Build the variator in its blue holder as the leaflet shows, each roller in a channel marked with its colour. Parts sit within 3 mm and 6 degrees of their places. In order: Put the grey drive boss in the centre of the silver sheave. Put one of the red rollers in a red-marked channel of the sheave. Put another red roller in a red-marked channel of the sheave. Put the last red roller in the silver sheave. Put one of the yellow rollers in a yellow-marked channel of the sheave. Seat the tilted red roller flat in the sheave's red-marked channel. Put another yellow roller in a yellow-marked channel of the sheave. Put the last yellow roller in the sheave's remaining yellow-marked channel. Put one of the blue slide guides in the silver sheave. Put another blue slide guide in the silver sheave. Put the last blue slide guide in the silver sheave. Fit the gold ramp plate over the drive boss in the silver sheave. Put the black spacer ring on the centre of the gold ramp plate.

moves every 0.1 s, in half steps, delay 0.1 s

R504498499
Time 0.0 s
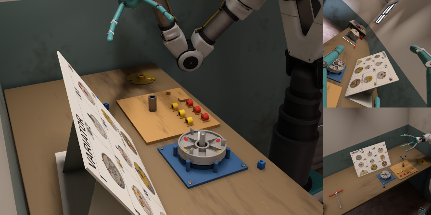C529 R486560480514507401404478485175t500404700i583548700m417548700e530626576

B499503500
B495512500
R505496496 B491525500
B486537500
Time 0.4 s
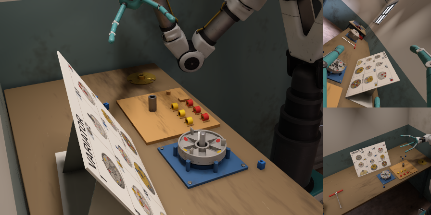C529 R488561480514506401403479485175t500404700i583548700m417548700e532626575

B483546500
B480552501
B479556501
B478557500
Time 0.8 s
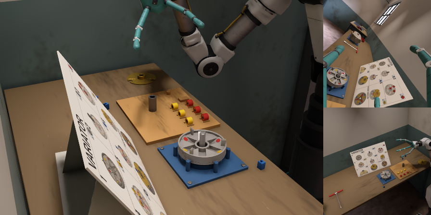C529 R507560464514507401404478485175t500404700i583548700m417548700e548626561

B478556500
B479553500
B482547500
B485538501
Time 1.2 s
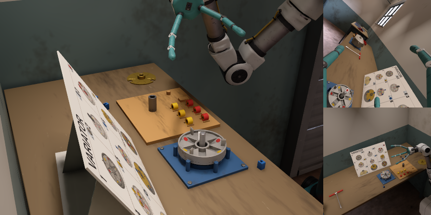C529 R531560446514507401404478485175t500404700i583548700m417548700e573626543

B489528501
B494517500
hold
hold
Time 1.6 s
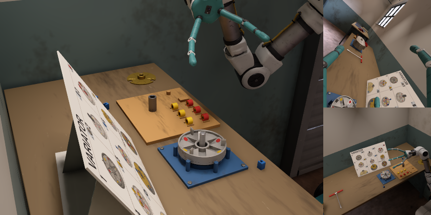C529 R538560440514507401404478485175t500404700i583548700m417548700e581626538

hold
hold
hold
hold
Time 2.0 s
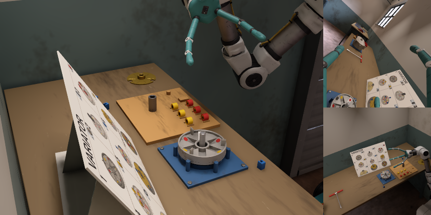C529 R536561443514507401404478485175t500404700i583548700m417548700e580626538

R492518513506502508500t500504500i497498500m503498500 B500500500
R478540537515504516500t500509500i492495500m508495500
R464558559528506531500t500512500i490494500m510494500
R462560566542506546500t500511500i490495500m510495500
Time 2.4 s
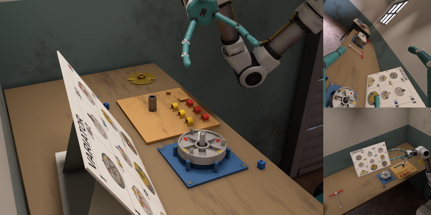C529 R533567447511516402405471485161t500413700i575543700m425543700e580625543

R467556562553506558500t500511500i490495500m510495500e466448578
R470552557561506562500t500511500i490495500m510495500e462440573
R474546549565502564500t500511500i491494500m509494500e460434567
R476542545568500564500t500511500i491494500m509494500e462430563
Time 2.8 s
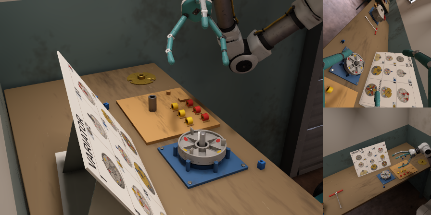C529 R525580459496550413420446473133t500427700i563537700m437537700e574615557

R478542541568496564500t500511500i491494500m509494500e464428555
R480540540568496561500t500511500i490495500m510495500e466416565
R480542537570492557500t500511500i490495500m510495500e465408564
R481544534574492555500t500511500i490494500m510495500e466410548
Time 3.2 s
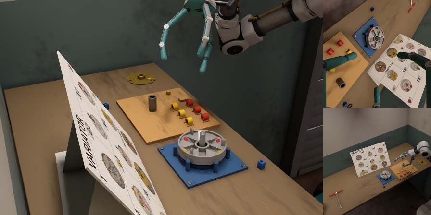C529 R520589468474576440445437445105t500442700i551530700m449530700e567601567

R478548531575490554500t500511500i490494500m510494500e466412531
R476550528576490551500t500512500i490494500m510494500e468432507
R470558527578488547500t500512500i490494500m510494500e468442494
R468564527577488542500t500512500i490494500m510494500e473468478
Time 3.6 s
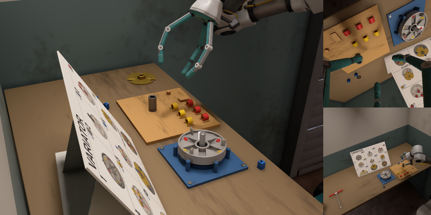C529 R513599476450583476467456417076t500457700i539522700m461523700e561588569

R466564521562492533500t500512500i489494500m510494500e485488476
R471558514545494524500t500512500i489494500m511494500
R479536508525498514500t500511500i489494500m511494500
R492518503t500506500i495497500m505497500
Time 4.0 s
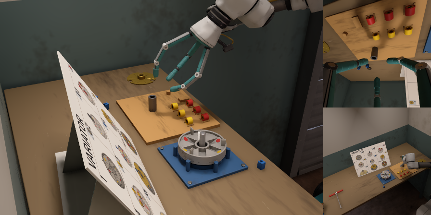C529 R507609480438578498476478405049t500470700i527516700m472516700e558586565

R500504500503500500500t500503500i495497500m505497500
Rt500505498i494497498m506496498
Rt500501500i498499500m502498500
R500498500500500497500
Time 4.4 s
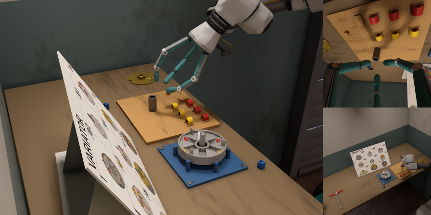C529 R506610481437578500476481405032t500478699i519511699m481511699e558587565

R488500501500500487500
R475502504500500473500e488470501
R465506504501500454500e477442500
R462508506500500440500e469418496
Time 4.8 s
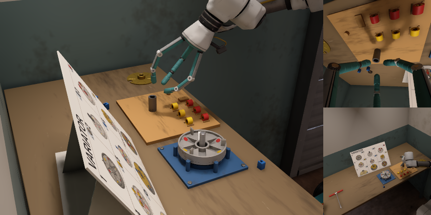C529 R503612481449586501473485405036t500475700i521512700m479512700e556583564

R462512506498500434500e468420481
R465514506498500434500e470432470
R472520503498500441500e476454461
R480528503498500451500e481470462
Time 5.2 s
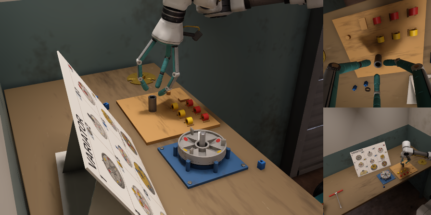C529 R499615482482598501470495405036t500475700i521512700m479512700e552572561

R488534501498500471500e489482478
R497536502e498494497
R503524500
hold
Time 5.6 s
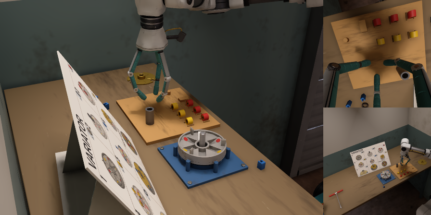C529 R497622483500600500469500405036t500475700i521512700m479512700e550568557

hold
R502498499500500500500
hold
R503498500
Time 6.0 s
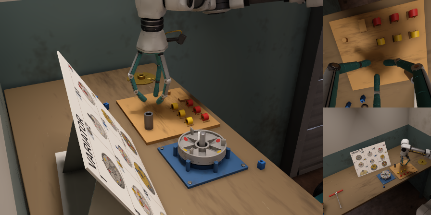C529 R497623483500600500469500405036t500475700i521512700m479512700e550568557

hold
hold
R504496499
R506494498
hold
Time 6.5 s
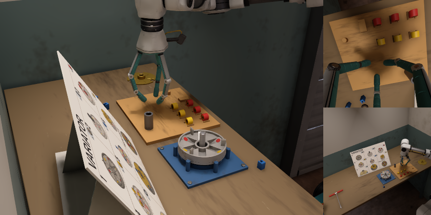C529 R498623483500600500469500405036t500475700i521512700m479512700e550568557

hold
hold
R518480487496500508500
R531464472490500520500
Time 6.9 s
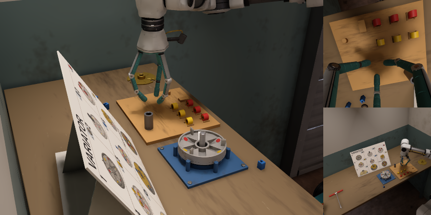C529 R498622482499600499469499405036t500475700i521512700m479512700e550568557

R546450461483500538500
R554444459477500550500
R556446461473500558500
R553452460470500560500
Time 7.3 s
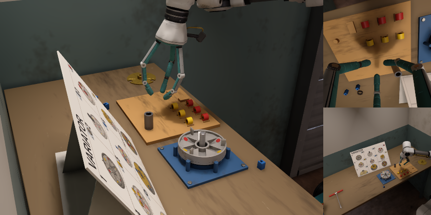C529 R504613474472595488472479406036t500476700i521512700m479512700e554568567

R539462458468498561500
R525472456469498558500
R516488465475498546500
R514500475482500533500
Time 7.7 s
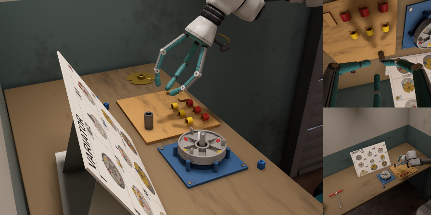C529 R507607467444578473483457411036t500476700i521512700m479512700e557571574

hold
R505502494496500508500
R503498498
hold
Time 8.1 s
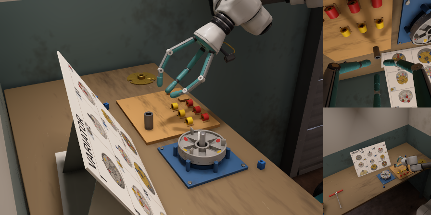C529 R508607465436570469488450414036t500476700i521512700m479512700e560575576

hold
R483502490508500487500
R464506482514500472500e471482454
R450508473522500453500e454472422
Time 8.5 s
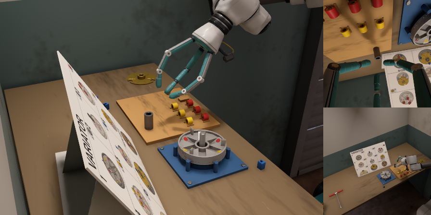C529 R505608464441575472484454412036t500476700i521512700m479512700e557574572

R447512472530500440500
R451514472532500433500
R456518471533500430500
R462526473529498436500
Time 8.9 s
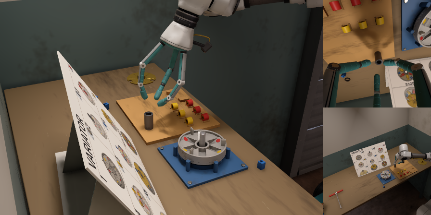C529 R498613460474596488471481406036t500476700i521512700m479512700e548569551

R469534478526498445500
R482542489516500465500
R493542498
R500530503503502498500
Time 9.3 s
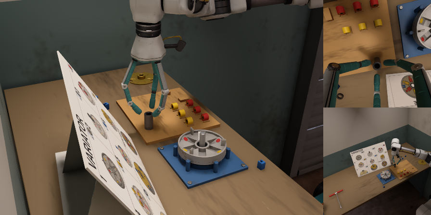C529 R495621458500600499469500405036t500476700i521512700m479512700e545567534

hold
hold
hold
hold
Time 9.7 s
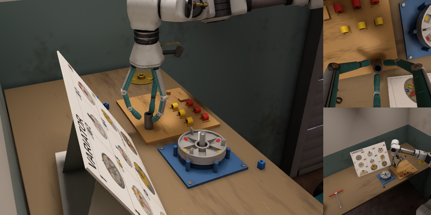C529 R495623458500600500469500405036t500476700i521512700m479512700e545568533

Rt500504500i497498500m503499500
Rt500506500i495497500m505498500
Rt500506500
Rt500506500i495497500m505497500
Rt500506500i495497500m505497500
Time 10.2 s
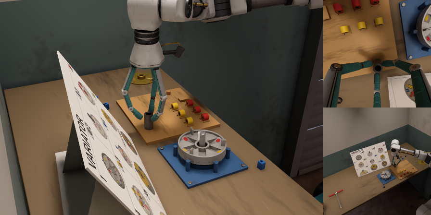C529 R495623458500600500469500405026t500481700i517510700m483510700e545568533

Rt500506500i495497500m505497500
Rt500504498i496497498m504498498
Rt500509496i488493495m511493495
Rt500515494i480489491m519489492
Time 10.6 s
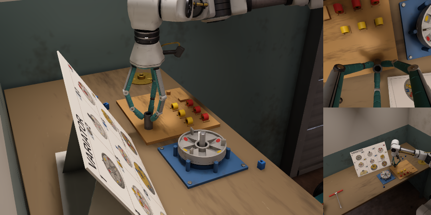C529 R495623458500600500469500405021t500485700i515509701m485509700e545568534

Rt500512496i484491493m515491494
R504492499
R506468498496500505500i485490494
R510442497491500514500m516492494
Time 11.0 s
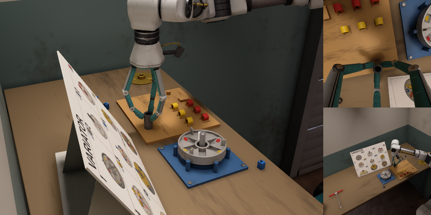C529 R495623458500600500469500405019t500486699i514509699m486508699e546568534

R521424494480500530500
R533424488471500544500i484490494m517492494
R544434479464500555500t500513496i482489493m519491493e522514606
R552448473462500559500t500515495i479488492m521489492e527522602
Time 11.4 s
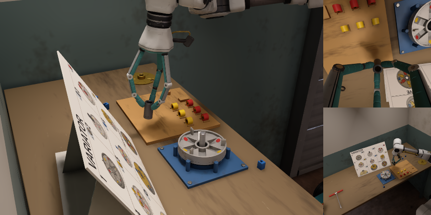C529 R497610456480597487471482406019t500486699i514508699m486508699e547568548

R561458464460498560500t500516494i478487491m521489491
R570464453462498556500
R582466436471498542500t500515495
R588468421
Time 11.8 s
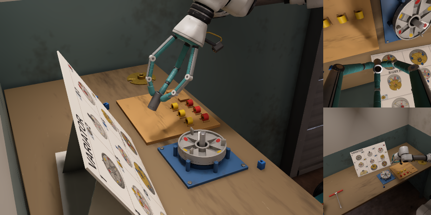C529 R503603450451581469481455413018t500486698i515508699m487508699e551572558

R580474417504500492500
R570484423522500466500
R554488435533500448500e470448370
R544494445538498441500e476418381
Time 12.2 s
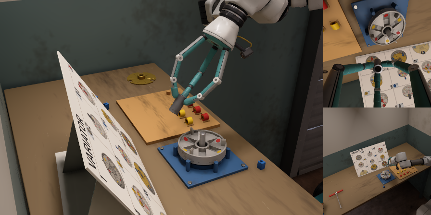C529 R518599435453583469480456412018t500486699i515508699m487508699e547572538

R532498453542498439500i477488491e482394393
R526504461540498440500e491390402
R518512471533500450500e500412423
R514518482522500463500e504442442
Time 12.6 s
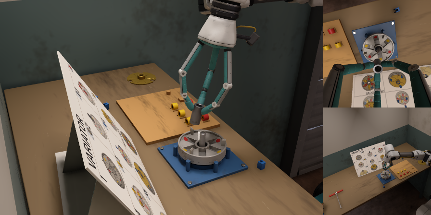C529 R526601428487599492470489405018t500486699i514509699m487508699e544554519

R507514492512500479500e503472468
Re502490489
R503500500
hold
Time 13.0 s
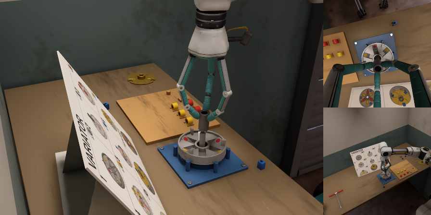C529 R528604427500600500470500405018t500486699i514509699m487508699e545550515

hold
R503500500496500501500
R501502502494500502500
R502512503494500502500
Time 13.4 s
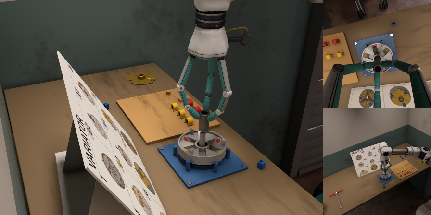C529 R528604427500600498470499405018t500486699i514509699m487508699e545551517

R504520502
R503526500
R502528499
R503530500
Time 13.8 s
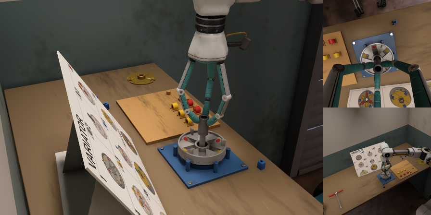C529 R528608427499600496470496405018t500486699i514509699m487508699e544553518

R504530499
R504530499
R504530499t500514496m522489491
R503530500
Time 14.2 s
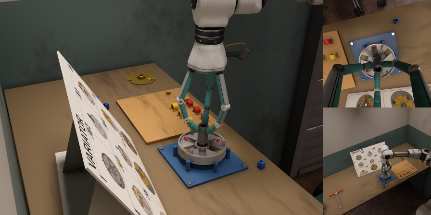C529 R528614427499600496470496405018t500486699i514509699m487508699e545556519

R503530500
R503528500
R503526500
R503518500
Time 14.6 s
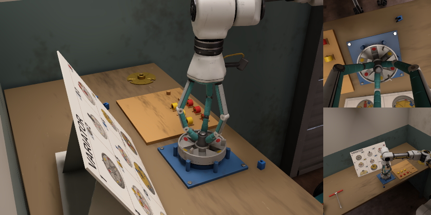C529 R528619427499600496470496405018t500486699i515509700m487509699e545559519

hold
hold
hold
hold
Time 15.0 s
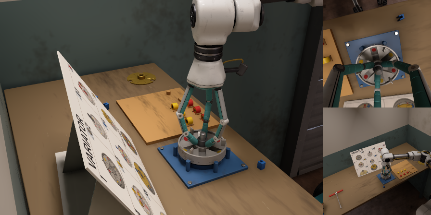C529 R528621427499600496470496405018t500486699i515509700m487509699e545560519

Rt500507498i488494496m511495496
Rt500501500i500500501m500500501
Rt500499500i501500500m499500500
Rt500498500i502501500m499500500
Rt500498499m499501499
Rt500497500i502501500m498501500
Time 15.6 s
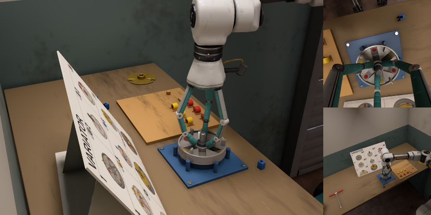C529 R528622427499600496470496405023t500484699i517510700m484510700e545560519

Rt500494500i504502499m496502499
Ri503501500m497501500
Ri501500500
hold
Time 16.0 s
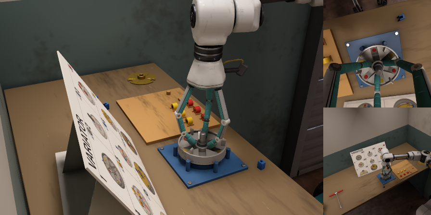C529 R528622427499600496470496405032t500478699i520512700m481512699e545560519

R503482498
R503452498
R508418507502510503500e497456500
R518396521507526510500e497436502
R528400541513550520500e498414511
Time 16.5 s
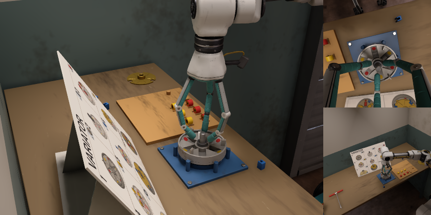C529 R528615427499600497468496405032t500478699i519511700m481512699e545557519

R540420557516570531500e503394518
R546450571516586538500e510382523
R549474578514592545500e518378517
R548498581508594551500
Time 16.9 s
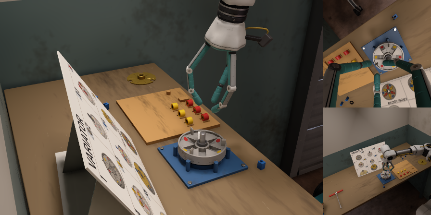C529 R532600437483598508436495423032t500478699i519511700m481512699e545539522

R548514581502592556500e528396494
R546538581499586558500e524420485
R540556580494580559500e525432466
R532574569493566550500e513476460
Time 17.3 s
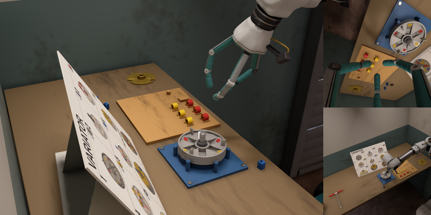C529 R539602453461588527410470467032t500478699i519511700m481512699e549521522

R517578550492544536500e502508466
R507564530496524521500e494522479
R504536515497510510500e494520492
R504512505
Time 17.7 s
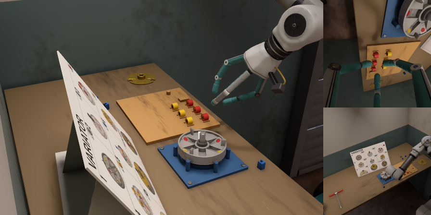C529 R542615464450578538415447497032t500478699i519511700m481512699e550520515

hold
hold
hold
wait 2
R503498498
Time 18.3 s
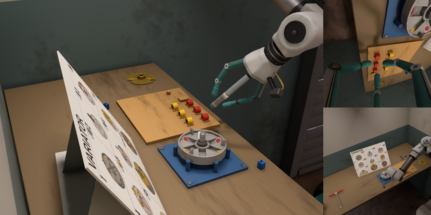C529 R542616464450578537416446498032t500478699i519511700m481512699e550520515

hold
hold
R502498499
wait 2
R490500507492500489500t500501501i498499500m502499500
R478502514483500478500t500503499i494497498m505497498
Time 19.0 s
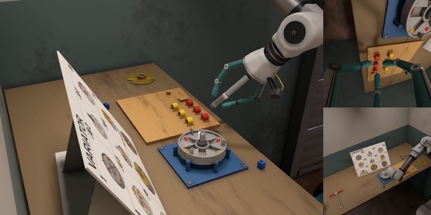C529 R541616464451579537415448498031t500478699i519511700m481511699e550520516

R467506522471500462500t500501500i499499500m501499500
R465508524464500452500
R465512524460498447500t500499501i502501501
R467514522460498447500
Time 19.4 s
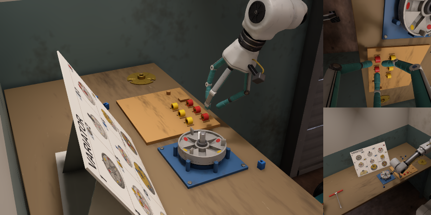C529 R537619466471593523405469506028t500480699i517510700m483510699e548524534

R472520519465498454500
R478526514470498463500
R489534506482500476500e505530544
R498536501492500489500
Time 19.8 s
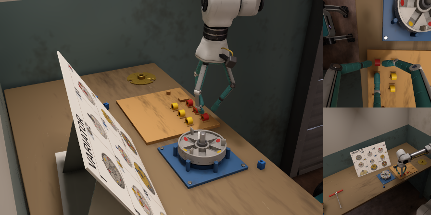C529 R534624468498600502400497508028t500479700i517510700m482510699e549532555

R503526498
hold
hold
hold
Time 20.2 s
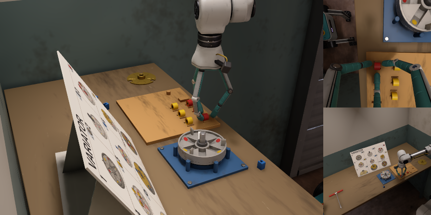C529 R534628468500600500400500508028t500479700i517510700m482510699e549535556

hold
Rt500505500i495497500m504498500
hold
Rt500505500m504498500
Rt500505500i495497500m504498500
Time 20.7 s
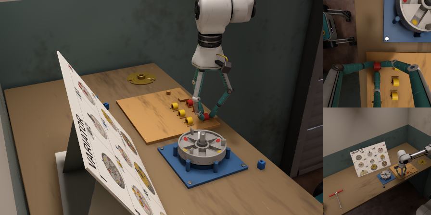C529 R534628468500600500400500508019t500484700i513508700m486508699e549535556

Rt500505500i495497500m504498500
Rt500500499i499500500m504497500
Rt500502499i498498499m500499500
Rt500507498i492495497m505497498
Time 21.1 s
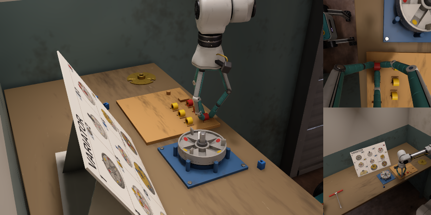C529 R534628468500600500400500508016t500485699i512508700m488507700e549535556

Rt500511497i487492495m510495496
Ri488492495
R502482499500500503500
R503454498499500506500t500508498
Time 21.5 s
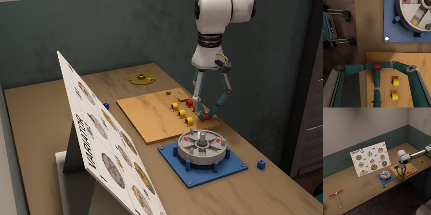C529 R534628468500600500400500508013t500487699i511508700m489506699e549535556

R503430490498496521500
R504424479500492543500
R505432466498486561500e504468485
R502446453500482570500i490491495e497468462
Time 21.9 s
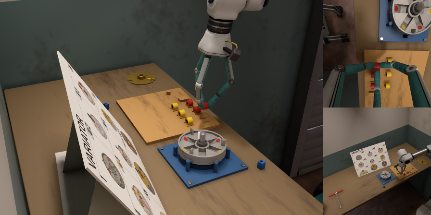C529 R532616465479598499402479504013t500487700i511508700m489506699e551529556

R497458440503476570500
R490468423508472567500
R479476406514468545500
R469482396520464510500
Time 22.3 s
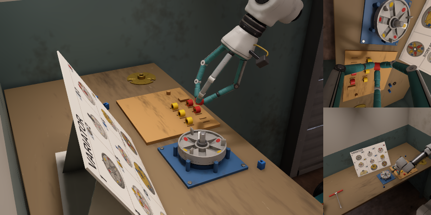C529 R528609453444582496418444487013t500487700i511507700m490506699e548525541

R461490402522466473500
R462496416520470447500e501488444
R466504431515474434500t500510496i488489495m511495496e498504444
R470512443509478428500t500512496i487489494m512494495e494520442
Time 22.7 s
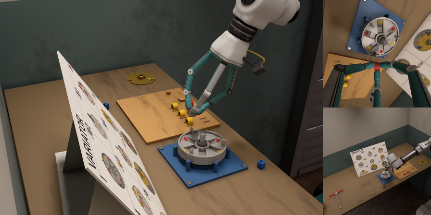C529 R523609439461592499413462467013t500487700i511507700m490506699e548523531

R478522457505484436500
R487536472501490452500
R494534485500494470500t500511496
R501520494
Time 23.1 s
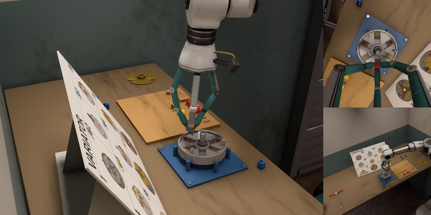C529 R521615431498600500409498458012t500487699i511507700m490506699e547529519

R502506499
hold
hold
R503498500
hold
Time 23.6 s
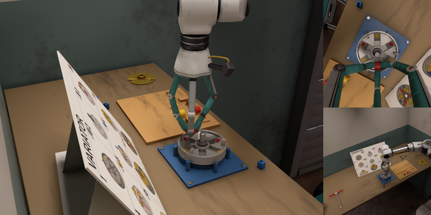C529 R521617431500600500410500457012t500487699i511507700m490506699e547530519

R504498499
R506500498500504500500
R506504498
R506512498500504500500
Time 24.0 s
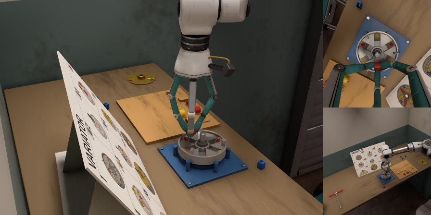C529 R521617431500600500409500458012t500487699i511507700m490506699e547530519

R503518498i487488494m511493495
R502520499
R502516499
hold
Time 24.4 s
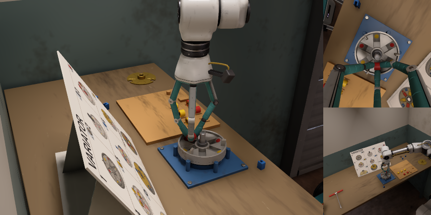C529 R521621431500600500409500460012t500487699i512506700m491506698e546532518

hold
hold
R503498500t500508498i490491496m508495497
Rt500503499i497497499m503498499
Rt500499500i501500500m499500500
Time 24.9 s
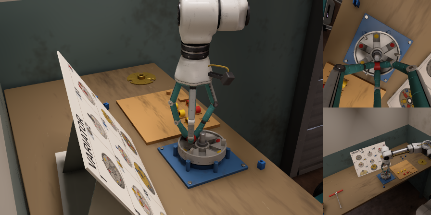C529 R521621431500600500409500460012t500487699i512506700m491506699e546533519

Rt500499500i501501500m499501500
Rt500498500i501501500m498501500
Rt500498500i501501500m498501500
hold
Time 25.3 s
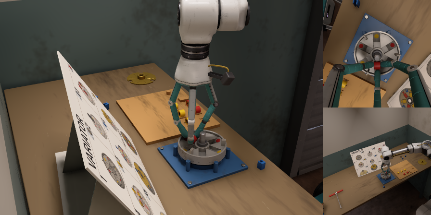C529 R521621431500600500409500460018t500484700i514508700m489507699e546533519

Ri502501500m498501500
R503492500m498501500
R503466500
R506434508504496502500m498500501e507468502
R515416536513482510500i499500500e511448514
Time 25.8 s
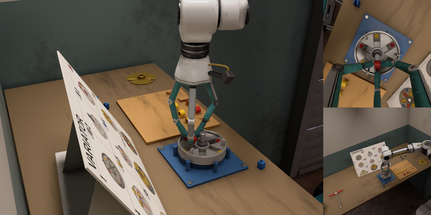C529 R521618431500600500409500459021t500483700i516509700m486509699e547530519

R527420570527466520500i499500499
R534442599536454525500
R536468615545446526500
R537492622551446524500
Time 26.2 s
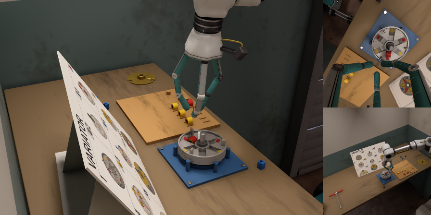C529 R524606445487598514419497441021t500483700i515509699m485508700e549521526

R535510624554446522500e506480525
R534526622556450518500e503490520
R529540616554454515500e500500513
R521556594544466509500
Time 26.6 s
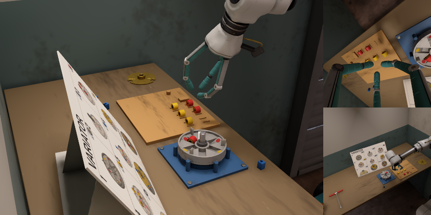C529 R529607468465587536442511419021t500483700i515509699m485508700e550518530

R510558567531478504500
R505542536517488502500
hold
R505504504
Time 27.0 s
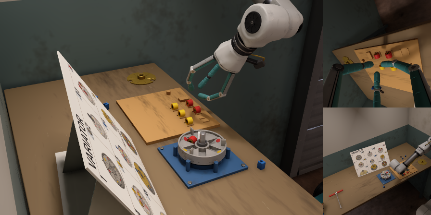C529 R529616480457578545453524415021t500483700i515509699m485508700e549521530

hold
hold
R496500511488504491500t500497500i502501500m498501500
R487502522475508484500t500496500i503501500m497502500
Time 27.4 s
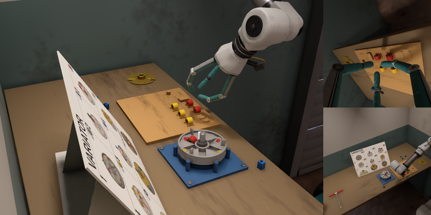C529 R530617481457578545454524415021t500483700i515509699m485508700e549522532

R478504534461514474500t500497500
R476508538450518467500m499501500
R476510535446520461500e529544656
R478514534447520460500e534548639
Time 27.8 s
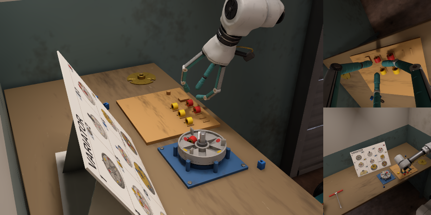C529 R527619484471591531450514414028t500480700i517510699m482510700e550525550

R482518526452518463500e534546612
R486524518463516470500
R493534510478510481500
R498538504
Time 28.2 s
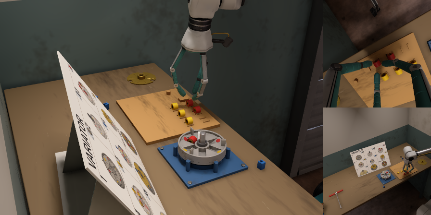C529 R525624488498600503441501419028t500480700i518510699m482510700e556534572

R503526500
hold
R504500499498500501500
hold
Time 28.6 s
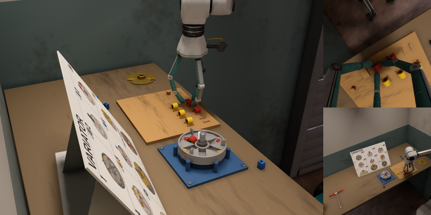C529 R525628488500600501440500420028t500480700i518510699m482510700e556536573

R502498499
Rt500503500i498499500m503498500
Rt500505500i496498500m505497500
Rt500505500m505497500
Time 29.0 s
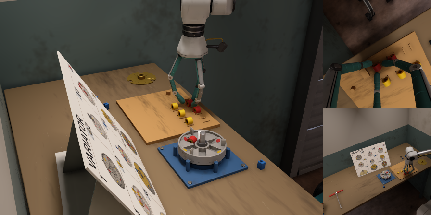C529 R525628488500600500440500420025t500481700i517509699m484509700e556536573

Rt500505500i496498500m505497500
Rt500505500i496498500m505497500
Rt500501499i496498500m501499499
Rt500500499i496498500
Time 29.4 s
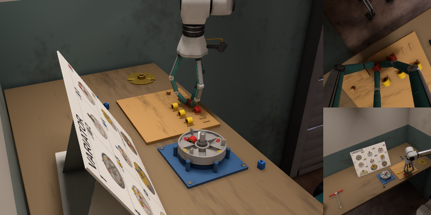C529 R525628488500600500441500420016t500486700i512507700m488507701e556536573

Rt500505498i496498498m507496497
Rt500510498i492495497m513493496
Rt500510497i492495496
R504494499m511492496
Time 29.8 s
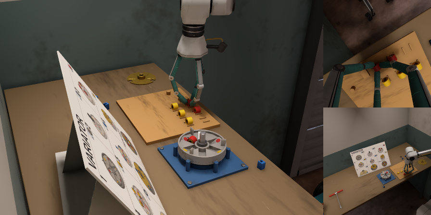C529 R525628488500600500441500420014t500487699i511506699m489508699e556536573

R506470495502496509500m510491496
R509446486504490519500t500508498
R516436468510476537500i491496497e498470484
R522440449516464551500e488464461
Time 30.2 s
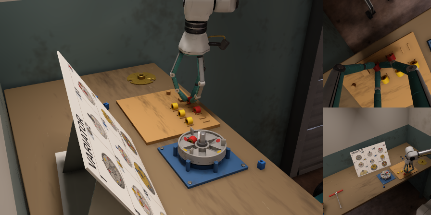C529 R525623487493600501444497417013t500487699i511506699m489508700e556533572

R527454432523452558500e477460430
R528464421529444558500
R530472410537438552500m510490496
R530478400545432544500
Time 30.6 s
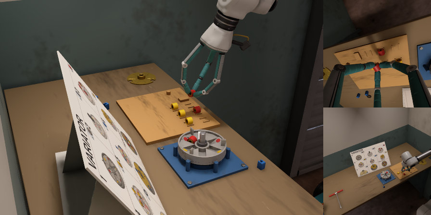C529 R526615478462592507468494406013t500487699i510506699m489508700e553527561

R529482388549428526500e483458345
R527486382550424507500e499456356
R521486384546424485500t500509497i492495497m512490495e506464395
R517490392541426464500
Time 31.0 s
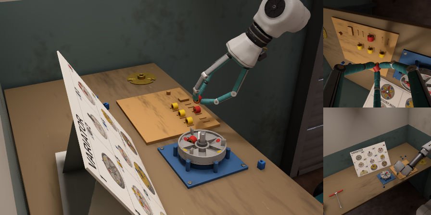C529 R530611459442581510510520402013t500487699i510506699m488507700e549520534

R510494403529430448500t500510497
R507500412519436438500i490494496
R504504425508440434500t500511496i489493495m514488494
R502508433501446434500t500512496
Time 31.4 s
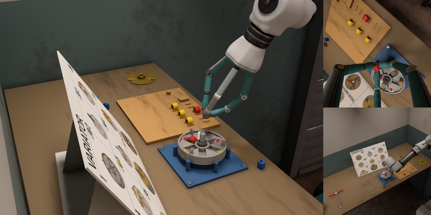C529 R533612439466594506561527425012t500487699i510506699m489507700e550519522

R500516450495458444500
R500522467496472458500
R502518483496484475500
R502508493497494490500
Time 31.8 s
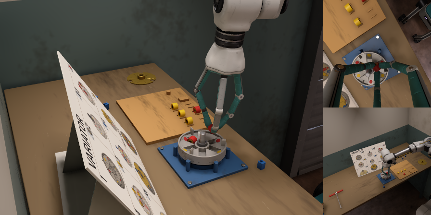C529 R535615431495600501581504441012t500487699i510506698m489507700e548525520

R503500498
R503498500
hold
hold
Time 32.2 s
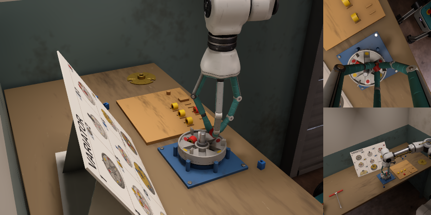C529 R535617430500600499582499443012t500487699i510506698m489507700e547527520

hold
R500500500
R499502498
R499510498
R502516499
R503520500
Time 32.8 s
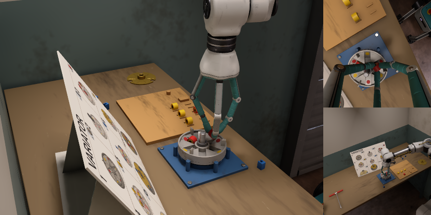C529 R535617430500600499582499443012t500487699i510506698m489507700e547528520

R503520500e499504496
Re499504496
R502504499
Ri490494496m514487493
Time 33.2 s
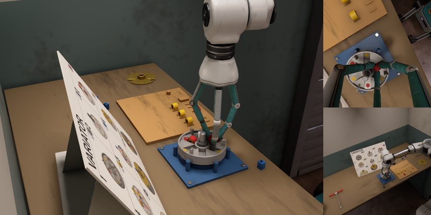C529 R534621430500600499582500443012t500487699i510506698m489507700e547529519

hold
hold
Rt500509497i493495497m511491495
Rt500503499i498498499m504497499
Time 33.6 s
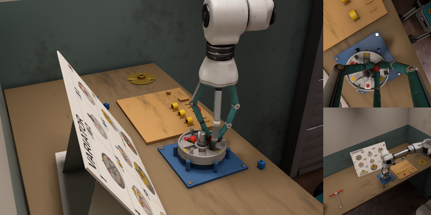C529 R534621430500600499582500443012t500487699i510506699m489507700e547529519

Rt500499500i501500500m499500500
Rt500499500i501501500m499501500
Rt500498500i501501500m498501500
Rt500498500i502501500m498501500
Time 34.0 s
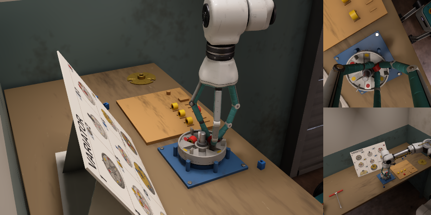C529 R534621430500600499582500443016t500485700i511507699m487508700e547529519

Rt500498500i502501500
Ri502501500m498501500
R503492500501500502500i502501500m499500499
R505466506505498504500i502501501
R509440518509492508500
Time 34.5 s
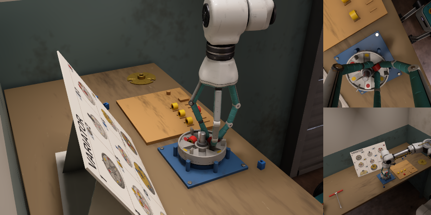C529 R534621430500600500582500443021t500483700i514508699m485509700e547528519

R516434551520480520500
R522446583533468530500e516444518
R526472605545460536500e518446507
R528492614550456537500e517454502
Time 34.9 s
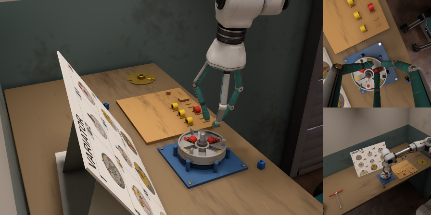C529 R535612438489599509587514453022t500483700i515509700m485509699e549521522

R525514616555458534500
R521528614554460529500
R512540596545470524500
R506544571535480516500
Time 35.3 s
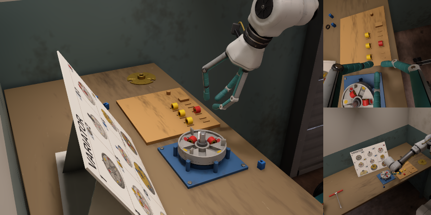C529 R538613463461585535589545490022t500483700i515509700m485509699e551515521

R503534540520490510500
hold
hold
hold
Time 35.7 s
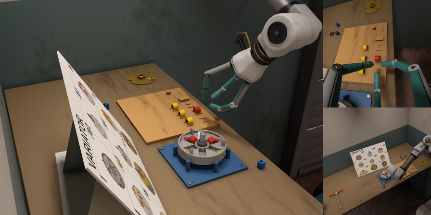C529 R537618470453578541586551501022t500483700i515509700m485509699e551517518

hold
R490498510492500489500t500497500i502501500m498501500
R478500521482500479500i503502500
R467502532469500466500t500497500m498501500
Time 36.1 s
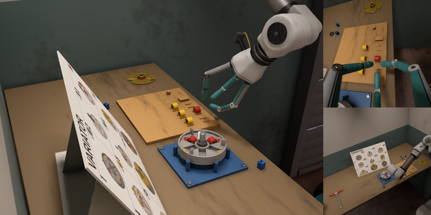C529 R537618471455579541587550501023t500482700i515509700m484509699e550517520

R465506536459498456500e502532666
R464508535456498451500e511542672
R467510532453498450500e520548653
R471514524460500457500e519550618
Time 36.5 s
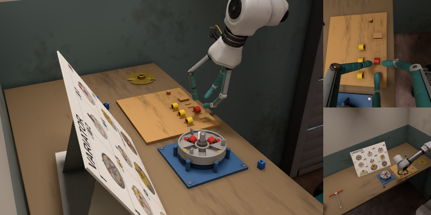C529 R532621475476595522596526493028t500479700i518510700m482510699e550522547

R479520518466500465500e516546585
R489530508480500480500
R497534502490500490500
R503524500
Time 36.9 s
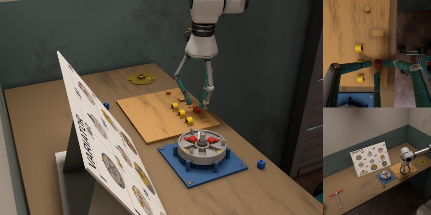C529 R529626478500600500599500490028t500479700i518511700m482510699e553531564

hold
R503500500
hold
hold
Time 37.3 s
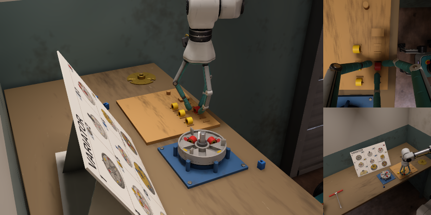C529 R529628478500600499599500490028t500479700i518511700m482510699e553532564

R505498496
R508498497
hold
hold
hold
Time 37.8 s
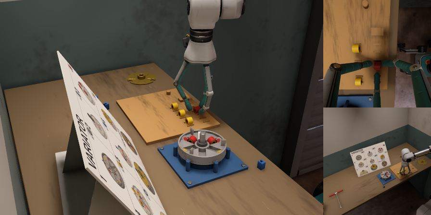C529 R530628478500600499599500490028t500479700i518511700m482510699e553532564

Rt500503500i497498500m502499500
Rt500505500i495497500m504498500
Rt500505500
Rt500505500i495497500m504498500
Rt500505500i495497500m504498500
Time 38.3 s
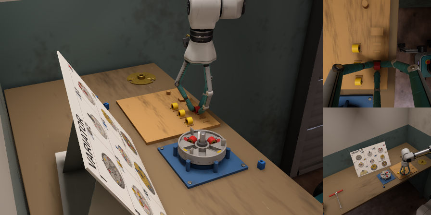C529 R530628478500600499599500490018t500485700i513508700m486508699e553532564

Rt500501500i499499500m504498500
Rm504498500
Rm504497500
Rt500504499i495497498m502499499
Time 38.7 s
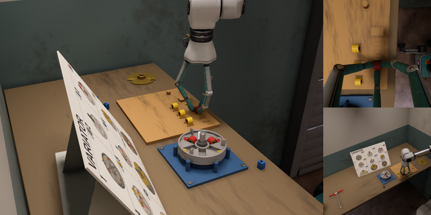C529 R530628478500600499599500490015t500485700i513508700m490506700e553532564

Rt500508497i489494496m506496497
Rt500510497i487493495m508495496
Ri489492496m509495496
R502492499
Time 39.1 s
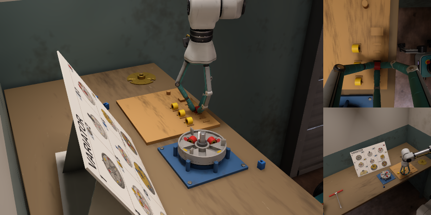C529 R530628478500600499599500490012t500487699i511508700m491505699e553532564

R502468499i490491496
R503438498500500503500m509496497
R506410491500502513500e512470509
R508398481499504528500t500509497i489491495e516458511
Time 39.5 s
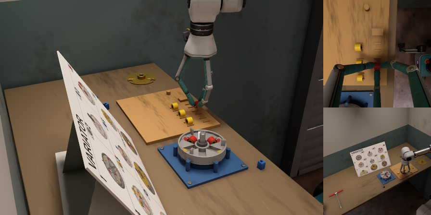C529 R529622477499600499599501490012t500487699i511507700m491505699e553530565

R511406464496510545500m509495496
R512422446493514560500i488491495
R513440428489518566500i488490495m510495496
R512454409485518566500t500510497
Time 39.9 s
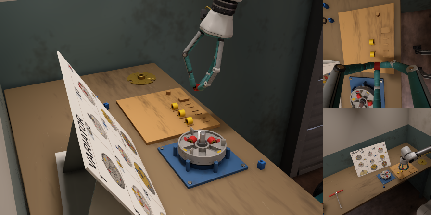C529 R528605469466594497593533482011t500487699i511507700m491505699e555521561

R511464392482522556500e476476388
R506472378480524543500i487490495e479476366
R500480367480526517500m511494496
R495490366481526492500t500511496i486489494
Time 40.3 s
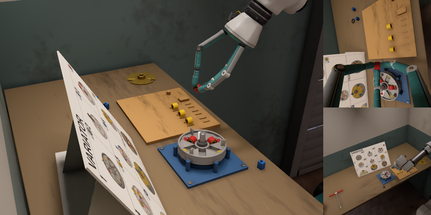C529 R528599451442581495578554467011t500487699i511507700m491505699e552517545

R491500374486526465500m512494495
R486508388490526447500
R485514404495522434500
R486524418497518430500
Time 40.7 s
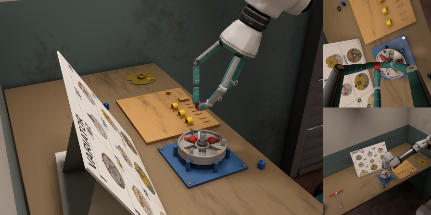C529 R526601428464593498581530449011t500488699i511507700m492505699e550519520

R489542436499514436500
R492558453500510447500
R495564474500506467500e495552456
R499560488
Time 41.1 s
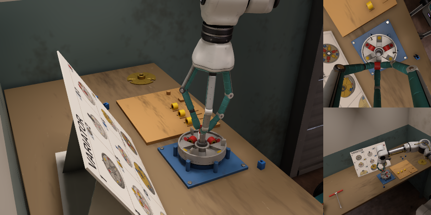C529 R527610419496600500583503444011t500488699i511507700m492505699e549526510

R502538499
hold
hold
hold
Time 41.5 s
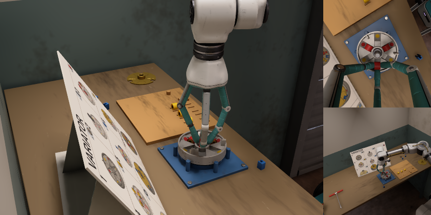C529 R527616418500600500582500443011t500488699i511507700m492505699e548531507

R502500499
R502504499
R503510500i486488494
R503516500
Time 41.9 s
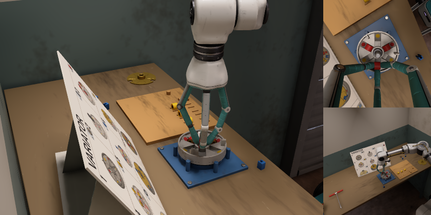C529 R526617418500600500582500443011t500488699i511507700m492505699e548531507

R503520500
R503520500
R503514500
Rm510493496
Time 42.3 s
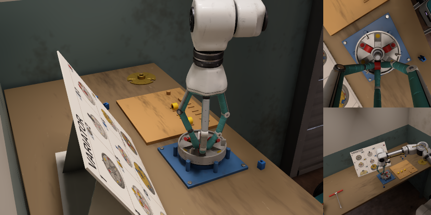C529 R527620418500600500582500443011t500488699i512507700m493506698e548533507

R502506499
hold
hold
Rt500507498i489491495m507494497
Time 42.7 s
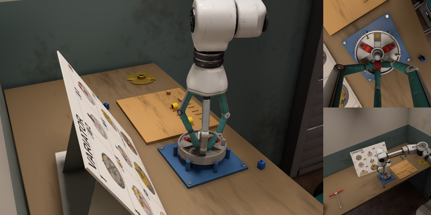C529 R527621418499600500582500443011t500488698i512507700m493506698e548533507

Rt500502499i496497498m502498499
Rt500499500i501500500m499500500
Rt500499500i501500500m499501500
Rt500498500i501500500m498501500
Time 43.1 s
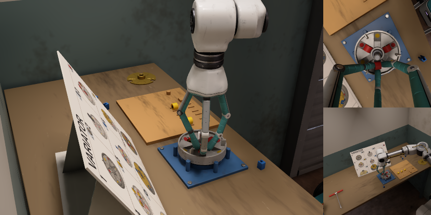C529 R527621418500600500582500443014t500487698i515509701m492507698e548534507

Rt500497500i501500499m498501500
hold
hold
R503492500t500501500
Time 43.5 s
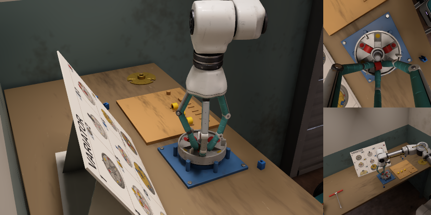C529 R526622418500600500582500443018t500485698i516509700m490508698e548534507

R503468500
R504442505501502502500e505472504
R512422526505512514500e508446521
R522418553510524527500t500499500m497501500e514428535
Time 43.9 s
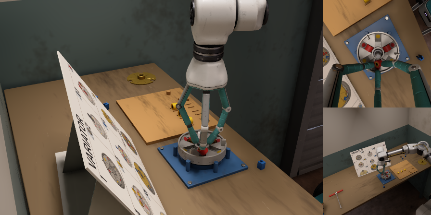C529 R526616419499600500582501442017t500486698i516509700m490508698e548532508

R529436578514536542500t500498501m496501501
R532462593516542551500
R533492600514544555500t500498501i499500500m498500501
R530510603510542557500
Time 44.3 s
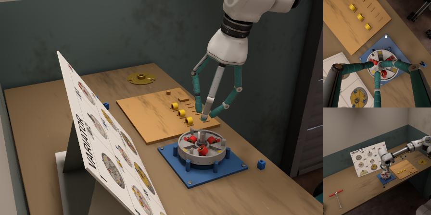C529 R530606436471595512561529426021t500483699i516509700m486509699e551517517

R527530602508540557500m499500500
R523546598504538555500
R514556575501528542500
R507556550500518527500
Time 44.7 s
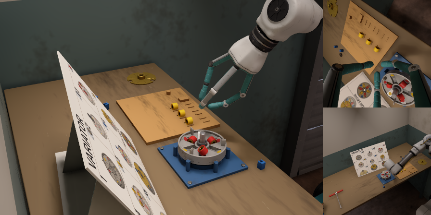C529 R532611452448582523533545417022t500483699i515509700m485509699e552515518

R504538525e495520486
R503520510502504506500
hold
hold
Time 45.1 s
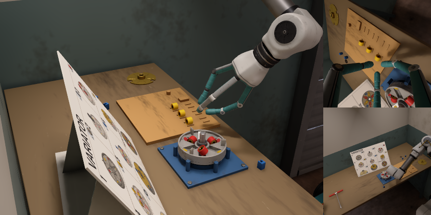C529 R531617457442577527524548416022t500483699i515509700m485509699e551518516

R502498499
hold
hold
R489498508493500488500t500497500i503501500m497501500
R473502518487500472500
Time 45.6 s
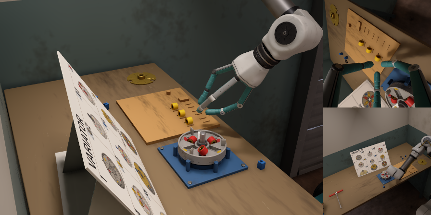C529 R531617457442577527524548416022t500483699i515509700m485509699e551518517

R460504527479500456500t500497500
R459506528475500446500
R458508527470500440500
R462512523470500440500
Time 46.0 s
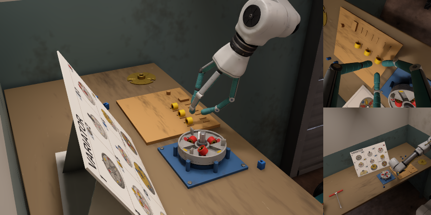C529 R526619461465592517535529411028t500479699i518510700m482510699e549522538

R467518520472500446500e500542577
R476524515478500457500e499538548
R486532508487498472500e497530522
R497536502
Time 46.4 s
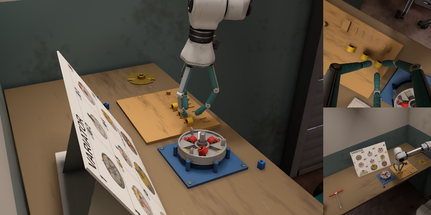C529 R522624464497600501540502408028t500479699i518510700m482510699e549529549

R502526499
hold
hold
hold
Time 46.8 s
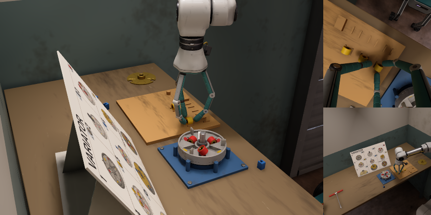C529 R522628464500600500540500409028t500479699i518510700m482510699e548531549

Rt500503500i497499500m502499500
Rt500505500i495498500m504498500
Ri495497500m504498500
Rt500505500i496497500m504498500
Rt500505500i496497500m504498500
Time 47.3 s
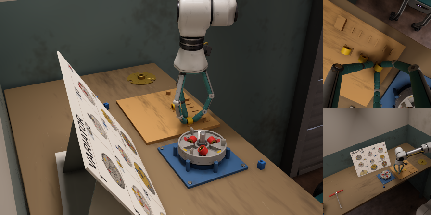C529 R522628464500600500540500409019t500484699i513508700m486508699e548531549

Rt500505500i495497500m504498500
Rt500505500i499500500m500501500
Rt500501500i498499499m502499499
Rt500504498i492496497m508496497
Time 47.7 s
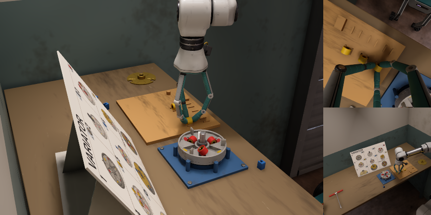C529 R522628464500600500540500409014t500489700i512507701m487507700e548531549

Rt500507497i486492495m514492495
R503494500t500510496i484491493m516491494
R503468500500502503500
R505440496499502508500i484493494
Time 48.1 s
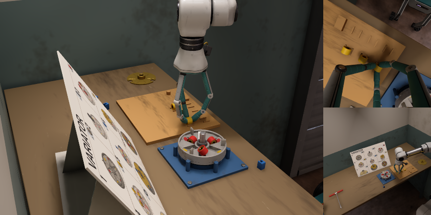C529 R522628464500600500540500408011t500490699i511505699m488506699e548530549

R510422487493506528500m515493494
R518422477490512547500e517460522
R524434462486520561500
R529446446481526562500
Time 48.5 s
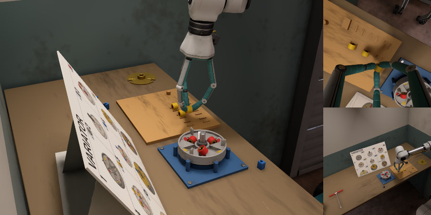C529 R522616461480598497535504406010t500491699i511505699m488506699e551524552

R532462423478534547500
R529470406476540525500
R519484406483540490500m516494494
R509496416493536460500
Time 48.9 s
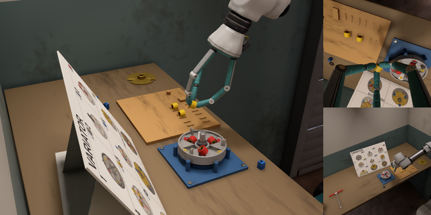C529 R525608447455589492514498401010t500491699i511505699m488506699e549521539

R502508433500530440500
R500520447505524434500
R501532464505516444500e490532440
R503540478504508462500e492534459
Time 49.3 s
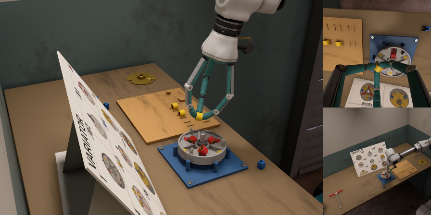C529 R527611437482598498496497400010t500491698i511505700m488506699e548523529

R503530490501504482500i484494494e494524479
hold
hold
hold
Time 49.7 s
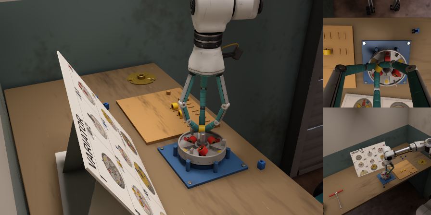C529 R528617434500600500492500400010t500491698i511506700m488506699e547527523

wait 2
R506498501500502500500
R507502500500506500500
R507508500
R504516499
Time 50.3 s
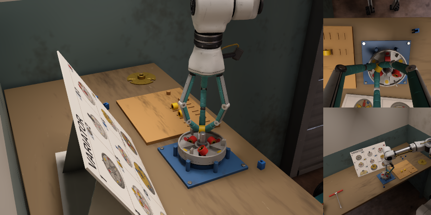C529 R528617435500600500490500401010t500491698i511506700m488506699e547527523

R504520499
R503520500i483495493m516494494
R503512500
R503504500
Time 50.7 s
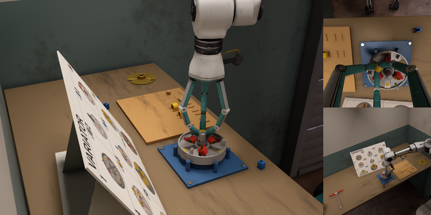C529 R528620435500600500489500401010t500491698i511506700m488506699e547529523

hold
hold
Rt500504499i492497498m508497498
Rt500499500i500500501m501500500
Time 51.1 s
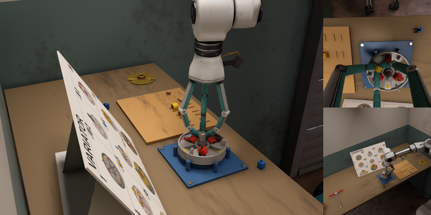C529 R528621435500600500489500401010t500491698i511506699m488506699e547529523

Ri501500500m499500500
Rt500498500i501501500m499501500
Rt500498500i501501499m498501500
Rt500497500i502502500
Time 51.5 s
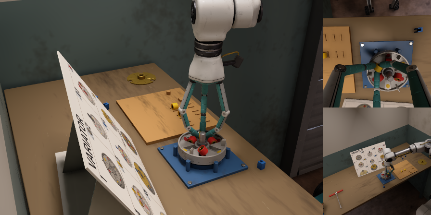C529 R528621435500600500489500401014t500489699i512507700m486507700e547529523

Ri503502500m498502500
Ri503502500m498502499
hold
Ri502502500
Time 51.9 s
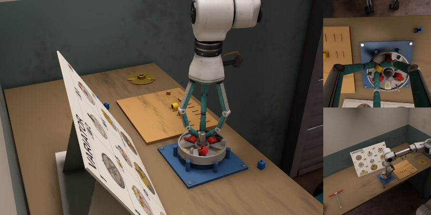C529 R528621435500600500489500401018t500486699i514508699m485508699e547529523

R503482498500496500500m498501500
R504454495500492500500
R502434486500468500500e507474492
R500432473500432500500t500498500m502499500
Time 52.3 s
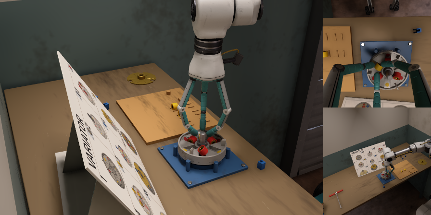C529 R528617434500600500493500400021t500486699i515509699m483509699e547527523

R498446461499400498500t500497501i500499501m502499501
R498468454500384497500i499499500e501514454
R498490451499378498500t500498501i499499500e500522453
R498506451499378498500e500530450
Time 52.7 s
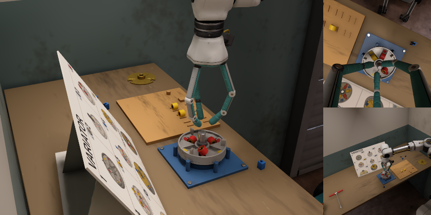C529 R528609429501600499541499409022t500484699i516509700m484508700e548527518

R499522458497392500500e498536457
R499536468497416500500e498536467
R501540482497446500500
hold
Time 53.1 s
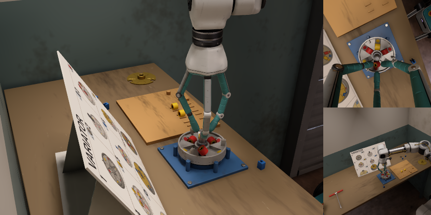C529 R527612421503600500589498454022t500483700i515509700m485508700e548532511

R502506496498490501500
hold
hold
hold
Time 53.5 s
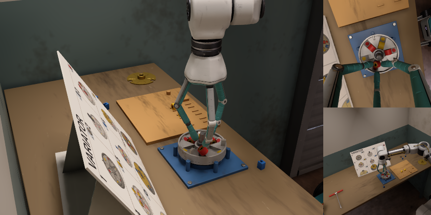C529 R527615420503600499594497465022t500483700i515509700m485508700e547534510

R502500499498502497500t500497500i502501500m498502500
R500504497496504495500
R500514497496504495500
R502524499
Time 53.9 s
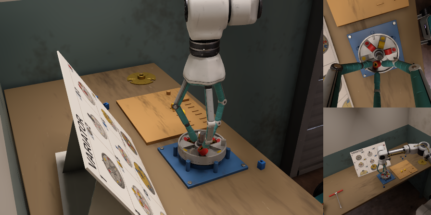C529 R527617419505600497593494464027t500480700i517509700m483510700e547535510

R502530499
R503528500
R503520500
hold
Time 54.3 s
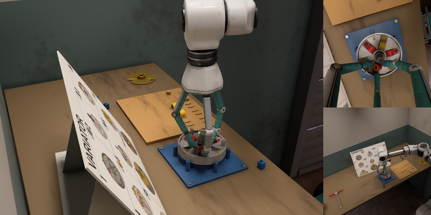C529 R527621419505600497593494463027t500480700i517510699m483510700e547537510

hold
hold
Ri501501501
hold
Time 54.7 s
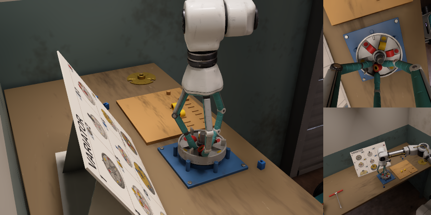C529 R527622419505600497593494463026t500480700i517510699m483510700e547538510

hold
hold
Ri502501501
hold
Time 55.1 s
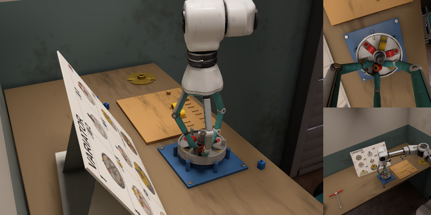C529 R527622419505600497593494463026t500480700i516510699m483510700e547538510

hold
hold
hold
hold
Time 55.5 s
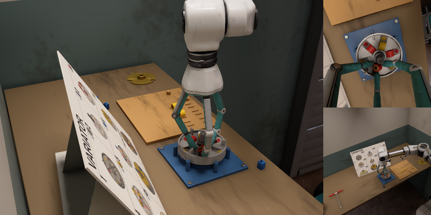C529 R527622419505600497593494463026t500480700i517510699m483510700e547538510

Rt500499500i503501502
hold
Rt500500499m501499500
Rt500505500i497498501m505497500
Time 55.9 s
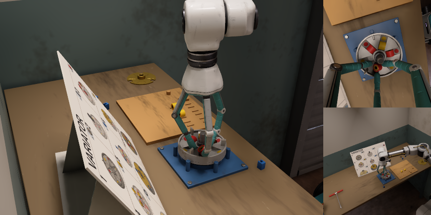C529 R527622419505600497593494463027t500480699i517510699m483510700e547538510

Ri496498500
Rm505497500
Rt500505500i495497500m505497500
Rt500505500m501500499
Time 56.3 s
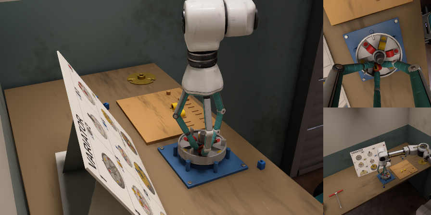C529 R527622419505600497593494463018t500485699i514509700m487508700e547538510

Rt500502499i496497498m505497498
Rt500505498i491494496m510493496
hold
hold
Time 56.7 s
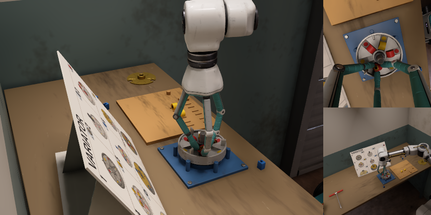C529 R527622419505600497593494463015t500486699i513508699m488507699e547538510

Rm509495496
hold
R502496499
R502488499
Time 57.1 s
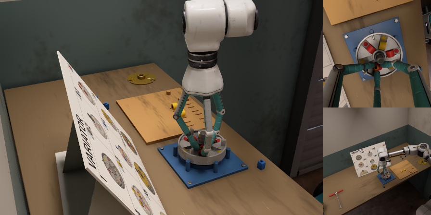C529 R527622419505600497593494463015t500487699i513508699m488507699e547538510

R502474499
R503460498i491496497m508496498e504480495
R503462498i491498497m507498499
R503476498t500503499i497498499m504498499
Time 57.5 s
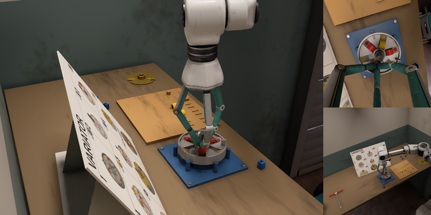C529 R527617419505600497593494463002t500491698i506504697m495503697e547535510

Rt500504499i496497499m505497499
Rt500498502i504501503m498501502
Rt500500502i501501503m499501503
Rt500501502i500500502m501500502
Rt500504501i496498501m503498501
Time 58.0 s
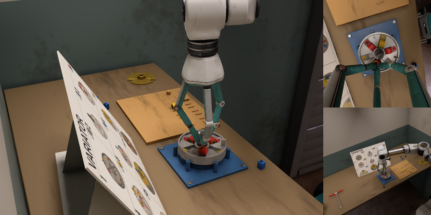C529 R527616419505600497593494463004t500491699i508504699m494503699e547534510

Rt500501500i499500500m499500500
R504500499497510502500t500494500i505503500m493504500
R507502500489524506500t500488499i510506499m488507499
R508502501485538506500t500489500i510506500
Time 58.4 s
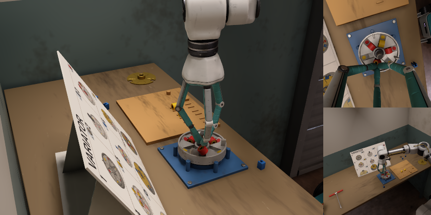C529 R527616419505600496592494462003t500492700i507504700m493504700e547534510

R510502503482544506500
R510504503481546504500t500498500
R511504502481544504500e495502546
R508504501484534502500e497500540
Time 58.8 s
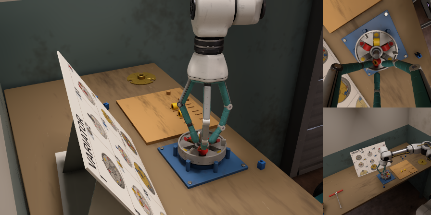C529 R527617418499599486580493441026t500481700i517510700m483510699e546535519

R507500500491520502500
hold
hold
hold
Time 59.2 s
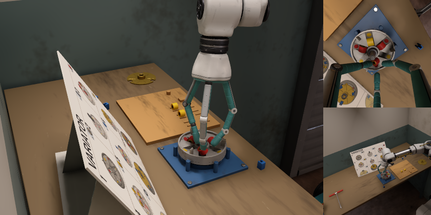C529 R528617418495598480570489430026t500480700i517510700m483510699e546534523

R503498500
R503506500
R501516502
R501520502
R500516500
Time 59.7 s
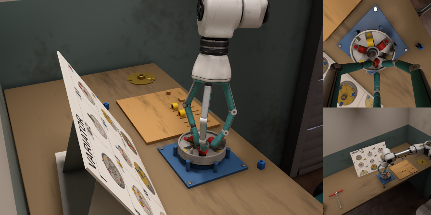C529 R528618418495598480570489430026t500480700i517510700m483510699e545535523

R502512499
R504508499
R504504499
hold
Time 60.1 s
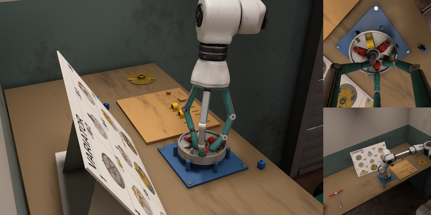C529 R528621418495598480570489430026t500480699i517510700m483510699e545536523

hold
R502500499501500504500i496497500m504498500
R500500500500500507500
R497498500501502512500i496497500m504498500
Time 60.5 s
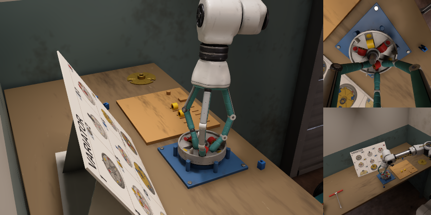C529 R528621418493598480571491430023t500481699i515509699m486508699e545536523

R496498501502502513500i501500500m504498500
R494498499501502514500i501500500m504498500
R496496501501502512500m504498500
R496496501500500500500m504498500
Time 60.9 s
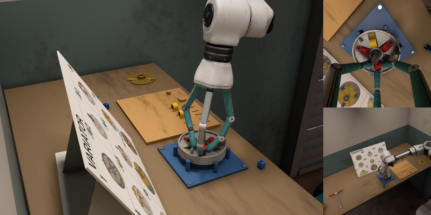C529 R526621418485597481570497429019t500480699i515509699m490506699e545535523

R496494501499498486500m504497500
R494492499498498477500m504497500
R496492501497496472500m504497500
R496490501497496472500m504498500
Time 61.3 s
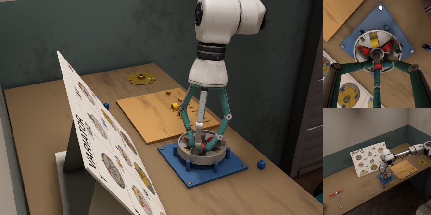C529 R525621418494598480570490430016t500480699i515509700m494503699e545536523

R497492500497496472500t500504499i495497498m504498498
R500494500497498480500t500508498i490494497m509495496
Rt500511497i486492495m512493494
R503496500500500497500t500507498i491494497m509496496
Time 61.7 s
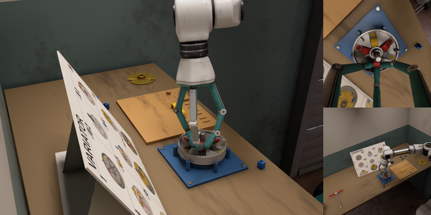C529 R525620418510597478569477431007t500485698i511507698m498500698e545539522

Rt500504499i494496498m506498497
hold
Rm507497497
Rt500505498i494495497
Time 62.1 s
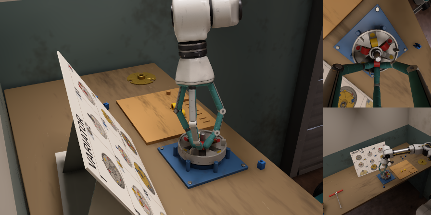C529 R525620419510597479569478431007t500485699i510507698m498500698e545539522

hold
R503498500i493495497
Ri493494497m508497497
hold
Ri492494497
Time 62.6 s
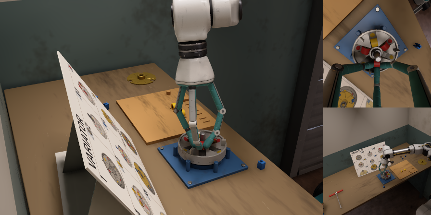C529 R525620419510597479569478431007t500485698i510507698m498500698e545539522

hold
Rt500506498m509496496
R503498500498498501500i492493496
R506498501495494504500i491493496
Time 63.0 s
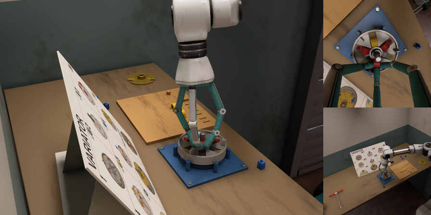C529 R525620419510597478569478431006t500485698i510507698m498500698e545539522

R508498501492492506500m510496496e499500518
R508498501490490507500t500507498
R508498501490490507500
R510498500492488509500
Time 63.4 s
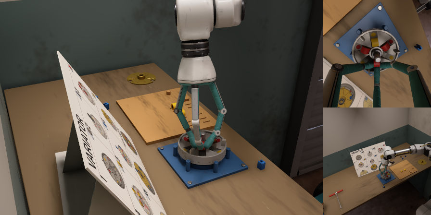C529 R526620418508596474574477437006t500485698i510507698m498500698e545539526

R508498501493490508500
hold
hold
hold
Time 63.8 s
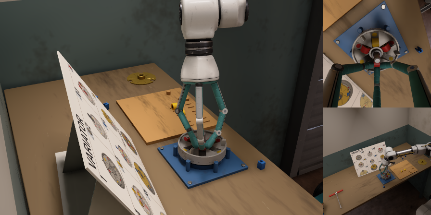C529 R527620418506596471577478441006t500485698i510507698m498500698e545540528

R504498499498498501500
R504500499498496501500
R503500498498494501500
R503500498
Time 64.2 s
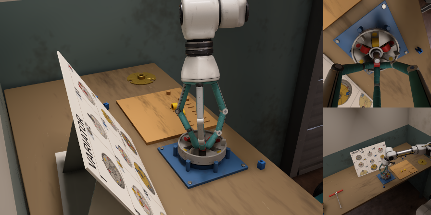C529 R527620418506595470579477442006t500485698i510507698m498500698e545540529

R504502495
hold
hold
R503500498
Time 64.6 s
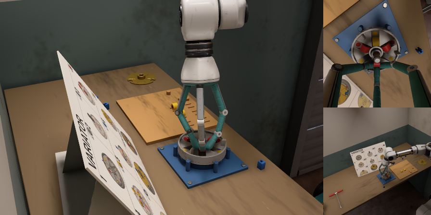C529 R527620418506595470579477443006t500485698i510507698m498500698e545540528

hold
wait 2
R503500498501498504500
hold
R505500496500496507500
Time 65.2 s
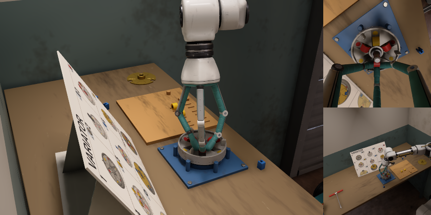C529 R527621417505595471580479444006t500485698i510507698m498500698e545540528

R503502498500498507500
R503502498
Ri490492496
R503500498
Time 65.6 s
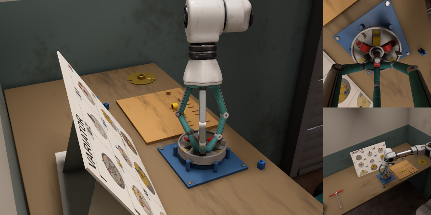C529 R527621417502596471581481444006t500485698i510507698m498500698e545540528

hold
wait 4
R503498498
hold
hold
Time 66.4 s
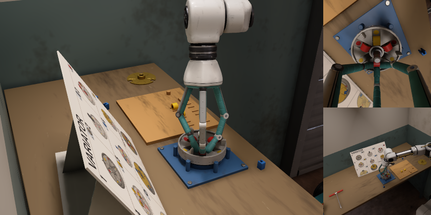C529 R527621417502596471581481444006t500485698i510506698m499500698e545540527

hold
Rt500505499i493494497m507497497
Rt500502499i497498499m502499499
Rt500499500i501500500m499500500
Rt500499500i501501500m499501500
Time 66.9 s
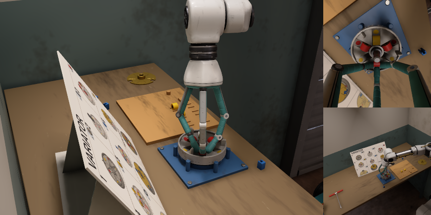C529 R527621417502596471581481444007t500485698i511507698m498500698e545540527

Rt500498500i502501500m498501500
Rt500497500m498501500
Rt500496500i502501500m498501500
hold
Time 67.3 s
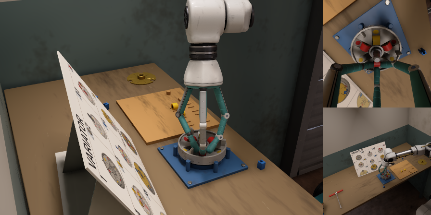C529 R527621417502596471581481444011t500483698i513508698m496502698e545540527

Rt500497501i500500499
Rt500497501i499499500
hold
hold
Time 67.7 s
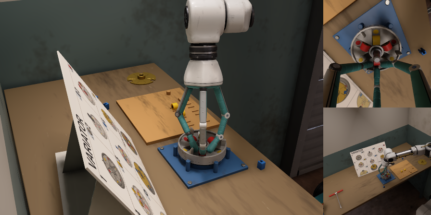C529 R527621417502596471581481444014t500482698i513508698m495502698e545540527

Rt500497501
R503486500t500495501i501501500m498501500
R503458500
R505432514506494508500i502501500m497502500e505462504
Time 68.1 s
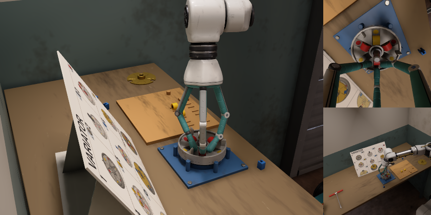C529 R527620417502596471581481444017t500478699i513508698m494503698e545540527

R510418540517488520500t500501500i502501500m492505501e510440510
R516428565528482531500t500503500i503501500m490506501
R518450587537476540500t500503501i502501501
R518474597545474544500i502501501
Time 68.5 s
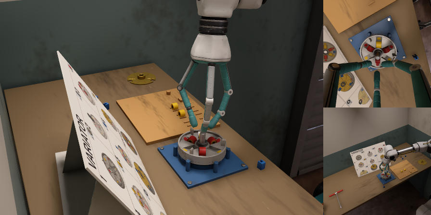C529 R528607427489598484587502452026t500479699i516510699m484509699e547529530

R516492601550472543500m498501501
R516504601553472540500e510464497
R516514601553474538500m499501500e509472488
R513526600555476536500e506482481
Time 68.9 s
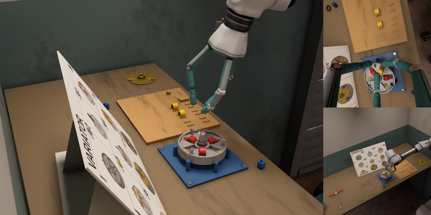C529 R528607447465593510589537473027t500480700i517510699m482510700e549522530

R512540599552478533500e502494479
R508550587546482528500e498508474
R502556563534486519500e493524478
R499546536521492512500e492524483
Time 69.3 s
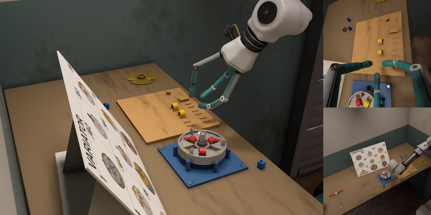C529 R528615464447580529582557497028t500480700i517510699m482510699e548522526

R500526517
R502508506
hold
hold
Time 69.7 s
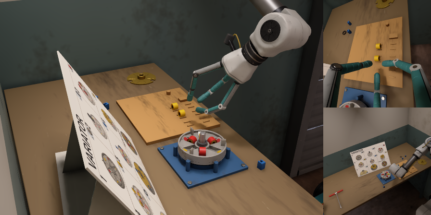C529 R528618467444577531581558501028t500480700i517510699m482510699e548524525

hold
R488500507493500488500
R472500516486500475500
R459502526476498458500
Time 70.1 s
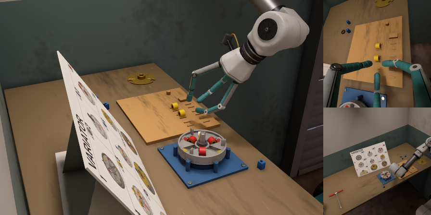C529 R526619468450581529585553499028t500480700i517510699m482510699e548524531

R456504528470498447500
R458506527466498441500
R461508524466498441500
R467514520470498447500e510532570
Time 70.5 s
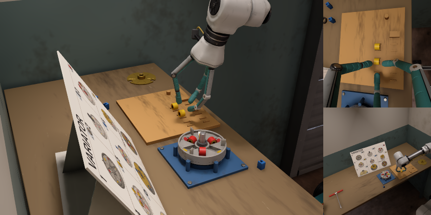C529 R520622472481597511598520493028t500480700i517510699m482510699e549530552

R475520514476498458500e506528545
R488528507484498475500e501526522
R495534504e498522507
R500524500
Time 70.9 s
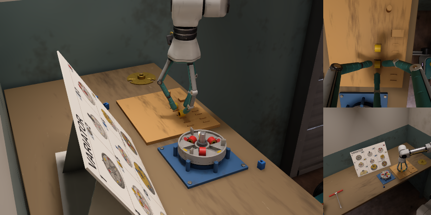C529 R518626473500600500600500492028t500480700i517510699m482510699e550533557

hold
R504500499
R504498499
hold
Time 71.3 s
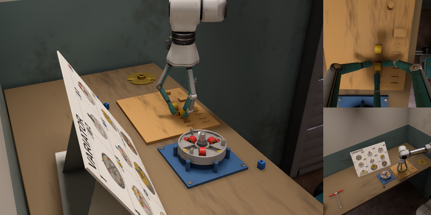C529 R518628473500600500600500492028t500480700i517510699m482510699e550534557

Rt500503500i498499500m502499500
Rt500505500i496497500m504498500
Rt500506500
Rt500505500i496497500m504498500
Rt500506500i496498500m504498500
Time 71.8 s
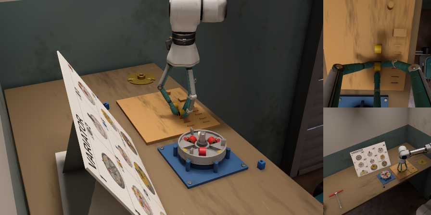C529 R518628473500600500600500492020t500485700i514508699m485509699e550534557

Rt500501500i499500500
Rm504498500
Rt500505498i495496498m503498499
Rt500510497i490493496m507496497
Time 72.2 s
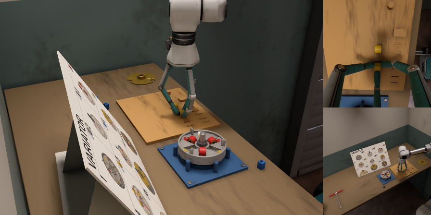C529 R518628473500600500600500492016t500486700i514509700m489507700e550534557

Rt500511497i488492496m508495497
R502492499t500509497m508495497
R503466498498502504500
R504438495493506510500i489491496m508495497
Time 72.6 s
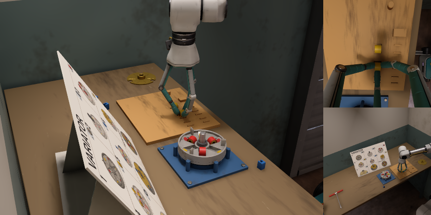C529 R518628473500600500600500492013t500489699i512508700m489507699e550534557

R509426486482518526500
R512428473468532541500t500509497i489491495m509495496
R518442457458544547500
R518454444449552546500i489490495
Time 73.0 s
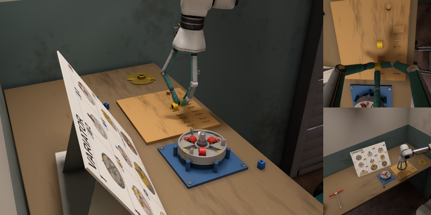C529 R517616469482598488596516478013t500489699i512508700m490507699e554533567

R518468431442560536500t500510496i487489494m510494496
R517474420438566527500t500511496i486489494m511493496e492538496
R515478404436574508500e478526457
R511482392442580489500
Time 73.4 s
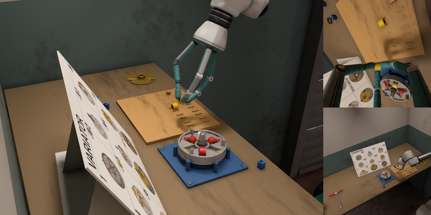C529 R518610455454583470576520439012t500489699i512508700m490506699e552539566

R506488388456582465500
R501494394475578446500
R498498404493572438500
R496502415505566434500
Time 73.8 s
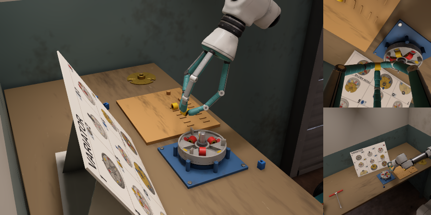C529 R518608439454584471544492410012t500489699i512508700m490506699e547538551

R496508425518558434500
R498516434525550436500
R501528452524536449500
R502536469519524466500
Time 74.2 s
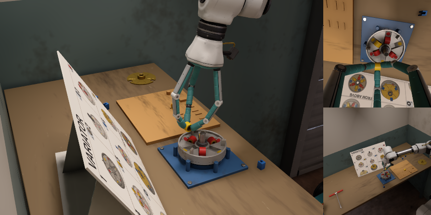C529 R519612425488599493500493400012t500489699i512508700m490506699e546535517

R502528489510512483500i486488494e504516449
Re502506483
R501502502
hold
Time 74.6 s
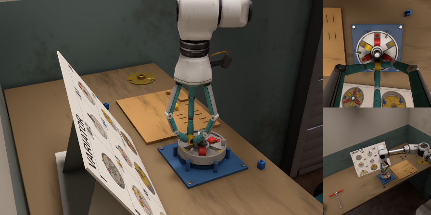C529 R520617423500600500492500400012t500489699i512508700m490506699e547537511

hold
R503500500
R505502504500502500500
R505508504
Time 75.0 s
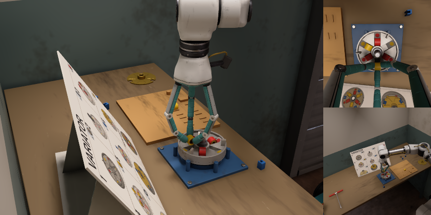C529 R520617423500600500492500400012t500489699i512508700m490506699e547537511

R504514502
R504518499
R504518499
R503512500
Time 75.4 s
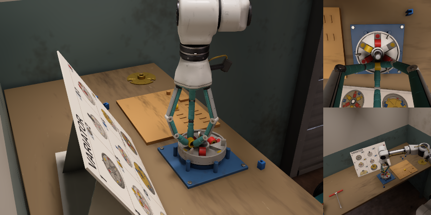C529 R520620423500600500491500400012t500489699i512508700m490506699e546539512

hold
hold
hold
Rt500508498i490491496m508496497
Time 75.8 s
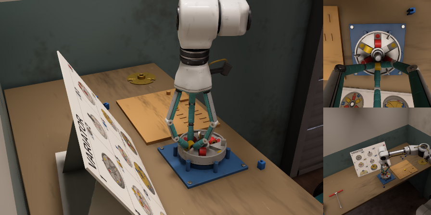C529 R520621423500600500491500400012t500489699i512508700m490506699e546539512

Rt500503499i497497499m503499499
Rt500499500i501500500m499500500
Rt500499500i501501500m499501500
Rt500498500i502501500m498501500
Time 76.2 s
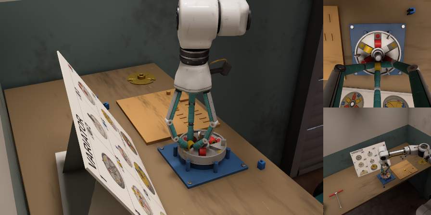C529 R520621423500600500491500400015t500487700i513508700m489507699e546539512

Rt500498500i502501500m498501500
Rt500497500i503501500
Rt500497500
R504494499i504502501
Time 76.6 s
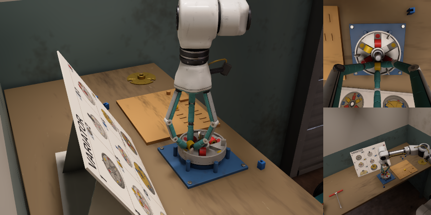C529 R520621423500600500491500400018t500486699i514509699m487508699e546539512

R504468499
R504436502501500502500i504502501
R504406519505506506500t500499500i501500500e507448512
R508394544509514516500i498499500m499500500
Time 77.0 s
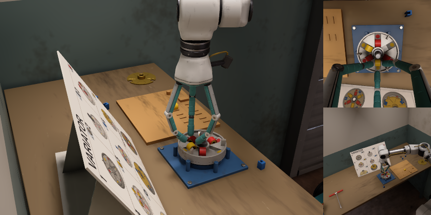C529 R520612424499600501490500400022t500483699i518511700m487508699e547535513

R513410578515524526500m498501500
R517434602520532537500
R518466621522536543500
R518488627522538546500e506470568
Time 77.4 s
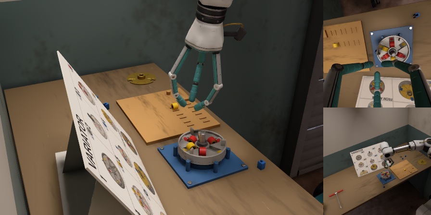C529 R521600439483598511475506403022t500483699i515509700m485509699e548526520

R517510630519538548500e505480564
R515528626516536548500
R511550622513534548500i500499499
R507570610510530543500
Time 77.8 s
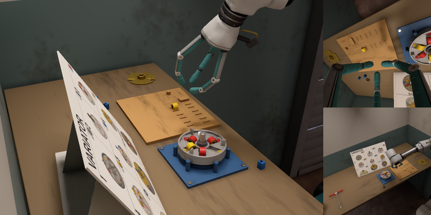C529 R522603465457586529450504414022t500483699i515509700m485509699e548522534

R503578580507520532500
R501574552504512519500e490538507
R501548524503506510500
R502522509
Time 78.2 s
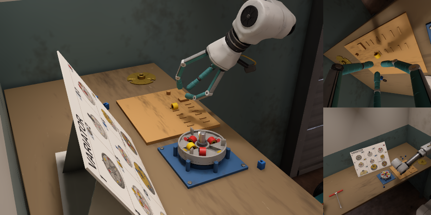C529 R521615477448578536442499419022t500483699i515508699m485509699e547528537

hold
hold
R492500506493500488500t500497500i502502500m497501500
R481504514484500475500
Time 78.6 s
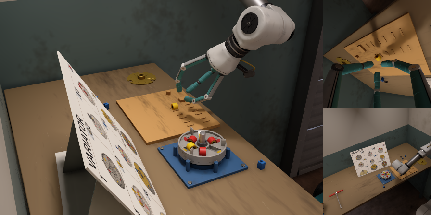C529 R521616478447577536441498419022t500483699i515508699m485509699e547529537

R471504524473500460500t500497500
R469506528466498451500
R468508527461498444500
R470514523461498444500
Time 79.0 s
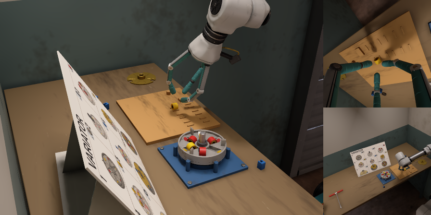C529 R517619481469592522441500419028t500479699i517510699m482510699e549531551

R473520518464500452500e517528562
R482528513470500460500e512524543
R490534507482500476500
R497536502492500489500
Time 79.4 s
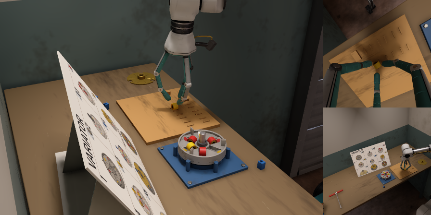C529 R514625483499600501441500419028t500479699i517510699m482510699e552537565

R502526499
hold
hold
hold
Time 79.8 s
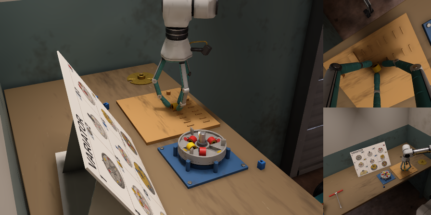C529 R514629483500600500442500419028t500479699i517510699m482510699e552539565

hold
Rt500505500i497498500m504498500
hold
hold
Rt500505500i497498500m504498500
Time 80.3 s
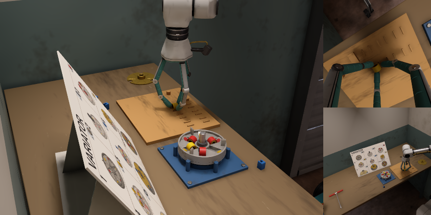C529 R514629483500600500441500419020t500484699i514509699m486508699e552539565

Ri497498500
Rt500505500m504498500
Rt500499500i497498501m499500500
Ri497498501
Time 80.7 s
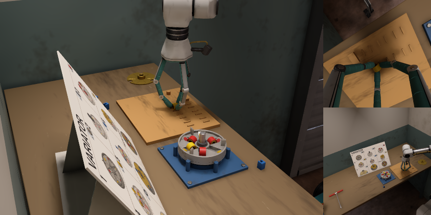C529 R514628483500600500441500419015t500486700i512507699m487508700e552539565

Ri496498501
Rt500506498i497498498m505497498
Rt500509497i494496496m509495497
Rt500507498i495497497m508496498
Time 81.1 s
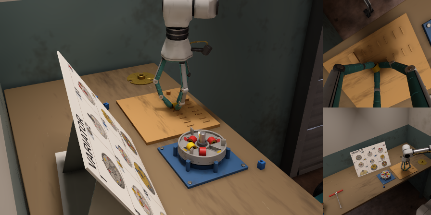C529 R514629483500600500441500419013t500487699i509506699m487508699e552539565

R503480500i494496497m508494497
R503452500t500507498i493496497m509493497
R505420494499498508500i492496497m510493496
R512400486498496521500t500508498
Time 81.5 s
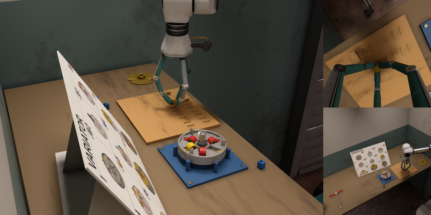C529 R514622483499600500442499419012t500488699i509505699m488508699e553537566

R522400469499492538500m510493496e514464515
R531414452501488554500
R540432430504484565500m510492496
R545448414504480569500
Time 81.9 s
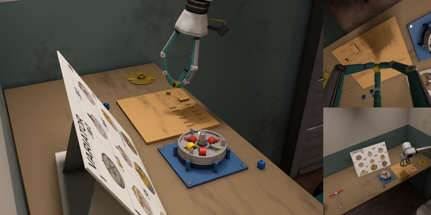C529 R515608477475597499448486416012t500488699i509505699m488508699e554532567

R549460398507476562500
R552468383511474552500e471470382
R551476372514472532500e476464365
R548486367518472507500e487464362
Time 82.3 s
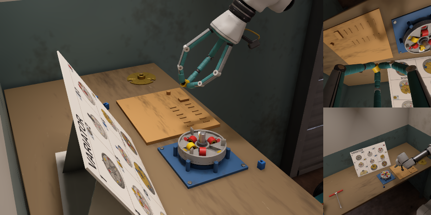C529 R522600456441581497471475408012t500488699i509505699m488508699e549525546

R541494372517472480500e496474381
R533502380518474457500
R525510394514474442500t500509497i491496497m512491495
R520520407511476432500t500510497i490495497m513490495
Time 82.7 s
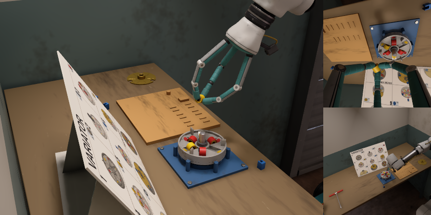C529 R529600436454589498482489402012t500488699i509505699m488508699e549521529

R517534422507480432500t500511496i489494496m514490494
R513550440503486438500
R508562461502490453500
R503564480501494474500
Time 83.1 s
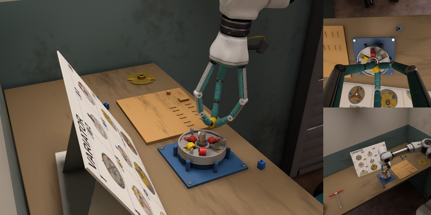C529 R534610423496600500491500400011t500489699i508506699m488508699e548530514

R502552493e496530491
R504530499
R503508500498500501500
hold
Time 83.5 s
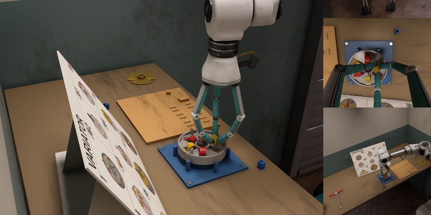C529 R534617422500600500492500400011t500489699i508506699m488508699e547533512

hold
R503498500
hold
R506500501
R504506502i490495496m514489494
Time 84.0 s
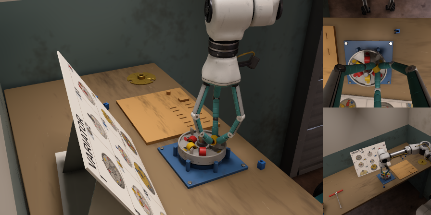C529 R534617422500600500492500400011t500489699i508506699m488508699e547533513

R504512502
R503518500
R504520499
R503518498
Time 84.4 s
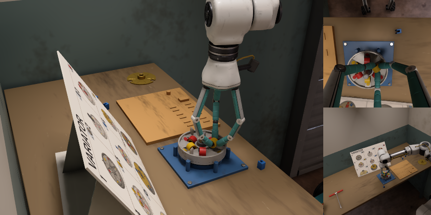C529 R534619422500600500492500400011t500489699i508506699m488508699e547534513

hold
R502502499500502500500
R503498500
hold
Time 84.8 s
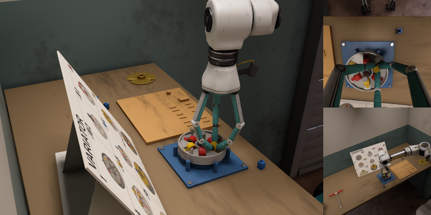C529 R534621422500600500492500400011t500489699i508506699m488508699e547536513

hold
Rt500505498i495498498m507494497
Rt500499500i500500501m500500501
Ri501500500m499500500
Rt500499500i501501500m499501500
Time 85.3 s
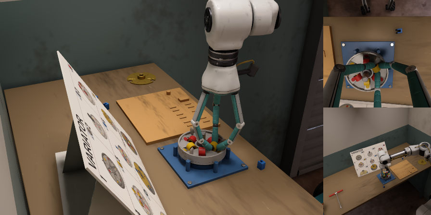C529 R535621422500600500491500400014t500487699i509506700m487509700e547536513

Rt500498499i502501499m498501499
Rt500498500m498501500
Rt500498500i502501500m497501500
hold
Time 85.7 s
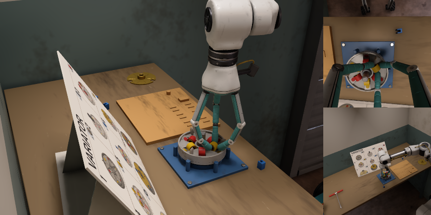C529 R534621422500600500491500400017t500485699i511507699m486509699e547536513

R503484500
R503458500m497502501
R519434498499504508500i502501500m499501500
R549420496498510521500t500499500i503501500m501499500e510446507
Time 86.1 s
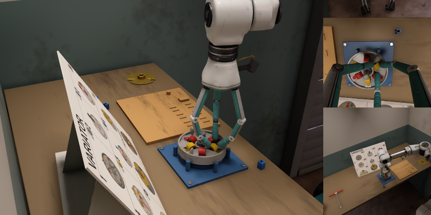C529 R534617422500600500491500400020t500484699i512508699m484510699e547535513

R584430495495518536500e515432504
R608452494492526546500t500499501
R620482493488528551500
R621504492485530554500
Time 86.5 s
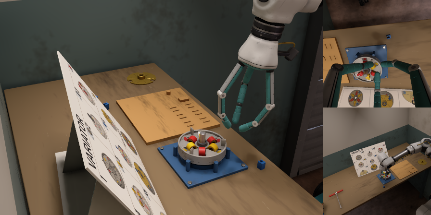C529 R547606421477597498480493402021t500483699i514509699m485509699e549524513

R620526493481528554500
R615544494478528554500
R592556493481522544500
R562562493486516531500
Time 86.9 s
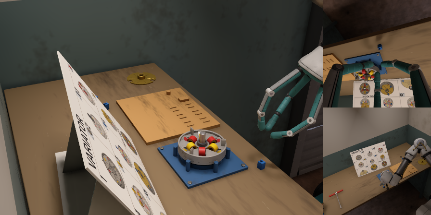C529 R567612419443582494469472409021t500483700i515509699m485509699e557520492

R532552496490510517500
Re508516474
R506510501
hold
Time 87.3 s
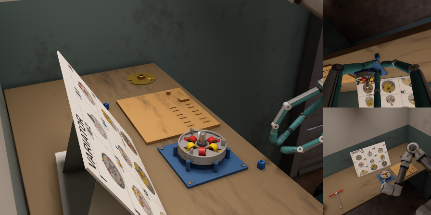C529 R570618419436577493468465412021t500483700i515509699m485509699e559524484

hold
hold
hold
R489500498502500486500
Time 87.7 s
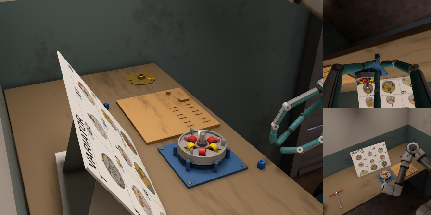C529 R570619419437577493468465412021t500483700i515509699m485509699e559524484

R475504496502498469500
R460506497499498448500
R458508497498498437500
R460510497497498430500
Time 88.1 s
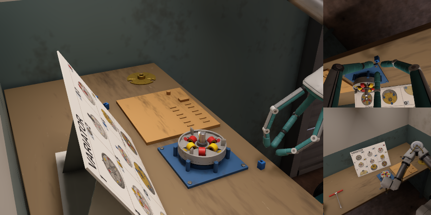C529 R566621419459591493461475411021t500483700i515509699m485509699e552527499

R462514496499498428500
R468520494498498434500
R475526494496498445500
R486536495498498467500
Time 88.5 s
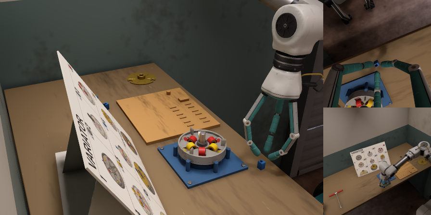C529 R562625418499600492455492411021t500483700i515509699m485509699e547536512

R498538497e494532505
R503528498e498514497
R503512498500500500500
hold
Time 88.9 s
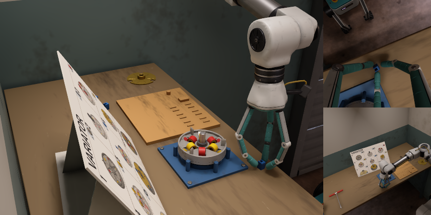C529 R562631417505599491455495411021t500483700i515509699m485509699e546539513

R503498500
hold
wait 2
Rt500506500i497498501m503498501
hold
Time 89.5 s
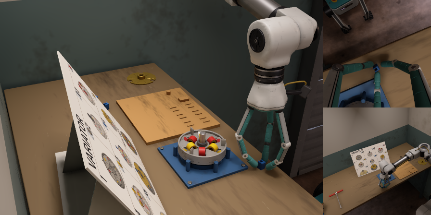C529 R562631417505599491455494411020t500484700i514508699m486509699e546539513

Rt500506499i496498500m503497500
Rt500506500i495497500m505497500
Rt500501500i495497500m501499500
Ri496497500
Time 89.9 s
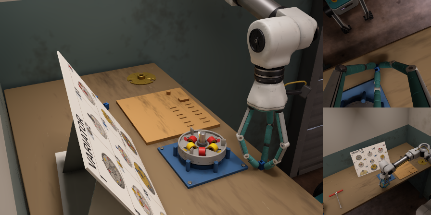C529 R562631417505599491455494411011t500490700i509505700m488508701e546539513

Rt500503499i498499499m504497498
Rt500509497i494497497m509494496
Rt500513496i489494495m514491495
Rt500513495i486492494m516489493
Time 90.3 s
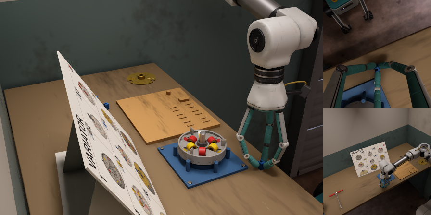C529 R562631417505599491455494411008t500491699i508504699m489508700e546539513

R503484500500500503500
R501456502497500510500i488493495
R496432505492502523500t500508498i492496497m510491496
R490424513486504541500
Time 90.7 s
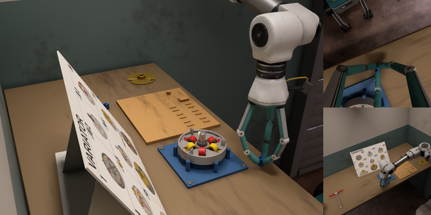C529 R561625418500599489455490411007t500492699i507504699m489508700e546536514

R480430523480508557500m511490496
R469442528476508565500t500509497
R457452532475510564500e502480539
R440462537477510560500e498496544
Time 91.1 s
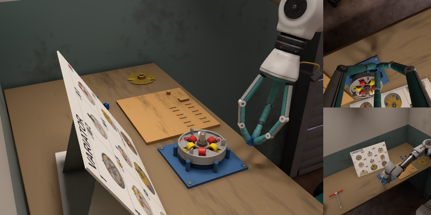C529 R555615421468592479458467415008t500491700i507504699m489508700e547530519

R421466542484512539500e498500557
R403474548497512510500e500494570
R396482545512512479500
R403488538522510456500
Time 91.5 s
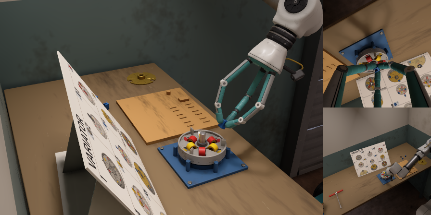C529 R538609428450583476460453421008t500491700i507504699m489508700e547528529

R419496526527508442500t500510496i491495496m513490494
R433502518528506434500t500511496i490494496m514489494
R451510512524504439500t500512495i488493495m515488493
R469520506518502451500
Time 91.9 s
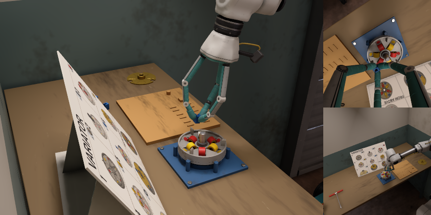C529 R525610435481598493445483418007t500491700i507504699m489508700e547526532

R487522502512500469500
R496512501506500485500
hold
R503498500
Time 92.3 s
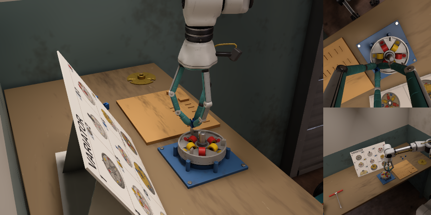C529 R523614436500600500443500418007t500492699i507504699m489508700e547529525

hold
hold
R504500502494496502500
R506502505490492503500
R506500505490494503500
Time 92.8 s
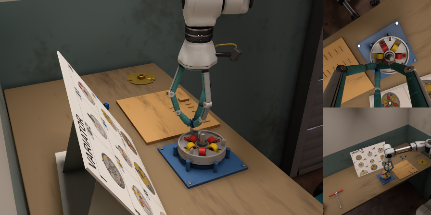C529 R523614436500600499443499418007t500492699i507504699m489508700e546530525

R505500504
R504508499
R504520499
R503528500e498510497
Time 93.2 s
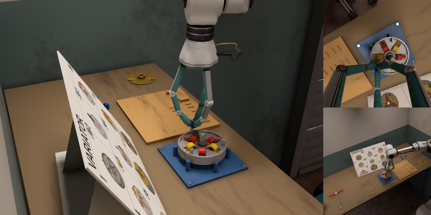C529 R524615436499600494446495416007t500492699i507504699m489508700e546531529

R501528502
R503518500
hold
hold
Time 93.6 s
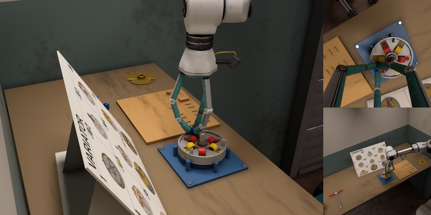C529 R524620436499600495446495416007t500492699i507504699m489508700e546532529

hold
Rt500506498i495497498m508493497
Rt500499500i500499500m500500501
Ri501500500m499500500
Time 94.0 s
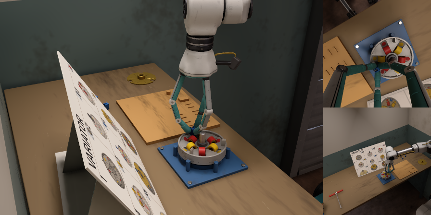C529 R524620436499600495446495416008t500491699i507505699m489508700e546532529

Rt500499500i501501500m499501500
Rt500498500i502501500m499501499
Rt500497500i502501500m498501500
R502498499t500497500i503501500m497501500
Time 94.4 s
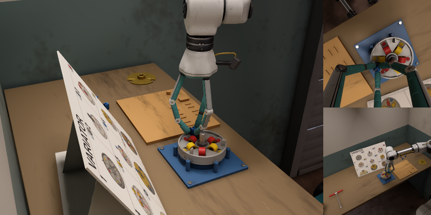C529 R524620436499600495446495416013t500489699i509506699m487510700e546532529

Rt500497500i503502500m498500500
Rm500499499
Ri502501500m502498499
R504482499
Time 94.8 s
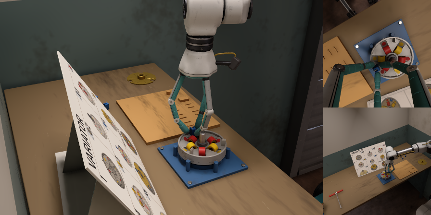C529 R524620436499600495446495416018t500486699i512507699m485510700e546532529

R504454499
R510422503499500508500
R522396509500500523500
R539392518497500540500e520434540
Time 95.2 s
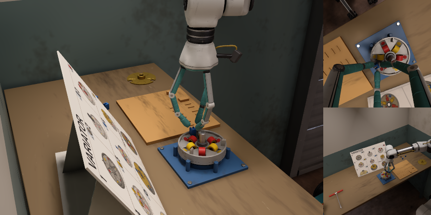C529 R524612437496600494446493416017t500485699i513508699m486508700e547527531

R551402524496502555500
R557430530496502565500t500499500
R557458530497502570500
R546492525497502562500
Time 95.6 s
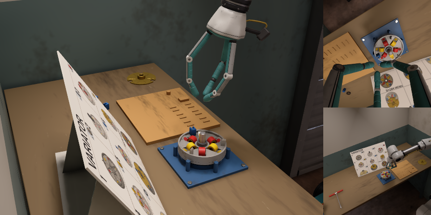C529 R529597440468594493450476417018t500485699i513508699m487508700e550518537

R530522517496502548500
R514534509497500530500
R507526502
hold
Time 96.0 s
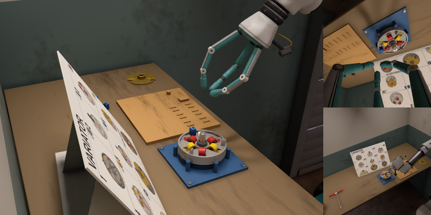C529 R533598444439579491460459418018t500484699i513508699m487508700e550518535

hold
hold
hold
B504502500
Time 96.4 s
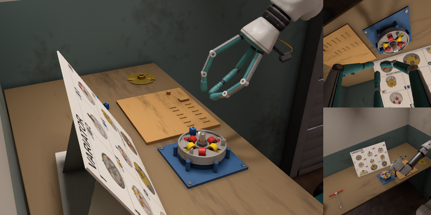C529 R533599444438578491460459418018t500484699i513508699m487508700e550519534

B515507500
B529514501
B538520501
B541522501
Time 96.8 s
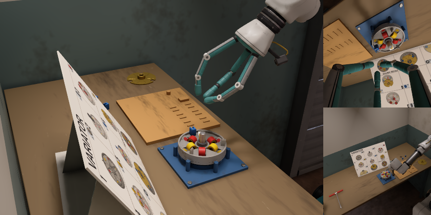C529 R526599434439578491460459418018t500484699i513508699m487508700e543519523

B537519501
B526513501
B511505500
hold
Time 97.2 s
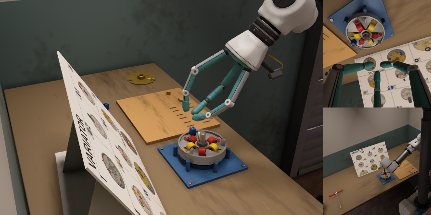C529 R521599420438578491460460418018t500484699i513508699m487508700e537519512

R501496512
hold
hold
hold
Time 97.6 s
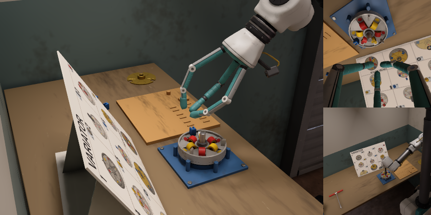C529 R520599423439578491460459418018t500484699i513508699m487508700e537519514

hold
hold
hold
hold
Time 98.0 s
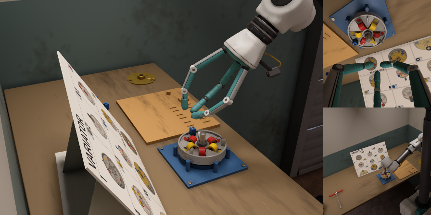C529 R520599422438578491460459418018t500484699i513508699m487508700e537519513

hold
R484502522t500497500i503502500m498501500
R463508548
R442514579502502499500m498501500
R428516597e512536613
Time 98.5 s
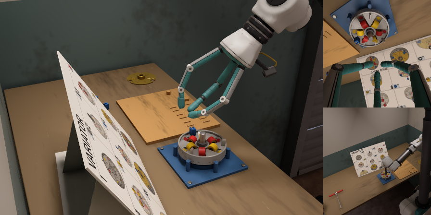C529 R516600427438578491460459418023t500482699i515509699m485509700e537522522

R422516606504502499500e520532620
R423514610506502498500e526538618
R424512609506502498500e529550616
R426512611506502498500e533564608
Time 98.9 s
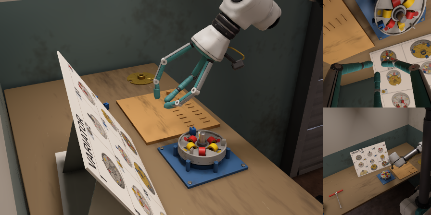C529 R504603444439579493459461417024t500481699i516509699m485509700e539526538

R423512610507504500500e536554598
R423514610509504498500
R422514609509504498500
R422514606508504497500
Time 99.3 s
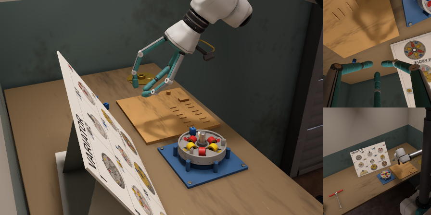C529 R488606466441581498457466416024t500481699i516509699m485509700e547537559

R420518607508504497500
R418522604509504498500
R417530600509504498500
R418534594507504500500
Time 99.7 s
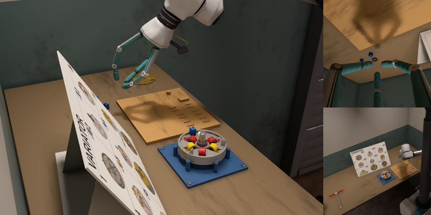C529 R475609483443582502454471416024t500481699i516509699m485509700e552541566

R430540573506504498500
R444538549
R470526523
R488510507501500502500
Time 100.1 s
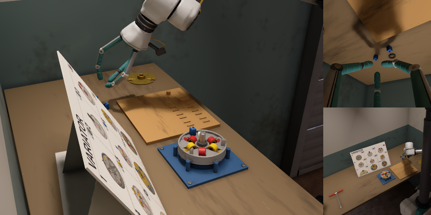C529 R462617498444583507452474416024t500481699i516509699m485509700e553545569

hold
hold
hold
hold
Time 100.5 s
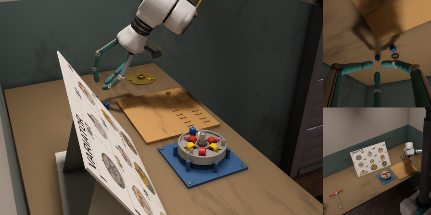C529 R460618499444582507452475416024t500481699i516509699m485509700e553545568

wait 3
R490498500500502487500
R477502502500504473500
R467506502501504454500
R464510502500506443500
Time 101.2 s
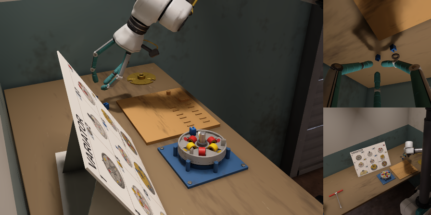C529 R458619499449586508450478416024t500481699i516509699m485509700e551544566

R466510501499506438500
R470514500499506438500
R476518498499506446500
R482526496500506453500
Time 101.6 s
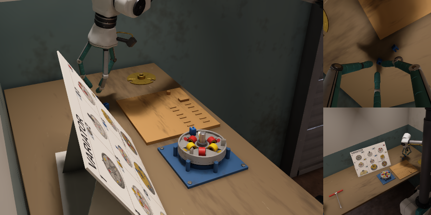C529 R453623500488599509442500418024t500481699i516509699m484509700e538539541

R492534499499504468500e464528385
R500536500
R504526505
R506514505
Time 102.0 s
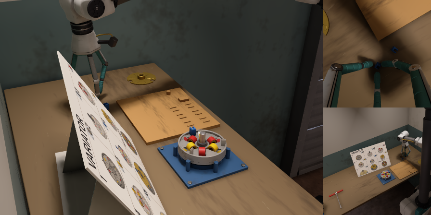C529 R452629500507599508441510420024t500481699i516509699m484509700e534542528

hold
hold
hold
hold
hold
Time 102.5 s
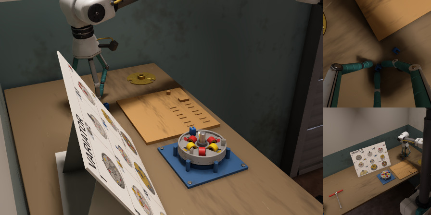C529 R452631500506599508441510420024t500481699i516509699m484509700e534542528

hold
hold
R506496501
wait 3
Rt500504500i497498500m503498500
Rt500505500i496497500m504497500
Rt500505500m504497500
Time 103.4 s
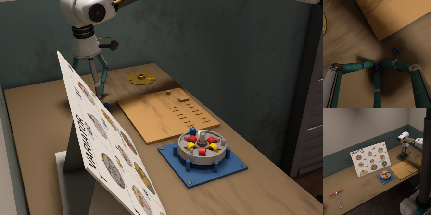C529 R453631500506599508441510420021t500483699i515509699m486509700e534542529

Rt500505500i496497500m504497500
Rt500505500i496498500m504497500
Rt500505500i495498500m505498500
Rt500505500i500501500m500501500
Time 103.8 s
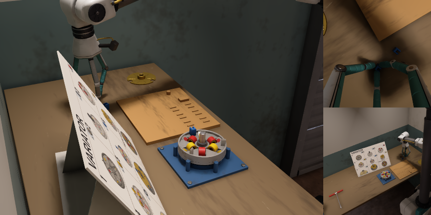C529 R453631500506599508441510420010t500490699i511506700m489505700e534542529

Rt500501500i497499499m504499499
Rt500504498i491496496m509495496
Rt500507496i485491494m515491494
R506488498500500503500t500510495i484491493m516491493
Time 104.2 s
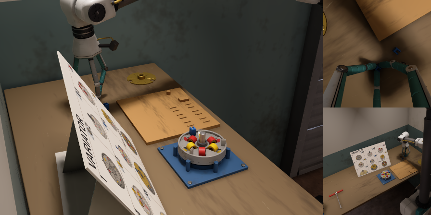C529 R453631500506599508441510420008t500492699i510505699m490504700e534542529

R511462494497500510500t500509497
R519438488493500518500i485493494m516493494
R534432475490498530500
R547440462486498538500
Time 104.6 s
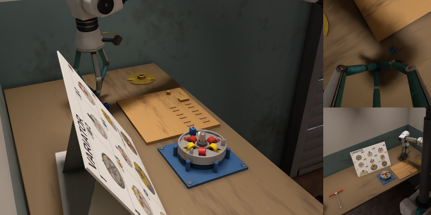C529 R454623498496600506441502419006t500493699i510505699m490504699e538538540

R562450449482498546500
R574456435480498553500e563514620
R586462418478496557500e560524603
R596468405476496555500e549530578
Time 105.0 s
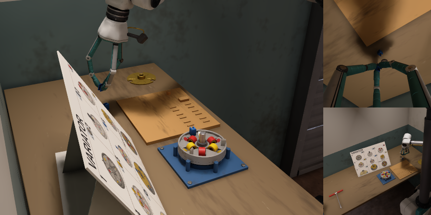C529 R463615487465594495445476420006t500493699i510505699m490504699e548539561

R600474397477496550500e530530547
R602478393481496542500
R602480389485496534500i484494494m516494494
R599484388490496520500
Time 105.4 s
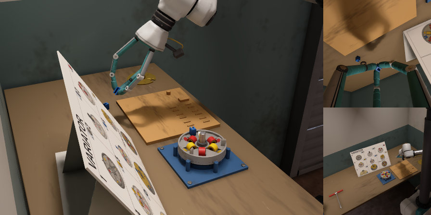C529 R477611471443581485456455423006t500493699i510505699m490504699e552543567

R598486387e459484438
R593488388499498496500e451466414
R593490388502498483500e450454400
R589490388507498472500
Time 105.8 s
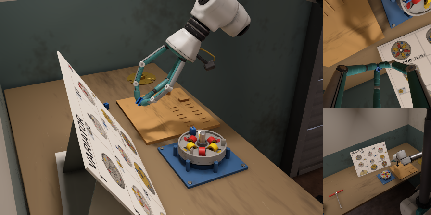C529 R494608451440578482459451423006t500493699i510505699m490505699e545540556

R584494392513500460500
R578496394516500451500
R574498399518500444500e477452372
R569502406519498438500e483466370
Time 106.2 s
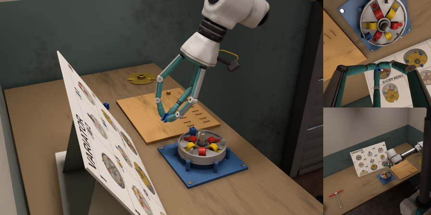C529 R509609432461591488449468420006t500493699i510505699m490505699e537531534

R559510418519498438500e486486381
R543520438515498446500e489506406
R528522461510500463500
R515514484506500481500
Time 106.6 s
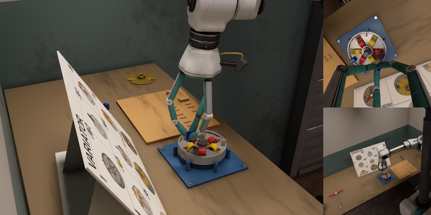C529 R520612419494600499443496418006t500493699i510505699m490505699e534527512

hold
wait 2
Ri484495494m517495493
hold
hold
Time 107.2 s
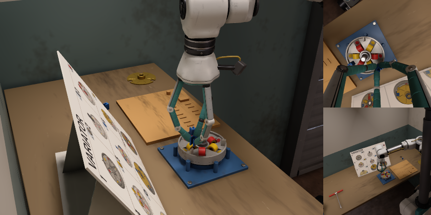C529 R522614418500600500443500418006t500494698i510506699m490505699e534528508

R502498499
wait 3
R502500499502500499500
R502502499503500498500
R502512499
R504520499
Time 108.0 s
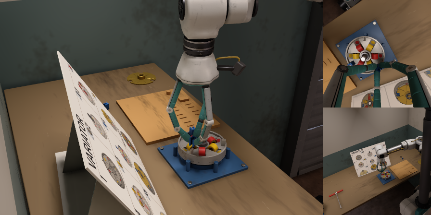C529 R522614418500600501443501418006t500494698i510506699m490505699e534528507

R503528500
R502528499
R502518499
hold
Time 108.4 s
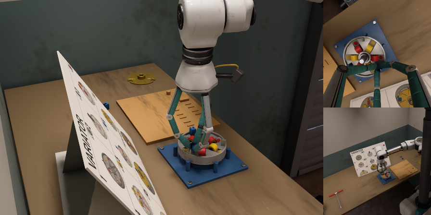C529 R522619418501600502443502418006t500494698i510506699m490505699e533531506

R504500499
hold
hold
Rt500505498i487496496m513496495
Rt500502500i496499499m504499499
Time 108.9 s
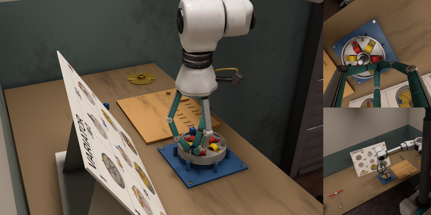C529 R522620418501600502443502418006t500494698i510506699m490505699e533531506

Rt500499500i501500500m499500500
Ri501500500m499500500
Rt500498500i501501500m499501500
Rt500497500i502501500m499501500
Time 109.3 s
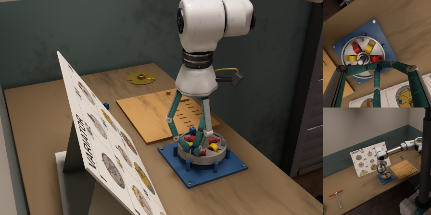C529 R522620418501600502443502418010t500492699i512507700m488506700e533531506

Rt500497500i503502500m498502500
hold
Rt500497500i500500499
Rt500496501i499499500
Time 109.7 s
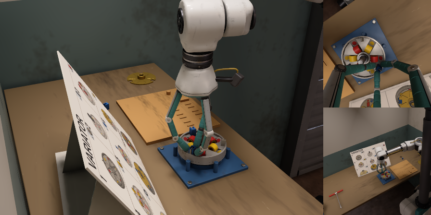C529 R522620418501600502443502418016t500489699i515508700m486508700e533531506

R502492499
R501470502
R498442507500502503500t500499500
R485428534498504511500e508466541
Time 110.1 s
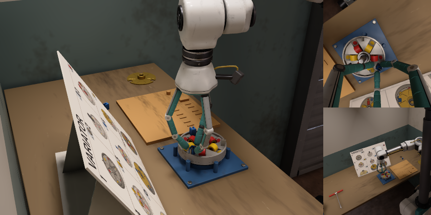C529 R522617418501600502443502418018t500485700i513508700m486508700e533531506

R472428566498504521500
R456444595497506530500
R448464611495506534500
R444480615495506536500e523510628
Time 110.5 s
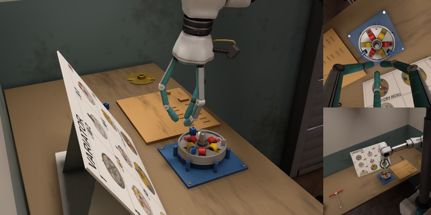C529 R515606430488599500441493420018t500485699i513508700m486508700e535525518

R445490616493508538500e529520626
R445496616493508538500e534532622
R444500615493508538500e540542623
R442506616493506538500
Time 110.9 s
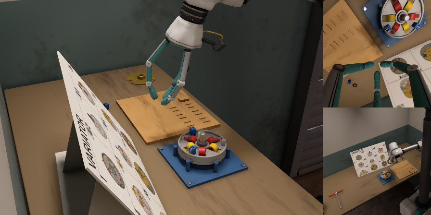C529 R501604453463593496441474423018t500485699i513507700m486508700e542530546

R444512615492506536500
R441518614492506536500
R440522613492506536500
R438532611492506536500
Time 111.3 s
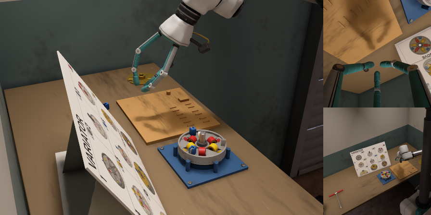C529 R490606471446584494445459427018t500485699i513507700m486508700e549539562

R442540603492506533500
R451546582493504528500
R462544556496502521500
R479530528
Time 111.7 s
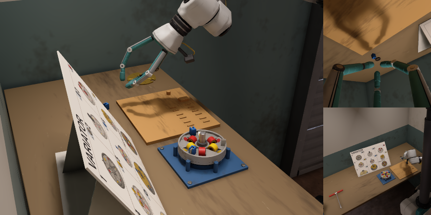C529 R479613488431572492452446431018t500485699i513507700m486508700e561550577

hold
R500502500
hold
hold
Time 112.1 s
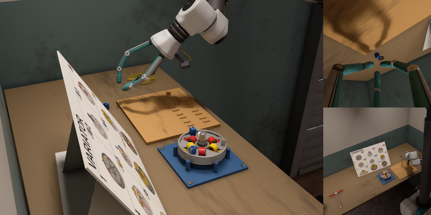C529 R476616490429570492454444431018t500485699i513507700m486508700e563552579

R485500496503502488500t500497500i502501500m498501500
R468502494507502472500i503502500
R454504492509502456500
R451506492511502442500
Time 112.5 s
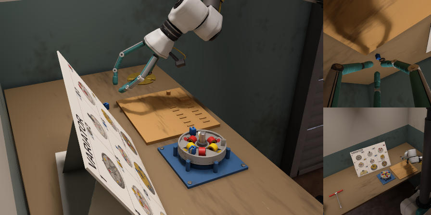C529 R472618490439579495446454430023t500482700i516509700m484509700e558549574

R454506489512502436500
R458508487511502432500
R460512487511502432500
R464516489512502433500
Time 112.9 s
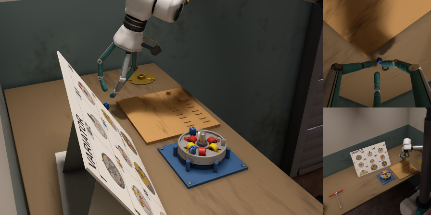C529 R466621490470595501433480428024t500482700i516509700m484509700e548543562

R470524490511502442500e434484349
R478530491508500454500
R489534496504500472500
R500536500
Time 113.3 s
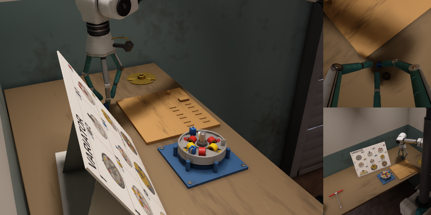C529 R463627488504600507431508428024t500482700i516509700m484509700e537539537

R504526505
hold
hold
hold
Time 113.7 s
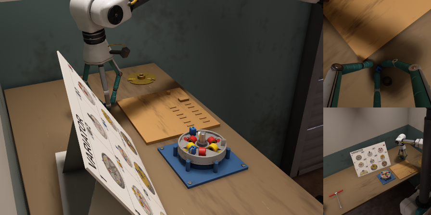C529 R463631489507599507431510428024t500482700i516509700m484509700e535541532

Rt500503500i497498500m503498500
Rt500505500i495497500m505497500
Rt500505500m505497500
Rt500505500i495497500m505497500
Rt500505500i495497500m506497500
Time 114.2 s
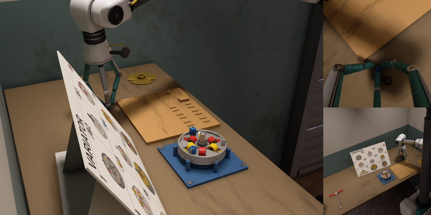C529 R463631489507599507431510428015t500486699i512507700m488507700e535541533

Rt500505500i499500499m501499499
Rt500505500m501500499
Rt500501500i496499499m505498499
Rt500503498i490494497m511494497
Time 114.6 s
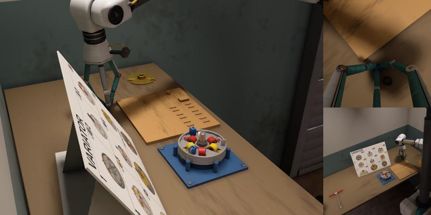C529 R463631489507599507431510428010t500492700i512506700m489506700e535541533

Rt500507497i485491495m516491494
R506492498501500502500t500510496i482491493m518492493
R511468494500496507500t500510496m517493493
R519440488502490516500
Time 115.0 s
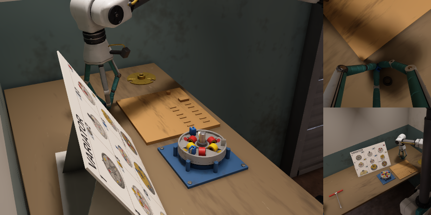C529 R463631489507599508431510428006t500493699i511504700m491504700e535541533

R538428474504474529500
R558430461508460541500i483493494m517493493
R578444447515446546500t500508497e530480570
R589452436519436548500e528484554
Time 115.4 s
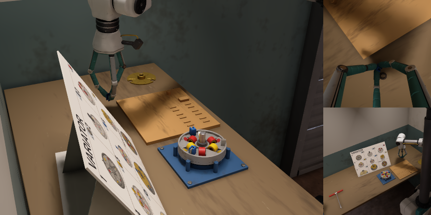C529 R467621485490599510440503420006t500493698i511505700m491504700e539537543

R598464427525430544500
R602470423532428539500
R604476419537426532500
R605478416541426524500e484480455
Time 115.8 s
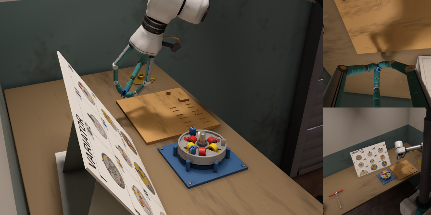C529 R481613474458590513477504403006t500493698i511505700m491504700e542534549

R606484415545426514500e479468436
R608484414547426502500e480458420
R605488414546426491500i483493493m518494493e484456419
R604488415546426481500
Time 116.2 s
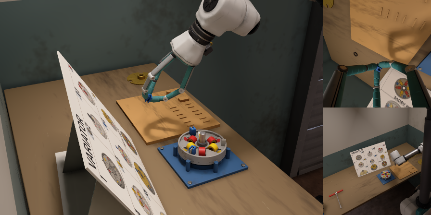C529 R500609457442581512526532409006t500493698i511505700m491504700e538527534

R600490417540426470500
R596492418536426461500
R590496423527428452500
R582498426522428446500
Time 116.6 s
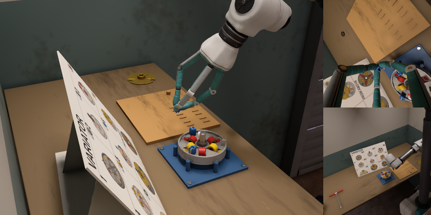C529 R518609442453588508569542441006t500494698i511505700m491504700e537520522

R576502431514430442500e496498475
R569506436507434440500e493510478
R556516448499446446500e490524487
R538524464495462456500t500507498i482494494m518494493
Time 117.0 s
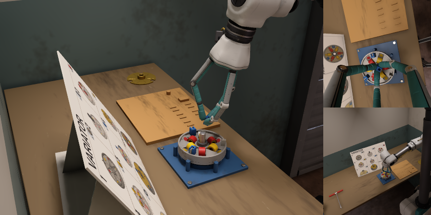C529 R532610431480598504594521474006t500494698i511505700m491505700e537519517

R520520480495478474500
R510510493498490487500
hold
R504498499
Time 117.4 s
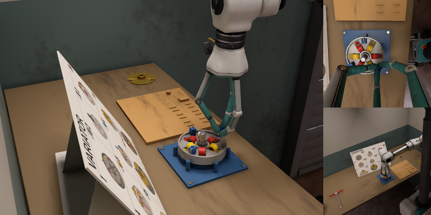C529 R538614426499600500600500492006t500494699i511505700m491505700e536524516

hold
hold
R502500499500502500500
R500502497
R500512497500502500500
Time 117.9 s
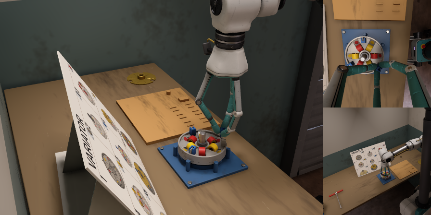C529 R538614426500600500600500491006t500494699i511505700m491505700e535524516

R502520496
R503528498i481494493
R504528499
R504522499
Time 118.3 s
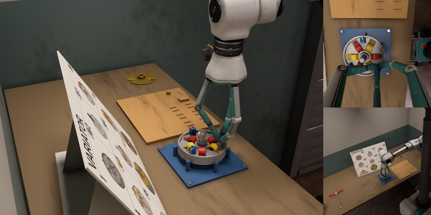C529 R538619425500600500600500491006t500494699i511505700m491505700e535526515

hold
hold
R503498500
hold
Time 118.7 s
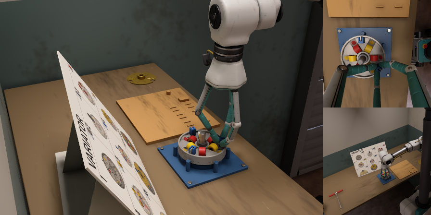C529 R538620425500600500600500491006t500494699i511505700m491505700e534527515

Rt500505498i484495494m516495494
Rt500502499i493498498m507498498
Rt500499500i501500500m499500500
Rt500499500i501501500m499501500
Rt500498500i501501500m499501500
Rt500498500i501501500m499501500
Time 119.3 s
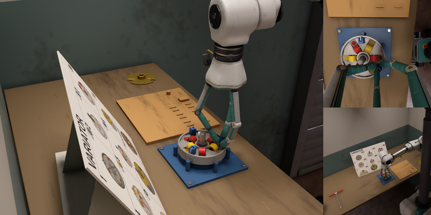C529 R538620425500600500600500491011t500491699i513506700m489506701e534527515

Rt500495500i503502500m496503500
Rt500495500i503502499m497502499
Rt500496500i501501499
Ri499500499m500500499
Rt500499501
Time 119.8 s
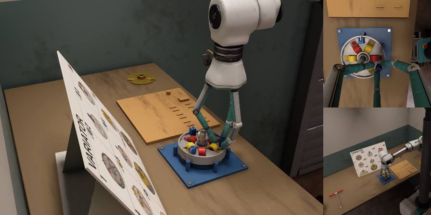C529 R538620425500600500600500491018t500486699i514508699m486508699e534527515

R503476500500502500500t500499501
R501448504501504502500i499500500e509472508
R492430529504520505500
R481430562507542510500
R470446590511562514500
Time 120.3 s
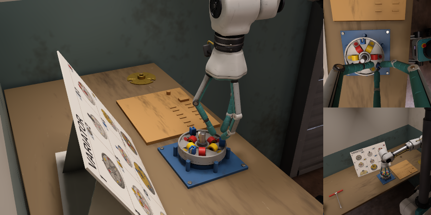C529 R537612428499600501599502484018t500485700i513508699m486507699e537522519

R463460608510572517500e522478576
R461474612510576520500
R461480614507578522500
R461488614506578525500
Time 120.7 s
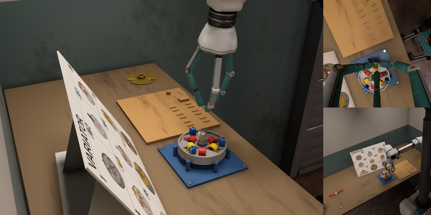C529 R529605447490599509582513444018t500485700i513508699m486507699e540519534

R459492616505578526500e524514579
R461494614503576528500e527516580
R461496614502576529500e529522578
R461498614500574533500e530532580
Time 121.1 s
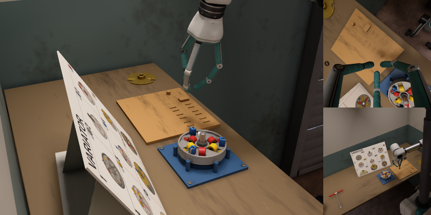C529 R521604469481597517544524413018t500485700i513508699m486507699e545522548

R461502614498574534500e530542577
R458504614496574535500e532548576
R459506616495572536500e535554574
R459510616493572538500e539560576
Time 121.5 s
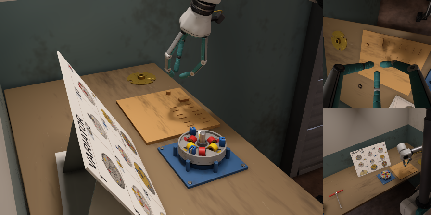C529 R513604487473593525502527404018t500485700i513508699m486507699e550527559

R461512614490570540500e544572575
R461514614488568541500e547580572
R458518614490566543500e549578568
R458524614488564544500
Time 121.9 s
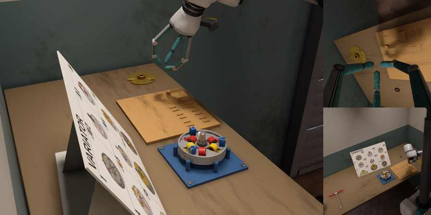C529 R504607511464586535450513414018t500485700i513508699m486507699e559542575

R460532610487560542500
R465538594488548537500
R473540570490534527500
R484528539495520516500
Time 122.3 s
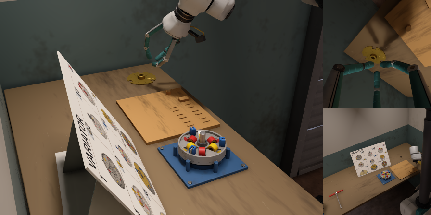C529 R496613530457580542423492436018t500485700i513508699m486507699e568552583

R495514516
hold
R503498500501500502500
hold
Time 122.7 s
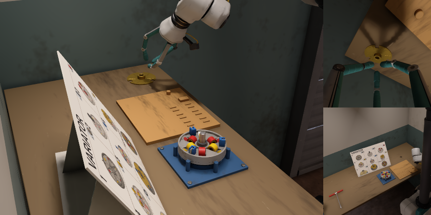C529 R494616534456579543420487441018t500485700i513508699m486507699e569553584

hold
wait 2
R503496498
R502496496
hold
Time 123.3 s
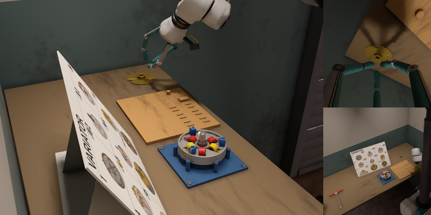C529 R494616534455578543420487441018t500485700i513508699m486507699e569553584

hold
hold
R490502513490500490500t500498500i501501500m499501500
R478508527479500478500t500493500i506504500m494504500
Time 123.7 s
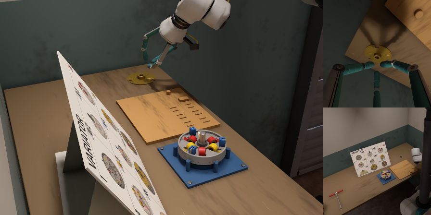C529 R494616534456579543420487441018t500485700i513508699m486507699e568553584

R467512540466500465500t500488500i510506500m490506500
R464516542458500457500
R464522539451500452500
R468526534451502452500
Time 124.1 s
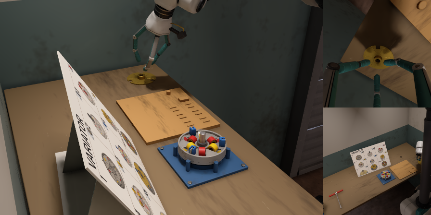C529 R489621540479595522418495444041t500473700i523513699m477513699e572554586

R475534526457502460500
R483540518468500471500
R492544509481500484500
R500540503
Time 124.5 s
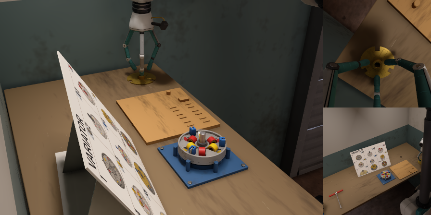C529 R486628543500600501417500445042t500473700i523514699m476513699e569552584

R503526500
hold
hold
hold
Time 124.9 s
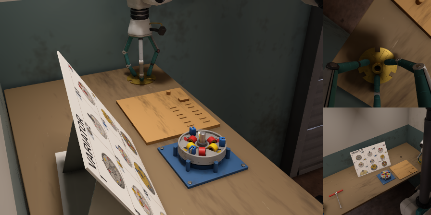C529 R486632543500600500417500445041t500473700i523514699m476513699e569552584

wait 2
Rt500505500i496498500m504498500
hold
Rt500505500i496498500m504498500
Rt500505500i496498500m504498500
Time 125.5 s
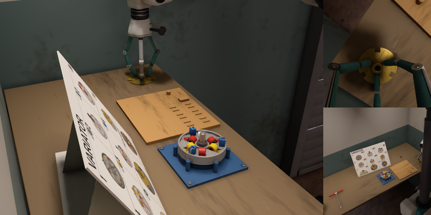C529 R486632543500600500417500445034t500477700i520512699m480512699e569552584

Rt500505500i496497500m504498500
Rt500505500m504498500
Rt500505500i500499500m504498500
Rt500501500i499500500m501500500
Rt500510496i486492495m513492495
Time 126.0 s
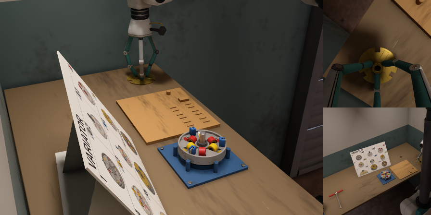C529 R486632543500600500417500445026t500482700i517510700m483510700e569552584

Rt500520492i473485489m525485489
Rt500523490i470483486m529483486
Rt500523491m530483486
R502492499i470483486
R502482499i469482486m531482486
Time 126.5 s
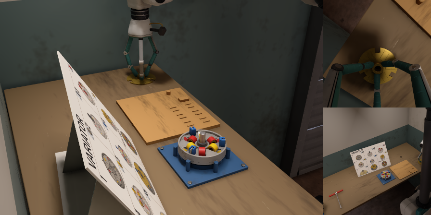C529 R486632543500600500417500445021t500485698i516509699m484509699e569552584

R503470498i469482485m532482485
R505456494t500523492i468482485
R514442475500498500500t500523491i467482484m533481484
R524426445500494500500t500524491i466481484m534480484
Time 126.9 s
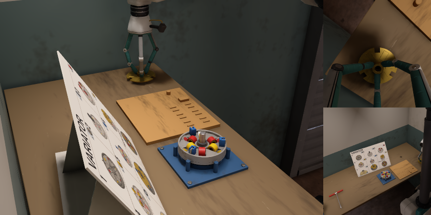C529 R486627542500600500417500445021t500485698i516509699m484510699e569552584

R534424415500492500500
R541430394500490500500
R545442384500488500500
R548454377498488501500
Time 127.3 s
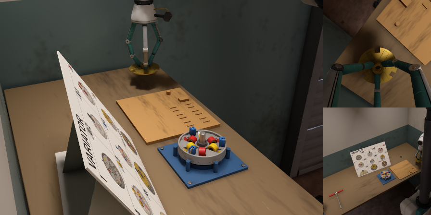C529 R492615527499600500419499441021t500485698i516509699m484510699e566548581

R548462374498488501500
R548468374498488501500i466482484e463462460
R550474373497488500500e461456454
R550478373497488500500e460452450
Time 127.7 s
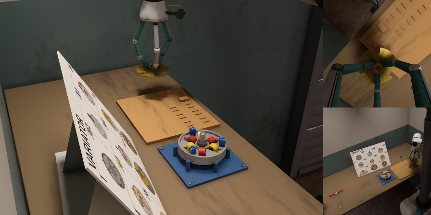C529 R498610508499600500424499435021t500485698i516509699m484510699e561544577

R550480373498488501500e456456441
R548482371498488501500e455460436
R550484370498488501500e454460429
R551488372497488500500e455462424
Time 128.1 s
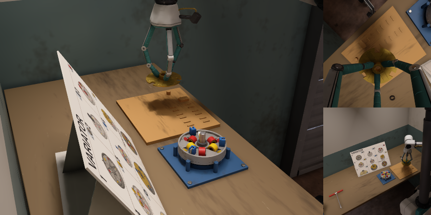C529 R508606482498600499429498429021t500485698i515509699m484510699e551533563

R550492370497488500500i465482483m535481483e458460417
R548494371496488501500e461466414
R548496371497488502500e463466408
R550498373497488502500e466472401
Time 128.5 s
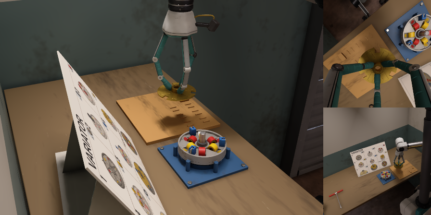C529 R516606459498600498435497424021t500485698i515509699m484510699e543526546

R550502373498488501500e469476398
R550508373498488501500e471484392
R544512385498490501500e477492402
R535522414498492501500e484500425
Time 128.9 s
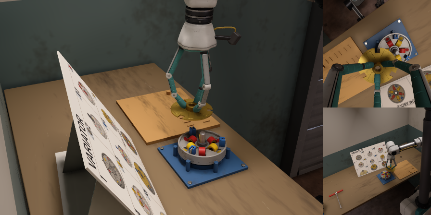C529 R524607436497600497440496420021t500485698i515509699m484510699e538522526

R523522448
R512514476497496500500
Rt500523491i465483483
hold
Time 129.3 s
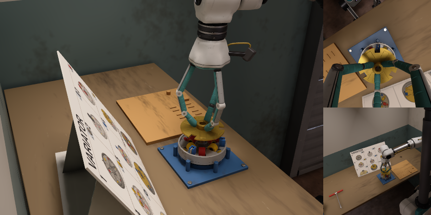C529 R528611427497600496443496418021t500485698i515509699m484510699e536522520

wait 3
R503498500
hold
hold
R503496500
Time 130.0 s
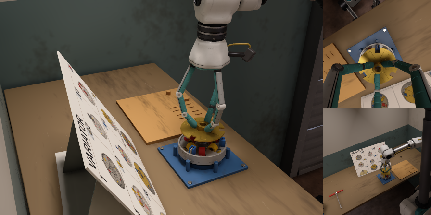C529 R528611427498600496443495418021t500485698i515510699m484510699e536522520

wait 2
R504498499501502502500
R505502496501504502500
R505508496500504500500
R503516498
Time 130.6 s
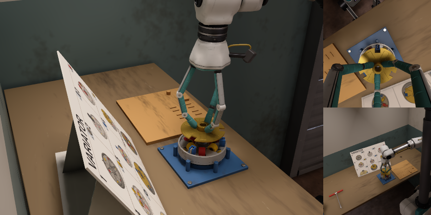C529 R528612427497600496442495419021t500485698i515510699m484510699e536523520

R503522500t500522492i464483483m535482483
R503524500
R504522499
R503520500
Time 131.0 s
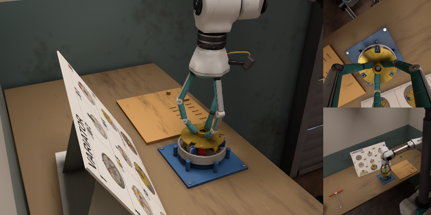C529 R528616427498600496442495419021t500485698i515510699m484510699e536524520

R503514500
hold
hold
hold
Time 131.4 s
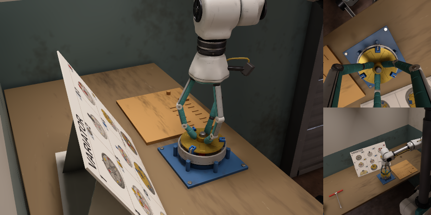C529 R528619427497600496442495419021t500485698i515510699m484510699e535526519

Rt500516495i472487488m527486488
Rt500506498i490495497m510495497
Rt500499500i501500500m499500500
Rt500499500i501501500m499501500
Rt500498500i501501500m499501500
R502498499t500498500i501501500m499501500
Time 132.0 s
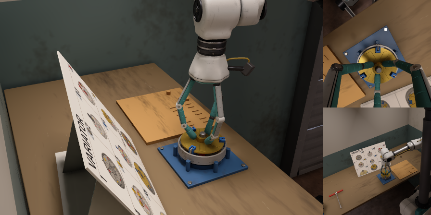C529 R528618427497600496442495419027t500483698i518512699m482512699e535526520

Rt500494500i504502500m496502500
Rt500494501
Rt500494501i503501500m497501500
hold
R504494499t500497501
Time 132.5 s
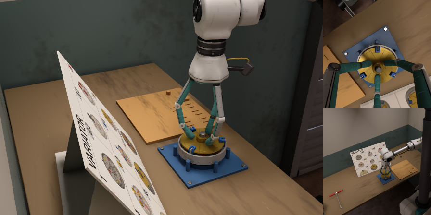C529 R528619427497600496442495419037t500477699i521513700m478513699e535526519

R504472499t500497501
R501446502500500503500e510472510
R489418516500504510500
R475408534499506518500t500501500
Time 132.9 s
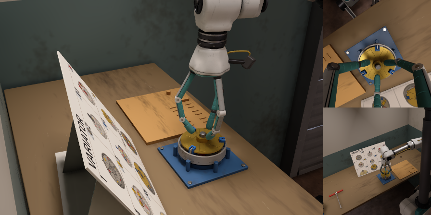C529 R528613427496600496442494419038t500474700i521513700m478513700e536524520

R458414554497510530500t500501500
R446432571496514538500
R436456581495516544500
R431474582495516546500e522518589
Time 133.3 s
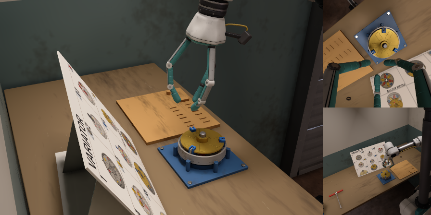C529 R518599437478597495438482423038t500475700i521513700m478513700e540519530

R428498581494514545500e522530589
R431516574492514543500
R445536556494510532500
R464544535497506522500
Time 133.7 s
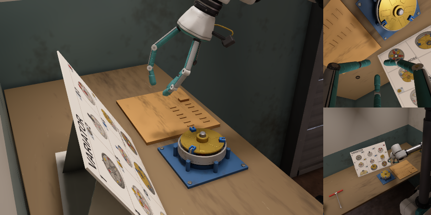C529 R503599451453588493439462430038t500475700i521513700m478513700e543523545

R481532514
hold
hold
hold
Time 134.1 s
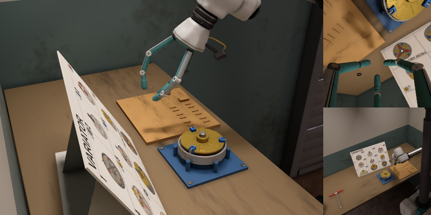C529 R499604454447584493441457432038t500475700i521513700m478513700e544529549

Rt500499500i501500500
Rt500489503i510505503m491505503
Rt500467505i529516505m471516505
Rt500449503i544525503m457525503
Rt500448497i550529497m450528497
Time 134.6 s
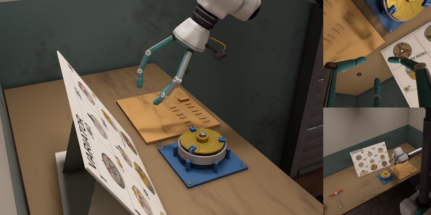C529 R499604454447584494441457432081t500452704i540523704m460523704e544529549

Rt500463495i535520495m465520495
Rt500480496
hold
hold
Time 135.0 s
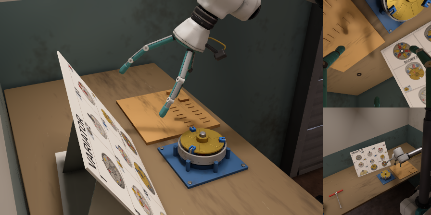C529 R499604454447584494441457431175t500404700i583548700m417548700e544529549

R483506520498502501500t500503500i498499500m502499500
R462514546496504505500t500509500i493496500m507496500e516550551
R439524578494508509500t500512500i490494500m510494500
R428528597491510514500t500511499i491495499m509495499
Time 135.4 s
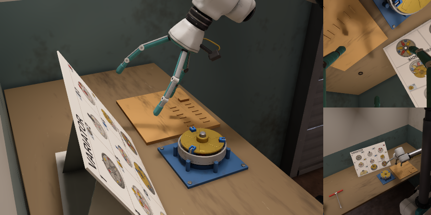C529 R495606459445583493441456433168t500410700i578545700m422545700e544532552

R421530604487514520500t500511499i491495499m509495499
R419532606484516522500t500512500i491495500m509495500
R417540600484516525500t500513500i490494500m510494500
R416546588485514524500t500513500i490494500m511494500
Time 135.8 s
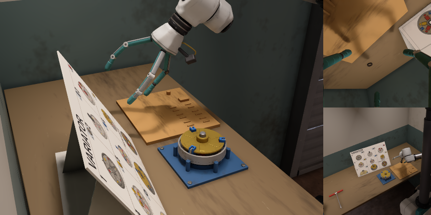C529 R479611477436576492440444442139t500425699i566538700m434538700e552544568

R423548560489510518500t500512500i490494500m510494500
R435544534491506512500t500513500i490494500m510494500
R462528513t500513500i490494500m510494500
R485512504t500512500i490494500m510494500
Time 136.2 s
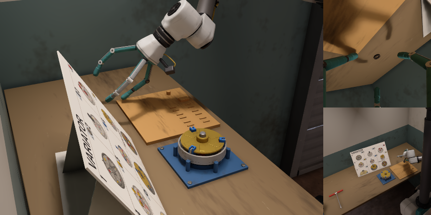C529 R465620487428569491443434450103t500445699i552530700m448530700e557551574

Rt500512500i490494500m510494500
Rt500512492i490494500m511494500
Rt500512483i490494495m510494494
R502496499t500512473i490494485m510494484
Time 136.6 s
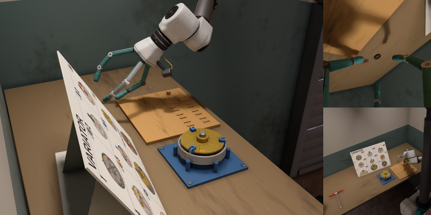C529 R464621488428569491443434450072t500461691i539522699m462522698e557551574

Rt500512476i490494475m510494473
Rt500509486i490494474m510495475
R502494499t500503495i491495483m508496484
Rt500502499i497499492m503499494
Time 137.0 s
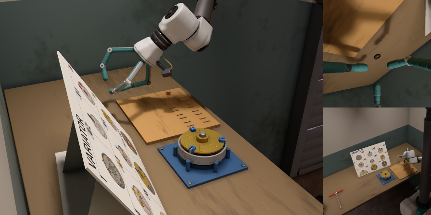C529 R464620488428569491443434450044t500473668i526514671m475515671e557551574

Ri499499498m502499499
Rt500502499i497499499m502498499
Rt500504498i494496498m505497498
Rt500500501i499500500m500499500
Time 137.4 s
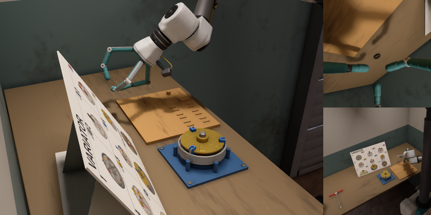C529 R464620488428569491443434450035t500476666i521512667m479512667e557551574

R492502496501502492500t500499501m499501501
R472508493505502476500
R453514490508502457500
R444520489509500438500e438466417
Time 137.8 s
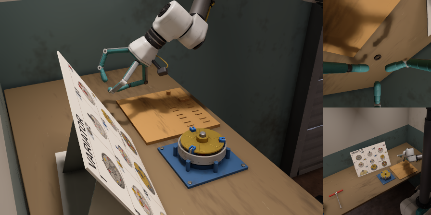C529 R461622487434575492438440450038t500475667i522513667m478513668e555550571

R449524488507500430500e426468391
R458526487506500428500
R464530485507500432500
R470534487506500441500
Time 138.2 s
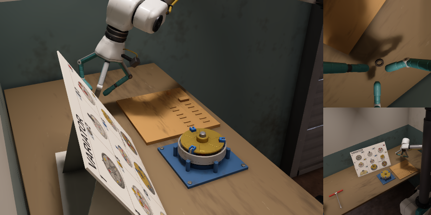C529 R453629486475597497418477447038t500475667i522513667m478513668e540543548

R474542489506500448500
R485548494505500464500
R495550496503500480500
R503538500
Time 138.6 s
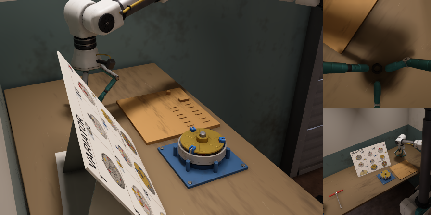C529 R451637484499600500415499447038t500475667i522513667m478513668e534545529

hold
hold
hold
R503498500
Rm501499500
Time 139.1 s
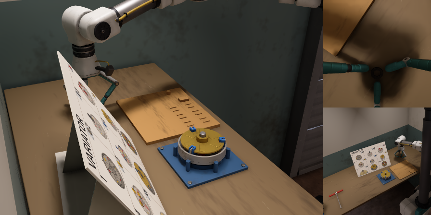C529 R451641485500600500415500447038t500475667i522513667m478513668e533548525

Rt500505501i496497501m504497500
hold
Rt500505500i496497500m505497500
Rt500505500i495497500m505498500
Rt500505500i495497500m505498500
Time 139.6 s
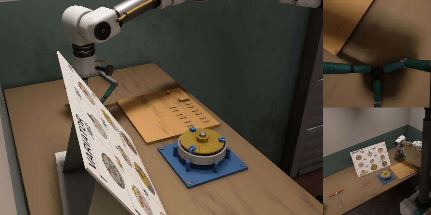C529 R451641485500600500415500447025t500481667i517510668m484509668e533548525

Rt500505500i495498500m505497500
Rt500500499i498499499m502499499
Rt500502498i495498497m504497497
R503494500i495497496m505497496
R503484500t500503498
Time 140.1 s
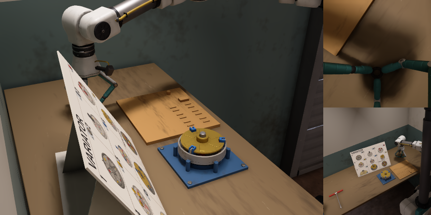C529 R451641485500600500415500447021t500482667i515508668m486508668e533548525

R504468499t500503499i496498498m504498498e501488494
R508456497e503478498
R524436485
R546422468
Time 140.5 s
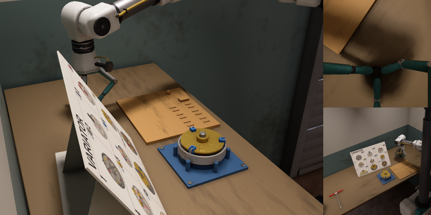C529 R451637485500600500415500447019t500483666i514508666m487508666e533546526

R570416450
R586422435
R598436427e512470526
R604450422e509470516
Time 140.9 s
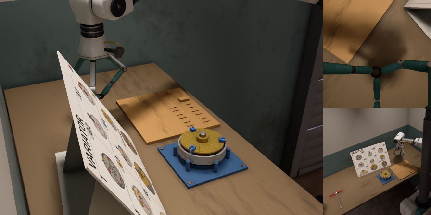C529 R463622475499600500415500447019t500483667i514508667m487508666e536537533

R608462421e507476510
R610468420e503476498
R610474417
R612478416
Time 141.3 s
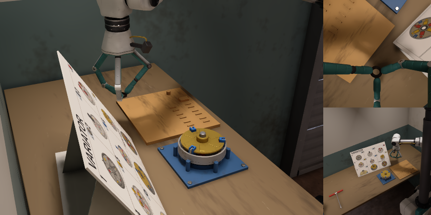C529 R481616461499600501415500447019t500483667i514508667m487508666e537532535

R612484416
R610488417e497486472
R610492417e494484462
R612494416e495480456
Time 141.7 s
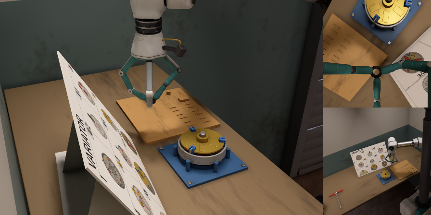C529 R501614447499600501415500447019t500483667i514508667m487508666e536529530

R610502417
R609506418
R594516429
R572526446
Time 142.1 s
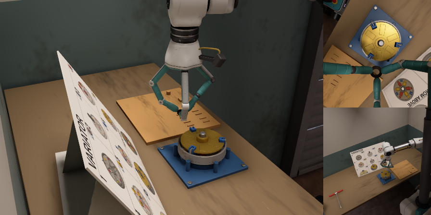C529 R518614434499600501415500447019t500483667i514508667m487508666e535527522

R546526468
Re497504490
R509504496
Rt500503498i498497499m502498499
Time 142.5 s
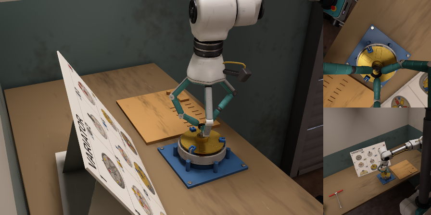C529 R528618426500600501415500447019t500483667i514508667m487508666e534527516

hold
hold
hold
hold
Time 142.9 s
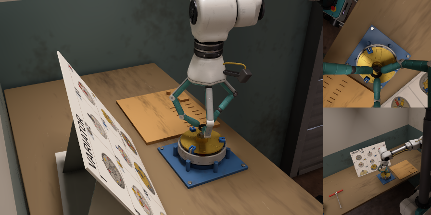C529 R527618426500600500415500447019t500484666i514507667m486508667e534527516

R503498500
hold
Ri497499499
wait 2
R502500499
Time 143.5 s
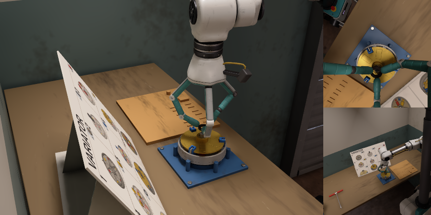C529 R527618426500600500415500447019t500484666i514507667m486508667e534527516

R500504497
R500510497
R500514497
R502518499
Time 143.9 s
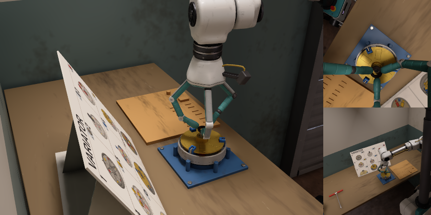C529 R527620426500600500415500447019t500484666i514507667m486508667e534528516

R502518499
hold
R504504499i496500498m503497498
hold
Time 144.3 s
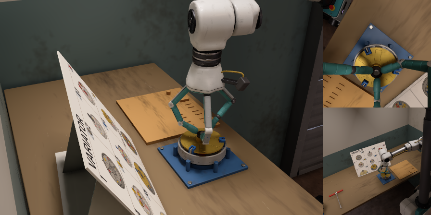C529 R527623426500600500415500447019t500484666i514507667m486508667e534530515

hold
hold
hold
Rt500501499i499499499m502498499
Rt500499500i500499500m501500500
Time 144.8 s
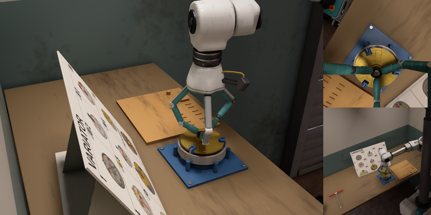C529 R527623426500600500415500447019t500484666i513508667m486508667e534530515

Ri501500500m499500500
Rt500498500i502501500m498501500
Rt500497500i503502500m497501500
Rt500493501i507504500m493504500
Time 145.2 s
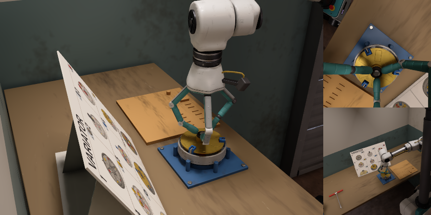C529 R527623426500600500415500447023t500482666i515509667m484508667e534530515

hold
Ri505502501
Rt500498501i502501501m499502501
hold
R503480500
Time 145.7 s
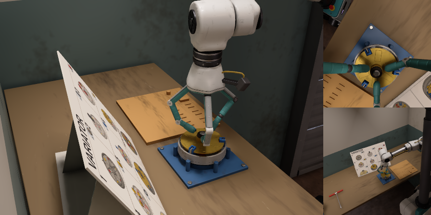C529 R527623426500600500415500447036t500476667i521512667m479512667e534530515

R503452500498500501500
R507416502496500505500e513460520
R513388508494500509500
R521370514490500513500
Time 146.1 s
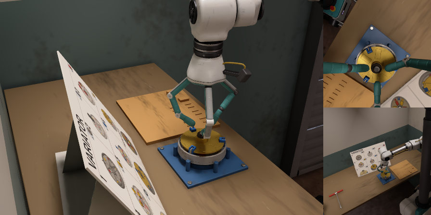C529 R527614426498600499415498447037t500475667i521512668m479513668e536524518

R527364520486500518500
R528386521484500519500
R525426516484500519500e522476556
R517464510488500514500
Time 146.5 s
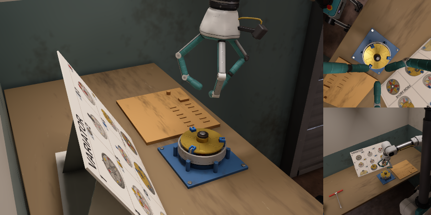C529 R531592429488599490416484448037t500475667i521512668m479513668e540517529

hold
hold
hold
hold
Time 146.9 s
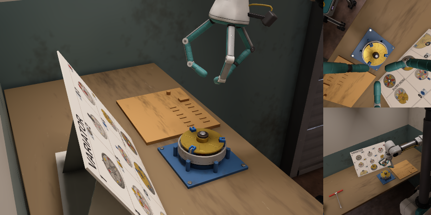C529 R532590430483598486417478449037t500475667i521512668m479513668e541516531

hold
hold
hold
hold
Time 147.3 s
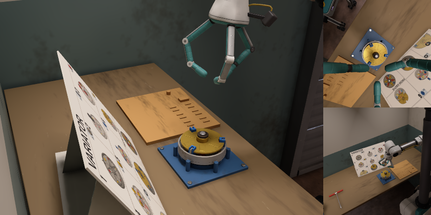C529 R532590430483598486417478449037t500475667i521512668m479513668e541516531

hold
hold
hold
hold
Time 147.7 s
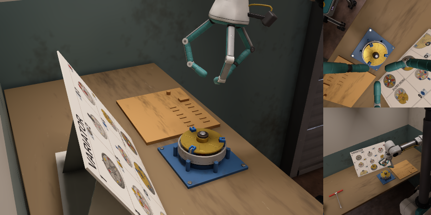C529 R532590430483598486417478449037t500475667i521512668m479513668e541516531

done
